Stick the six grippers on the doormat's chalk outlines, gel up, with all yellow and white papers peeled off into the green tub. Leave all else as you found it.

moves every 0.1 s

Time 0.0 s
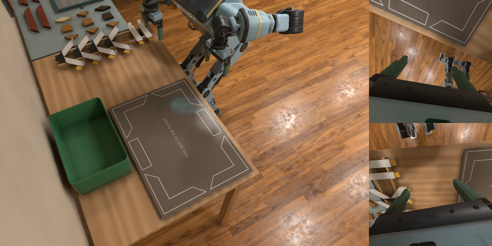C556 R466727538500600499561499421110e428691604 L539731483500600501439500579110e613683500

hold
hold
L499501499500499501500
L499502497500497503500
L498504494499495504500
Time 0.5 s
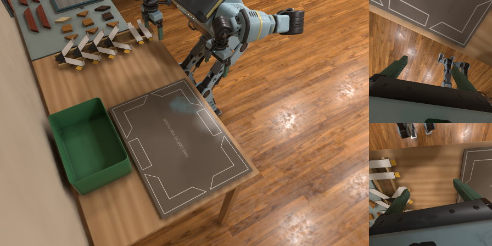C556 R466727538500600499561499421110e428691604 L539732482497600501437498577110e614684500

L496505492499493506500
L495507491499491508500e508515497
L493508489499489509500e509519495
L491509488500488511500e508521494
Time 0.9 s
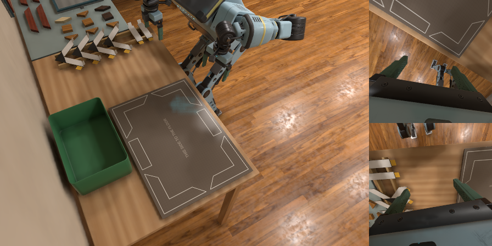C556 R466727538500600499561499421110e428691604 L536735478486599498427491567110e617690499

L488509488500487512500e508522494
L485510488501487513500e507524493
L481510487501486514500e505527491
L478509487502486515500e503528490
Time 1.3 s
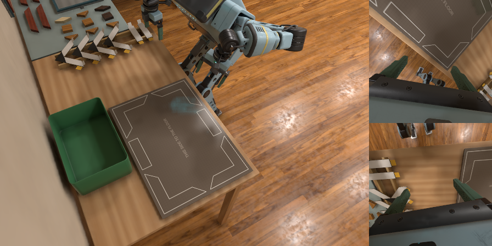C556 R466727538500600499561499421110e428691604 L529740473467594495418474551110e620701496

L474508489503486516500e500529489
L469507491504487517500e497528488
L464505494504488518500e493529486
L461502497505490518500e490528485
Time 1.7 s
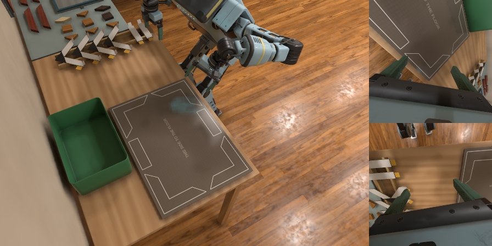C556 R466727538500600499561499421110e428691604 L514742469445583492420450533110e618713490

L458500501506492517500e485525483
L456498505506493517500e482521482
L453494510506495517500
L453490515506497516500
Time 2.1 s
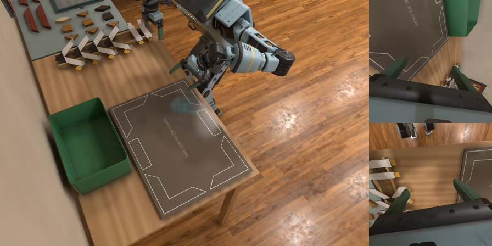C556 R466727538500600499561499421110e428691604 L495740472427568494433429520110e610723483

L454489519506499515500e474510483
Re500498500 L456486523506501514500e473505485
Re501499500 L458485526506502513500e473500486
L461483529505503512500e473496486
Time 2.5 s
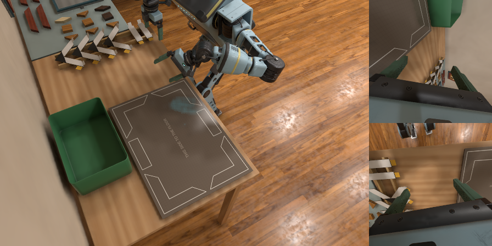C556 R466728538500600500561500420110e428691604 L476735483415552500448415514110e598726476

L465483531505504511500e473494489
L470484532504504510500e476492490
L474486531504505508500e477489492
L478487530503506507500e478489493
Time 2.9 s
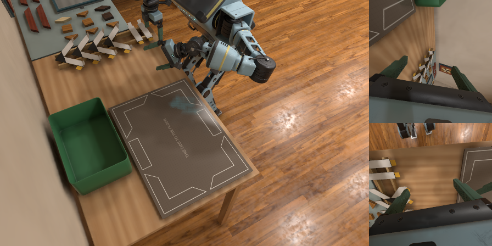C556 R466727538500600500561499421110e428691604 L463728496409540509461409511110e587722472

Re500499500 L481488529503505506500e481487496
L486492527503505504500e483486498
L489494524503505502500e486488498
L492497521503504501500e488489499
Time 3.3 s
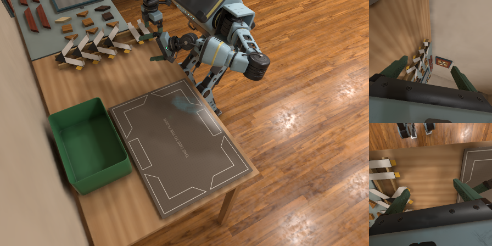C556 R466727538500600500561499421110e428691604 L457725507408535517466406510110e579716470

L495499517503503500500e490491500
L497500512503502500500e495493500
L498501508
L499500505
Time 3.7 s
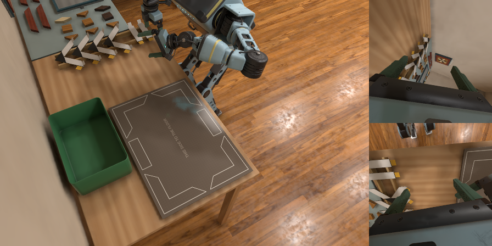C556 R466727538500600499561499421110e428691604 L456725512408534520467406508110e576713470

hold
L500500500500501500500
hold
hold
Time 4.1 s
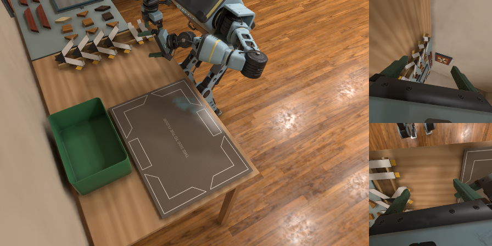C556 R466727538500600500561499421110e428691604 L456725512408534521467406508110e576713470

R495503505500506500460
R487506511500514500460 L500500501500500500460
R476512520500525500460 L500503507500503499460
R467517529500535500464 L500508515500507499460
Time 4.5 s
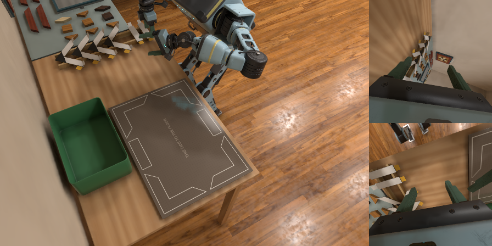C556 R459731545500600499536500407064e424692610 L456725514409535524466406509083e576713470

R461520534500541500500 L499514527500513498460
R459521536500544500500 L499520539500519498460
R458522537500546499500 L499522546501522500468
R458522537500546499500e482508549 L500523548502523503500
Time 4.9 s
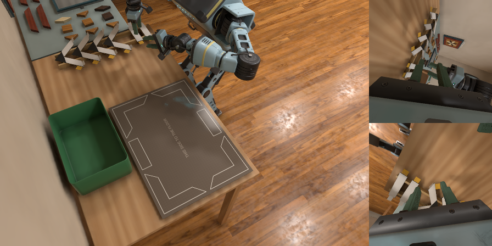C556 R441741560500600499471499404050e412696629 L456734531420535548469406517029e569715469

R458522537501546500500e487506548 L500522546503522505500
R458521537501546500500 L500519541504520506500
R458521537500546500500 L500514531503515505500
R458522537500546500500 L500509519502509504500
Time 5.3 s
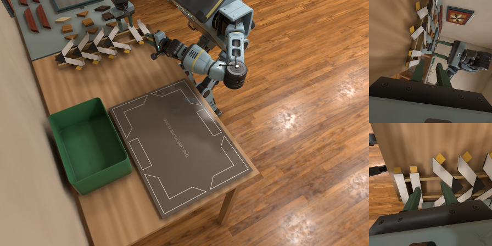C556 R422750576500600499416500445050e408700651 L455741547433527569481404519030e558728468

R458522537501546500500e498512542 L501504509501505502500
R459521536501545500500e501510538
R461520534501542500500 L500500500
R465520531500538501500
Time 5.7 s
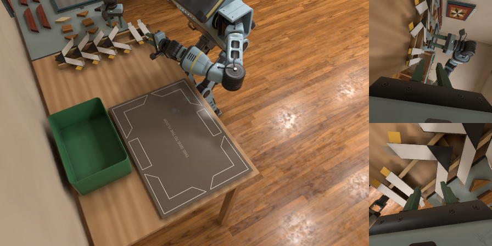C556 R405759592501600500400501508050e407705668 L456742548435526571482403519030e557732468

R476519521500527501500
R487518512500515500500
R494516505501506500500
R498514501
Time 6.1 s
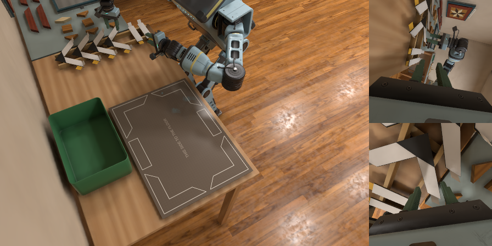C556 R399767597500600500404500529050e408710674 L456742548435526571482403519030e557731468

R500508499500500501500
hold
hold
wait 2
R500501500
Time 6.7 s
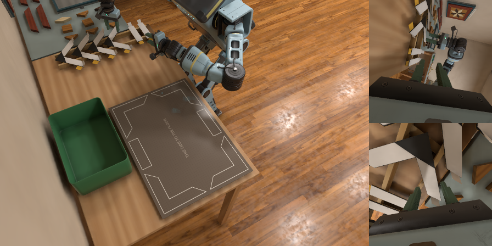C556 R399768596500600500404500529050e408711674 L456742548435526571482403519030e557731468

R499503500
R499505499
R499506498
R499506498
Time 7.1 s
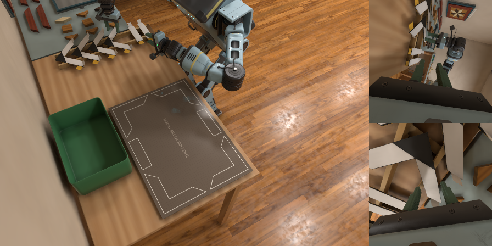C556 R399770596500600500404500528050e407712673 L456742548435526571482403519030e557731468

R499505499
R499505499
R499505499
R500505500
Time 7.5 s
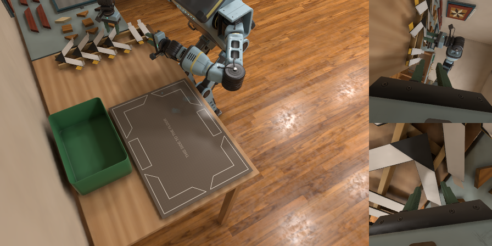C556 R398772595500600500404500528050e407712673 L456742548435526571482403519030e557731468

R500504500
R500503500
R500503500
R500503500
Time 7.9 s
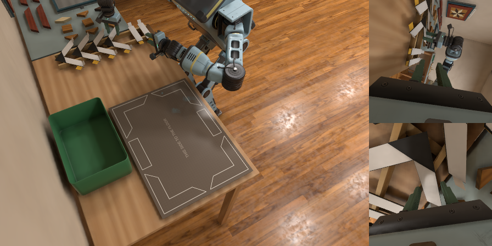C556 R399774595500600500404500528050e407713673 L456742548435526571482403519030e557731468

R500503500
R500504500
R500500500
hold
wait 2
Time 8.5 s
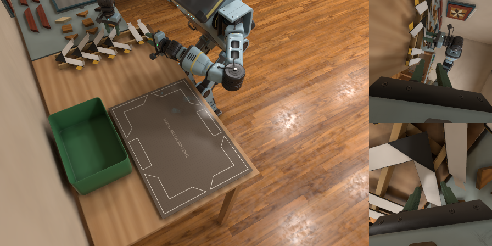C556 R399774595500600500404500528050e407713673 L456742548435526571482403519030e557731468

hold
hold
R500499500
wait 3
R500500500500500500476
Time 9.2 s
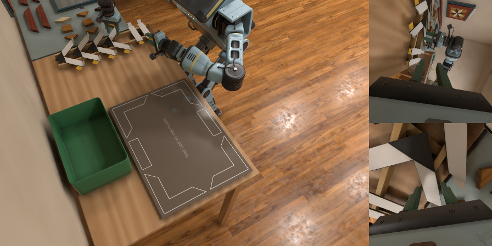C556 R399774595500600500404500528050e407713673 L456742548435526571482403519030e557731468

hold
hold
hold
R500495499 L502500503
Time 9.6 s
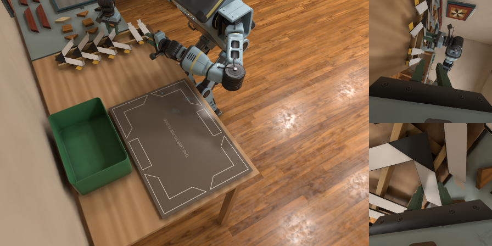C556 R399774595500600500404500528037e407713673 L456742548435526571482403519030e557731468

R500486499500499500500 L507500509
R500476492500493500500 L512500517
R499468481500483500500 L516499525
R498463469500472500500 L514499526e491461502
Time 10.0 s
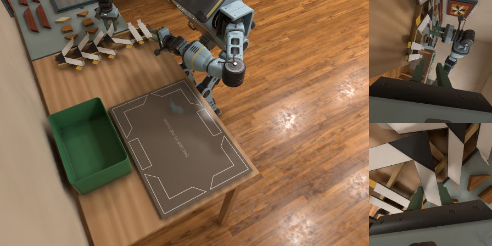C556 R398762590500600500401500511037e407710669 L461742556435526571482403519030e556725468

R498461457500462500500e499480457 L503500518500501500500e486470502
R498463450500457500500 L487500508e481491503
R498464449500456500500 L471501497
R498470456500460500500 L466501493
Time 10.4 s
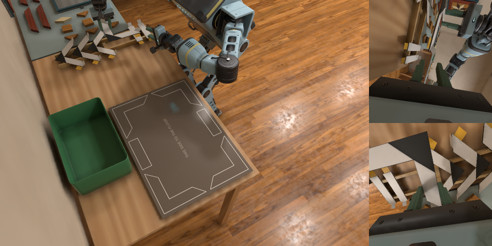C556 R398746569500600501413500450037e407702648 L453742558435526571482404519030e549720470

R499478469499471500500 L471500498
R499487483499483500500 L478499506
R499494494 L483499511
R500499499 L486500512e479482508
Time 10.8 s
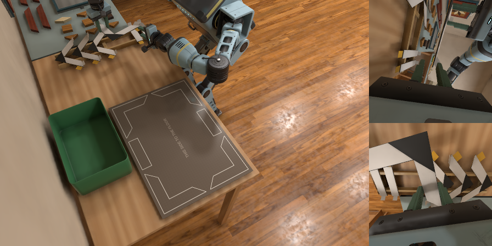C556 R397742562500600500426500433037e409700638 L444742561435526572482404520030e539723472

L488500512e483476507
R500500500500500500500 L491500509e486478507
Re501498500 Le494487504
L500501500501500500500
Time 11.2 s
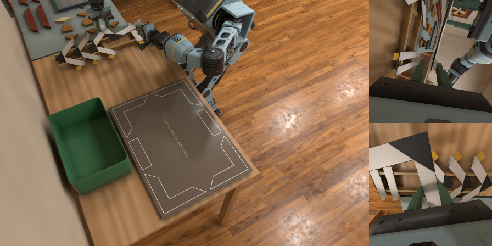C556 R397742562500600500426500433037e409700638 L441742564435526571482404520030e533715475

Le501500499
L500499500
hold
hold
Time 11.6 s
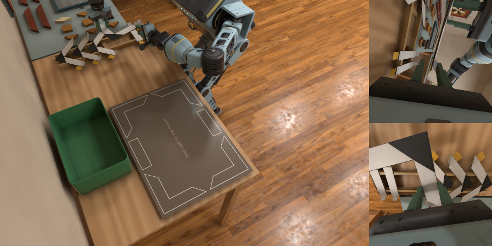C556 R397742562500600500426500433037e409699638 L441742564435526571482403519030e533714475

hold
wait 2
B502503499
B505508497
B507514495
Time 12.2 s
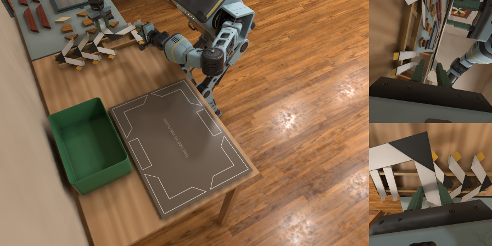C556 R397742562500600500426500433037e409700637 L441742563435526572483403519030e533714473

B510518493
B512522491
B515526490
B517529489
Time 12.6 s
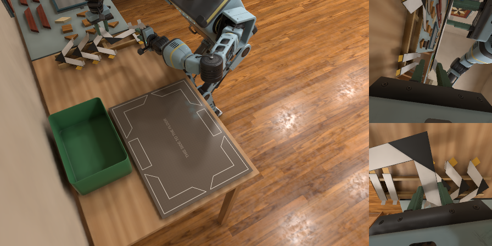C556 R397742556500600500424500435037e411700630 L441742556437526573483403519030e531714463

B518532488
B519534487
B520535486
B521536486
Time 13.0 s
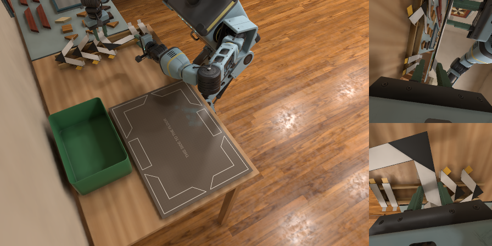C556 R397742543500600500422500438037e414700618 L441742542440526576484403520030e527714447

B521537486
B520537486
B520536486
B519534487
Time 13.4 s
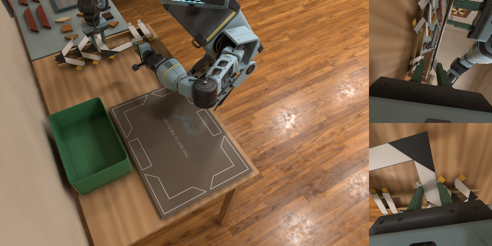C556 R397742531500600500419500441037e417700605 L441742528443526578485403521030e522714429

B518532488
B517529489
B515526490
B513522491
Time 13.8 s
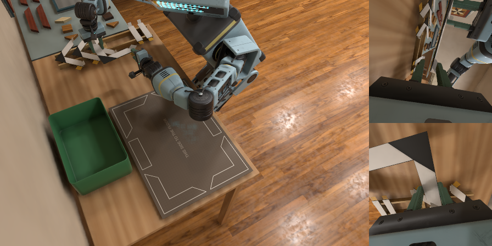C556 R396742521500600500417500444037e418700595 L440742517446526580485403521030e517714415

B510518493
B507514495
B505510497
hold
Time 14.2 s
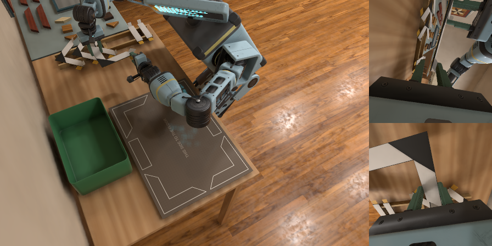C556 R395742516500600500416500446037e419700590 L439742511447526581486403521030e515715408

hold
hold
hold
hold
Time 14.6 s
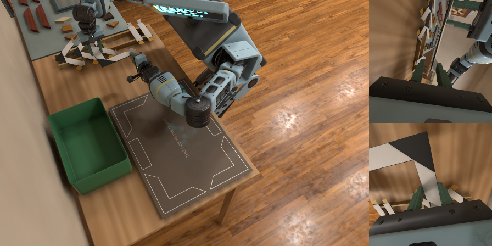C556 R395742517500600500416500446037e419700589 L439742511447526581486403522030e515714408

hold
hold
R500507500494500496500 L500499501500500500490
R501515499488500492500 L500498501500500500484
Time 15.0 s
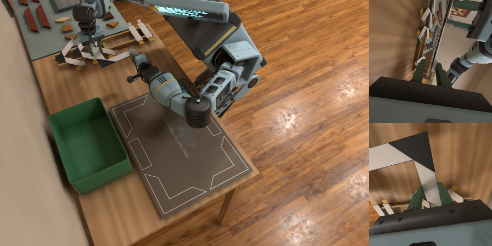C556 R395743516502600497416500445037e419701591 L439742511447526581486403521020e515714408

R501518499485500490500
R501515498486500491500 L500500501500500500486
R501509498491500495500
hold
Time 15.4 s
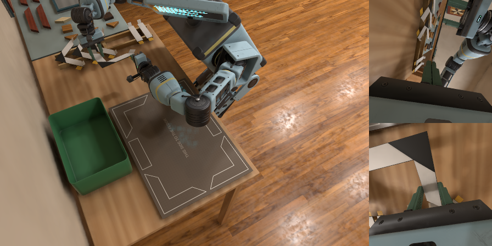C556 R396749516514597479416500446037e417709598 L439742511447526581486403522000e515713408

hold
hold
L500502499
L501505498
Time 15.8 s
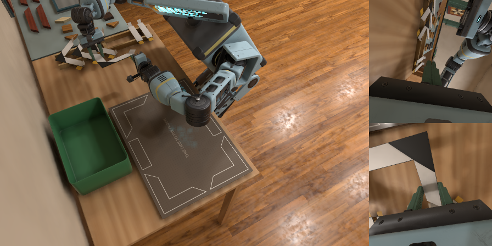C556 R396749516514597479416500446037e417709598 L439742511447526581486404522000e515713408

R499496501 L504511494
R499493502499500499500 L507515489
R499494501 L509511485
R499498501 L510504482500499500500
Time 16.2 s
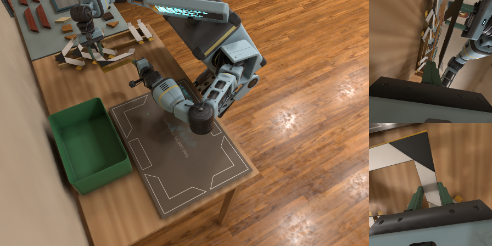C556 R395747516514596478416500446037e417708599 L442747507448526581486403521000e520724405

R496498507 L514495473499498498500
R492496514 L517487465498497495500
R490494519501502500500 L511473467496494491500e530484490
R491494522502506499500 L502461475494490487500e515463497
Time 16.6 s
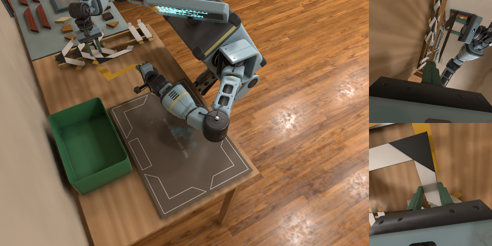C556 R393746520514596478416500446037e417708602 L447743496446530579480405523000e533724399

R503499514504515498500 L495452479493487485500e507450503
R520505500507524497500 L492447480493485485500
R534509486508530497500e503486497 L492447480493483486500
R542513479509534497500e503483489 L493451480494483487500
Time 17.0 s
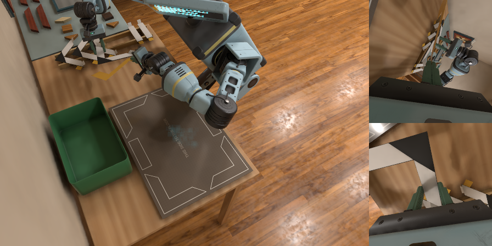C556 R397746523512598482405506471037e418705604 L445722486440550563455414525000e535703402

R545513476509537497500 L491453479494482489500e491471513
R547513474508539498500 L486457475494479489500e483481513
R547514474508539499500 L480467470494476490500e477485515
R547514475507539500500 L475479466494475492500e476491514
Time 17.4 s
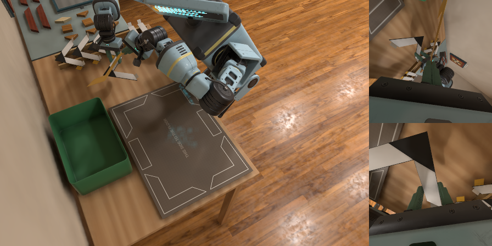C556 R417752513506599489404509526037e420698594 L440702476435565538435426516000e529693408

R547513475507540500500 L470492462494474494500e475496513
R546513474506540501500 L464507458494473496500
R543512476505537502500 L459518456494473498500
R532510483504527501500 L458524456494473501500
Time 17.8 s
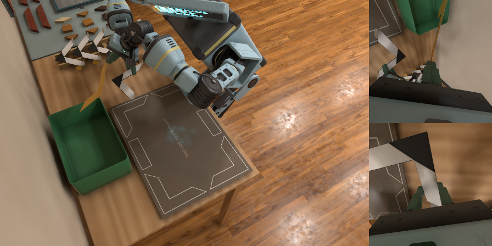C556 R440759501501600498439502579037e424691577 L425701457432573502427432492000e519691414

R519506489502517501500 L458526457494474503500
R508502495500508500500 L459526459494476505500e479504512
L464524464495479506500e481504512
L474517474496485505500
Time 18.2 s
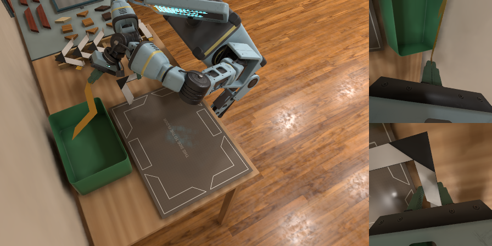C556 R445760498500600500452500588037e425690572 L408710439432567471439426472000e510692419

R500500500500500500500 L484511484497491503500
R500499500 L493506492498496502500
hold
hold
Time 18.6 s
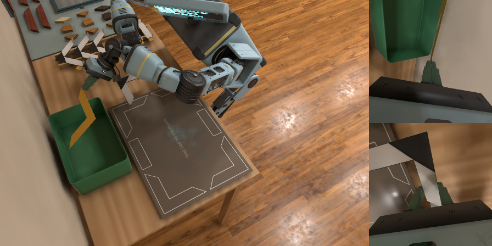C556 R445760498500600500452500588037e425690572 L404713435433564464444423469000e507694421

hold
hold
L500509500
L500518500
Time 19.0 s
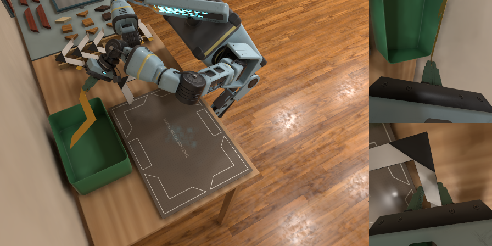C556 R445760498500600500452500588037e425690572 L404716435433564464443424469000e507694420

L500531500
L500540500e500514493
L500544500
L500542500
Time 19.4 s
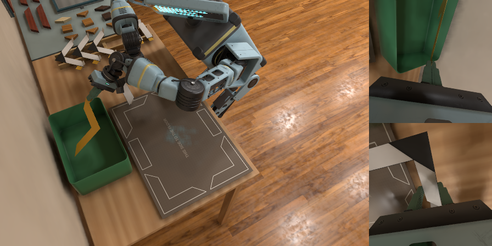C556 R445760498500600500452500588037e425690572 L404732435433564464443423469000e507701417

L500535501
L500523501500500500530
L500511500
hold
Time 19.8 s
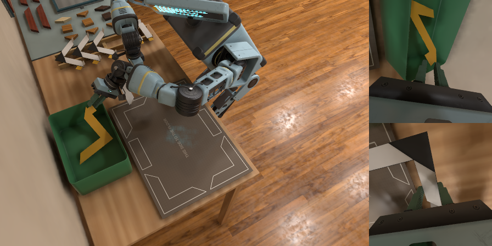C556 R445760498500600500452500588037e425690572 L403741435433564464443423470026e506707416

R500500500
L500498500
L500492500e502493501
L500484500e503488502
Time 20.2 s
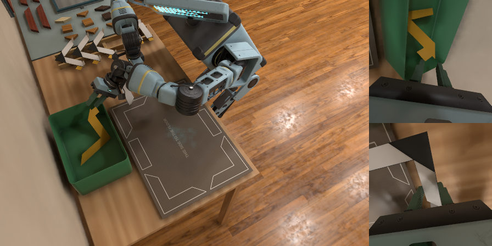C556 R445761498500600500452500588037e425690572 L403739435433564464443423469030e506705416

L500473500
R500500499 L501464500
R499501492 L504461499500502500500
R497503482 L510462497500504501500e513483497
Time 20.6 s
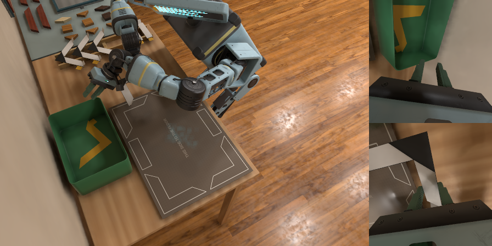C556 R445761496500600500452500588037e425690571 L405724435432564465443423471030e508700417

R495506466500500501500 L524467492500508501500
R494508452 L538473488500512502500
R493510444 L547479485500515504500
R492510444 L551482484500516505500
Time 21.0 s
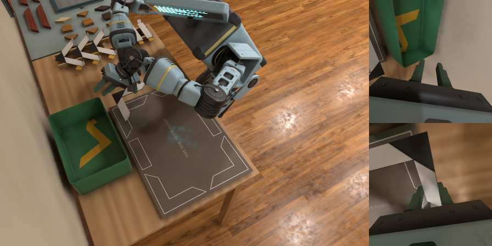C556 R442764475500600501452500588037e430696553 L422713430424561479442421481030e525698407

R494511457 L553484485499517505500
R496513472 L552485486498516506500e565515481
R497514486 L549486486498515506500
R499514495 L545487487498513506500
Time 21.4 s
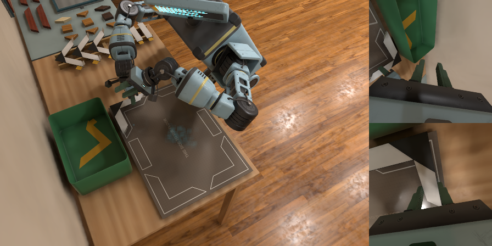C556 R441770464500600500452500588037e435703541 L444707424416554496446416496030e552705399

R500508499 L533491491498510505500
R500503501 L520495495499506503500
L508498498500503501500
L502499499
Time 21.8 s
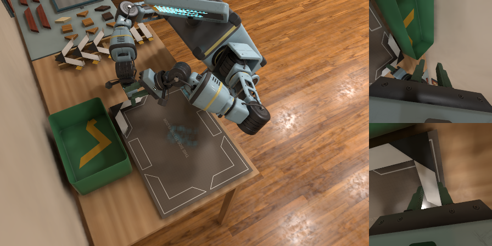C556 R441772465500600500452500588037e435704541 L451705422413550503450413502030e564710398

R500500500
hold
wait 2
R502504502500500500509
R505507504
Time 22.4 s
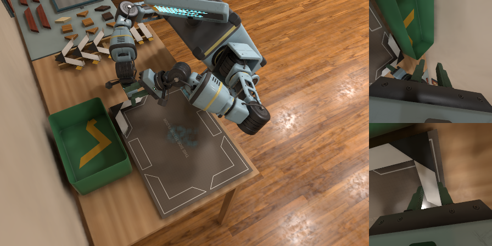C556 R441772465500600500452500588037e434704541 L451704422413550503450413501030e564710398

R505509505
R504509504
R502508502
R501508501
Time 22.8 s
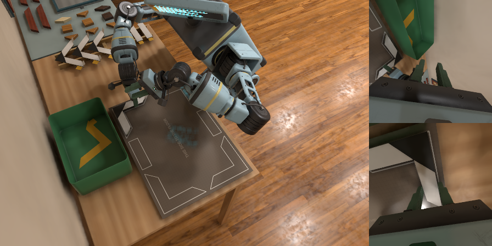C556 R443776466500600500452500588037e433705542 L451704422414550503450413501030e564710398

R500507500
R500506500
hold
hold
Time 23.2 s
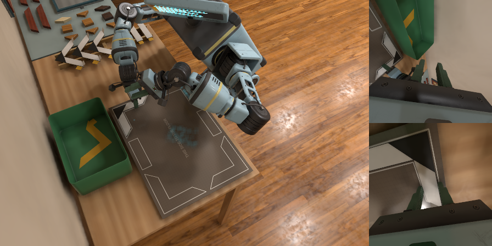C556 R443778466500600500453500588038e433706542 L451704422414550503450413501030e564710398

hold
R500502500
R500503500
hold
hold
R500502500
R500502500500500500512
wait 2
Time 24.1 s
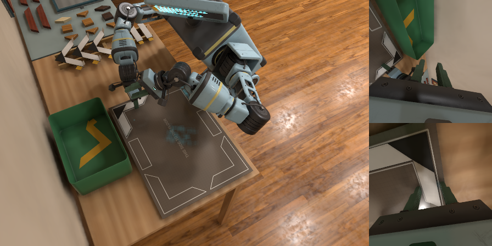C556 R443778467500600500453500588048e433706542 L451704422414550503450413502030e564710398

R501501499
R501500499 L499501501
R500494500e503492499 L497504508500501501500
R498485502e502489501 L494509518500503501500
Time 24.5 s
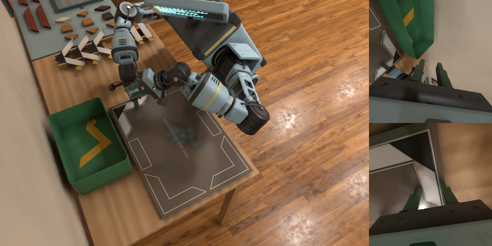C556 R443778467500600500452500588049e434705542 L451705423413550503450413502030e564710398

R489478509500503500500 L489515533501506502500
R478478518500506500500 L483521547502508503500
R465485527500509500500 L480525556502509503500e474498500
R456492534500511500500 L480526559502510504500e470498501
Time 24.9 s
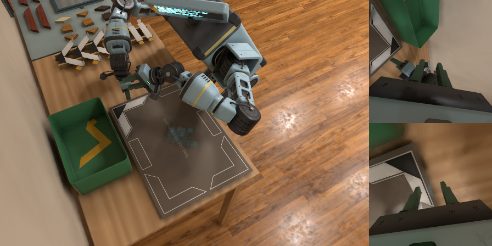C556 R431769475500600500462500592049e430700550 L443715445412546515455411506030e556710397

R453496537500511499500 L481526560502510505500e465502502
R453497538500511499500 L481527559502509505500
R452498538500512500500 L481527558502509505500
R452497537500512501500 L481526558502509506500e451517509
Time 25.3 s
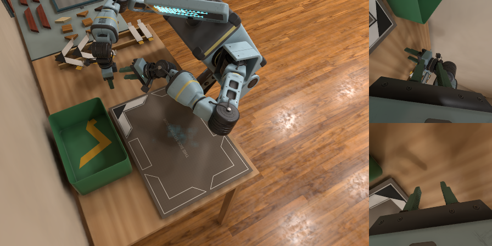C556 R410768492500600500479501598049e423700566 L435727470412539528462408509030e538713399

R453497537501512500500 L481526558502509506500
R453496537500512500500 L481525558502508506500e448538517
R452497537500512500500 L482524555502507507500e451553522
R452497537500512500500 L483523550501507507500e459558526
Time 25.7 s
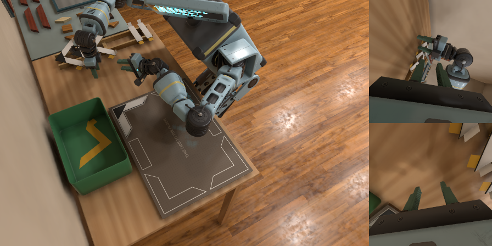C556 R389766508500600500497500600049e419701578 L427738495413530540472405511030e516729407

R453497537500511500500 L487517536501505505500e473546522
R453496537500511501500 L492510522501503503500e485529516
R453497537501512501500 L497504510e494513507
R454497537500512500500 L500502503500500501500e498504502
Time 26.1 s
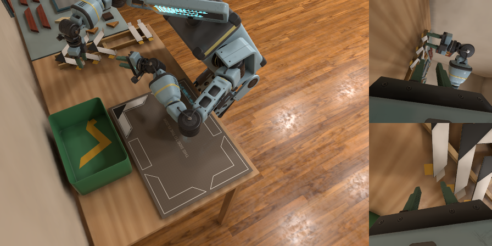C556 R368765524500600500514500599049e418704584 L424742504414526543477404512030e508743414

R456497535500511500500
R459498531500510501500 L500500500
R470504522500507501500
R482510513500504501500
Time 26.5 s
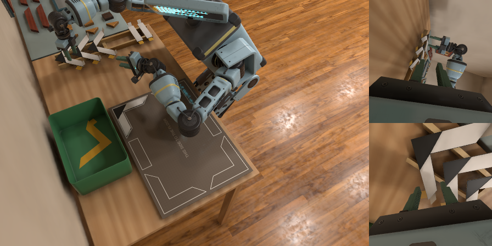C556 R353766536500600499527500596049e417709581 L424742504414526543477403512030e508743414

R492513505501502500500
R497513501
R500508499
R500503500500500501500
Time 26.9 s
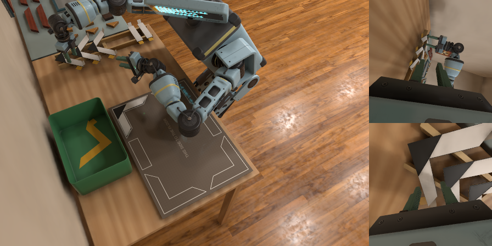C556 R352770537500600500528500596049e416713579 L424742504414526543477403512030e508743414

hold
hold
hold
R501501499
R501503498
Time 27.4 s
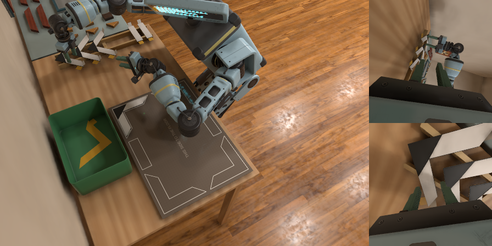C556 R352770537500600500528500596049e416713580 L424742504414526543477403512030e508743414

R501504497
R501505497
R501505497500501500500
R501505497
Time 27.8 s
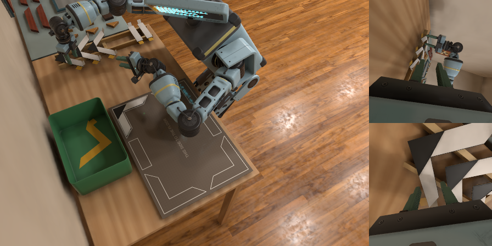C556 R352772535500600500529500596049e416713579 L424742504414526543477403512030e508743414

R501504497
R500504499
R500504500
R499503500
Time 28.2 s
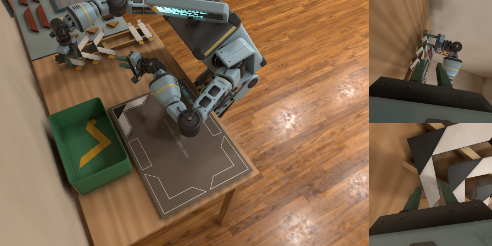C556 R353774535500600500529500596049e416714579 L424742504414526543477403512030e508743414

R500503500
R500503500
R500504501
R500500500
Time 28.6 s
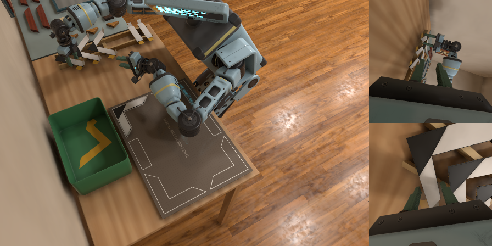C556 R353775535500600500529500596049e416715579 L424742504414526543477403512030e508743414

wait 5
R500499501
hold
hold
hold
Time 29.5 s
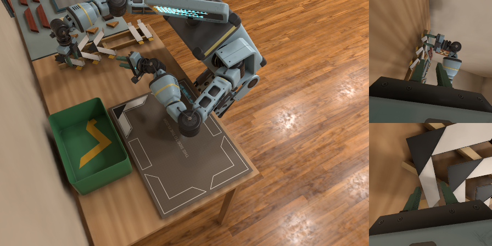C556 R353775535500600500529500596049e416715579 L424742504414526543477403512030e508743414

R500500499500500500476
hold
R500500500
hold
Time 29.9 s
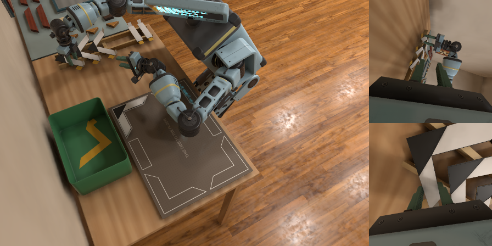C556 R353775535500600500529500596037e416715579 L424742504414526543477403512030e508743414

R500496500
R500489500500499500500
R504480497500495500500
R511471492500487500500
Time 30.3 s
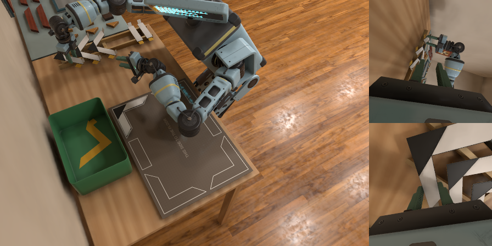C556 R353770534500600500526500597037e416712579 L424742504414526543477403512030e508743414

R520470485500476500500
R529475477500466499500
R535480473501460499500
R536481472501457500500
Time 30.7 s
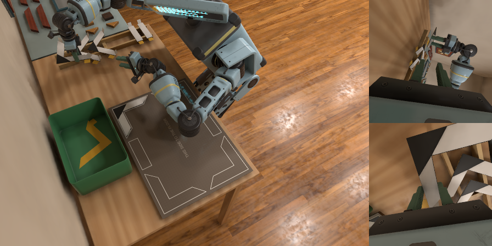C556 R365759525500600500479500598037e418705582 L424742504414526543477403512030e508743414

R536481472500457500500
R536481473500457499500
R536481473500457499500e505487492 L497500502
R536481472500457499500 L491500504
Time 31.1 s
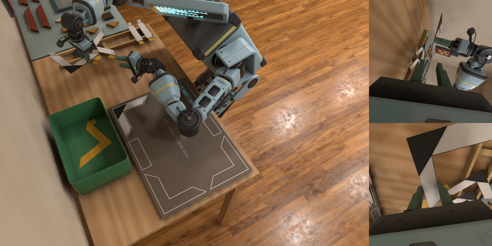C556 R382749512500600500419499558037e420699580 L423742504414526543477403512030e507743414

R535482473500458500500 L483500508
R532483475500461500500 L476500512
R526486480500469499500 L476500513
R518491486500479499500 L480500510e485498514
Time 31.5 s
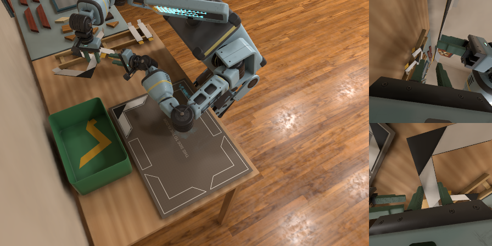C556 R395742502500600500400500510037e422696575 L413742509414526543477403512030e500743420

R509495492500488500500 L483500508e488496511
R504498497 L484500508e489496510
L485500508
L487500507
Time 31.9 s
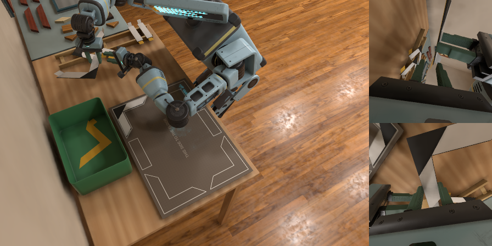C556 R397742501500600501400500502037e422696574 L406742512414526543477403512030e496742425

L491500504
L496500502
hold
hold
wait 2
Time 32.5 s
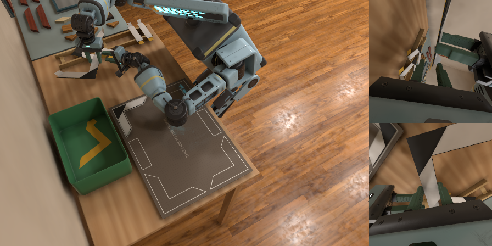C556 R397742501500600500400500503037e422696574 L405742513414526543477403512030e494742427

R499500500496500493500 L499499502502500503490
R499501500493500487500 L499497504503500506484
R499502501494500488500
R500500500495500492500 L500499502501500501486
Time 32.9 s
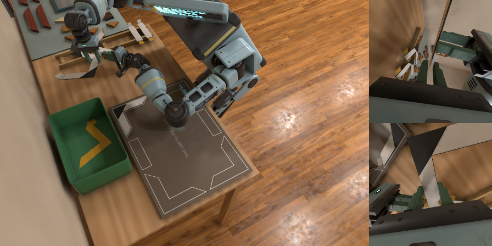C556 R396742501515599493401515502037e421699575 L404741515412520544482402509007e494746428

R501500499497500496500
hold
L500500500
R500500500500500500500
L500502500
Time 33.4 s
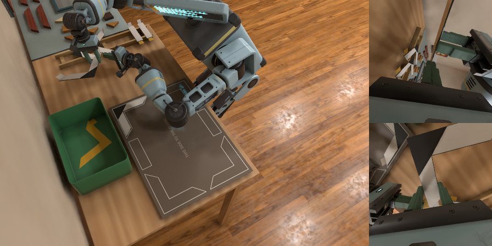C556 R397742501517598492402518502037e420700575 L404741515412520544482402509000e494746428

R500499500 L501506500
R499496500 L506512497
R499493500 L510515495
R500495500 L514511492
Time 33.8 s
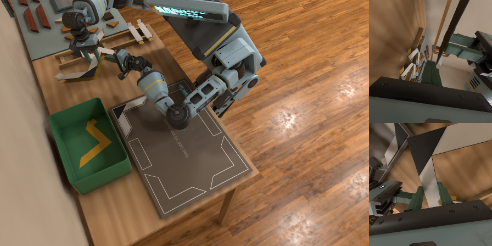C556 R396741501517598492402518502037e421700575 L407746514412520544482402509000e497750427

L518503489e516513489
L525495480500499499500e521505482
R498499501 L528488470501497496500e524490474
R493497504 L516476460502494492500e518471474
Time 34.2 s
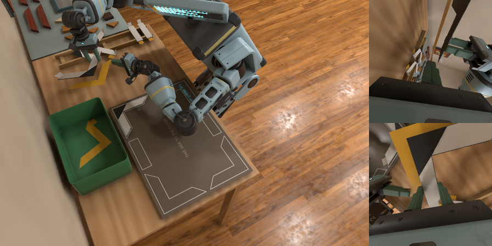C556 R396740501517598492402518502037e421699575 L417744505412522542480402508000e505751419

R486495508 L500466455502492488500e511456478
R480494512500497501500 L490460454503491487500e506450485
R481492513499493501500 L487459453503489487500e506452488
R501494506498486502500 L487461449503488487500
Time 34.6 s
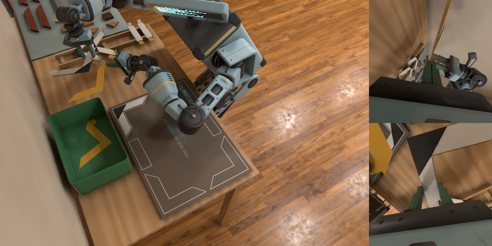C556 R389737506517598492402517497037e421699574 L414728485412536531462408499000e509732411

R525496498498478504500e500493513 L487465447503486487500
R545500492497472505500e500492518 L486471443503484487500
R557505489497468505500 L485480440503483487500
R560511488497466504500 L484490437502481488500
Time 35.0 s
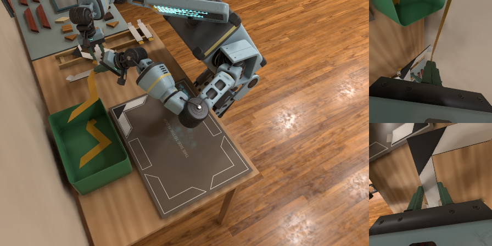C556 R402737504513599493407510464037e421697580 L409716464415550515448416487000e510718410

R560515487497466504500 L484496435502479490500
R558519487498467504500 L484501436502479491500e495487505
R558521487498467504500e501503487 L486505441501480493500
R558523487499467503500e502503482 L490505456500485496500
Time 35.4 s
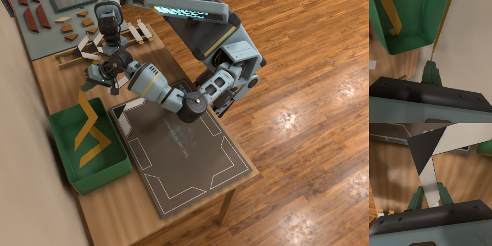C556 R431745498508600495441501419037e421698578 L402714433423563490443425465000e509713413

R558523488499467503500 L493503472499490498500
R558523488499468503500 L496502487499495499500
R557522487499468503500 L499500496
R557522487500467503500 L500500500
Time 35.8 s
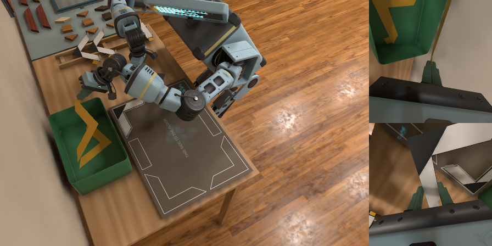C556 R453754494505600497480498402037e423701565 L400715426426565483445426460000e507712414

R557522488500467503500e515505460
R555522488501468503500e519503459
R552521489501470503500
R540520492500477502500
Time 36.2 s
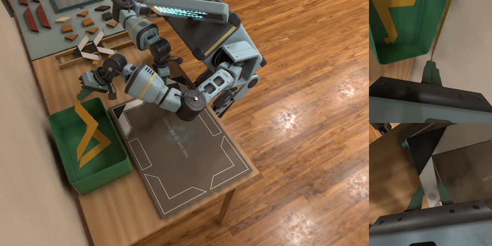C556 R481764488500600500535500406037e431703547 L400715426425564482445426461000e507712414

R526519495500485501500
R512517497500493500500
R504514499
R500508500
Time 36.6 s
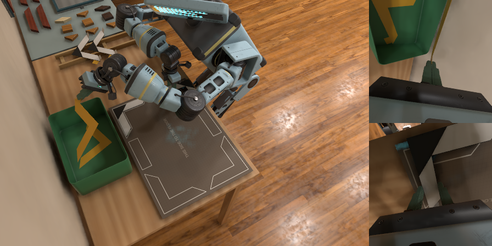C556 R488771486500600500548500412037e434707541 L400715426425564482445426461000e507712414

hold
hold
R500500500
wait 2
R493504503500500500509 L500508500
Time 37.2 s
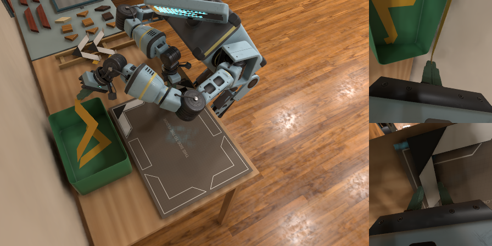C556 R488772486500600499547500412037e434707541 L400715426425564482445426461000e507712414

R487507505 L500518500
R486508505 L500531500
R489508504 L500539499
R494508502 L500544500e505521494
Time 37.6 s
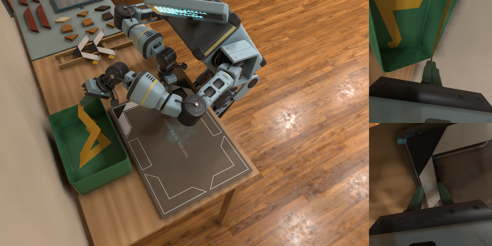C556 R483776488500600499547500412037e430709545 L400727426425564482445426461000e509719411

R497507501 L500543500e505519495
R499507500 L501534500e505516496
R500506500 L501524501e502511498
R500504500501500500509 L500511500
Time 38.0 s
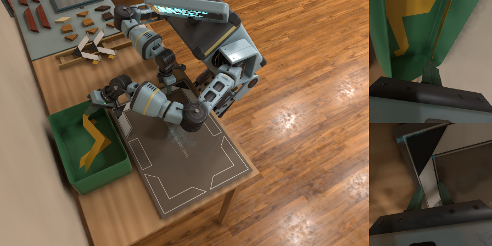C556 R482778488500600499547499412038e430711545 L400742426425564483445426461000e511726410

hold
L500500499
hold
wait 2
R500503500
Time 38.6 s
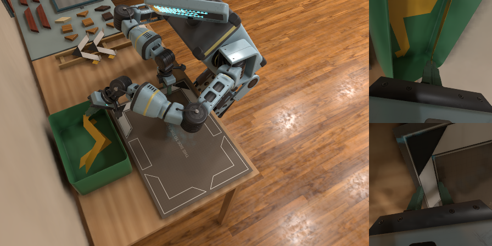C556 R482778488500600500547499412038e430711545 L400743426425564483445426461000e511727410

R500502500500500501512 L500500500500499500530
hold
hold
hold
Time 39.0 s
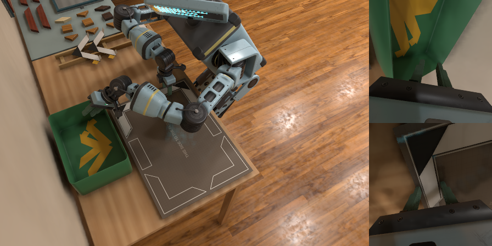C556 R482778489500600499547499412049e430711545 L400743426426564482446426460030e511727410

R501500499 L500499499
R500493500 L499491499
R497484501500502500500 L500481499
R486479509500508500500 L500468501
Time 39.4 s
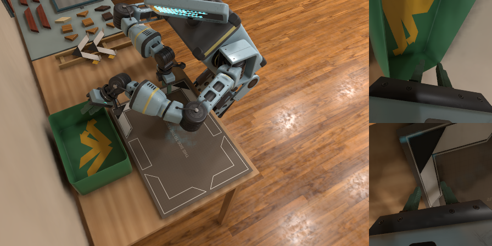C556 R481773489500600499545500411050e430709546 L400737425426564482446426460030e510725410

R474479519500514500500 L500461502500501500500
R461485528500521500500e481489543 L502466509500505499500e499480503
R452493533500526500500e479493552 L506479517500509498500e501487500
R448498536500529500500e481497556 L511502529500516497500e506502495
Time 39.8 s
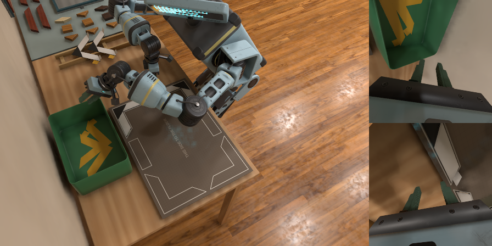C556 R466768499500600499519499402050e422705563 L401725429425565487442427464030e509718411

R448498536501529500500e485500557 L515522541501523497500
R448498536501528500500e490500556 L517528550501528499500
R448498535500528500500 L520526555501530501500
R448497535500529500500 L521518557502531504500
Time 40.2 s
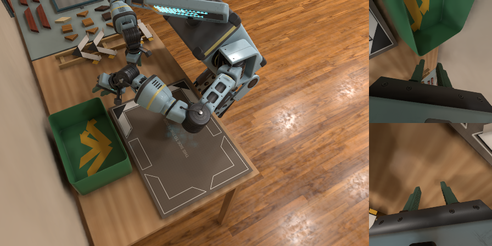C556 R440767517500600500470500405050e417705588 L410737453428567521431428493030e513725408

R448498536500529500500 L521512556503531507500
R448498536500528500500 L521507555503530511500
R448498536500528500500e506504539 L521506556503529513500
R448498536501528501500e507503534 L521505556504527516500
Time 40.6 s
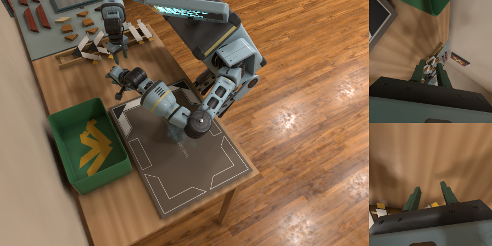C556 R417766533500600500432500426050e419708609 L419740477435554554446418517030e515736408

R448498535501528501500e507503529 L521505555505525518500e502529504
R448498535500528500500e507503525 L521504552505523520500
R447497536500529500500 L519503547505519520500
R448498536500529501500 L514503534505513515500
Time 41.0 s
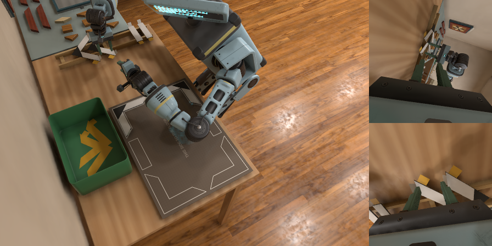C556 R397765546501600500410501457050e422710620 L427742497443534575475406523030e515749410

R448498535500528501500 L509502522503508510500
R448498535501528501500 L504500510502504505500
R448498535501528500500 L501500503
R449498534500527500500e498499494 L500501500500500500500
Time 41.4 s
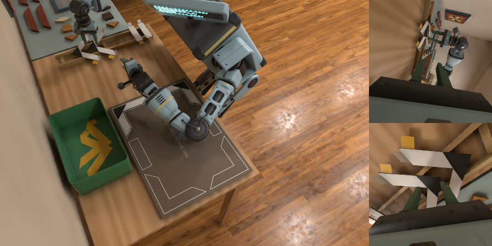C556 R371765564501600500400501504050e422712622 L429742503447526581485403521030e515754412

R453499531500525501500 L500501500
R465503523500519501500
R478510514501512501500
R489514506501506501500
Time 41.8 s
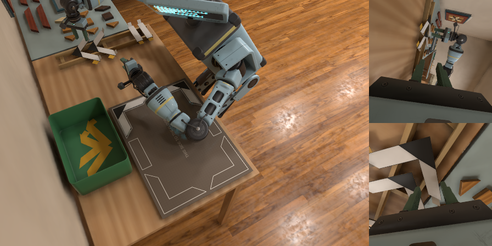C556 R358767573500600500404500529050e421713619 L429742503447526581485403522030e515754412

R497514500
R500509499
hold
hold
hold
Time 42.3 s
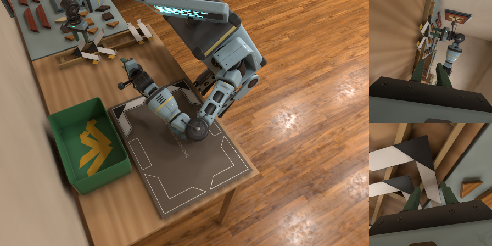C556 R358770573500600501404500529050e420714618 L429742503447526581485403522030e515754412

hold
R500501500
R500503500
R500505501500499500500
R500506501
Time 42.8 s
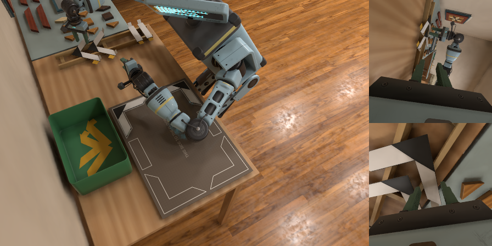C556 R358772573500600500404500528050e420715618 L429742503447526581485403522030e515754412

R500506501
R500504500
R500503500
R500503500
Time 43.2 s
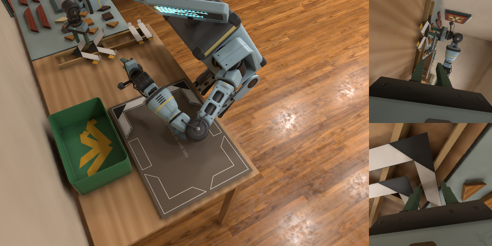C556 R358773573500600500404500528050e420716619 L429742503447526581485403522030e515754412

R500504500
R500504500
R500504500
R500500500
hold
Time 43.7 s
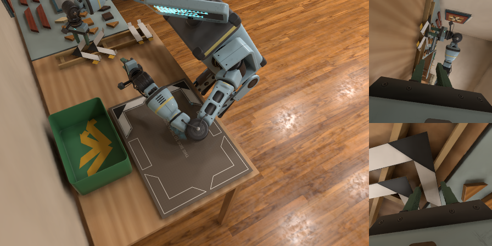C556 R358774573500600500404500528050e420716619 L429742503447526581485403522030e515754412

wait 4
R500499500
hold
hold
hold
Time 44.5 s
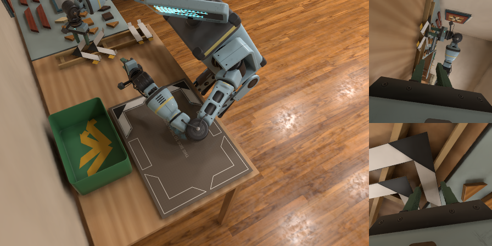C556 R358774573500600500404500528050e420716619 L429742503447526581485403522030e515754412

Le500493497
L500500501e501480492
L500499501e502474490
Le502473491
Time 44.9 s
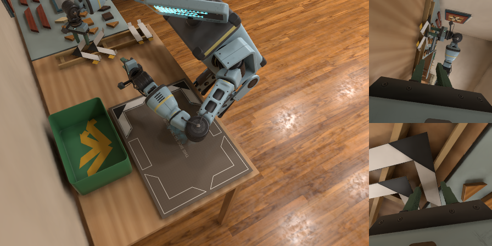C556 R358774573500600500404500528050e420716619 L429742503446526580485403521030e515747410

L501500501500501500500e500471493
Le500471494
Le500474496
L500500501e500476497
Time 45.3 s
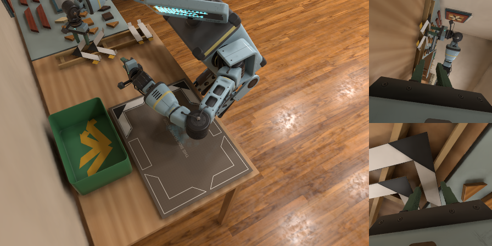C556 R358774573500600500404500528050e420716619 L429742503447526581485403521030e516735407

Le499481499
L500500500
hold
hold
hold
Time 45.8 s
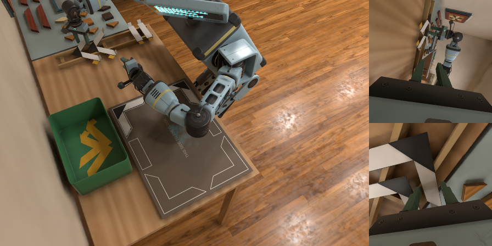C556 R358774573500600500404500528050e420716619 L429742503447526581485403521030e516731407

R500500500500500500476
hold
hold
hold
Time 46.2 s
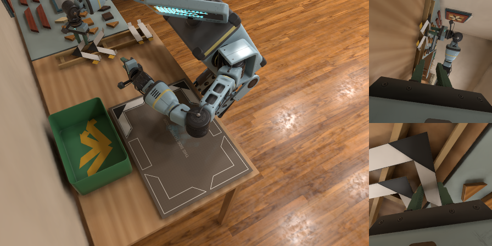C556 R358774573500600500404500528037e420716619 L429742503447526581485403521030e516731407

R500495500
R501486499500499500500
R504476490500495500500
R508468476500488500500
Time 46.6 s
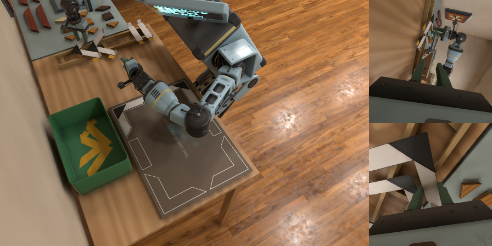C556 R359767570500600500403500523037e420714618 L429742503447526581485403521030e515731407

R513466462500480500500
R517468451500474500500
R519471446500472500500 L498500503
R519472444500471500500e497484465 L495500508
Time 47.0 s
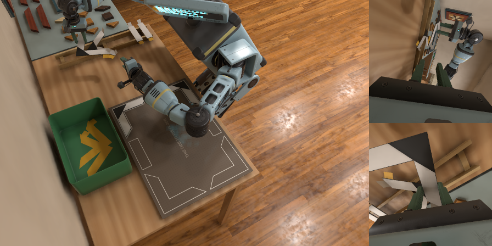C556 R366753549499600501401500484037e418708608 L429742504447526581485403521030e515730407

R518473446499471499500e498485462 L490500516
R518474448499473499500e500486461 L486500523
R515479457500478500500 L485500524
R510485470500484501500 L487499520
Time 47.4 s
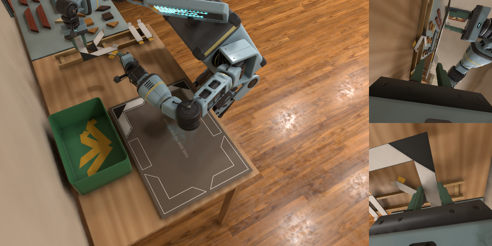C556 R373743528500600500414500449037e418702591 L423742513447526580485403521030e507727413

R506492484500491500500 L489499516
R502497494 L491500515500501500500
L491500514
L492500512
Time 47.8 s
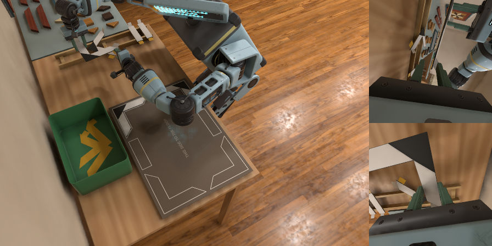C556 R374742526500600500417500445037e419701588 L419742519447526581485403522030e501725418

L495499509
L498500504
hold
hold
hold
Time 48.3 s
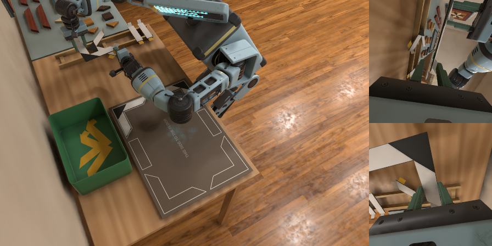C556 R374742526500600500416500445037e419701588 L418742520447526581485403522030e499724420

L500500500
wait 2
R500507499493500496500 L500499502500500500490
R500514499487500492500 L500498503500500500484
R501518500485500490500
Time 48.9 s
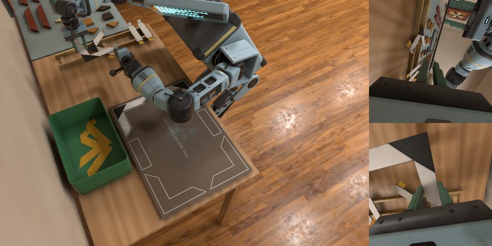C556 R374746526508599488416500445037e418704591 L418742521447526581485403522014e498723420

R501516498486500491500 L500500501500500500486
R501509498492500495500
hold
R501500499
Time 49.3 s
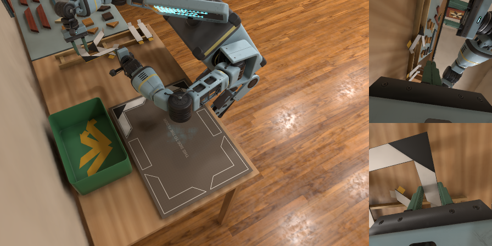C556 R375749525514597478416500445037e416709595 L418742521447526581485403522000e498723420

hold
L500502499
R500500500 L501505498
R499497501 L504511494
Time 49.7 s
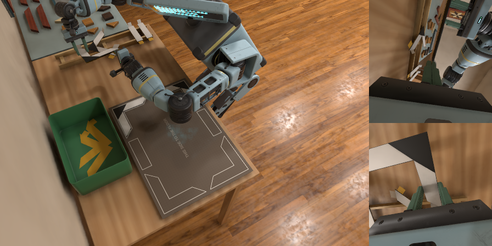C556 R375749525514597479416500445037e416709595 L418743521447526581485403522000e499724420

R499493502 L507515490e508509492
L509511486e512508489
R500498500 L511503481e516506486
L514494469498498498500e525498480
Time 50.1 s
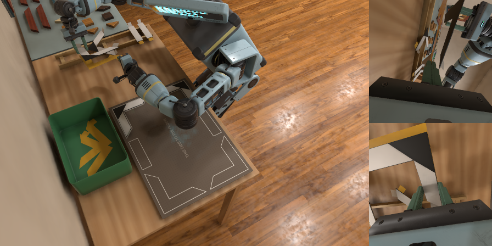C556 R374747525514597479416500445037e417708595 L423747513447526581485404522000e504727415

L516486459497495494500e532487477
L507471457495491489500e528467483
Re500500500 L495460460493487484500e517450495
L487453462492484482500e511442504
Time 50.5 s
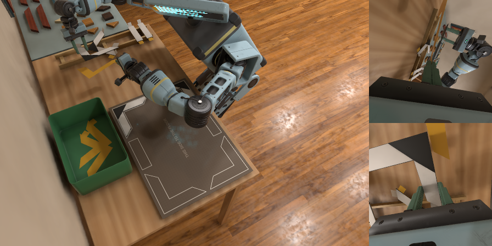C556 R375747525514597479416500445037e417708595 L424733495441543569464410525000e515714408

L486452462492482482500e509444510
L486451461492479484500e508446515
L486453459493477486500e505456517
L485461456493474488500e499470516
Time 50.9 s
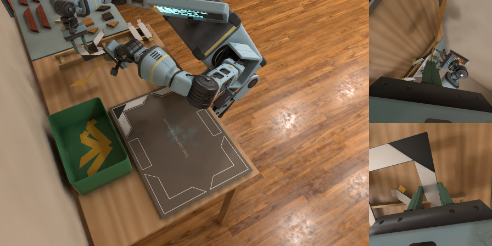C556 R375747525514597479416500445037e417708595 L419714479436561546440422520000e518692414

L483473453493472489500e492484514
L483486452493471492500e488494511
L483497452493470495500e487503507
L484507452493469499500e488505505
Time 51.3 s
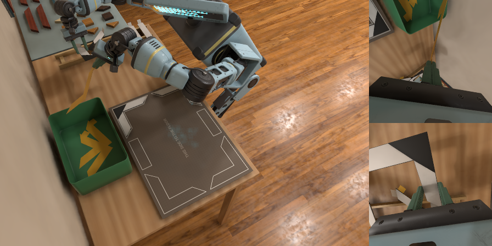C556 R374747525514597479416500445037e417708595 L411706456431573506427432494000e514689418

L484514452493469501500e491503505
L485517454493471504500e490506504
L486515458494474506500e490508503
L489512469495481506500e492507502
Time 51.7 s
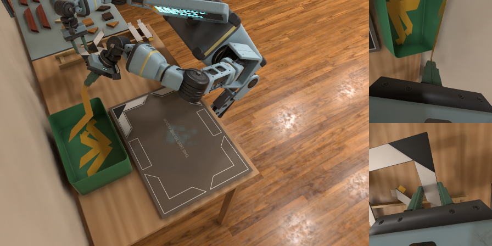C556 R374747525514597479416500445037e417708595 L405712437432567471439426472000e510691420

L493508480497488504500e494506501
L497504491498494502500e496506500
L499502498499498501500
hold
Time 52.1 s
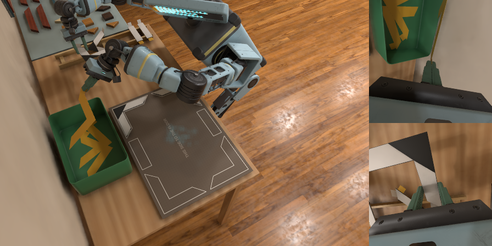C556 R374747525514597479416500445037e417708595 L404713434433564464444423469000e508693420

hold
hold
L500508500
L500518500
L500531500
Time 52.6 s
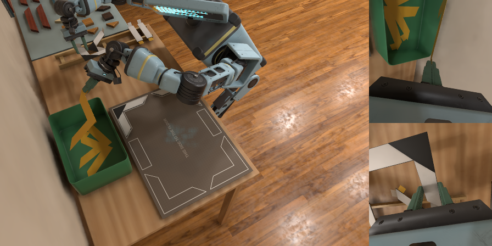C556 R374747525514597479416500445037e417708595 L404717434433564464443423469000e508695419

L500540500e500516492
L500545500e499517493
L500543501e499517494
L501535501
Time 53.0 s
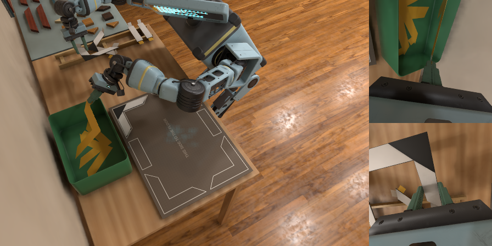C556 R374747525514597479416500445037e417708595 L404735434433564464443423469000e508702416

R500499500 L501522500500500500530
L500511500
hold
L500500500
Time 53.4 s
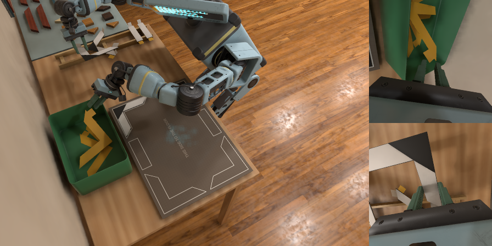C556 R374747525514597479416500445037e417708595 L404741434433564464443423470029e507705416

hold
hold
R501500501 L500498500
R505499503 L500491500
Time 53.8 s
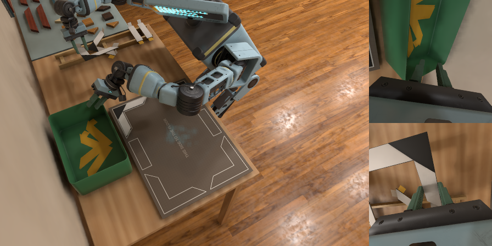C556 R375747525514597479416500445037e417708595 L404741434433564464443423469030e507705416

R512497506 L500482500
R524494512 L500470500e502485504
R533492518499499499500 L500461500e502481506
R538492521 L500455500e502480507
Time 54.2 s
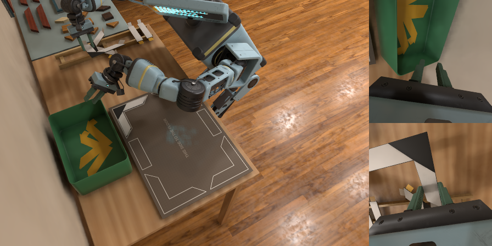C556 R384745530514597478417499445037e418708606 L404729434433564464444423469030e508700417

R537493520500500499500 L500457500e501482508
R528494514 L500466500e500486507
R517497509 L500478500e500491505
R508498504 L499489499
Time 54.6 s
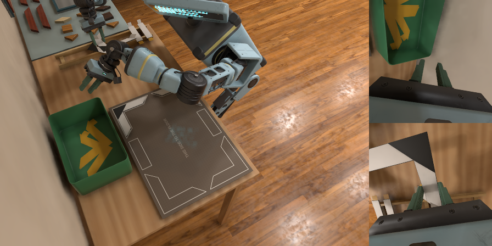C556 R396742537514597478417499445037e421708617 L404714434432564464443423469030e508693420

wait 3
L500500500
hold
hold
B500501501
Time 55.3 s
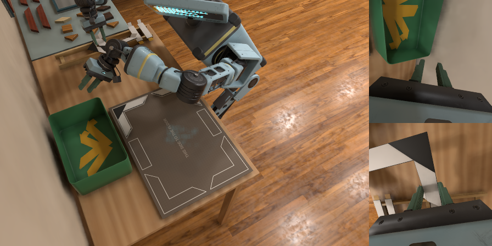C556 R397742537514597478417500445037e421708617 L404713434433564464443423469030e508693420

B501504504
B501508509
B501513514
B502518519
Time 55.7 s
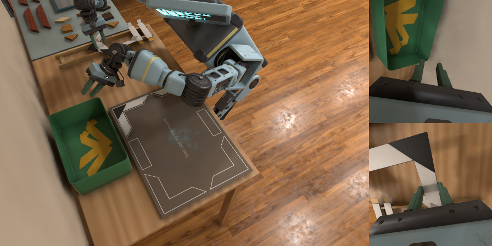C556 R398742529515597479418500442037e421708611 L409713426434564461444423468030e512693416

B503522523
B503525527
B503528531
B503531534
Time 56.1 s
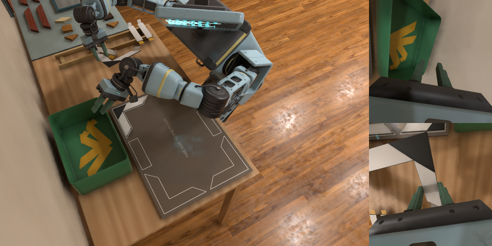C556 R405742505517597480424500435037e420708591 L424713403437564456447423463030e527693404

B503533536
B504535538
B504537540
B504538541
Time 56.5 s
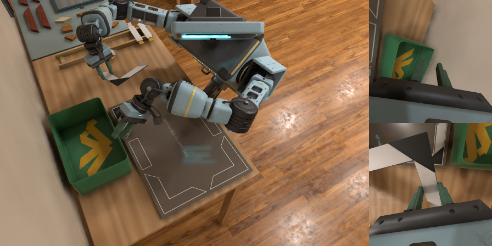C556 R416742474519597482432500427037e421708562 L448713376443564449452423457030e549693389

B504538541
B504537541
B503536540
B503535538
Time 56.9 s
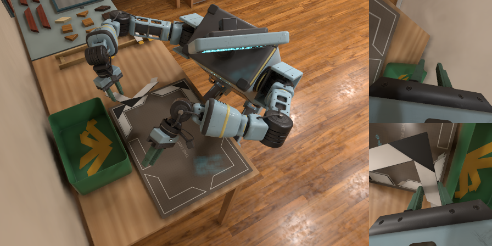C556 R433742444521597485441500419037e427708531 L476713350450564442458423452030e575693375

B503534536
B503531533
B503528530
R499500501 B503525527
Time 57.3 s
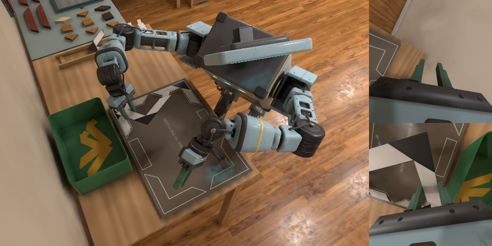C556 R447742424522597487449500414037e434708507 L498713333455564438462423448030e598693367

B503521523
B502517519
B502513514
B501508509
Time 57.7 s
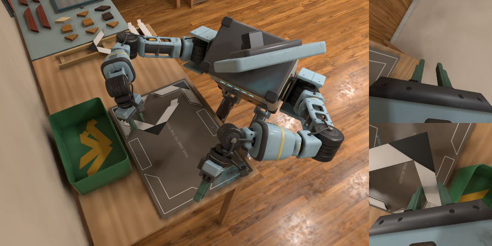C556 R458742410523597488454500411037e440708492 L515713323459564435466423446030e611693363

B501504505
hold
hold
hold
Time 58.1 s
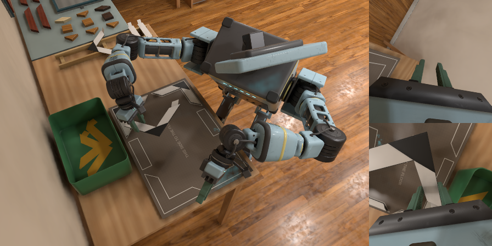C556 R458742409523597488455500411037e440708490 L516713322459564435466423446030e613693362

hold
hold
R503503493501502501500
R506507484502505501500
R512514470504510503500
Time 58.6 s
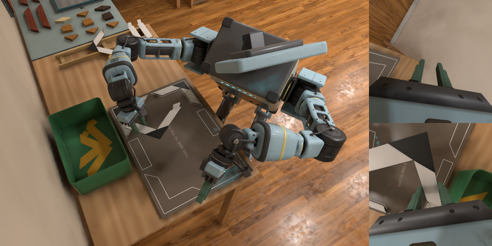C556 R460744405522597489452501413037e441707487 L516713322459564435466423446030e613693362

R517520458506514504500
R520523450506516505500
R521523447505517506500
R521523447505517507500e533500445
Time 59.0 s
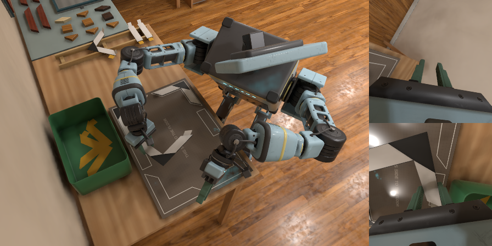C556 R468753385513599494433504426037e450707465 L516713322459564435466423446030e613693362

R521524447505517507500e540503444
R520522448504517506500e546505446
R519521452503516506500e550510449
R515520463502513505500
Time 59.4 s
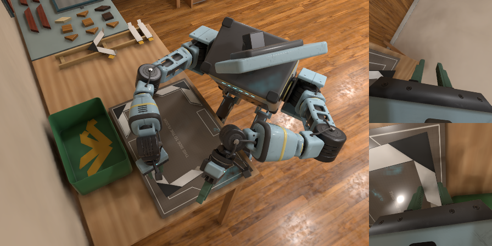C556 R477763363504600499416503445037e469710441 L516713322459564435466423446030e613693362

R510519475501508504500
R504516487500504502500
R501515495
R499509499
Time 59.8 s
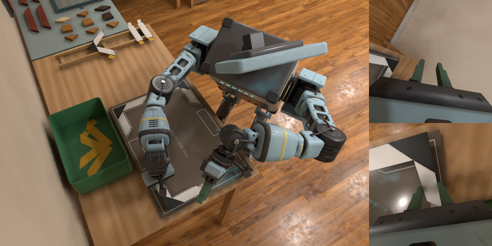C556 R480771356500600500412500452037e478715434 L516713322459564435466423446030e613693362

hold
R500500500
hold
hold
R496504502500501500509
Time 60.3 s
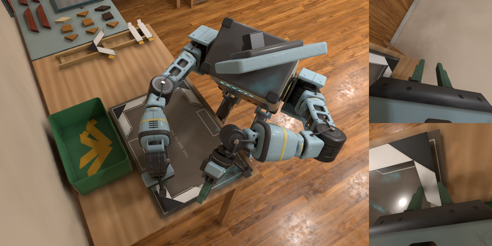C556 R480772356500600500412500452037e478715434 L516713322459564435466423446030e613693362

R493508504
R492510504
R494509503
R497508501
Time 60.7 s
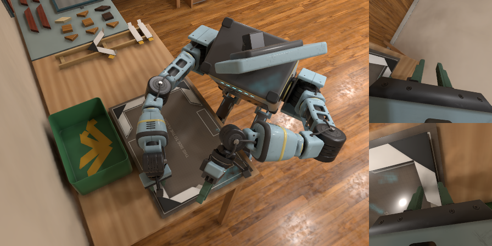C556 R477776358500600500412500453037e476717435 L516713322459564435466423446030e613693362

R499508500
R500507500
R500506500
hold
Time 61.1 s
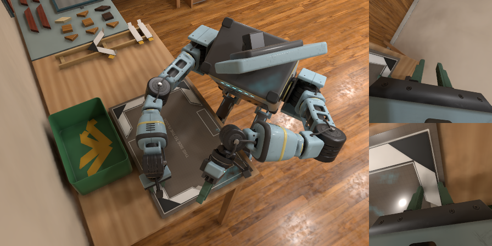C556 R477779358500600500412500453037e475719435 L516713322459564435466423446030e613693362

hold
hold
R500502500
hold
R500503500
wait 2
R500502500
R500502500500500500512
hold
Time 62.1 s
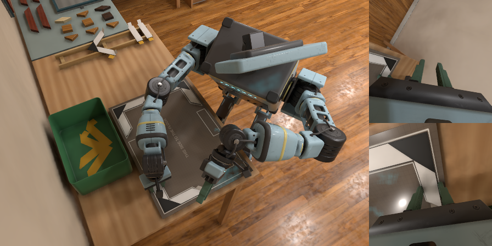C556 R477779358500600500412500453038e475719435 L516713322459564435466423446030e613693362

hold
hold
R501500500
R502493501
R503483504
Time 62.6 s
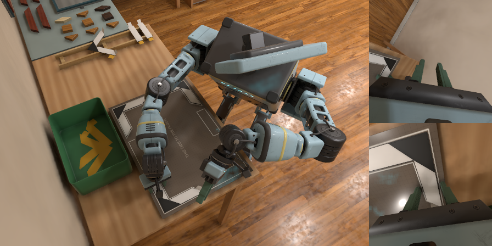C556 R477778358500600500412500453049e475718435 L516713322459564435466423446030e613693362

R509472515
R517467527
R523471537
R526477541
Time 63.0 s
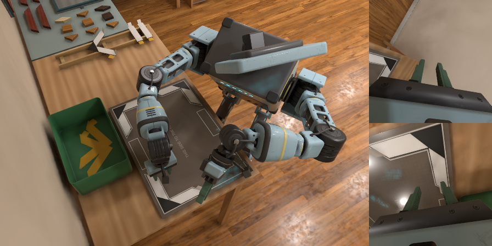C556 R483765368500600499412499453049e466709444 L516713322459564435466423446030e613693362

R522484534
R515490523
R508496512
hold
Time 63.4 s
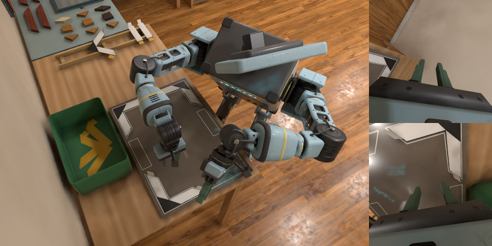C556 R490760379499600499412499453049e461704451 L516713322459564435466423446030e613693362

hold
hold
R500500500
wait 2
B500499497
B499497488
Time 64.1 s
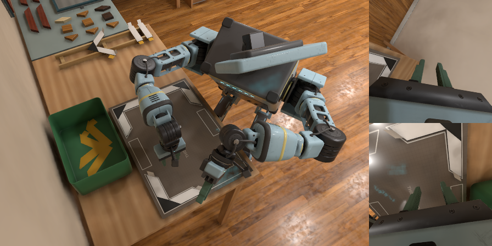C556 R490760379500600500412500453049e460704452 L515713323459564435466423446030e613693362

B497494474
B496491459
B495489446
B494487437
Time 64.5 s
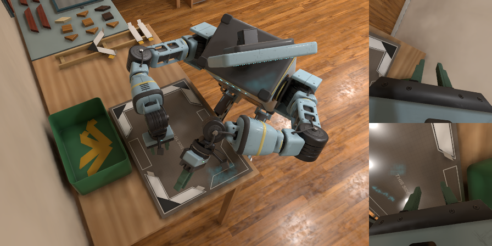C556 R476760394500600500407500464049e455704469 L495713335452564440460423450030e596693363

B493486431
B493485428
B493485429
B493486432
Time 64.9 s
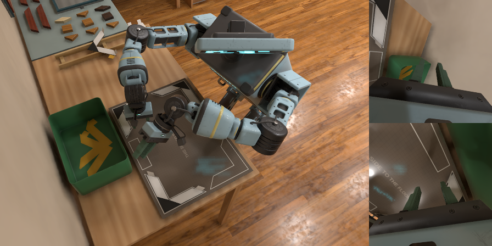C556 R454760426500600499401500484049e450704504 L460713364440564452450423460030e565693370

B494487439
B495489448
B497492460
B498495474
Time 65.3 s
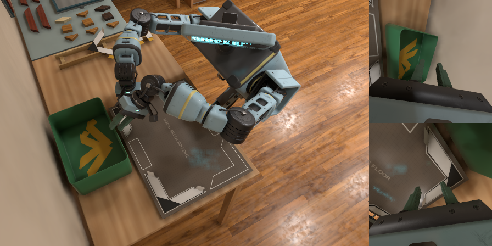C556 R443760452500600499400500500049e451704530 L439713390434564462444423468030e544693379

R500500499501500500500 B499498489
hold
R501500499
hold
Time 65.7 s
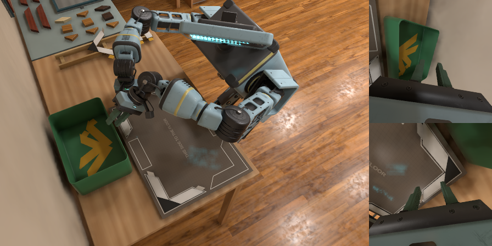C556 R442760455500600500400500502049e452704532 L437713393433564463444423469030e541693380

hold
hold
hold
hold
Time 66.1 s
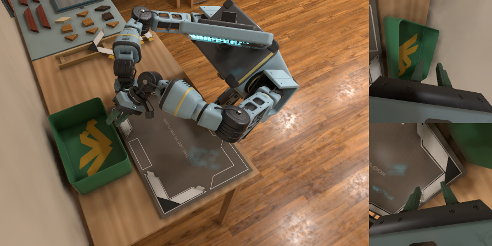C556 R442760455500600500400500502049e452704532 L437713393433564463444423469030e541693380

R497500507500504500500 L502503507501503499500
R492501517500509500500 L506507516502508499500
R485502532500516500500 L511512529503515499500
R479502544500522500500 L515517541504521498500
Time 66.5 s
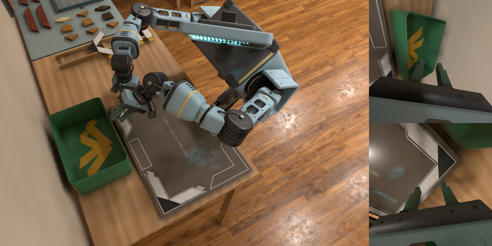C556 R438761465500600500402499520049e451704539 L440717402429567477438425476030e543695377

R475502551500526500500 L518520549505525500500e512514485
R473502555500528500500 L520521552505527502500e513517484
R473502556500529500500 L521521553505528504500e512519485
R473502556500529499500 L521521554505528507500
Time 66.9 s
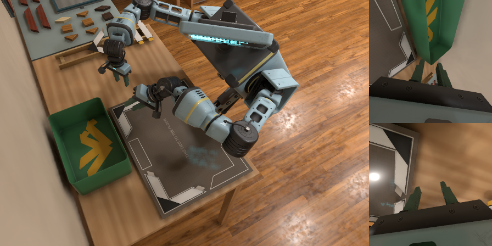C556 R426761489500600500419500559049e450705560 L449727425424564511435424497030e548702371

R474503555500529499500 L520520554505527510500
R474503555500529500500e509502539 L520520553504526512500
R473502555500529500500 L521519553504524515500
R473502555500529500500 L522519552504523517500e500532495
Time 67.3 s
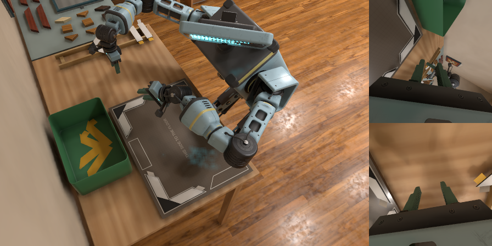C556 R414762513500600499452501588049e454707578 L458735448424548544454413514030e550715367

R473503555501528500500 L521518549504520518500
R473502555501528500500 L519515544504517518500
R473502555500528500500 L514511533504512514500
R473502555500528500500 L509507520502507509500
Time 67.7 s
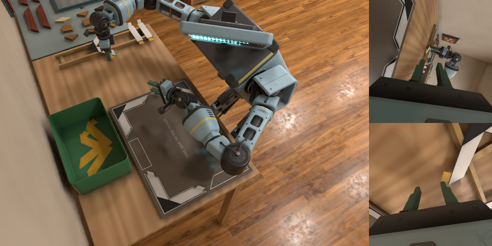C556 R402763537500600499493501600049e458711589 L465742465427528563478404517030e548732367

R475502553500528500500e506503513 L504503509501503504500
R477503548501525500500e506500509
R483507535501518501500e503503506
R490512521501511501500
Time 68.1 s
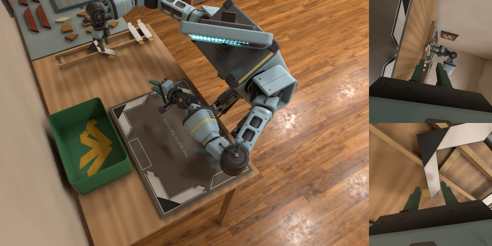C556 R393766555500600500526500597049e461712594 L466742466428526564481403517030e548735367

R495515510500505500500
R498514503
R500508500
R500503499
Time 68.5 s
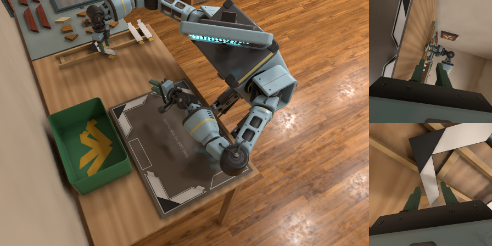C556 R393770557500600500528500596049e461715594 L466742466428526564480403517030e548735367

hold
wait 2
R500501500
R500503500
R499505500500501500500
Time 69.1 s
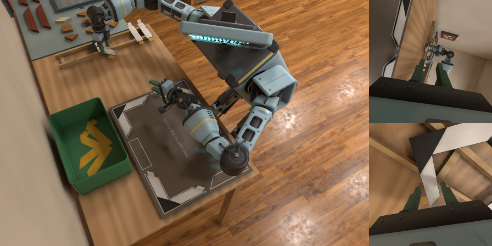C556 R392771556500600500528500596049e460715594 L466742466428526564480403517030e548735367

R499506500
R500505500
R500504500
R500504500
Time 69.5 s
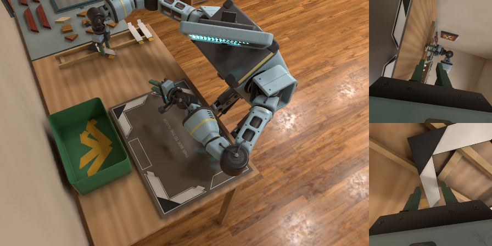C556 R392773556500600500529500596049e460716594 L466742466428526564480403517030e548735367

R500504500
R500503500
R500503500
R500500500
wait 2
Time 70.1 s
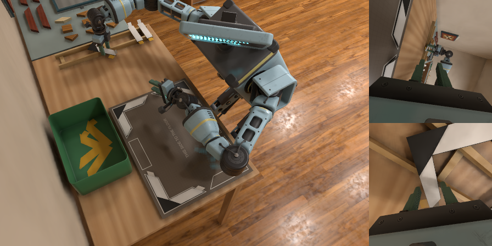C556 R392774556500600500529500596049e460716594 L466742466428526564480403517030e548735367

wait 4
R500499500
hold
hold
hold
R500500500500500500476
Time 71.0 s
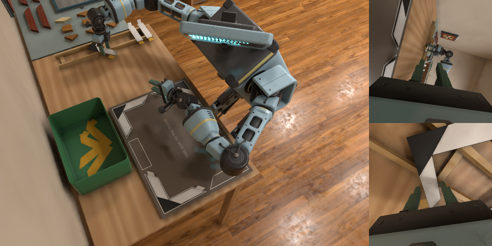C556 R392774556500600500529500596049e460716594 L466742466428526564480403517030e548735367

hold
hold
hold
R500495500
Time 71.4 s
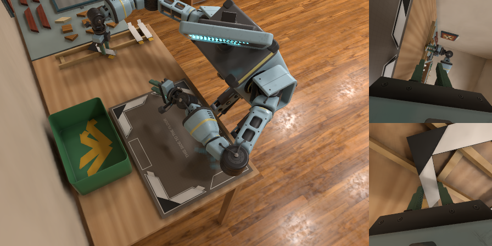C556 R392774556500600500529500596037e460716594 L466742466428526564480403517030e548735367

R500487499
R505479490500496500500
R513474477500491500500
R520475464501485500500
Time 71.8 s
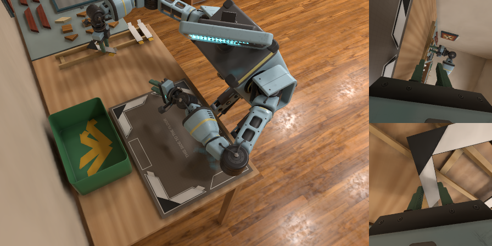C556 R395766552500600500523500597037e460713594 L466742466428526564480403517030e548735367

R526480454501481500500
R529483448500479500500e495488487
R530484446500479500500e493487482
R530484446500478500500e492486478
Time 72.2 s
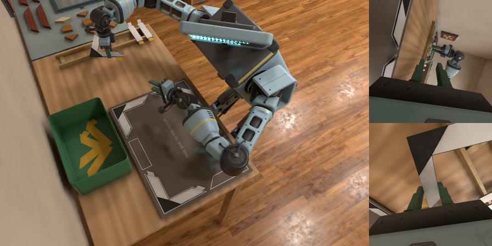C556 R407758530499600501493499600037e458708588 L466742466428526564480403517030e548735367

R530485446500478499500
R529484446499478499500 L499496501
R529484447499478500500 L497489503
R529484447500479500500 L494481506
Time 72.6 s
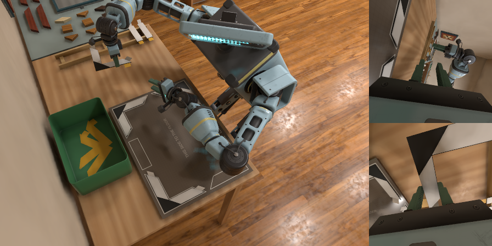C556 R420751507500600500460500592037e455703576 L465740467428526564480403517030e547733368

R530484447500479500500e495485463 L490477509
R529485448500479500500e497484460 L487487511
R527485450500480500500e499486460 L487508513
R522487459499484500500 L486521513
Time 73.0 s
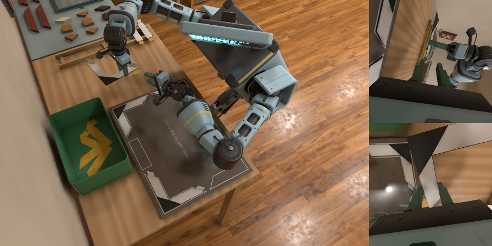C556 R431745487500600501436499577037e453697559 L461735471428526564481403517030e541731372

R515491472499489500500 L485520513
R508496485500494500500 L485512514
R503499494500497500500 L485506514e486502512
L486502512e487497511
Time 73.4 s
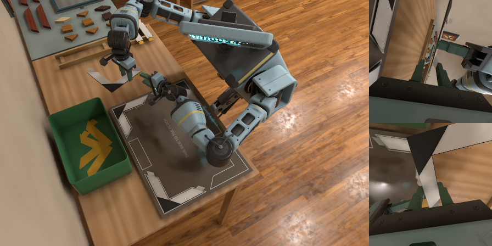C556 R437742476500600500425499566037e453695552 L453742477428526564481403517030e534736378

L488500511e489500510
R500500501 L492500508
L496500503
hold
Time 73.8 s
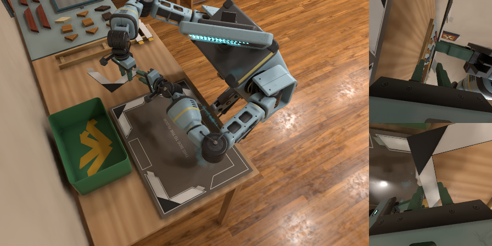C556 R437742476500600500425500566037e453696552 L450742481428526564481403517030e531736381

hold
hold
L500500500
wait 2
R500501500495500495500 L500500501505500505490
R500503500491500490500 L500501501509500510484
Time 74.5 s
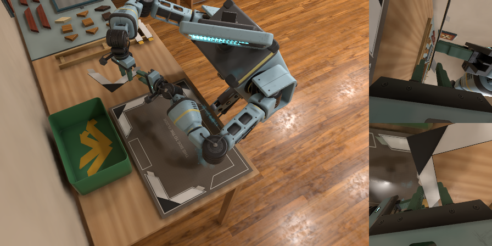C556 R437742476505600495425506566037e453696553 L450742481427519565485402513022e531740381

R499503500493501492500 L500502500507500508500
hold
hold
L501499500500500500486
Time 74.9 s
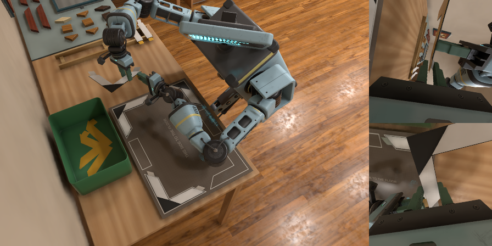C556 R437743476509599491426513566037e452699555 L450742481426513566491401509014e533749382

L500500500
hold
hold
hold
L500502500
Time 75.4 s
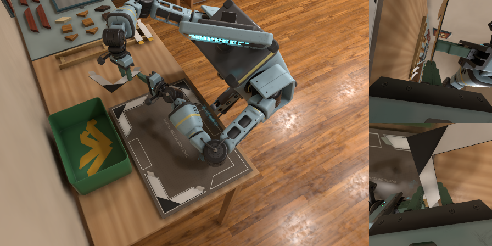C556 R437743476509599492426512566037e452699555 L450742481426513566491401509000e533748382

R500499500 L501506499
R500496500499499500500 L504513496
R499493501 L508515493
R495493505 L511511490
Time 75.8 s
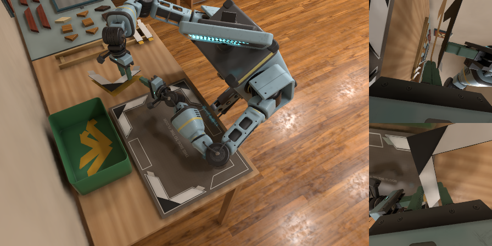C556 R437741477509599491426513566037e452699555 L452747479426513566490401509000e536752381

R490494509 L515503487e515498486
R481494517 L522493481499499498500
R473494524501500501500 L527483475499498496500
R469499529504500504500 L522467478499496492500
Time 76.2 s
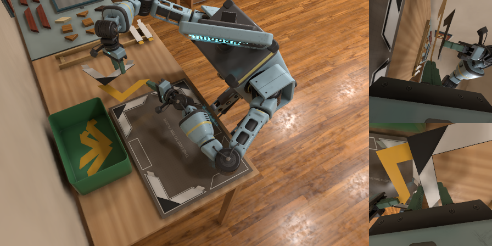C556 R427738485508599492426512566037e452699559 L462743470425517564486401509000e544748373

R469506528506500507500 L513452485498494488500e502441486
R477509521506500507500 L504445488497491486500e494427497
R486508513504501505500 L497446486496488484500e495430502
R494504506502500503500e500500502 L486454477496484482500e494437510
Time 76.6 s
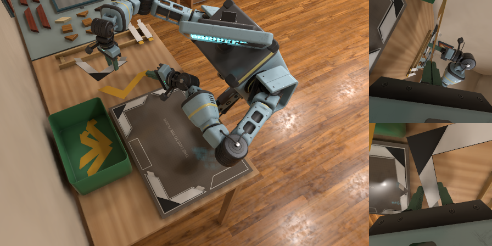C556 R419742493500600499426500567037e452700562 L463720463421536550463407509000e543721370

R498501502501500501500e501498500 L475466468496481481500e493447514
L464482461496478482500e490462517
L458495457496476484500e484474521
L454502454496475486500e481482523
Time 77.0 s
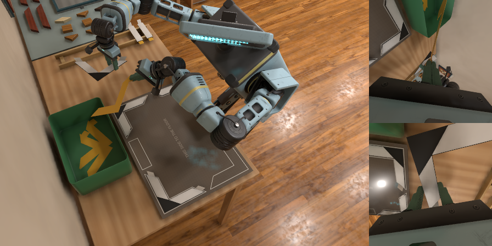C556 R419742493499600500426500567037e453699562 L447712445421559520440420498000e539703377

L453504453495475489500e479484526
L452505453494474492500e477486530
L453504453494473495500
L455504455494473498500
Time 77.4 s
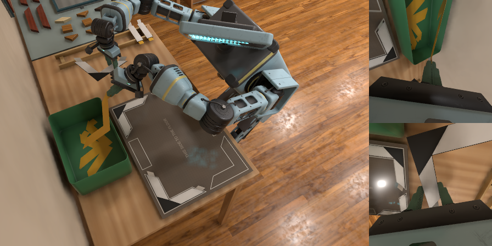C556 R419742493500600500426500567037e452699562 L427713425427567485436426479000e529697390

L459503458493475500500
L469503469494482501500
L481502480496489501500
L491501490498495501500
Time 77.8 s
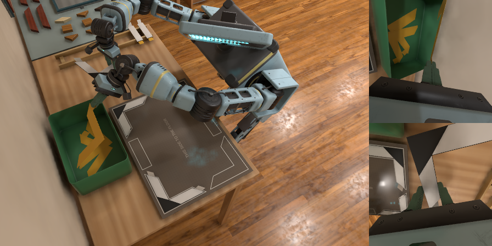C556 R419742493500600500425500567037e452699562 L415713413433565464443424469000e521697403

L497501497499498501500
L499501500
hold
hold
hold
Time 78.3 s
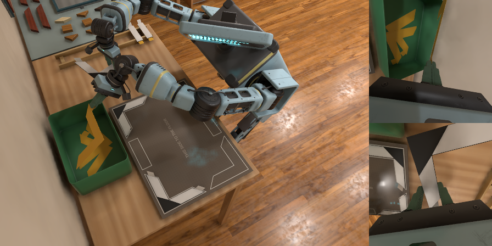C556 R419742493500600500425500567037e452699562 L415713413433564463444424469000e520698404

L500509500e502500497
L500519500
L500530500
L500539500
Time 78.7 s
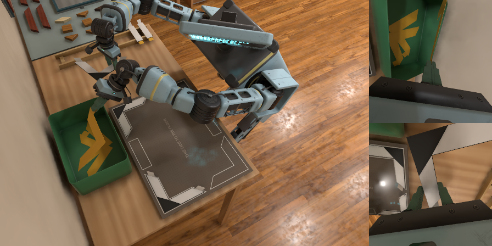C556 R419742493500600500425500567037e452699562 L415720413433564463444423469000e520700402

L500544500
L500543501e499518492
L500534500e501512494
L500522500500500500530
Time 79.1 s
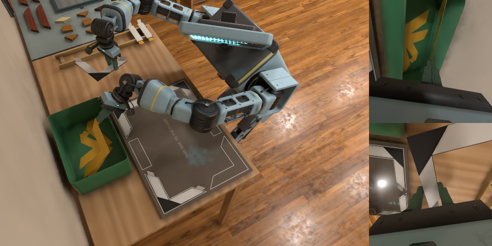C556 R419742493500600500426500567037e452699562 L415738413433564463444423469000e520708398

L500511500
hold
hold
L500499501
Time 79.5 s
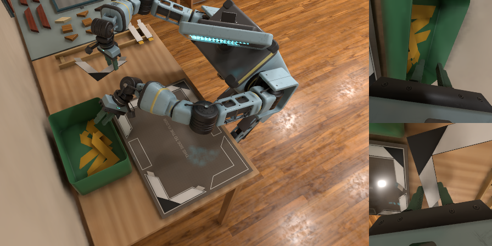C556 R419742493500600500425500567037e452699562 L415741413433564463444423469030e520709398

L500492500
L500482500
L500469500
L500460500e503480507
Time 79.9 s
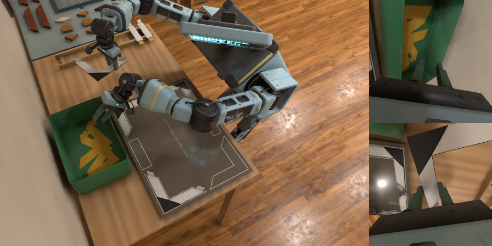C556 R419742493500600500425500567037e452699562 L415736413433564463443424469030e520706399

R500500500 L500457499
L500458499
L500467500
L500477500
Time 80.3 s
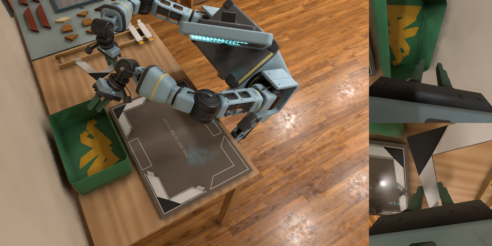C556 R419742493500600500425500567037e452699562 L415717413433564463443424469030e520699403

L500489499
L499496500
hold
hold
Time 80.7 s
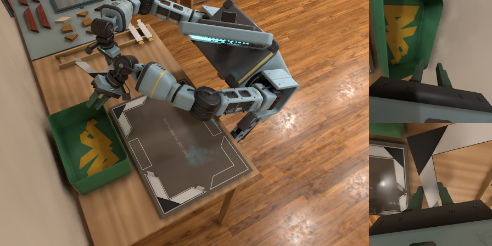C556 R419742493500600500425500567037e452699562 L415713413433564463443424469030e520697404

hold
B499502502
B497506506
B495512512
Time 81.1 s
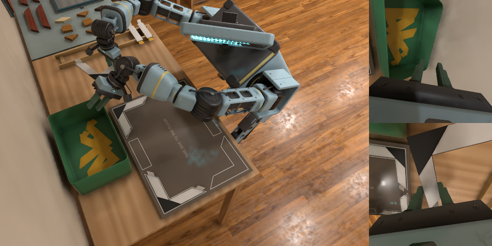C556 R420742490500600500425500566037e453699560 L417713410433564462444423469030e522697403

B492519519
B489525524
B487529528
B486532531
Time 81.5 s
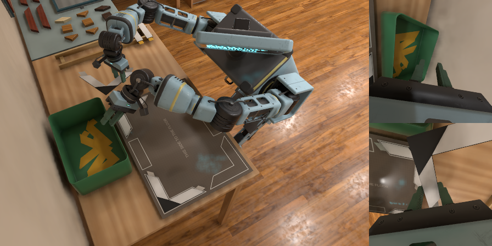C556 R430742474500600500421500561037e458699545 L432713394436564458446423465030e537698393

B485534533
B484534534
B485532533
B486530530
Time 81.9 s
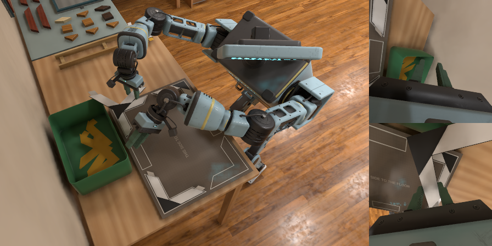C556 R449742446499600500414499551037e468699523 L460713367441564451451423459030e562698380

B488526526
B490522521
B493516516
B496509510
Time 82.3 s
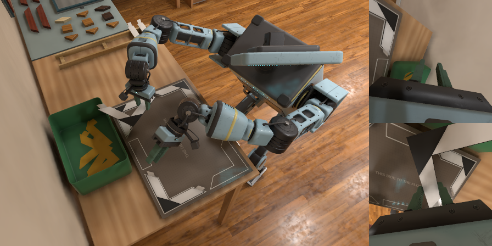C556 R460742433499600500411499546037e475699509 L476713354444564448453423456030e579698372

hold
hold
L499500501
hold
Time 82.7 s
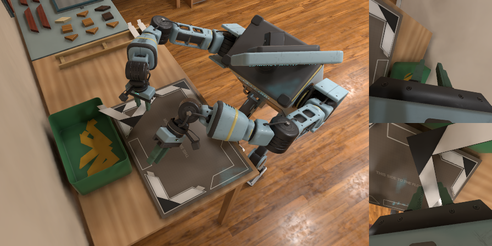C556 R460742433500600500411500546037e476699508 L476713355444564448453423456030e580698372

hold
hold
hold
R508500497500498500500 L508500499500502500500
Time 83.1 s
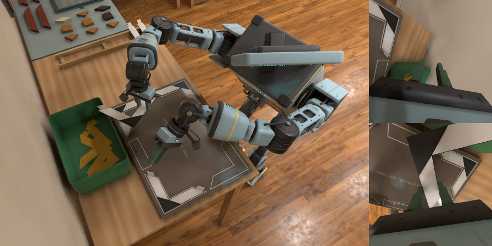C556 R460742433500600500411500546037e476699508 L476713354444564448453423456030e580697372

R518500493500495500500 L519501497500504501500
R532501486500490500500 L534501492500507502500
R543502482500487500500 L545503490500510502500
R551505479500485500500 L554504489500512502500e561506458
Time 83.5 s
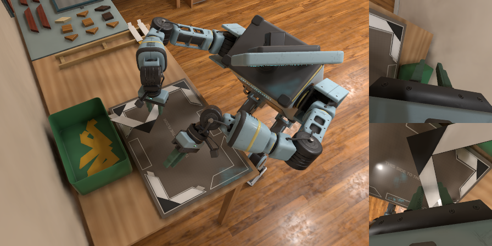C556 R476743426499600500405500531037e476699505 L492715351437563455450422462030e595699358

R555508477500483500500 L559504489499513503500e569509462
R557511476500483500500 L562504489498513503500e572514468
R557514477500483500500 L562505488498513503500e575518475
R556517477500483499500 L562505488498513504500e576520483
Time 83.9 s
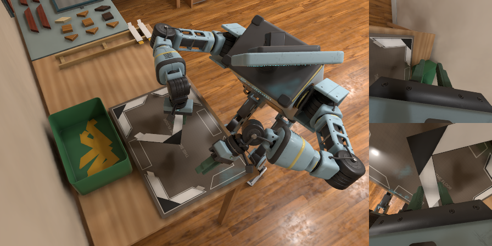C556 R497747418499600500400499509037e479698493 L516716347427559465448419473030e626704344

R555519477500483499500 L562506488498513504500e577523491
R555520477500483500500 L560505488497512504500e576523499
R556520477500484500500 L557504489497511505500e571521507
R555520477500484500500 L545504492497509504500
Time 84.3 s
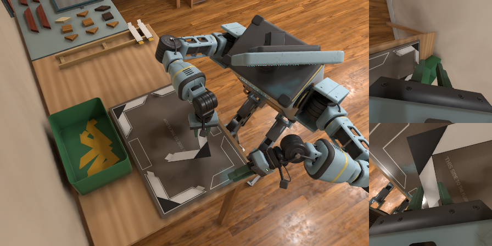C556 R525757407500600500402500480037e486700477 L544719343417551478451414486030e658714343

R554520477500483500500 L529503494498506502500
R553520478500483500500e528507461 L514502497
R552519478500484500500e530507464 L504500499500501500500
R542518483499488500500e526510470
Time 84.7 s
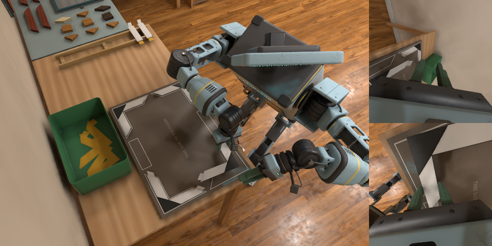C556 R548765397500600501410500457037e498703459 L549720342415550481451413490030e668717345

R528518488499492500500e517509481
R513517494500495499500
R504515498
R501510500
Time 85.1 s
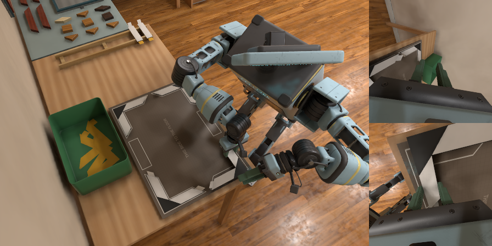C556 R554772395501600500412501452037e503707453 L549720342416550481451413489030e668717345

hold
hold
R499500500
hold
hold
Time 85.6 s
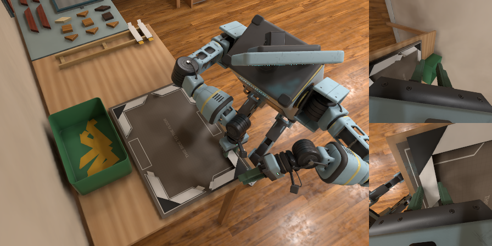C556 R554772395501600500412501452037e503708453 L549720342416550481451413489030e668717345

hold
R501503506500500501509
R503507513
R503508514
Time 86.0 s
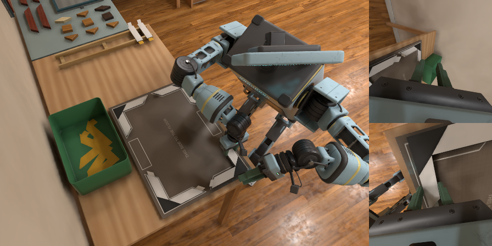C556 R554774398500600500412500452037e502708454 L549720342416550481451413489030e668717345

R502508511
R501508506
R500507502
R500506499
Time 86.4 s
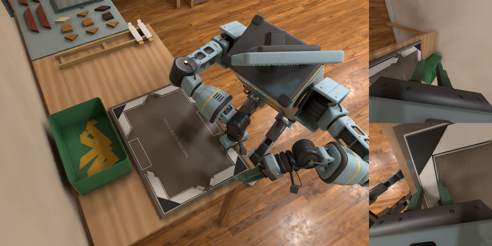C556 R555778401500600500412500452038e500709455 L549720342416550481451413489030e668717345

R500505499
R500504500500500500509
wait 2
R500504500500500500500
hold
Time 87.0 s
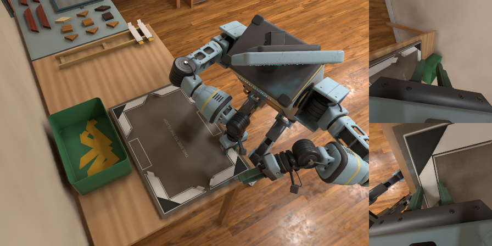C556 R555778401500600500412500452038e500710455 L549719342416550481451413489030e668717345

hold
R500502500
R500502500500500501512
R500501500
R501501500500500500500
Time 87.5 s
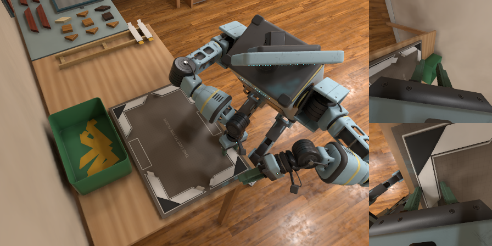C556 R554778400500600500412500452049e500709455 L549720342416550481451414489030e668717345

hold
hold
R501495501
R502488501
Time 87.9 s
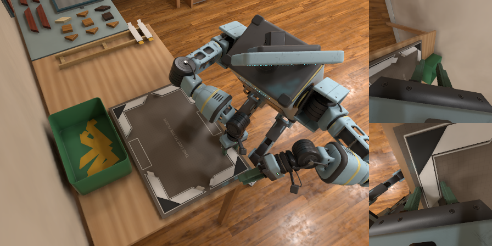C556 R555776401500600500412500452050e500709455 L549720342416550481451413489030e668717345

R501477500
R500469499
R500473500
R500482500
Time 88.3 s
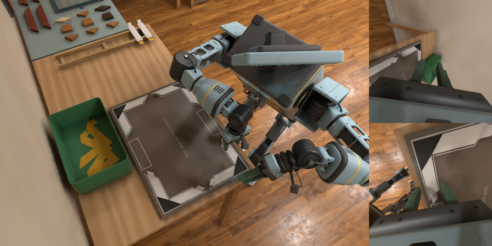C556 R555765401500600500412500452050e501704456 L549719342415550481451413489030e668717345

R500492500
hold
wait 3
B500500497
B500500486
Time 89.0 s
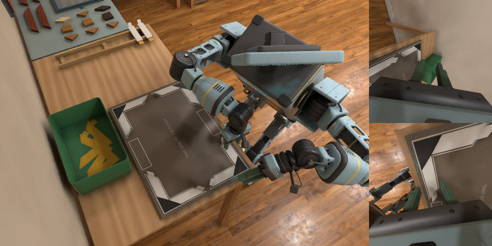C556 R554764401500600500412500452050e501703457 L549720342415550482451413489030e668717345

R500500500 B500500471
B500500457
B501500446
B501500436
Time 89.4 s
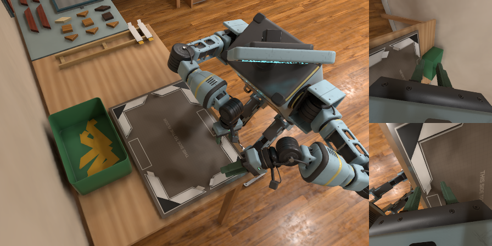C556 R545764408500600500407500463050e498703470 L532719350414550492450413495030e651717339

B500500430
B500500428
B500500429
B501500432
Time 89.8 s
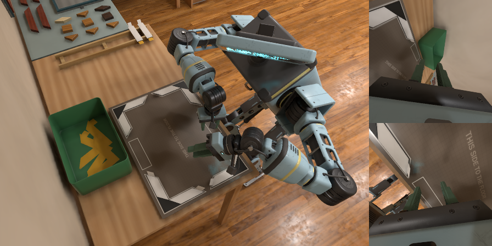C556 R530764424500600500401500484050e498703495 L506719370414550510450414506030e619717334

B501500439
B500500450
B500500463
B500500477
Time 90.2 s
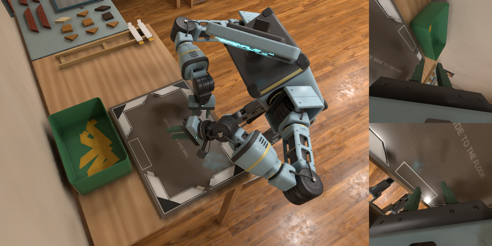C556 R522764438500600500400500499050e501703512 L489720389417550524452414514030e595717335

hold
hold
hold
hold
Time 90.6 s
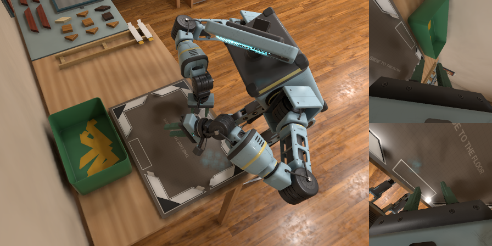C556 R521764439500600500400500501050e501703514 L488719390417550525452413515030e593717335

hold
R496500507500504500500 L499502508500501500500
R491500516500509500500 L499505519501503501500
R482500531500516500500 L498509536502506502500
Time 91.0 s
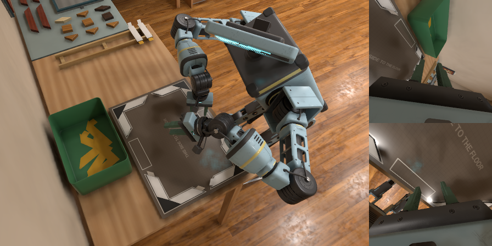C556 R519764442500600500400500507050e500703517 L487720394417549527453413515030e591717336

R475500543500522500500 L497513550502508502500
R470500550500525500500 L496515558502509503500e470501507
R469500553500527500500 L496516562503509504500e465501510
R469499553500528500500 L496516562503509504500e461503513
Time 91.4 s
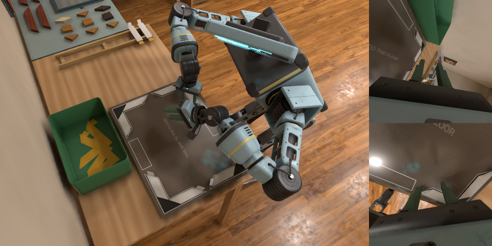C556 R507764463500600500409500542050e497702540 L486727417419545538459411518030e579717339

R469500553500528500500e505499556 L497516562503510504500e460508518
R469500554500528500500 L497516562503510505500e457512521
R468499554500528500500 L497515562504509505500e457517523
R469501554500528499500 L497517562504508505500e456523528
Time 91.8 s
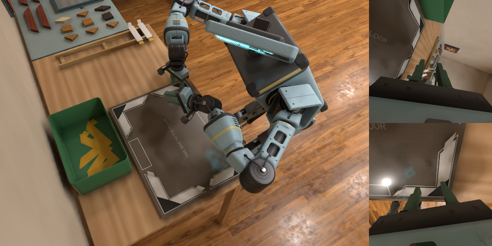C556 R495764483500600500431500573050e501702563 L484733441422539550466408519030e560722348

R468500553500528500500 L496516561504508506500e458526532
R468500553501528500500 L497514558503508506500e462534536
R469500553501528500500 L497513552503506506500e469539535
R469500553500528500500 L498510538503504504500e479530528
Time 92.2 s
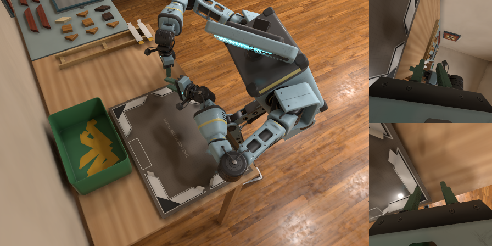C556 R479764509500600500473500596050e508705582 L483740470427529562478404518030e544736363

R469499553500528500500 L498506523502503503500e489522518
R469499554501528500500 L499502510e496513509
R468500553501527501500
R468501553500527501500 L500500500
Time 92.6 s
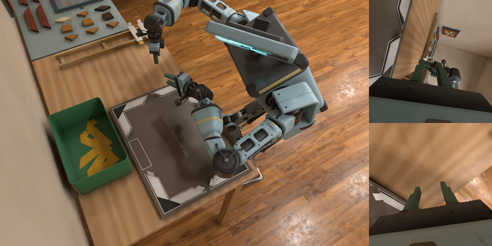C556 R465764533500600500515500599050e515708593 L482742476428526564481403517030e541742368

R469501553500528500500
R469500553500528500500
R468499553501528500500e503500503
R468499554501528500500
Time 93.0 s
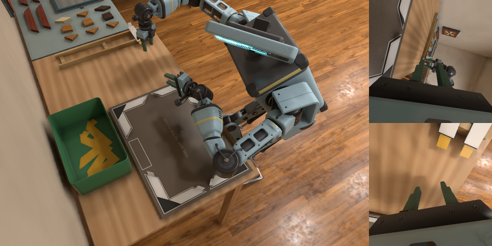C556 R451764556501600500555500584050e518711597 L482742476428526564481403517030e541742368

R468499553501528501500
R470500551501527501500
R472500546500524501500
R479505534500518501500
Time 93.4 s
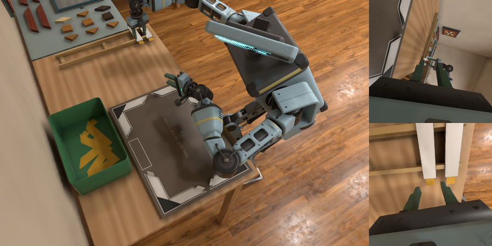C556 R438764578500600499583500556050e514712593 L482742476428526564481403517030e541742368

R486511520501511500500
R493514508
R497513502501501501500
R499508500
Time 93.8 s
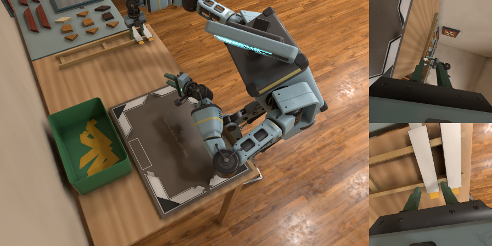C556 R435770584500600500588500547050e512715591 L482742476428526564481403517030e541742368

R500503500500500500500
hold
hold
hold
hold
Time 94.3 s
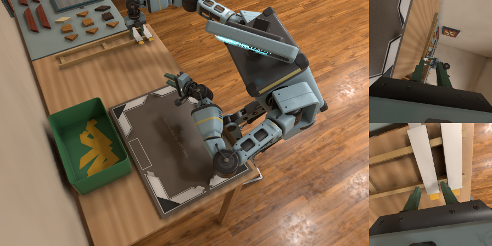C556 R435770584500600500588500547050e512715591 L482742476428526564481403517030e541742368

R500502500
R500505501
R501506502500499500500
R501505501
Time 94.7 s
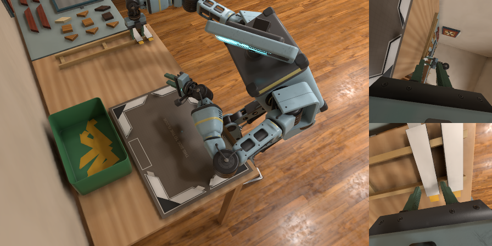C556 R435772584500600500588500547050e512716591 L482742476428526564481403517030e541742368

R500504500
R500504500
R500504500
R500504500
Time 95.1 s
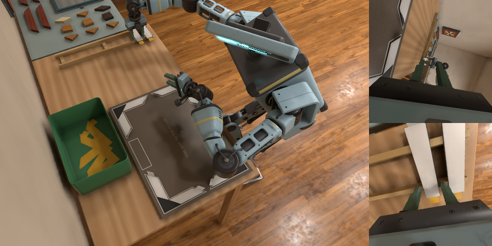C556 R435774584500600500588500548050e512716591 L482742476428526564481403517030e541742368

R500503500
R500503500
R500504500
R500500500
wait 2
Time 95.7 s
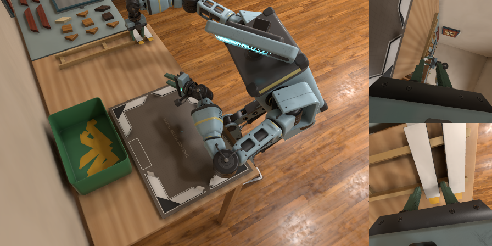C556 R435774584500600500588500548050e512717591 L482742476428526564481403517030e541742368

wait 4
R500499500
hold
hold
hold
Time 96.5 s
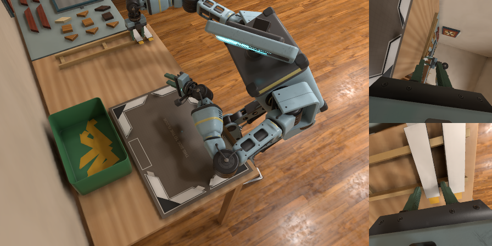C556 R435774584500600500588500548050e512717592 L482742476428526564481403517030e541742368

R500500500500500500476
hold
hold
hold
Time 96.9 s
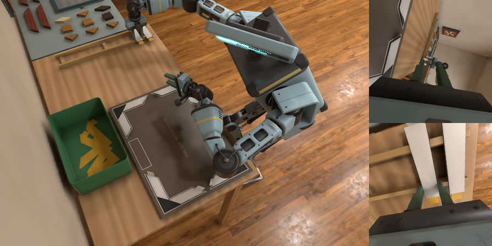C556 R435774584500600500588500548037e512717592 L482742476428526564481403517030e541742368

R500495499
R500487498
R502478489500497500500
R506473474500492500500
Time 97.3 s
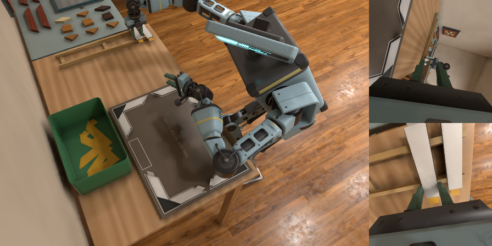C556 R435769583500600500587500549037e512715591 L482742476428526564481403517030e541742368

R510474458500488500500
R512479446500486500500
R513484439500484499500
R514485437500483499500e493487486
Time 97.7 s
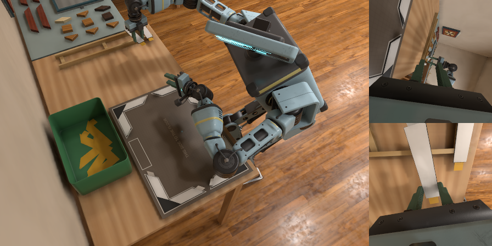C556 R440759561500600501575500566037e512710590 L482742476428526564481403517030e541742368

R514484438500483500500
R514484439499484500500
R514485439499484499500 L499496501
R513485438500483500500 L497489503
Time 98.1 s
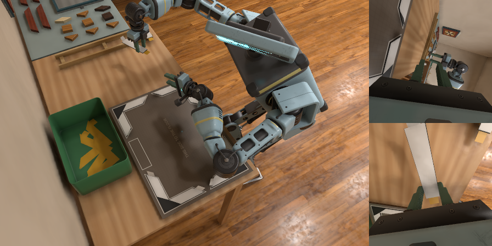C556 R446753534500600500557500582037e508705581 L482742476428526564481403517030e541742368

R514484438500483500500 L494481506
R514484439500484500500e489485465 L490477508
R513484440500484500500 L488487510
R513485442499484500500 L487508511
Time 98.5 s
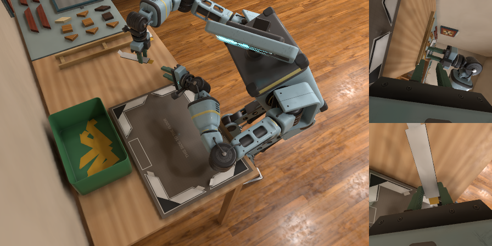C556 R453746507500600501534499594037e502699566 L478734480428526564481403517030e537736372

R511489452499487500500 L486521513e494513512
R507492467500491500500 L485520513e493510515
R503495482500495500500 L485513514
R501498493 L486507514
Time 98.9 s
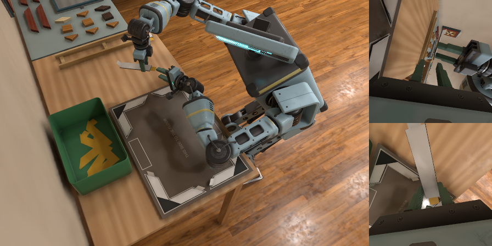C556 R456742491500600501520500598037e500697555 L472742485428526564481403517030e534741378

L486502512
L488500511
L492500508
L496500503
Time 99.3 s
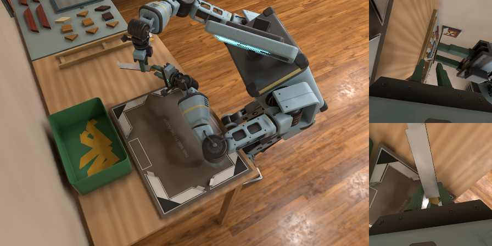C556 R456742491500600500520500598037e500697554 L467742490428526564481403517030e531742383

hold
hold
hold
hold
R500502500495500495500 L499499502502500502490
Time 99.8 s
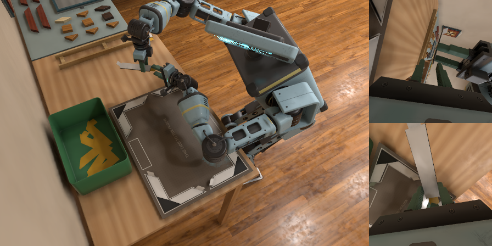C556 R456742491501600499520500598037e500697554 L467742490427525564481403517028e531742383

R500504500490500490500 L497498503504500505484
R500504501491500490500
R500503500493500493500 L499499501502500501486
R501501499496500496500
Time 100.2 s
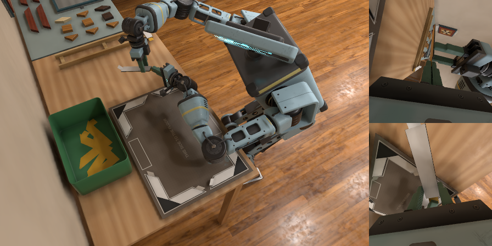C556 R456743491514598487521510597037e499702556 L466742491427520565485402513000e532746384

L501500500500500500500
L500499500
L500500500
L500502500e501500498
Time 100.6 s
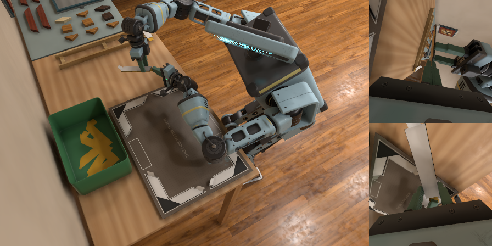C556 R456743491514598487521510597037e499702556 L466742491427520565485402513000e532745384

R500500500 L501505499
R499496500 L505511496
R499493501 L508515492e509521493
L511511489e511522492
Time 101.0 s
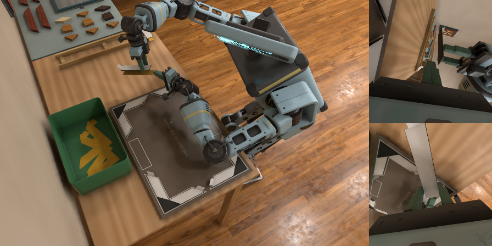C556 R456742492515598487521510597037e499702556 L468746489427520565485402513000e534750382

L514504486
L517497477500499499500
L517493469500497498500
L501484463500495495500e510479474
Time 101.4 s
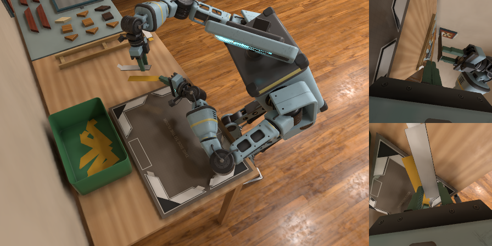C556 R456742491514598487521510597037e499701556 L475745478425521563482402512000e540753374

R500499499 L482478462500493491500e503464479
R502495498500497500500 L469473462500491490500e499460486
R507493495500493501500 L464471462500489489500
R519500487499482504500 L462470460500488490500
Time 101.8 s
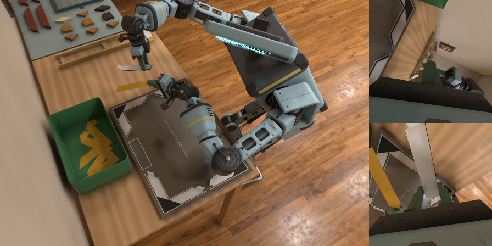C556 R458740490514598488512511599037e499701555 L461732461421533552466406508000e540737367

R532510479498470506500 L462472460500487491500
R541517472497460507500 L461478459500486491500e497473502
R547520468497455507500 L459482457501486491500e495475506
R549521467498453507500e496504488 L458487455501485492500e494482508
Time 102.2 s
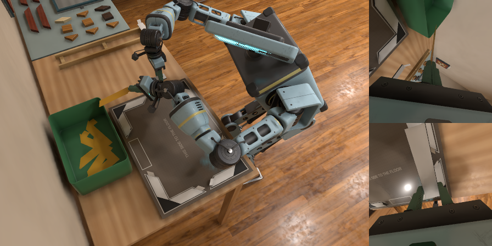C556 R477747477510599491452512587037e498703555 L444723443417543535453412499000e538725368

R549520467499452506500e496503482 L458491455501484494500e492487512
R548521467499452506500 L457496454501483495500e492490514
R548521467499452505500 L457500454502483495500e488491519
R548521467500453505500 L459504456502483496500e488493521
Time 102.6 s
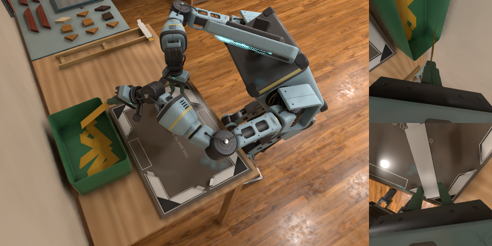C556 R496755465506600495409507541037e497705545 L427721425415549518449415486000e535720375

R548520467501453504500 L463503460501484498500e488494523
R548519467501453504500 L473502471500488500500e492495518
R545520470501456503500 L483502482500493500500
R535519477501466502500 L492501491500496500500
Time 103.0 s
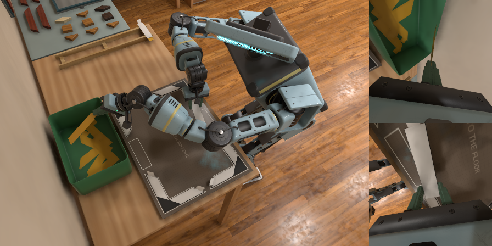C556 R518765450501600499406501466037e497708527 L415721411414550503450417475000e531718383

R523518485501477501500
R511517493500488501500
R503515498
R500509500500500500500
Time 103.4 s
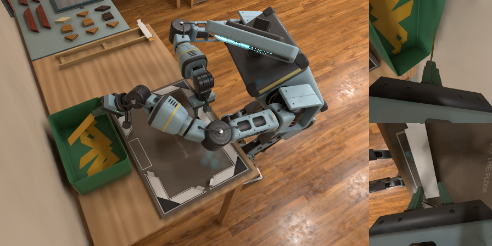C556 R523771447500600500412500452037e497712520 L415721411414550502451417475000e530718383

hold
hold
hold
hold
R505503503500500500509 L500509500
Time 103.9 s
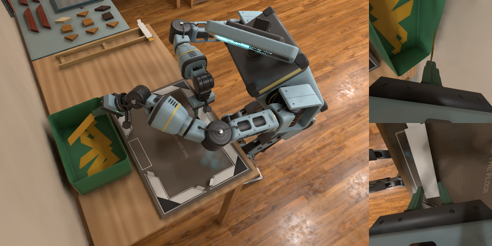C556 R523772447500600500412500452037e497713520 L415721411413550502451416475000e530718383

R511507505 L500520500
R512509506 L500533500
R509509505 L500540500
R505509502 L500536500
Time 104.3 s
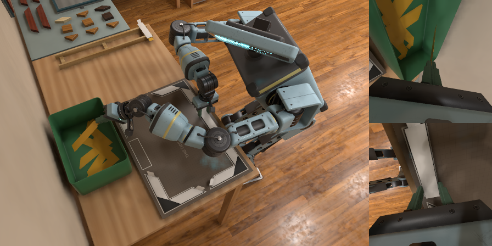C556 R527775449500600500412500452037e497714520 L415736411414550502451417475000e531725381

R502509500 L500525500e502511496
R501508500 L500513500
R500506501500500500509
R500504501
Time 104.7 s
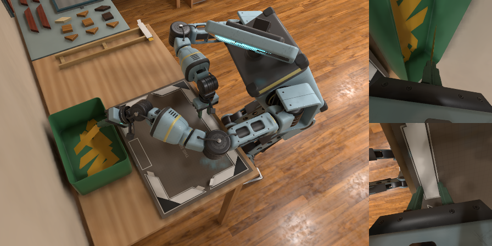C556 R528778449500600499412500452038e497716520 L415741411414550502451416475000e531729380

hold
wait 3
R500503500
R500502500501500500512 L500500500500500500530
hold
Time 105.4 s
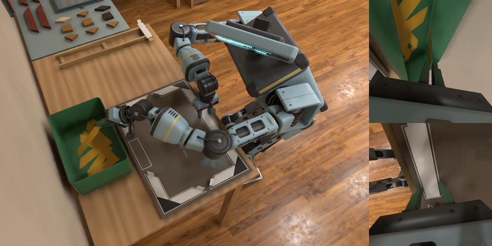C556 R528778449501600500412500452049e497716520 L415741412414550502451417475015e531729380

L500500500
R498502500
R498500500 L499499500
R498493500 L499493500
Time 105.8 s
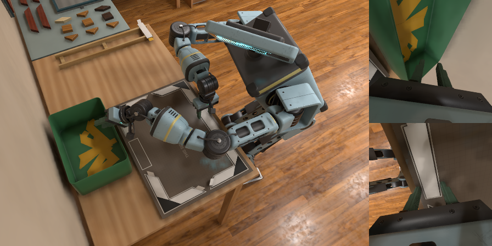C556 R528778449500600500412500452050e497716520 L415740411414550502451417475030e531728380

R497485503500502500500e501487504 L500485500
R492479515500509500500e498484518 L504474503500502500500
R486478528500518500500 L509469508499504500500
R478485541500526500500 L519478519499507501500
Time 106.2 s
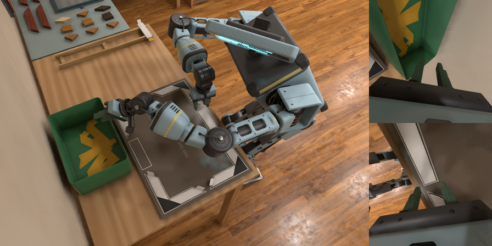C556 R523769458500600500405500470050e496710528 L418729414414550505450416478030e532723380

R472494551500532500500 L529491530499511501500
R470498555500535500500 L537502536498514501500e511505479
R470498556500535500500e506499564 L541507540497516502500e513506478
R470498556500535500500e511499563 L543510542498516503500e512509481
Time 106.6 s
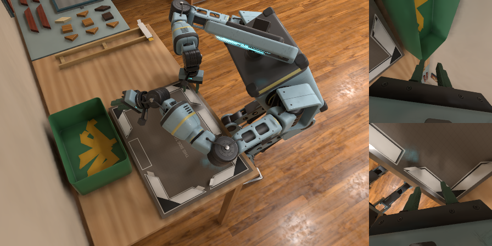C556 R511768479500600500401500515050e497710555 L432730428415549519449415490030e536725371

R470498555500535500500e517501561 L543510542499516504500
R470499555501535500500e520504556 L544511543498516505500
R470498555501534500500e523505550 L544511543498516506500
R470498555501534500500e526504548 L544510542499516507500
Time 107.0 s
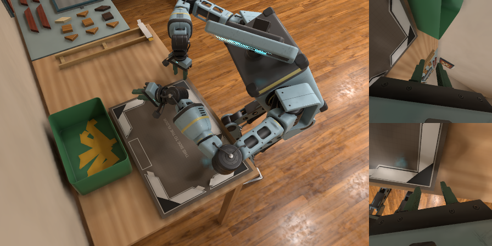C556 R496767506500600500426500568050e505711580 L453736448419543540455411505030e541730366

R470498555500535500500 L544510542499515508500
R470498554500535500500 L543509542499514509500
R470499555501535500500 L543510542499514509500e501520502
R469498555501534500500 L541508539500513510500e500518504
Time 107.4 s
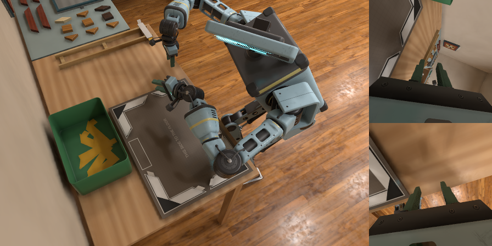C556 R485766527500600500465501594050e517715597 L470739464423534554468406514030e542738365

R469498555501534500500 L537507535500511509500e499518506
R470498555501535501500 L527506525500507507500e498515508
R470498555500535501500 L516504516500504505500
R470498555500535500500 L508502507
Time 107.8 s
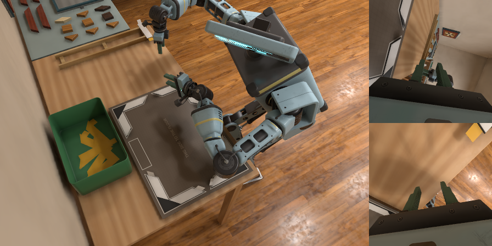C556 R471765551500600499517501599050e526717606 L482742475427526563480403517030e541745368

R469498555501535500500 L502500502500501500500
R469498554501534500500e504498502
R469498554501534500500
R470498552501533501500
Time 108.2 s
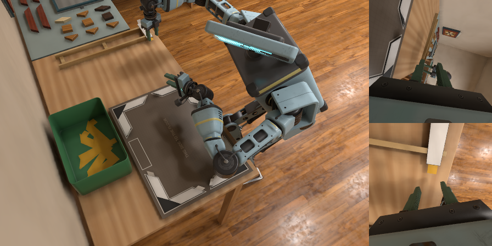C556 R456765578501600500569500572050e528718607 L483742476428526564480403517030e541745368

R473499548501531501500
R479504536501523501500
R486510522501514500500
R493514509501506500500
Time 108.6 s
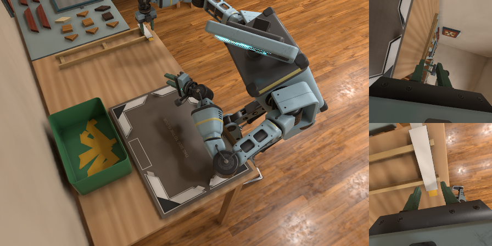C556 R449767592501600500588499548050e525718605 L482742476428526564480403517030e541745368

R497514503500502501500
R499508500500500501500
hold
R500500499
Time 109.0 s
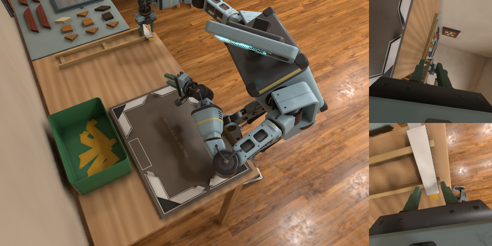C556 R448770592500600500588500547050e525719605 L482742476428526564480403517030e541745368

hold
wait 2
R500502500
R500505500
R500506501
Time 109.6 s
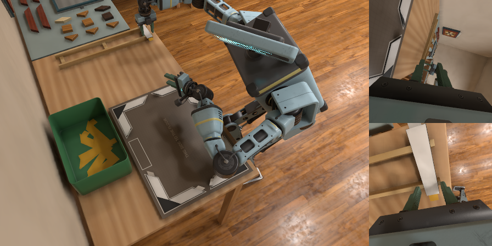C556 R448771592500600500588500548050e525720605 L482742476428526564480403517030e541745368

R500505501
R500504500
R500504500
R500503500
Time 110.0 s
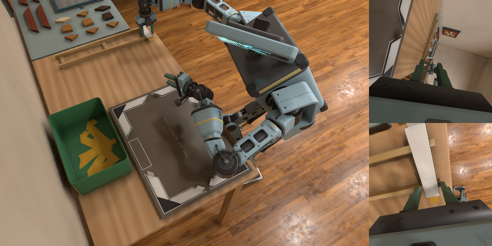C556 R448773592500600500588500548050e525720605 L482742476428526564480403517030e541745368

R500503500
R500503500
R500504500
R500500500
hold
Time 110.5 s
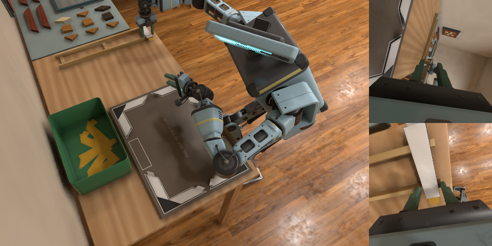C556 R449774592500600500588500548050e525721605 L483742476428526564480403517030e541745368

hold
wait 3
R500499500
hold
hold
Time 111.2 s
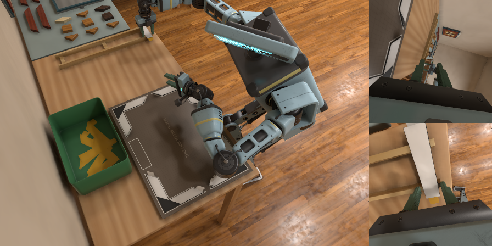C556 R448774592500600500588500548050e525720605 L482742476428526564480403517030e541745368

hold
R500500500500500500476
hold
hold
hold
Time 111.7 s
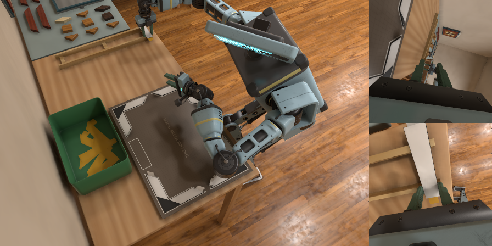C556 R448774592500600500588500548037e525720605 L482742476428526564480403517030e541745368

R500495500
R500487499
R501479489
R504474474500501500500
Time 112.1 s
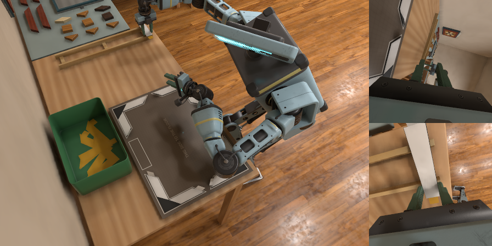C556 R449769590500600500588500548037e525719605 L482742476428526564480403517030e541745368

R507474458500503500500
R509479446500503499500
R510484440500503499500
R510485439500503500500e487488486
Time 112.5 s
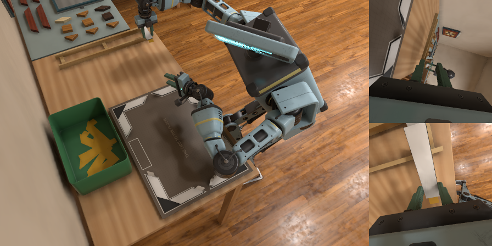C556 R452760572500600500590500544037e522716602 L482742476428526564480403517030e541745368

R510485439500503500500
R510484439500504500500
R510484439499504499500 L499496501
R510484439499503499500 L497489503
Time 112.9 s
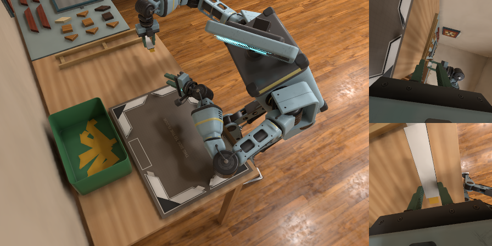C556 R457752542500600500592500539037e514711593 L482741476428526564480403517030e541745368

R510484439500503500500e481485469 L494481506
R510484439500503500500e482484466 L490477509
R510484441500503500500e483484463 L488487511
R509486444500503500500e485486462 L487509512
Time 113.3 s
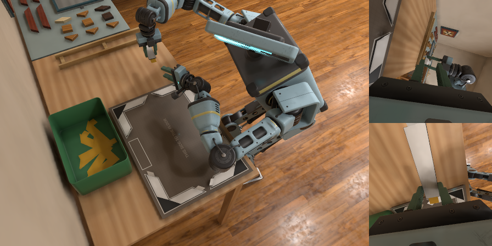C556 R462746516500600501594500535037e506704578 L478734480427526564480403517030e537739372

R507488453500503500500 L486521512
R505492467 L486520513
R503495482 L485512513
R501498494 L485506514e493501514
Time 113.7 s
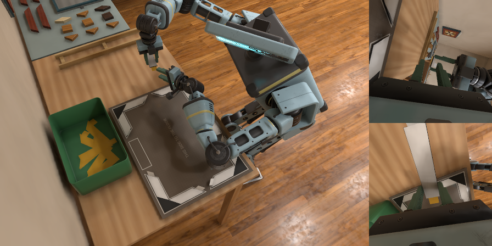C556 R464742500500600501595499532037e502701566 L472741485428526564481403517030e534745379

L486503513e493497513
L488501511
L492500507
hold
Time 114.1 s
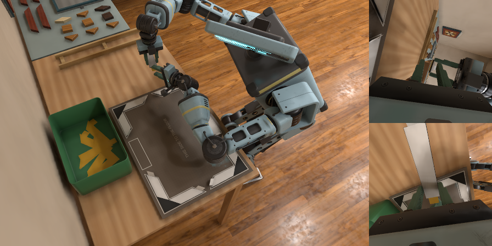C556 R464742500500600500595499532037e502701566 L467742490427526564481403518030e532744384

hold
L500500500
hold
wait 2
B504501505
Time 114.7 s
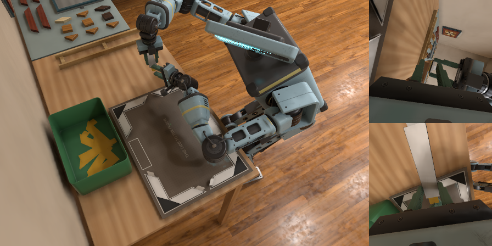C556 R464742500500600500595500532037e502701566 L467742490427526564481403517030e532744384

B514502518
B528505536
R497502498500500500500 B540508551
B547509560
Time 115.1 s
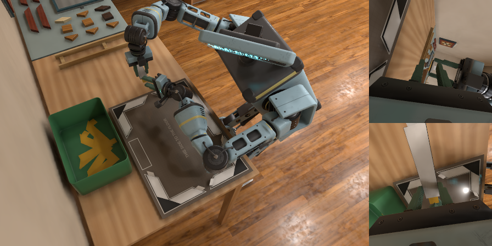C556 R451742477500600500590500543037e485701551 L455742467420526554479403515030e532744372

B547509560
B541508553
B530506539
B516503521
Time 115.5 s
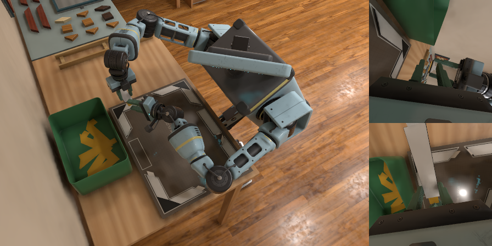C556 R438742446500600501583499556037e459701522 L443743437413526543477403512030e534744353

L502498502
hold
hold
hold
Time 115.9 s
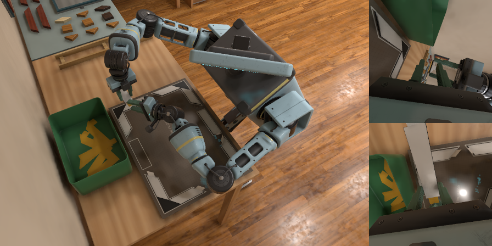C556 R439742447500600500583500556037e458701521 L444742437413526543477403512030e534744352

hold
hold
hold
R500502500497500494500 L498500502502500503490
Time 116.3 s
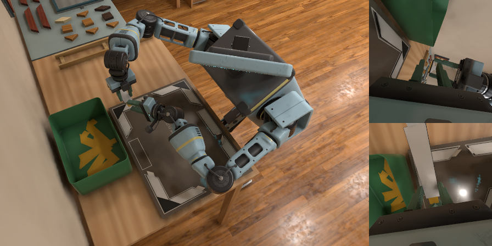C556 R439742446500600500583500556037e458701520 L444742437413526542477403512030e534744352

R500504500494500487500 L497501504503500506484
R500505500493500487500
R500503500495500491500 L499500501501500502484
hold
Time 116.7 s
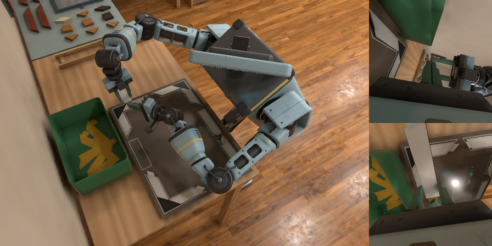C556 R439743446517598492582490556037e457705522 L443742438412519543483402509000e535749353

hold
R500500500500500500500
R500500500
L501502500
L502505500
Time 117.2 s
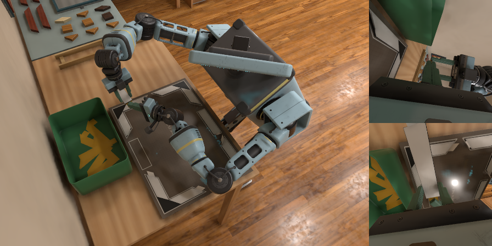C556 R439743446517598492582490556037e457705522 L443742438412519543483402509000e535749353

R500497500 L506511498
R499493501 L509515496
R501489503500499500500 L506511496
R504489506500497501500 L503504498
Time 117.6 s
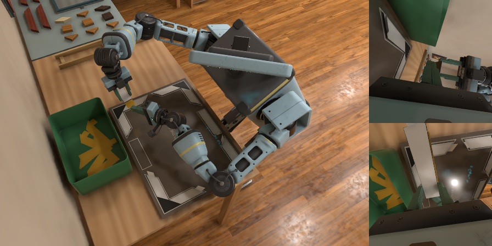C556 R439741447517598492582490556037e457704522 L446747437412519543483402509000e538754352

R511495518500493504500 L505499496500499499500e502495495
R518503531501488506500 L507496492500499498500
R525507542501484507500 L500486486500498495500
R529509547502481507500 L489477479501495491500
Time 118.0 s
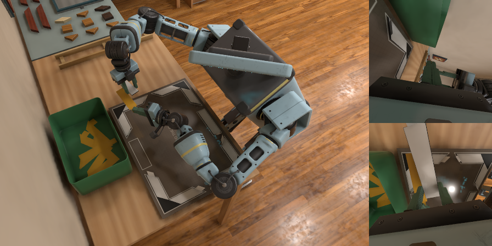C556 R446741459510599494572497569037e459705535 L447745433412523542479403508000e539749349

R529509547503481507500 L480468474502493488500
R526508543503483506500e515506540 L475464469503491486500e491451499
R519506531502487504500e513504530 L473465465503489485500e491450503
R512504519502492502500 L471470462503488484500e491457508
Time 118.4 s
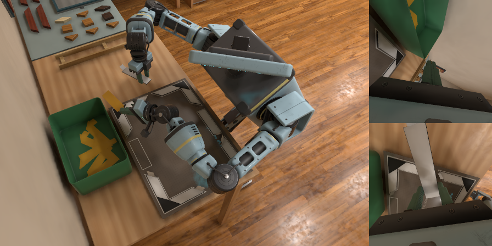C556 R457744477501600499553500585037e465708552 L437730420413538531460408500000e535730348

R506502509501496501500 L468478458503486484500e490465513
L466485455503483484500
L467495456502482485500
L470500460501483487500
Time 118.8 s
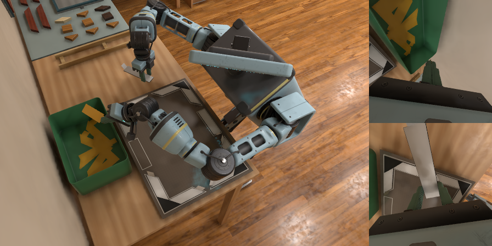C556 R458745479500600500550500587037e466708554 L425722404418555515443419486000e529717356

L478503469501487491500
L486503481500491495500
L494502491
L498501497
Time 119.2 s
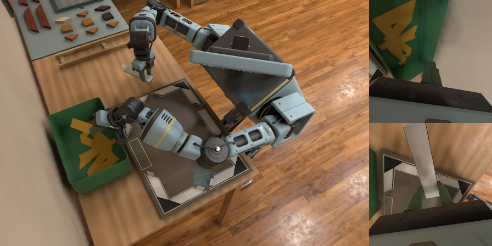C556 R458745479500600500550500587037e466708554 L416722392423564502437426475000e525714364

hold
hold
hold
L500506501
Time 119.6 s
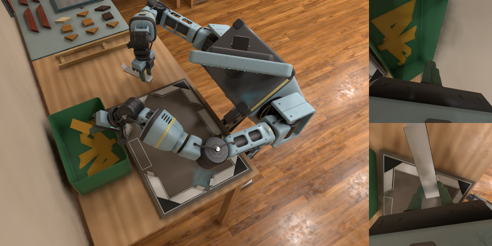C556 R458745479500600500550500587037e466708554 L416723392423564501438426476000e525714364

L500514500
L500524500e503510493
L500532500
L500536500
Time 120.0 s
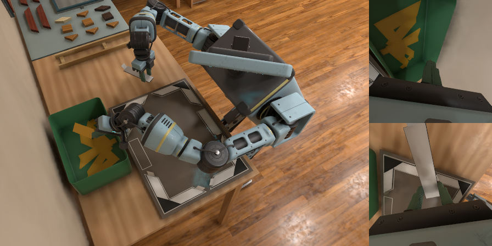C556 R458745479500600500550500587037e466708554 L416733392423564501438426476000e526719361

L500535500
L501528500
L501518500500499500530
L500508500
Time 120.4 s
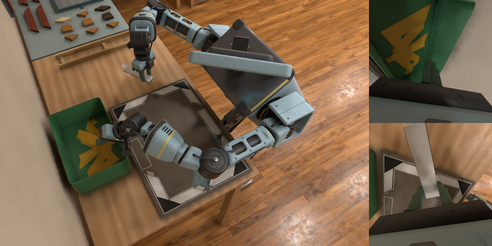C556 R458745479500600500550500587037e466708554 L416744392423564501438426475003e527726360

hold
L500500500
R500500499 L500498500
R501502492500502500500 L500492500
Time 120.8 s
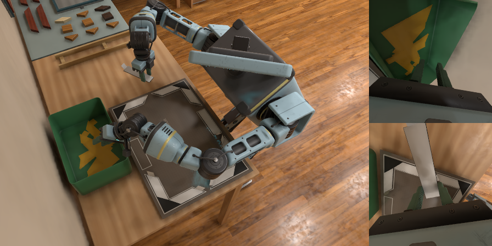C556 R458745479500600500550500587037e466708554 L416745392423564501438426475030e526726360

R502505481500504500500 L500483500e500488501
R505509465500506500500 L502472499e499482502
R507512451500508500500 L505464497500501500500e502480499
R508514443500510501500 L515462490499502501500e509481488
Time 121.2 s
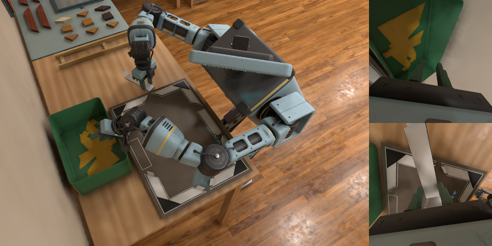C556 R460748465500600500557500582037e461706541 L417734392423564501438426475030e527719360

R508515439500511501500 L526466482498502502500e519487475
R508514438500510501500 L537471475497502503500e529492464
R508515438500510500500 L545478471496503503500e538496458
R508515438499511500500 L549483469496503503500e543499458
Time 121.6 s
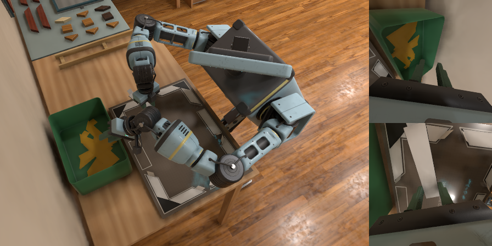C556 R464755438500600501569499572037e457705515 L432722382421561501440423481030e538715346

R508514438499511501500 L549483470496503504500e545501462
R509516439500510501500 L550488469496503503500e548503465
R508515438499510501500 L550491468496504503500e550503469
R508515439499511501500 L550496468496504503500e553508472
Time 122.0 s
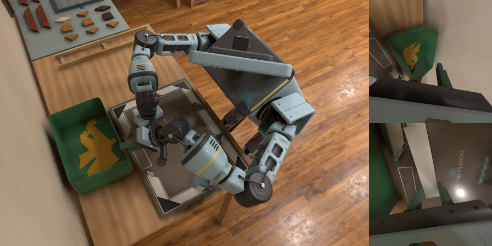C556 R468761415500600501579499562037e460706488 L451717370418557501443419487030e559716330

R507514441499510501500 L551499469496503503500e556509476
R503514451499508500500 L551503469495503503500e559511480
R497512464499506500500 L550506469495503503500e562509485
R492512477 L547507470496503503500
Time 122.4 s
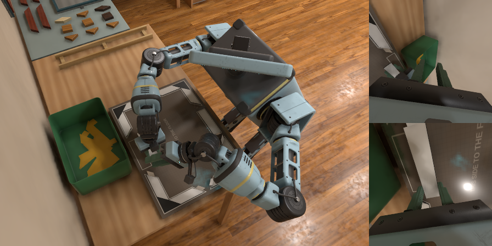C556 R470768390501600500587499549037e470711468 L476717355415553502447415496030e585720321

R488511485500501501500 L543506473496502503500
R488510490 L531505481497502502500
R489508494 L519504488
R492505497 L508501495499500500500
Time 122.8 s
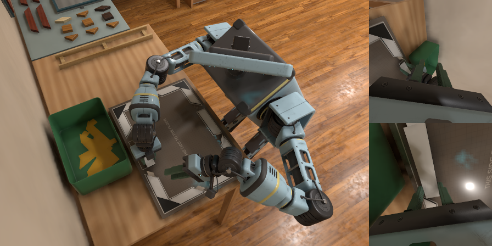C556 R466772385500600501587500549037e473715462 L489719347413550503450413501030e604723320

L502501498
R500500500 L500500500
hold
hold
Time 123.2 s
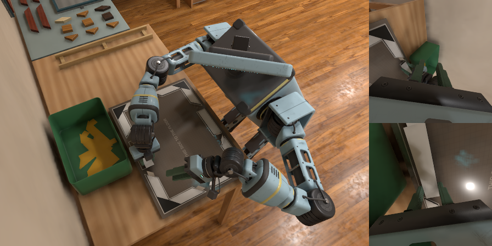C556 R465773385500600500587500549037e473715462 L491720346413550502450413501030e604723320

hold
R495503503500501500509
R490507506
R489508507
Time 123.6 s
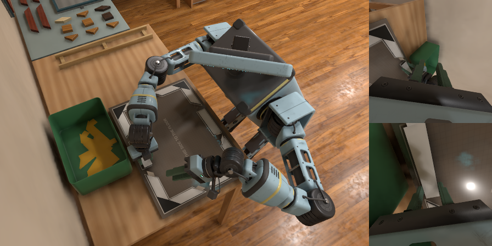C556 R462775386500600500588500548037e472716463 L491719346413550502450413501030e604723320

R491508506
R495507503
R499507501
R500506500
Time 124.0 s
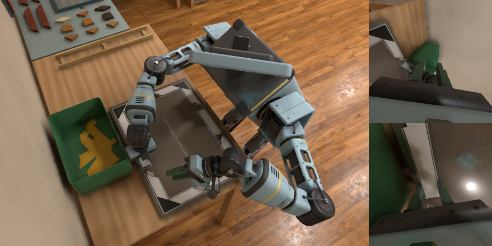C556 R460777387500600500588500548037e471718464 L491719346413550502450413501030e604723320

R500505500
R500503500
hold
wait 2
R500501500500500500512
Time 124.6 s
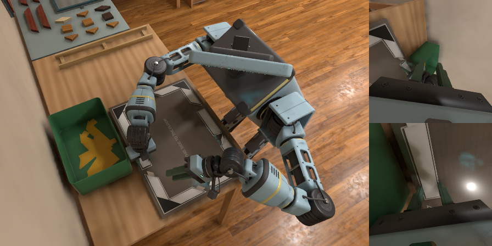C556 R460778387500600500588500548037e471718464 L491719346413550502450413501030e604723320

hold
hold
hold
R501499500 L499500500500500499487
R501493501500499500500 L493501497499501496500
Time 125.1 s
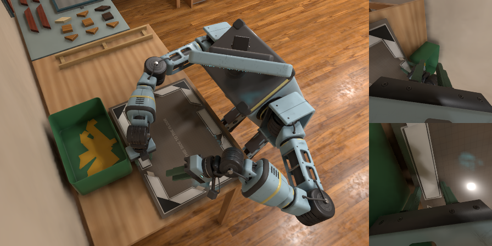C556 R460778387500600500588500548049e471718464 L491720346414550502450414501026e604723320

R500485503500497500500 L485503492498501492500
R500479514501489502500 L476509487497501483500
R500479527502479504500 L473514485495502475500
R499486541503469505500 L484522492494503470500e447481508
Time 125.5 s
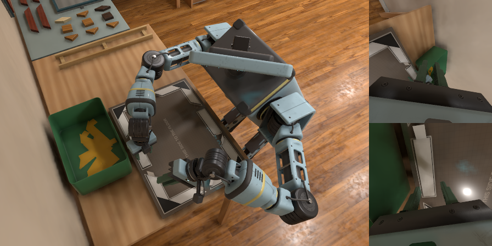C556 R461771393496600501578502562049e468713470 L482723341428569501431428507017e587720321

R500494552505461505497 L501529501493503468500
R501497556507456505500 L522535511493503468500
R501499557508455505497 L538539520494504469500
R501498557510456505500e491497528 L547539524496504471500e494499502
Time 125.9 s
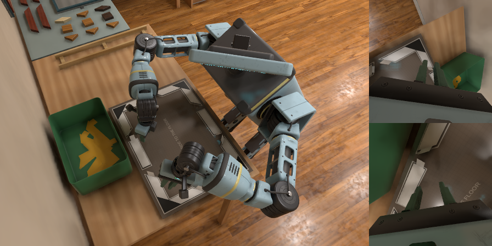C556 R461768417486599503527500596043e459708492 L489737344467594496407469517017e574715324

R501498557511457505497e492492548 L550539525496504472500e496501501
R500498558512456504500e495491549 L550538525497504472500e495495502
R500497558513456504497e498492548 L549537527497504472500e495486504
R501499557515457504500e501495546 L550536527498504472500e494479505
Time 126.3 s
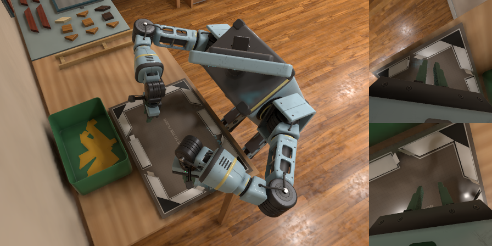C556 R461767442474596507463483591037e457705513 L511754355508599491403510523017e573713325

R501498556516458503497e503496547 L548535525499503473500e492484506
R500497555517459502500e506497547 L539530518499502479500e491493505
R500498552517462502497e508500546 L528525512499502486500e494496503
R499502542514470502500e508503537 L517518506500501493500e498499501
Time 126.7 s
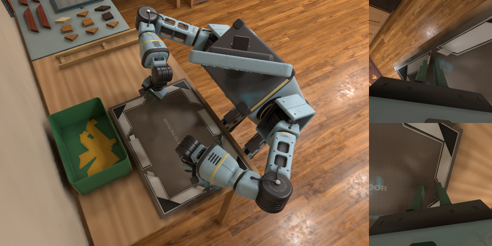C556 R461766465463592511420463547031e459704533 L528767363538591487412540526017e569708327

R498505530510479501497 L509514501e501504499
R496509517506488500500 L504508499e503504498
R495511507503496500497 Le502501499
R496508501
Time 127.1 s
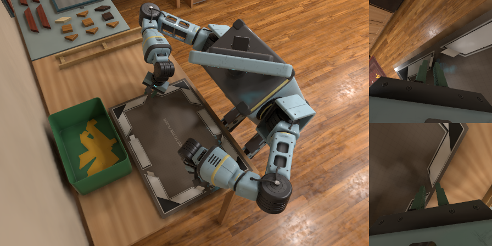C556 R459770474460591512413458526025e461706542 L530770363540591488413542526017e570709327

R498503500500500500497
R500500500
R501500500500500500497
hold
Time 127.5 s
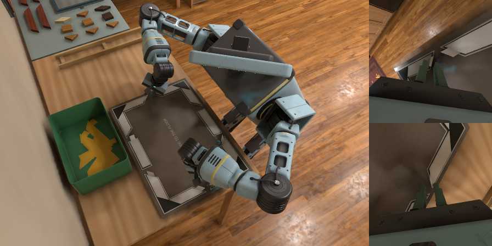C556 R459770474460591512413458526019e461707541 L530770363540591488413542526017e570709327

R500500500500500500497
hold
hold
R495505499 L500504498
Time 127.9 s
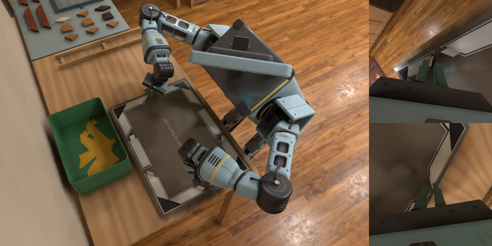C556 R459770474460591512413458526016e461707542 L530770363540591488413542526017e570709327

R491510499500501500500 L500508496
R492512500 L502510497
R495510501 L503509498
R497506501 L503506499
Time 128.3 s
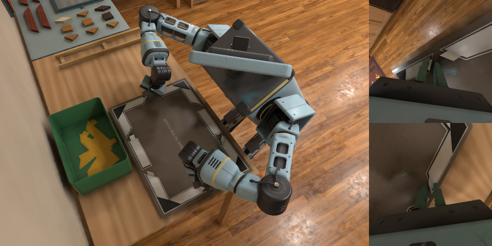C556 R456775474460591512413458526016e460709542 L531774362540591488413542526017e571711326

R498503500500500500483 L502503500500500500483
hold
hold
hold
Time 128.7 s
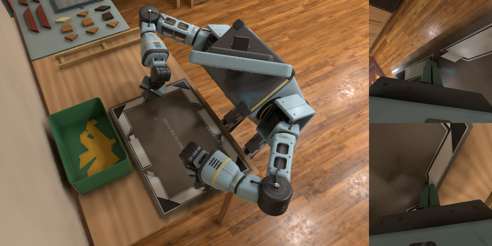C556 R455775474459590512413457526001e460710541 L531775362540591488413542526001e571711326

R501500500 L499500500
R501494500 L499494500
R500486500 L497486500
R498477498499500498500e504489505 L491477501499499504500
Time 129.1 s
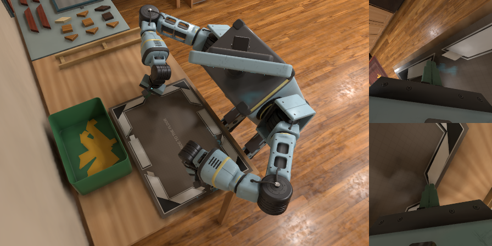C556 R455772474459590512414457526000e461708542 L531771362541590488414543526000e571710326

R495468495497501499500e506484503 L483471503499498506500
R490459490495504499500e506481502 L468470505498496510500
R485453484493506498500 L455471507498495514500
R479449479490507498500 L446471509498494517500
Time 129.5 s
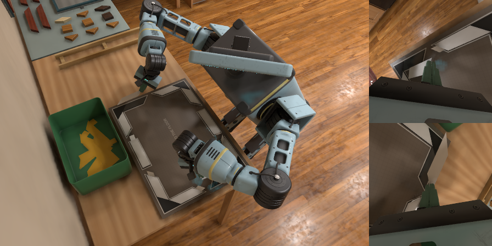C556 R451755470461592508414461534000e463701543 L518759364528595487407530521000e567703329

R474451475488508498500 L443472510498493518500e479482516
R467459469486511498500 L443472510498493518500
R462468464483513497500 L443472509498493518500
R458481459481515495500e494499478 L442472509499493518500
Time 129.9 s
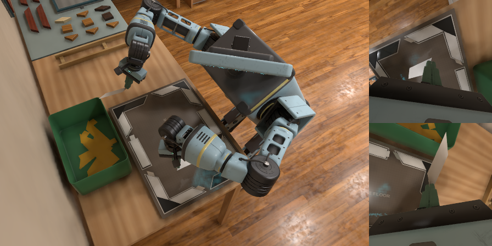C556 R440738459465594496419471551000e462697537 L497748368507599486401509511000e557697337

R454491457480516495500e493502475 L441472509500493518500
R453498456480516494500 L442472509500493518500
R453499456480516493500 L442472510501494518500
R455500457481515492500 L441473510501494519500e479493523
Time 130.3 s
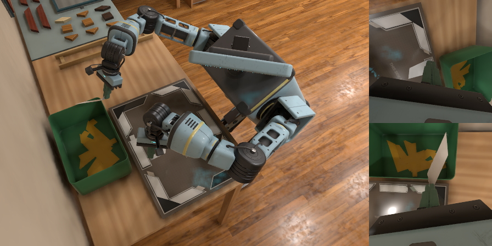C556 R418734438472592474434501575000e459699523 L468734372479597485402479500000e547693346

R459501461483514492500 L440476509502493519500e478494525
R470501471487510495500 L439481509502493520500
R481501482492506497500 L438486510502493520500
R491501492496503499500 L440491510503493519500
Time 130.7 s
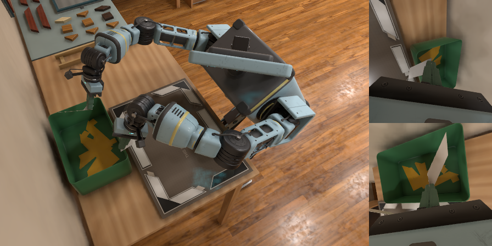C556 R405734425476589461448522582000e457703511 L442725376454588485413453489000e537693357

R497501497 L444495509503494518500
L459499507502496514500
L474500504502498509500e491504512
L488500501501499505500
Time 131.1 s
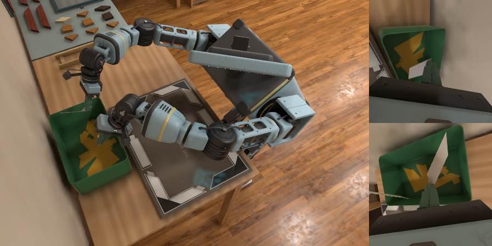C556 R404734424476588460448524582000e457704510 L424723380439578485425437482000e529697366

L496500500
hold
R500500500
hold
hold
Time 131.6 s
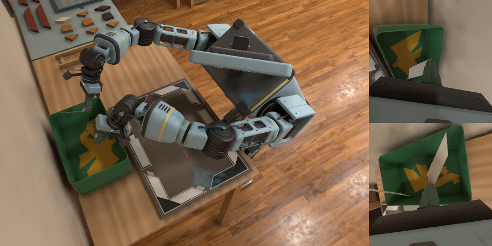C556 R404734424476588460448523582000e457704510 L423723380437576484426436482000e529696366

R500506500 L500508500
R500513500 L500518500
R499524500 L500531500
R499531500 L500539501
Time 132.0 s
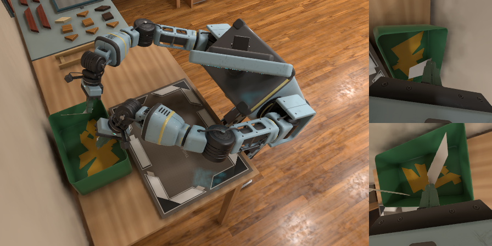C556 R404740424476588460448523582000e456706512 L423730380437576484426436482000e529700364

R500536500 L500543501
R500534500 L500542500e499516493
R500527500 L501533501e501510495
R500518500500500500517 L501522501500500500517
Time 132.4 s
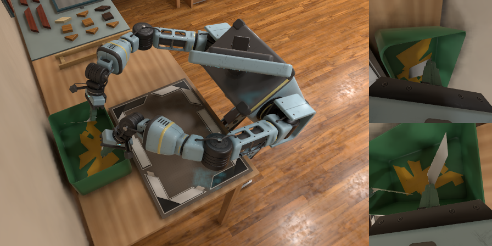C556 R404754424476588460448524582000e455713514 L423748380438577484426436482000e529707361

R500508500 L500511500
hold
hold
R500498501 L500498500
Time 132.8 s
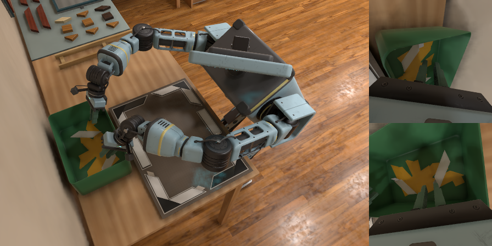C556 R404756424476588460448524582017e455714514 L423751380438577484426436482017e528708361

R500491500 L500492500
R500482500e502489498 L500483500
R503470502502498500500e504481497 L500471500
R507463506504494501500 L501462500499501500500
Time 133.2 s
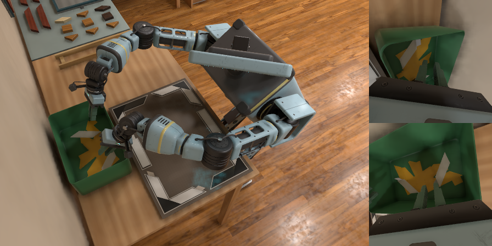C556 R404751424476588460448523582017e456709513 L423746380438577484426436482017e529705362

R517470513510484504500 L505458504497505499500
R526483521516474505500 L511461510493511497500
R533496527520467505500 L520470519486521495500e510477499
R537505531521463503500 L528480526480530493500
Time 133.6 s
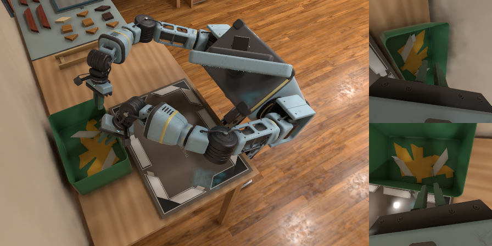C556 R414740433481594472421503562017e457703517 L428728384438578487422438503017e531696362

R539512532521460501500 L531488529477535492500
R539518533521459499500 L530494528476537492500
R538522533520459497500 L524501526477537492500
R539523533519459495500e501503513 L518507523477538493500e503496499
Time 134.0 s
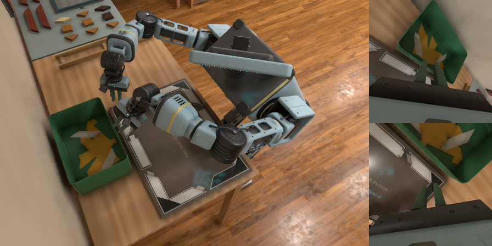C556 R429745445490599491401491512017e458704524 L439724395441581490430456555017e535691360

R539523532518458492500 L511514520477539494500e500499501
R539523532517458489500 L507519516478539494500
R539523533515459487500 L503523514479539495500
R539523533514459485500e500507509 L501525513479539496500
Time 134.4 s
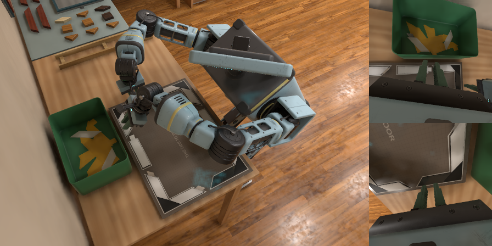C556 R447756461501599517417510445017e458707529 L444733404446584496479491597017e534694360

R539522532513460482500e501501507 L500524513479539496500
R537521531512462481500e501498503 L501524513480540497500
R530519527509470484500e502496504 L500524513480541498500
R522518521506479488500 L500526513480541498500
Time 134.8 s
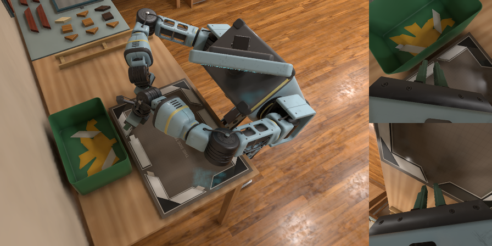C556 R463765474510593537462537415017e458706531 L444743409450587501538521590017e531699361

R513516514503489492500 L500525513481540499500e493512504
R506513508501496497500 L501523513482541500500e494510503
R502508504 L501524513482541500500e493513504
L501524513483541500500e493513505
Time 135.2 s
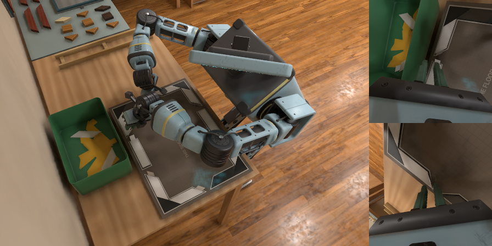C556 R466770478512591540474542413017e458708533 L444754415455589506581539543017e528704363

L501524513484541501500
L500523512485539502500
L499522510488531502500
L497519508492522502500
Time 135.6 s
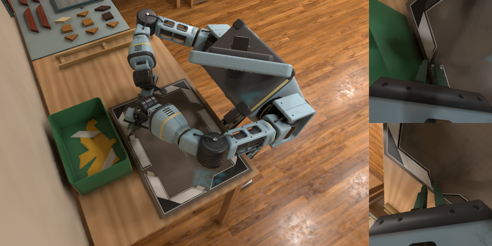C556 R466770478512591540474542413017e458709533 L444764420459590511589542485017e525711365

L496516504496512501500
L496513502498504500500
L497507501
hold
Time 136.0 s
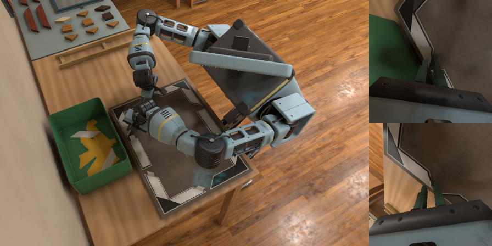C556 R466770478512591540474542413017e458709533 L442769421460591512587542474017e524714367

L500500500
hold
hold
R500506502 L496505498
R500511504 L493510497
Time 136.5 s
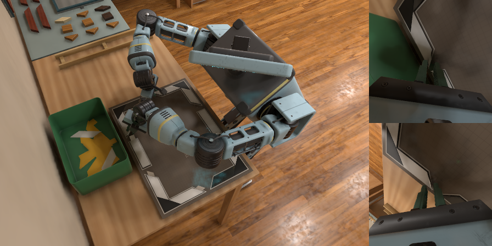C556 R466771479512591540474542413017e458709533 L442770421459591512587542474017e523715367

R500512505 L493512499
R501510504 L495511499e498502504
R501506503 L497507500e498502503
R500503501500499500483 L499503501500499500483e499501502
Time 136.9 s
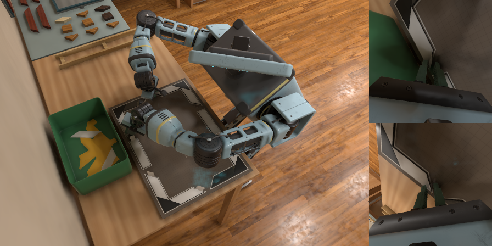C556 R466775480512591540474542413017e458711535 L439774421459591512587542474017e522717368

hold
R500500500
hold
R500501500500500500500 L500501499
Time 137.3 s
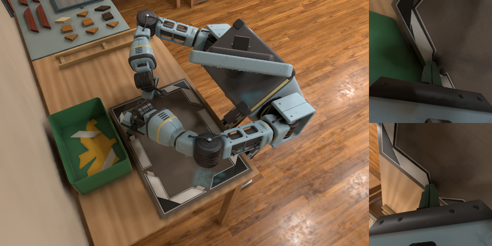C556 R467775481512590541475543413000e458711535 L439774421459590512587543475000e522717368

L500495499
R499500500 L501488499500500499500
R499494500 L503479499501498499500
R498486499499501502500 L505468500502495499500
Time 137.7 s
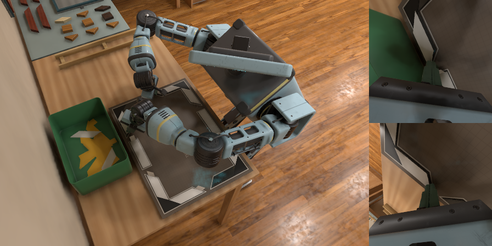C556 R466773481513590541475543413000e458711535 L440767421459590513587543478000e523715368

R495478496498504504500 L510458500506490499500e509475493
R491471493498507506500 L516452499510484498500
R480466486497515512500e504480496 L517449496514478498500
R469464479495523517500e504477491 L514451492517473498500
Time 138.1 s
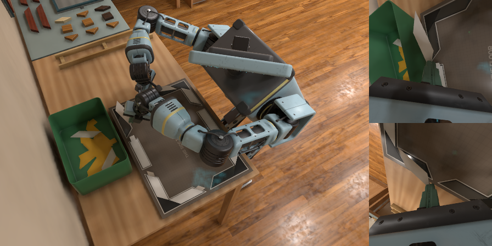C556 R460760476507593536455535418000e459705534 L446746420456588516590543510000e528704363

R462465474493529520500e504478489 L503463484521468496500
R458466472491533521500e504480487 L491476476524465495500
R456465471490534521500e504481485 L480489469526464494500
R456465471489534520500e504483483 L474496465527464493500
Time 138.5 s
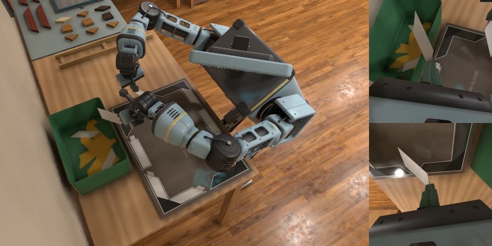C556 R442745464492597523414505449000e461696529 L442737409452584524572522566000e533702357

R456464471487535519500e504484482 L471500463527465493500
R456465471485535518500e504486481 L472501464527465492500
R456467471483535517500e504488480 L473500466526467492500
R455471470481536516500e503491478 L476501469524471492500
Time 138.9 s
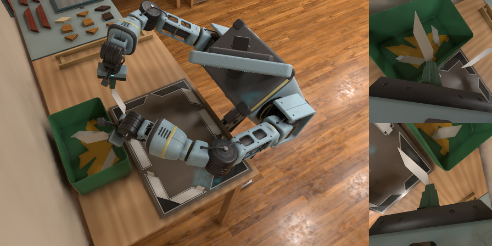C556 R423730451476597509403476502000e463690520 L430737394447579531530483594000e531707356

R453482470479536514500e500497477 L482500477518479494500
R453495469478535513500 L489501486511487497500
R455510471478534511500 L495500495505494499500
R460518474478530509500
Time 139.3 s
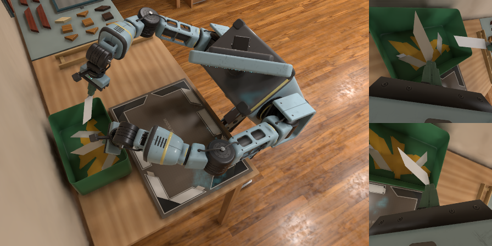C556 R403730438461592494424471558000e462691510 L425736389445577534512468594000e530710358

R470518480483522507500 L500500500
R481512487489513504500
R492507494495506502500
hold
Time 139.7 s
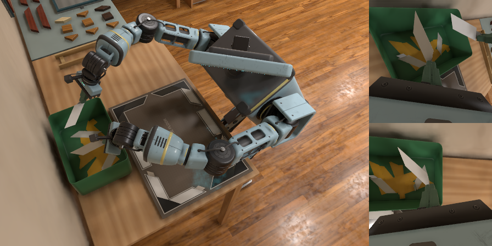C556 R396734433455589489437477574000e460695506 L425736389445577533512468594000e530710358

hold
R500501500
hold
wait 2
R500506500 L500505500
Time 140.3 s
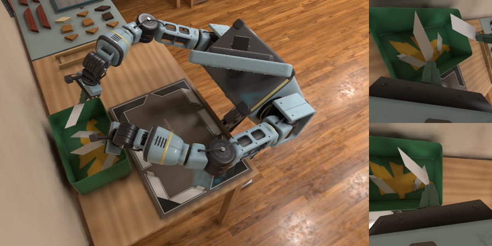C556 R396734433455588489437476574000e460695506 L426736389445577533513468594000e530710358

R500513500 L500512500
R499524500 L500522500
R499531500 L500528500
R500535500 L500524500
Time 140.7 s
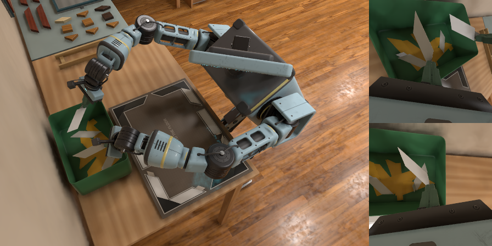C556 R396742434455588489437476574000e459699507 L426743389445577533513468594000e530715356

R500534500 L500516500
R500526501 L500508500
R500517500500500500517e499504501 L500503500500500500517
R500508500
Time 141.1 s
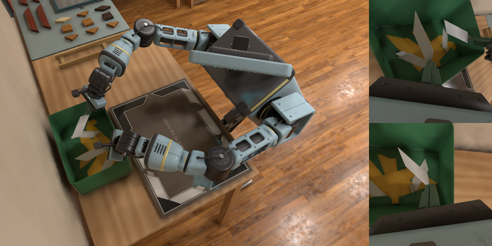C556 R396755434455588489437477574007e457704509 L425749389445577534513468594003e530717355

hold
hold
R500498500 L500498500
R500491500 L501491500
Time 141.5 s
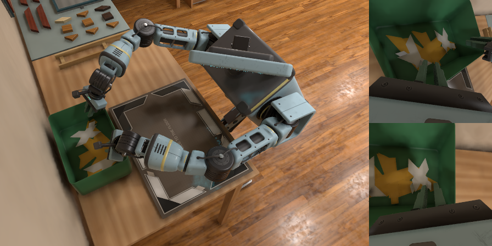C556 R396755434455588489437477574017e457703509 L425749389445577534513468594017e530717355

R501482500 L505484501498500499500
R504471500501497500500e501495500 L520482501493501497500e510477493
R511464502502492499500e505483505 L537485502487501494500
R526471505505482498500 L553491503481502491500
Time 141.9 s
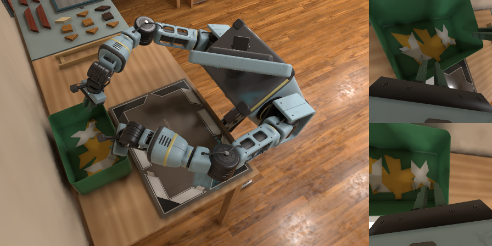C556 R398744434456589488433476570017e458699510 L434743389449582526512477597017e534708352

R541482507509471498500 L563500503478503489500
R547496508510463498500 L562513496474503487500e519470494
R547504506510459498500 L555524487471504484500
R541510501509457499500 L541538476470504482500
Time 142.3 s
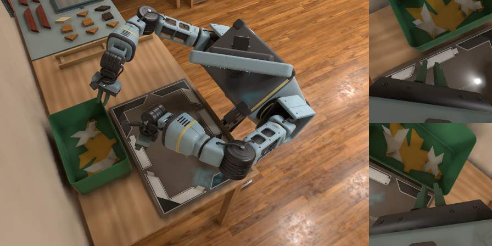C556 R417740437465592480408470524017e460696522 L460747387466594494515512598017e542696349

R532514496508456500500 L527548469471504481500
R522518491506455501500e497511506 L515545471476503484500e483506515
R516520488504456502500 L508535478484502489500e486507512
R515520487503456503500 L504525486492501494500
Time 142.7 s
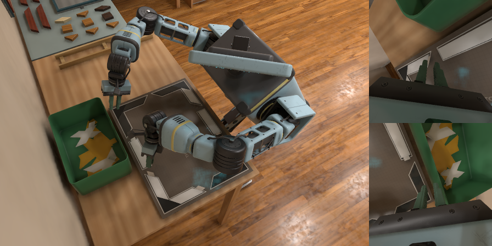C556 R428747434480593471414469460017e459701525 L468765375486591462525540588017e537697354

R514520487501456504500 L501517492497500498500
R513520487499456506500 L499509496
R513520487498456507500
R514519487496456508500e496517497
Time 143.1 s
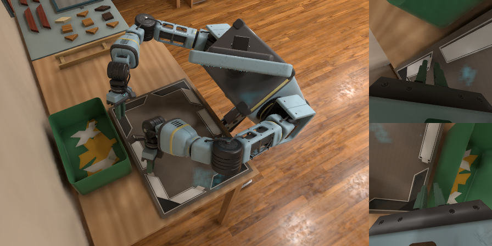C556 R434755428495592462460463416017e456710524 L468770372488591459526542587017e536700354

R514519487494457509500
R514519487493458510500
R513519488492461510500
R510518489493469509500
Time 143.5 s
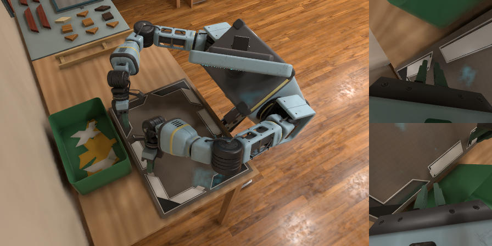C556 R440764423508588453520453414017e455718524 L468770372488591460525542587017e536700354

R508516490494478507500
R505514490496487504500
R503512492
R501508496
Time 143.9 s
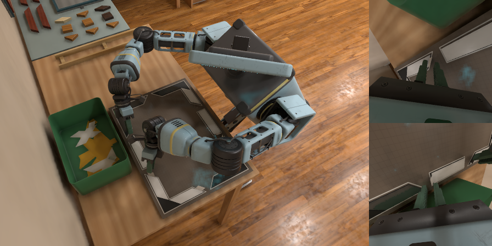C556 R443770419513586450541450424017e454724521 L468770373488591460525542587017e536700354

R500503499
hold
hold
hold
R503504497e500496498 L500504498500501500500
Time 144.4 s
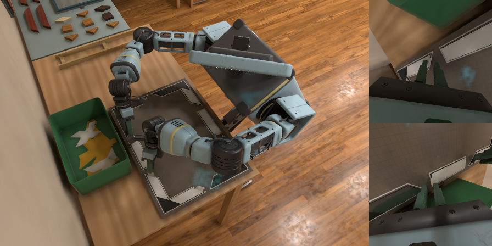C556 R443771418513586450541450424017e454724521 L468770372488591460526542587017e536700354

R505509493e500498495 L500508496
R505510492e499504492 L499510495
R503510494e499506493 L498509496
R501506497 L499507498
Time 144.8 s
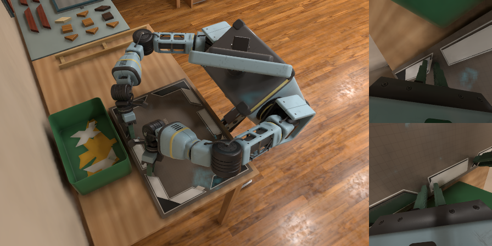C556 R445775415513586451541450424017e454725519 L468774371488591460526542587017e536702353

R500502498500500500483 L500502499500500500483
L500501499
R500501500
hold
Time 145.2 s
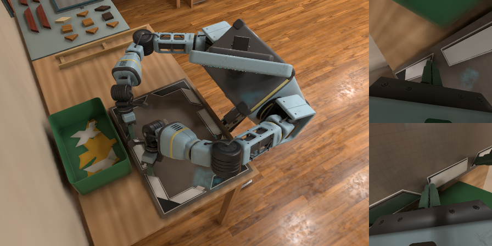C556 R445775415513586450541449424002e454725518 L468774370488590459526543587000e535702353

R500500501
R500493500
R500484500 L500501500
R500475500 L500494500
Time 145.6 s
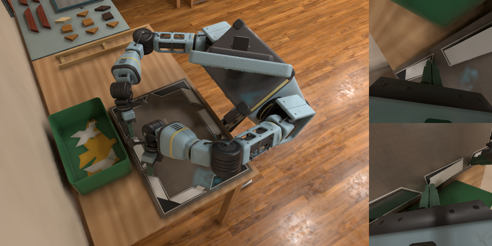C556 R445770415514585450541449424000e454724518 L468773370488590459526543586000e535702353

R500469501 L499486501501501500500
R500466503501502501500 L497477502502502500500
R502463505501504499500 L494467503502503501500e506483502
R505456512502507498500 L489456505502507502500e506480504
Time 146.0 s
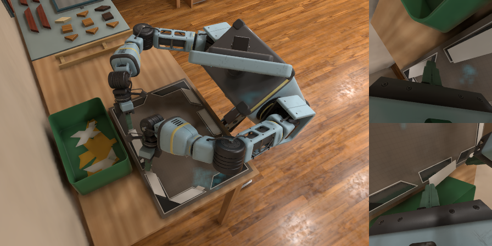C556 R445755417512586451537450422000e454717519 L466762371486591461530542586000e537698354

R506448518502512497500 L483449509503511502500e504481507
R502445522503517494500e508469517 L477448512503515502500e501485509
R494447524503522493500 L470451515503520504500e497489511
R475459521503529491500 L460463519503526506500e493497512
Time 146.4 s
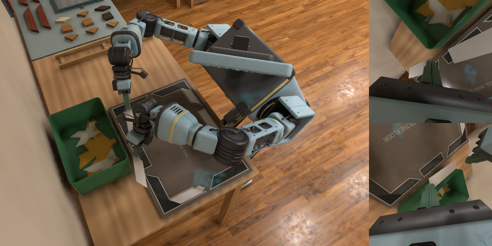C556 R444732426505587452509451413000e458704526 L454740377472592471549539577000e538691357

R456474517503534490500 L453478523502530509500e488506512
R442488513502535489500 L448494526500533511500e485514511
R436496510500535490500 L447503526499533513500
R437500508499535491500 L450507525497531514500
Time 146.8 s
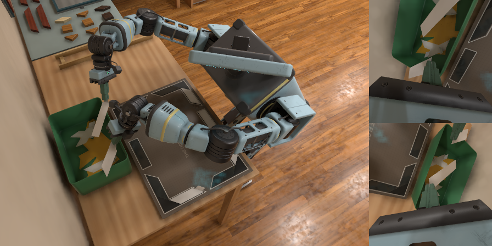C556 R423727431496588453462455419000e459700523 L435737387452587488572547551000e531696363

R442501507499532492500 L456507522496527514500
R457501505499523495500 L468505517496520512500
R473501503499515497500 L480504511497512508500
R487501501499507499500 L490502505499506504500
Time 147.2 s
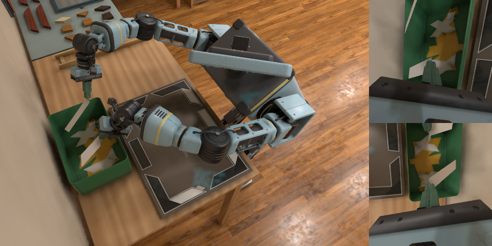C556 R403727434488589455430460440000e458700516 L420739395436577501575561524000e526704366

L497501502500502502500
R500500499500500501500
hold
R500500500
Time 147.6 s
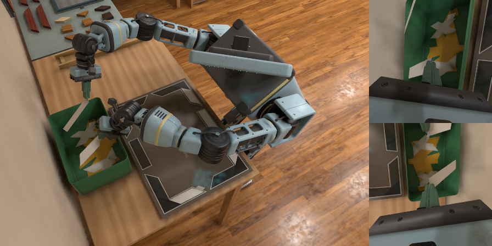C556 R403727434487588455430459441000e458700515 L420739395436576502575562524000e526705366

hold
hold
hold
R500509500 L500509500
R500520500 L500518500
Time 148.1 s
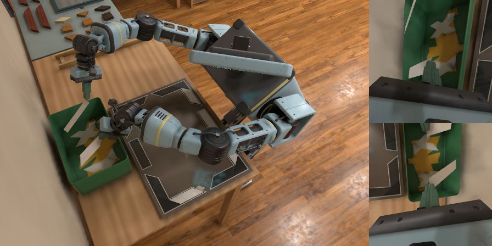C556 R403730434487588455431459441000e458701516 L420741395436576502575562524000e526705366

R499533500 L500522500e498506498
R500539500 L500519500
R500535500 L500512500
R500525500500500500517 L500505500500500500517
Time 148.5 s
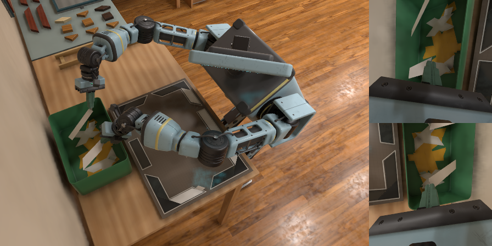C556 R402745434487588455430459441000e456708519 L419748395436576502575562524000e526708365

R500512500
hold
R500500500
R500499500 L500498500
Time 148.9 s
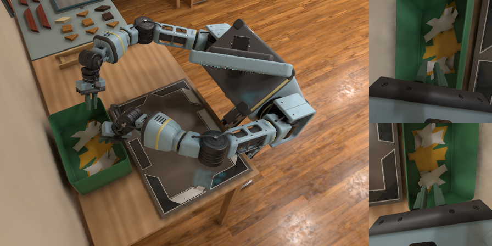C556 R402746434487588455431459441017e456709520 L420748395436576502575562524017e526708365

R500493500 L501492501
R501485500e502491498 L505486503
R504475502e503486499 L518483509
R509468505e505484505 L531484517
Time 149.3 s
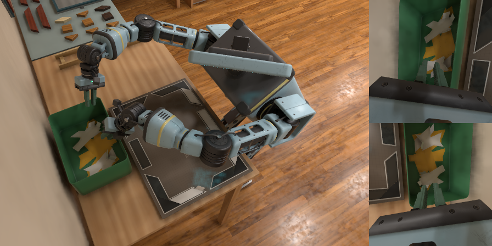C556 R403739434487588455430459441017e457706520 L425742398436576502574562524017e528705363

R522468511e506485518 L539485522
R533475518e507489531 L541488524
R538484521500500499500e509491536 L533492519
R538489520e509495534 L521495512
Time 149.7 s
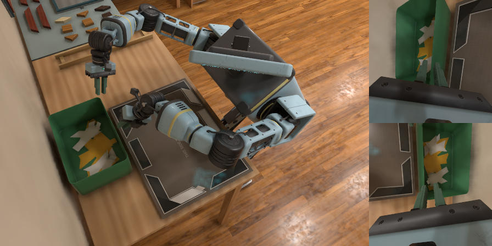C556 R418729442486588455430459441017e460700531 L440738406435576501574562524017e535696358

R530495515e507500526 L509499504
R518497510e505500516 L502500501
R508499504
R503500501
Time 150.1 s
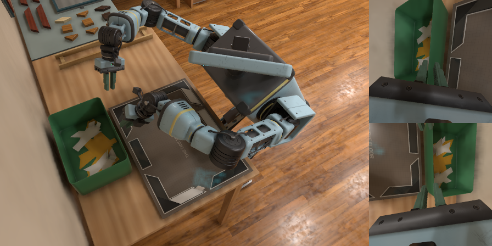C556 R424727446487588455430459441017e462700539 L442738407436577502575562524017e536696357

hold
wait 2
B498498502
L500500500 B494493508
B489486516
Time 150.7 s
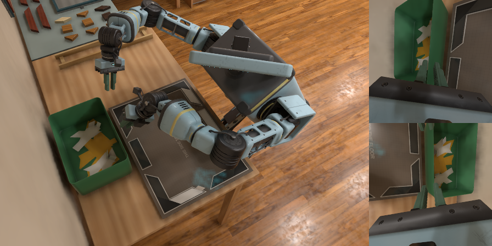C556 R425727445487588455431460440017e462700539 L442738407436577501574562525017e537696358

B484479524
B480473531
B477469536
B475467538
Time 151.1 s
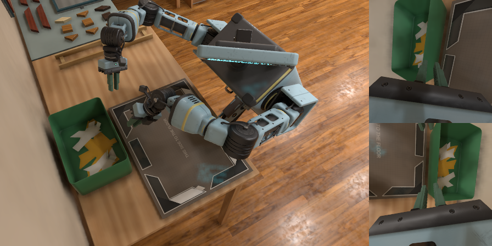C556 R429727445491588454436460435017e458700541 L449738408436577496572562530017e549696368

B474466539
B475467538
B478470535
B481475529
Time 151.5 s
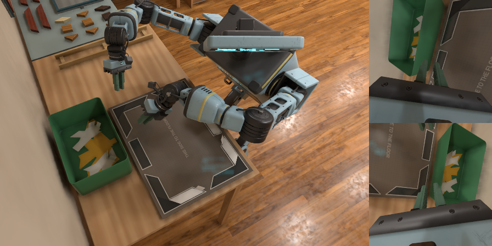C556 R436727445497588453444459427017e453700544 L460738411437577488568562539017e563696382

B485480523
B491487515
B496495506
hold
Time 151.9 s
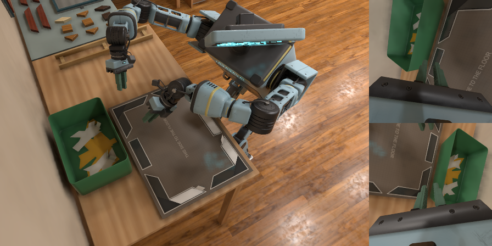C556 R438727446499588453448459425017e450700545 L464738413438577485566562542017e568696388

hold
hold
hold
hold
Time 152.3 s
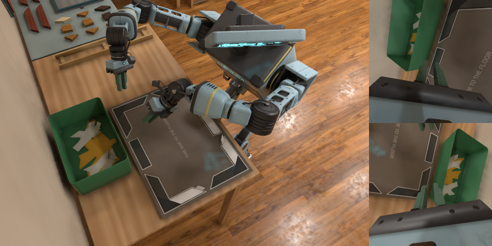C556 R438727445499588453448460425017e450700545 L464738412438577485566562542017e568696388

hold
R507503498501497501500 L506503494501498499500
R517506495502492502500 L514507487502495497500
R532512490503485503500 L526513475503490494500
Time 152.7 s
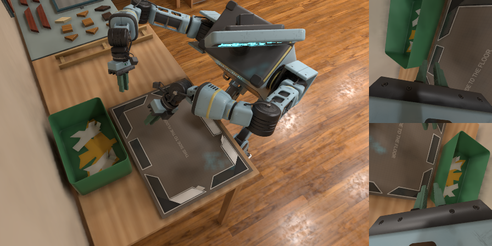C556 R441729445500589454453460422017e450700544 L467739410440578484566560546017e570696387

R544516486504479505500 L536517465504486492500e523499485
R552519484504475505500 L542521459504484492500e528500483
R555520484503473505500 L545521457503482492500e529502483
R556521484503473504500 L546522457502481491500e528503485
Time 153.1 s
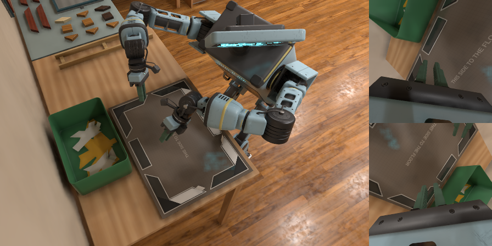C556 R463737438508592461486462408017e450701536 L485748393454585476559550564017e581697379

R556521483502473504500 L545521457502481491500e527503487
R556522483502472503500 L546522456501481492500e528506487
R556520483501472502500 L546521456500481493500e527505489
R556520483500472502500 L546521457499481493500
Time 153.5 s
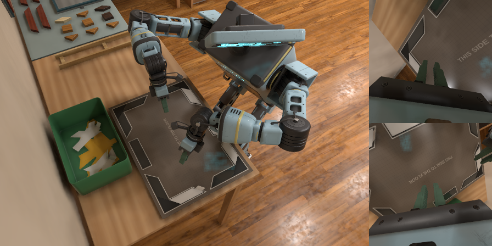C556 R487746431519593469527465410017e452702521 L505757374472590467543543580017e593699374

R556521484499472502500e511505461 L543520459498481494500
R556521484499472501500 L535520466498485495500
R556521484498473500500 L524518474498490497500
R555521483497473500500 L511516483499494498500
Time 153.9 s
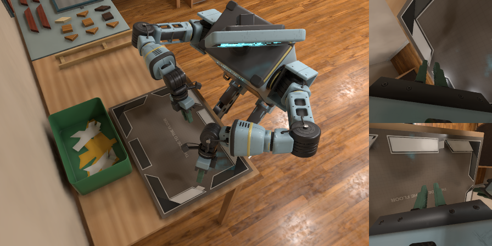C556 R512755424528593477562464430017e457706504 L520765360486591460527542586017e602702370

R555520483497472499500 L503513490
R555520484496473498500e524517460 L499507496
R553520485496475498500e525516464
R542518488496480499500 L500500501
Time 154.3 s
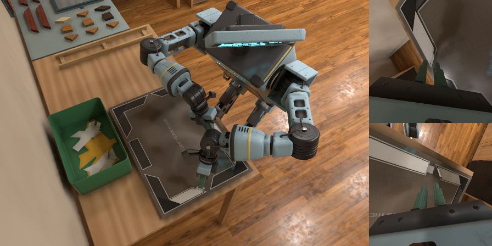C556 R536763417538592486583460462017e467714486 L521769357488591459526542587017e601704370

R529517491497487499500
R517515495498494499500
R509513498
R503507499
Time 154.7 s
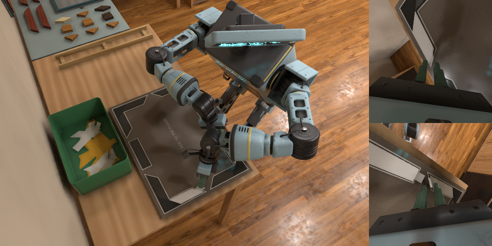C556 R545769415540591488587458474017e472719480 L521769357488591459526542587017e601704370

R501502499500500500500
hold
hold
hold
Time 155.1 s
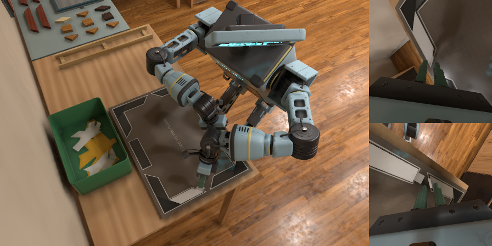C556 R545770414540591488587458474017e472719480 L521769357488591459526542587017e601704370

R502504502 L500506499
R505509503500499500500 L500512498
R505511501 L499513497
R504509499 L499510496
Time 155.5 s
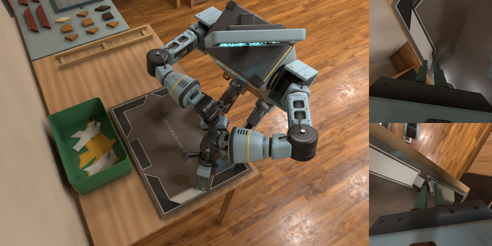C556 R547773415541591488587458475017e473721479 L520773356488591459526542587017e601706369

R502506499 L499506497e497499501
R501504500500500500483 L500503499500500500483e498498501
L500501500
hold
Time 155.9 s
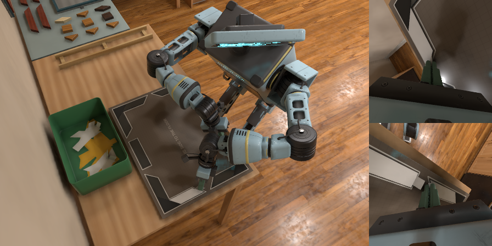C556 R547775415541591488587458475002e473722479 L520774356488591459526542587002e600706370

hold
R500500500 L501501500
R499494500 L500495500
R497486501501501501500 L499486500501501499500
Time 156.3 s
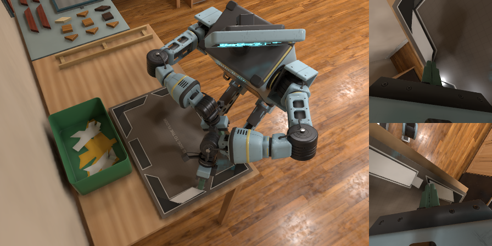C556 R548772415541590487587457475000e473721479 L520772355487590459526543587000e601706370

R489478503502505502500e496482506 L493477502500504499500
R481472505502509502500e492477511 L485469504499508499500
R464473508502515503500e483476522 L471466509496517499500
R449477511502521504500e476478533 L457464512494524500500
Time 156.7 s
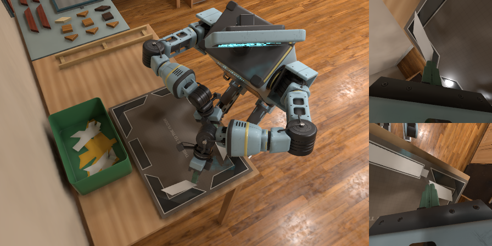C556 R536761417535592483582461459000e468713485 L511759358480589459542546578000e598701372

R441480513501525504500e474480539 L450464514492528500500
R440482513500526503500e475484542 L448465515490529501500
R440481513499526502500e479484542 L448464514488529501500
R440482513499526501500e482488541 L448465514487528500500
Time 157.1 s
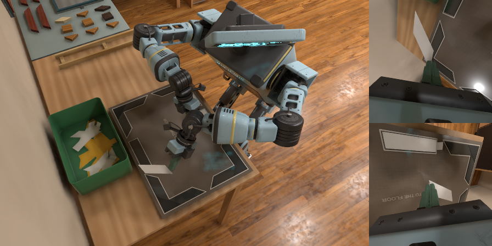C556 R509753423522593471562464430000e458705503 L488743364462582458569555546000e586696377

R439481513498525501500e484491542 L448464515486528500500
R439482513497525500500e487492541 L448464515484527501500
R440481513496526499500e490493539 L448464514482526501500
R440481513495526499500e492496537 L447467514480526500500
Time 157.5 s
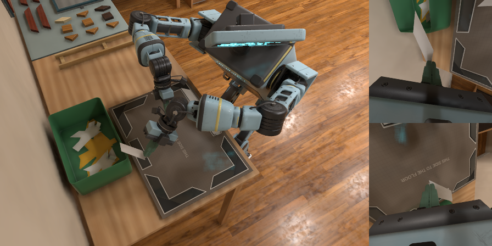C556 R483745428510591460531459414000e452702521 L465727370445572458579561501000e573693386

R439483512495525498500e493500536 L444476516478526500500
R438484510494524497500e495501531 L442485517476526501500
R438486506493523497500 L443497516475525501500
R437489503493522497500 L448504514476522501500
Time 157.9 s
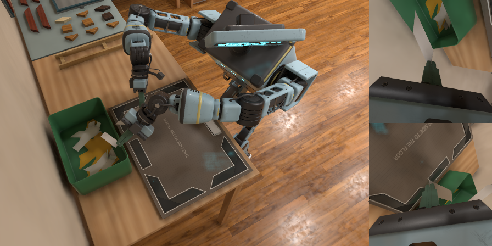C556 R456739432498587451497451413000e450702535 L441722378429557459570552451000e558696397

R436493499493520497500 L461508510481515501500
R436496495493519497500 L476506506487509501500
R437499492492518496500 L490504502
R438502489492516496500e499507491 L497501500
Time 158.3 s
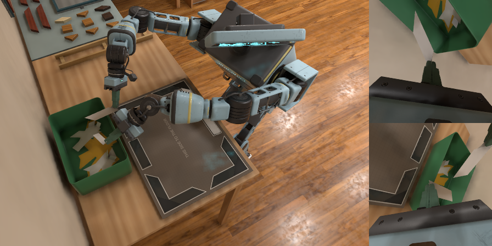C556 R428738430488582443470443424000e448706536 L432723380424550459563543436000e550702404

R440503489493515497500
R445503489493513497500 L500501500500500500500
R460502491494509498500
R475501494496506499500
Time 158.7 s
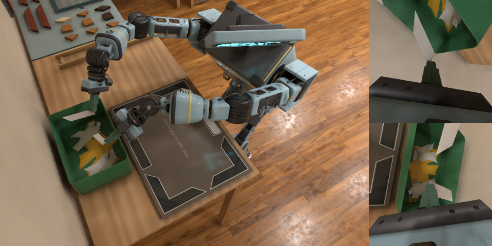C556 R407739426482577439455438435000e448709530 L431724380424550459563543436000e550703404

R489500497
R497500498
hold
hold
hold
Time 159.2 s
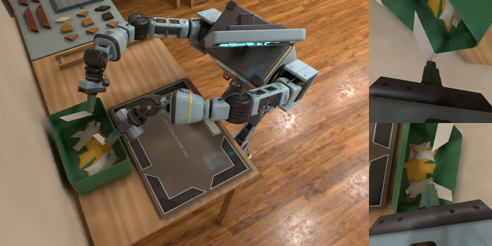C556 R405739425481577439454438436000e448710528 L431724380424550459563543436000e550703404

R500508500 L500509500
R500515500 L500519500
R500519500 L500532501
R500517500 L500538501e502512494
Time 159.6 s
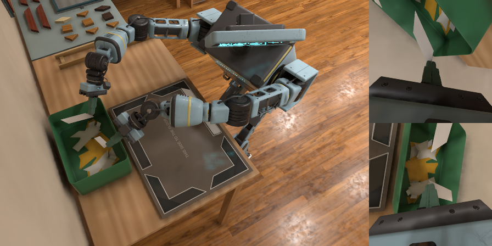C556 R405744425481577438454438436000e448712529 L431731380424550459563543436000e550706403

R500511500 L500535501e499511497
R500504500500500500517 L500523500500500500517
L500512501
hold
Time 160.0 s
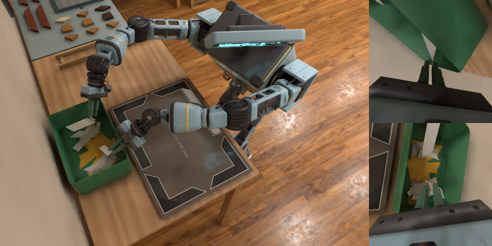C556 R405747425481577439454438436013e448714529 L431742380424550459563543436009e550709402

hold
R501498500 L500498500
R502492501 L500492500
R507485502502500499500 L501483500
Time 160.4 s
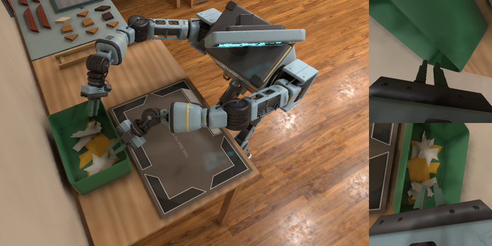C556 R406745425481577438454438436017e448713529 L431741380424550459563543436017e550709402

R524485507507499498500 L508475502501501499500
R543489512512498498500e504478508 L517473504502503496500
R555494517516497497500 L533485509504505493500
R561498519518496496500 L547502515505507490500e536477471
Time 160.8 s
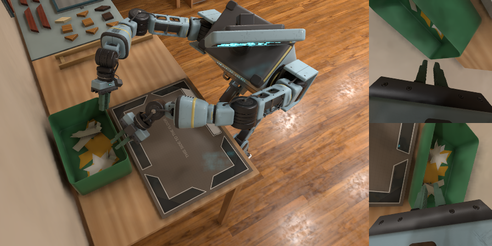C556 R422740430485586451455450426017e449705531 L439732382425556464563542435017e556701396

R564505520519496496500 L555514517507508488500
R564510520518496496500 L558519518508509487500
R563515520518496496500 L560521519508510487500
R563519519518496495500e505490487 L560520519508510487500e542498476
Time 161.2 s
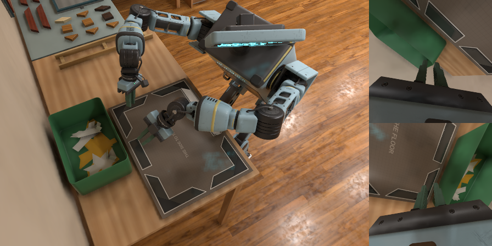C556 R449744439492596475457473413017e451700530 L464740390433572479562538431017e575697383

R563521519518496494500e506491483 L560520519509511488500e540500479
R563520520518496494500e506494479 L561521519509511488500e541505480
R563520520518496494500e507497476 L561520519509511489500e541508481
R563520519518496494500e508499472 L561520519510511489500e541511483
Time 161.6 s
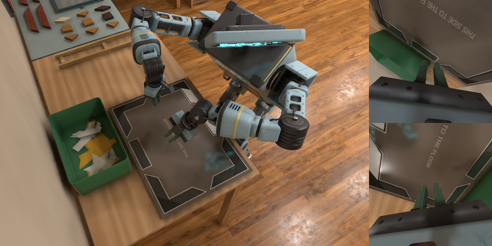C556 R476753448500600500462500408017e454697522 L490748399445583499557537426017e593698374

R562520519517496494500e509501469 L561520518510511489500e541514485
R562519519517496494500e511503466 L561520518511511490500e541516488
R562518519517496493500e513505464 L561520519511511490500e541517490
R560518519516496493500e514509463 L562520519511512491500e543521492
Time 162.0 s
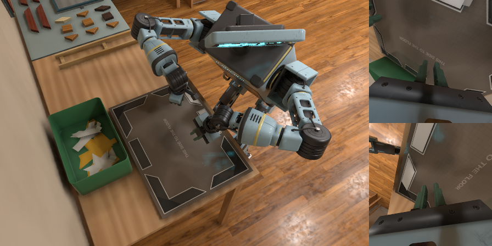C556 R503761456507596526469527409017e458698508 L517757407459589521550541424017e611704369

R549517516513497494500e512510469 L561519519511512492500e544521495
R536517513510498496500 L559519518511511492500e541520498
R520515510505499497500 L547517517509508493500e531516500
R508513508 L533517514507506495500e519514501
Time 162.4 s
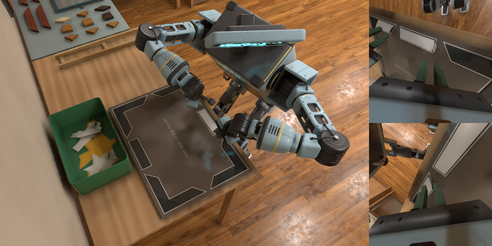C556 R519768463512591540474542413017e462702498 L541764415473588539543548423017e628712368

R501508504500500499500 L515516511504504497500
R500503501 L503513508502502499500
L499508504
hold
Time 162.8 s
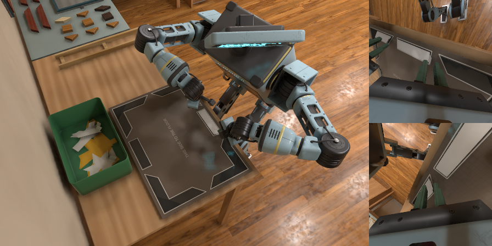C556 R519770464512591540474542413017e462703498 L544770418476587544541550424017e629715367

hold
L500500500
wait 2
R499506502 L498506504
R499512504 L496512507
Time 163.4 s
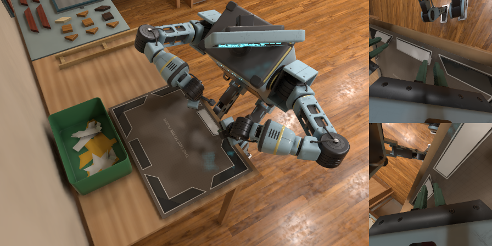C556 R519771464512591540474542413017e461704498 L544771419476587544541550424017e628716367

R500513504 L496513507
R501510504 L497509505
R501506503500500501500 L499506503
R500503501500500501483 L500503502500500500483
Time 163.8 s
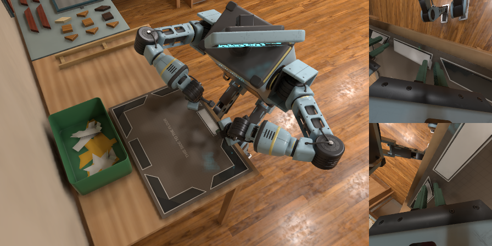C556 R519775466512591540474542413017e461706498 L543775421476587544541550424017e625717367

R500501500 L500501501
hold
hold
R500500500 L500500500
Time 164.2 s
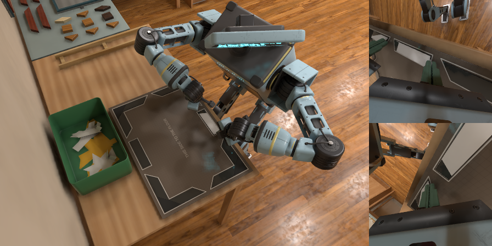C556 R519775466511590541474543413000e461706497 L543775422476586544541551424002e625717367

R500494500 L500493500
R499486499 L500484499e499489502
R494478497497499500500 L499474499
R486473494496497500500e498483513 L497468498498499499500
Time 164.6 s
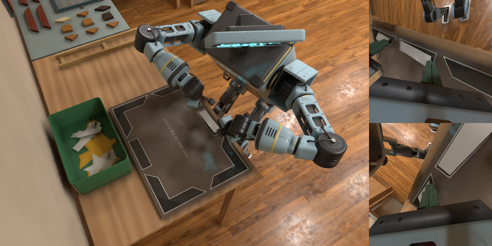C556 R518769465511591540474542413000e461703499 L543768422476586545541551424000e626714367

R472473489494494501500 L491467496497498500500
R458474485491492502500 L481467493495498502500
R449476482490490502500 L465470487492496505500e477479503
R446478481489489503500 L450473482490494507500e467476505
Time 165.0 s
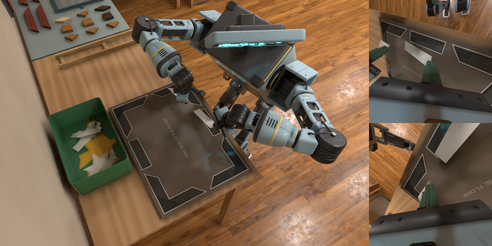C556 R502758459505595530484530406000e458698508 L534754418471588537542546422000e620706368

R445479480489489504500 L442475479488493508500e462478506
R445479480490488505500 L440475478488492509500e461479509
R445478480490488505500 L440475477488492510500e463480511
R445478480490488505500 L441476477488492510500e462483513
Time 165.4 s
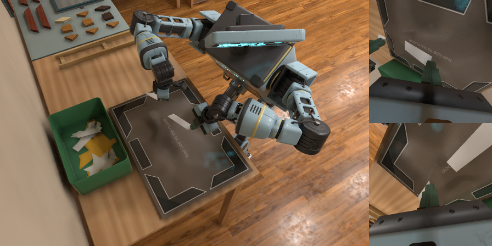C556 R481750451497599517497517401000e455697516 L512745410459589520545539420000e604697372

R445478480490489506500 L440475478488492510500e462484515
R445479480490488507500 L440475478488492510500e462486517
R444479479491488508500 L440475477488492511500e462488519
R444479479491488508500 L440476476488492511500e462491521
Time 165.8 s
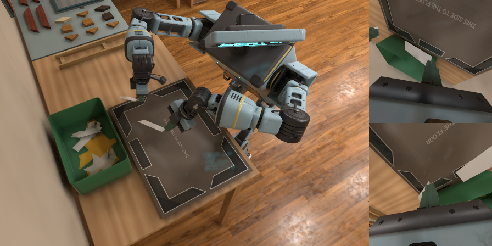C556 R454739442485599499516501401000e455696519 L483732399444583496550530419000e587691379

R444483478491488508500 L439481476488492512500e460495523
R442488478491488509500 L438487476488493512500e459501524
R442494478491488510500 L437495476488493513500e457508525
R442499478491488510500 L437502476488492513500e455517527
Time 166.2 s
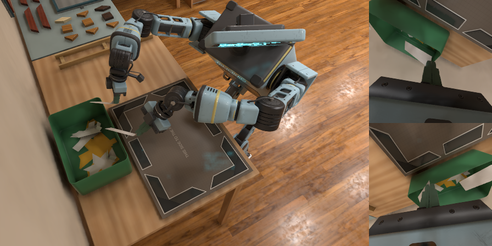C556 R429734432475595483534492406000e455698517 L456725389432569476554525420000e569691390

R445505478492489510500 L441511477489493513500e456524527
R450507480493490510500 L447516479490494512500e460528528
R463507484495493507500 L461515484493496509500e467524525
R478504489496495505500 L476510490495497506500e480519517
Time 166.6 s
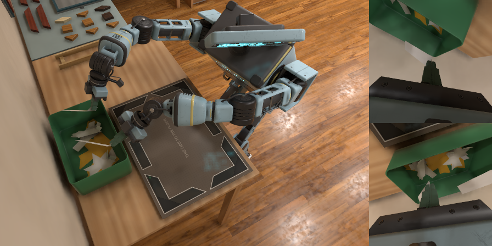C556 R408736425467590470547488413000e455703511 L434729380425553461557523421000e552702402

R491502494 L489504494
hold
L500501499
hold
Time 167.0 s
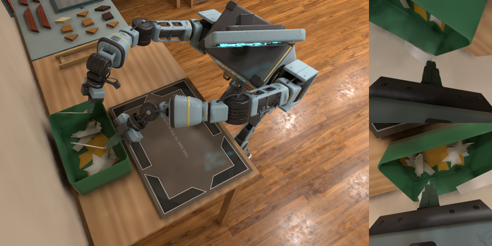C556 R405736423466588468550488414000e455704511 L431730379424550459557523421000e549704404

hold
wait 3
L500501499
hold
hold
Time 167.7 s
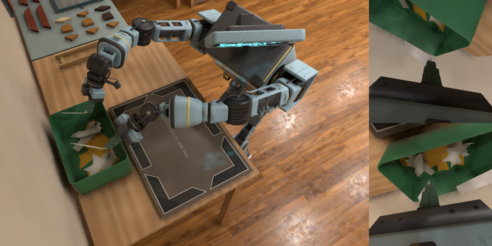C556 R405737423466588468550488414000e455704511 L431731379424550459557523421000e549705404

hold
R500505500 L500505500
R500513500 L500512500
R499523500 L500522500
R499530500 L499528501
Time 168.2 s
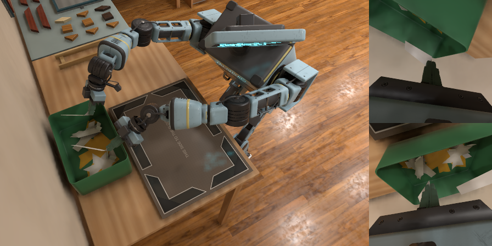C556 R405742423466588468550488414000e454706512 L431736379424550459557522421000e549707403

R500534500 L499525501
R500533500 L500516501
R500526500 L501508500
R500516500500500500517 L500502500500500500517
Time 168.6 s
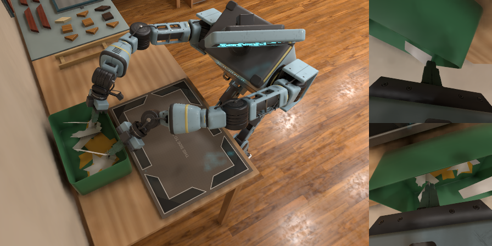C556 R405755423466588467550488414000e452712514 L431744379424550459557522421000e549710402

R500508500
hold
hold
R501498500 L501499500
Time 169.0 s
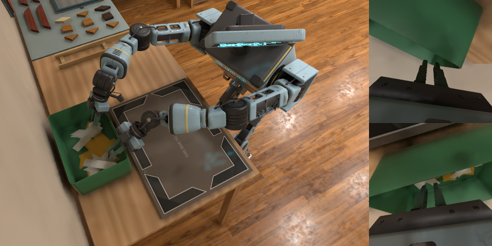C556 R405757423466588468550488414017e451713514 L431743379424550459557522421017e549710402

R501492500 L501492500
R501483501 L505484500500500499500e504487499
R503472503501500500500 L518482501502500496500e515478490
R508466508502500499500 L534486501504500493500e526474479
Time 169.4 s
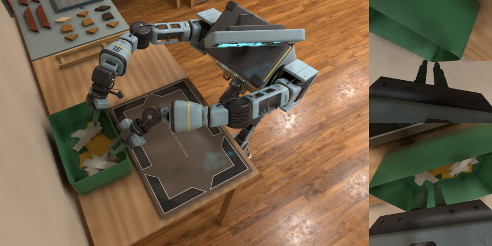C556 R406751424466588468550488414017e452710514 L434738379425553459558522421017e552705401

R519472520503500496500e499481518 L550493501506500490500e536473471
R530484532505500494540 L560500502507501487540e543474470
R537495542506500493540 L565504503507501486540
R541502546507500492540 L566506502507500486540
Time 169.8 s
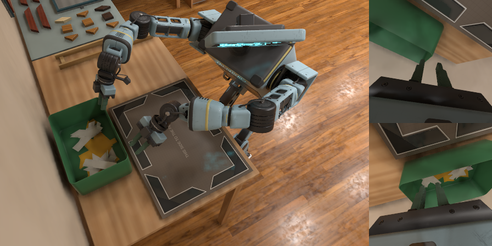C556 R417742436472592474549490413032e450704525 L459738380435568465561519423037e569694388

R543504547508500491538 L566505502507500486533
R543504547508500491500e498497537 L566505502508500485500
R544503547508500492500e500497536 L567505502508500485500e542501480
R544503548508500492500e501500535 L567505502508500485500e542512478
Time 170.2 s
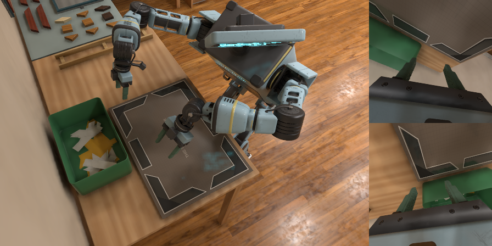C556 R436743457483597484548494413070e449703542 L487740381451583474565514425070e588691379

R544504548508500491500e501503533 L567506501508500485500e541514481
R543503547508500491500e503503532 L567506501508500485500e540515484
R541503545507500491500e504503529 L568505502507500485500e540513488
R537502541507500492500 L568504502507500485500e541511491
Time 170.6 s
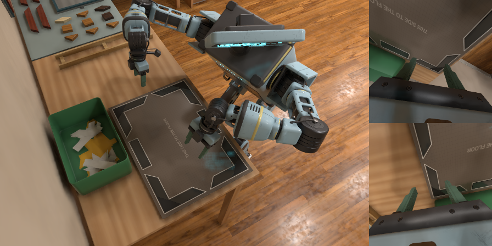C556 R454744477494600494548498412070e451704556 L516743382470594484567509426070e606697372

R528501531505500494500 L568503502508500485500e540515492
R518501519504500496500 L567504502508499485500
R509501508 L565505502507499486500
L559504502507500487500
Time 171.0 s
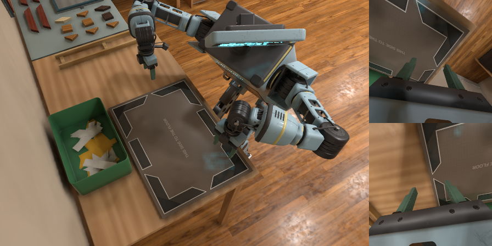C556 R462744486499600500548500412070e452704562 L545744384489599494569503427070e624703369

L545502502505500490500
L529501501503500493500
L513501500502500496500
L504501500
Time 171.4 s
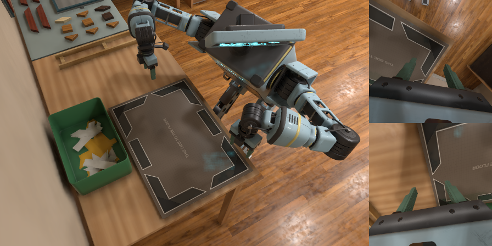C556 R462744486500600500548500412070e452704562 L558745384499600500569500427070e632705370

hold
R500500501
hold
R500500500
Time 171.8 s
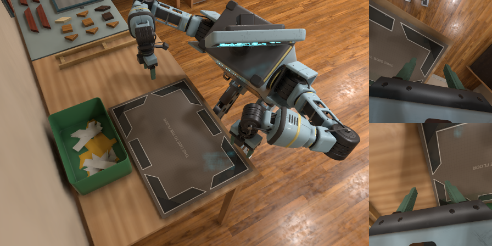C556 R462745486500600500548500412070e452705562 L558745384500600500569500427070e632705370

hold
hold
hold
hold
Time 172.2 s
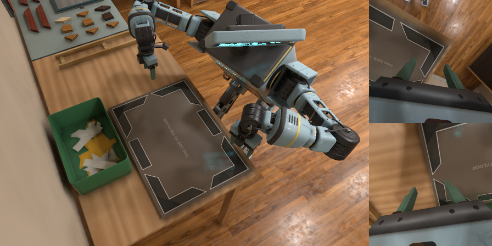C556 R462744486500600500548500412070e452705562 L558745384500600500569500427070e632705370

hold
hold
hold
hold
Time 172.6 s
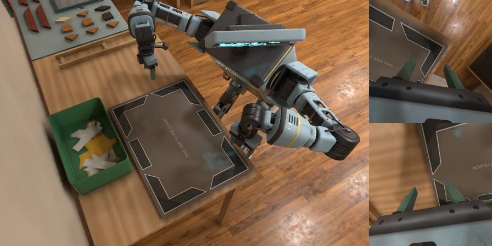C556 R462744486500600500548500412070e452705562 L558745384500600500569500427070e632705370

done
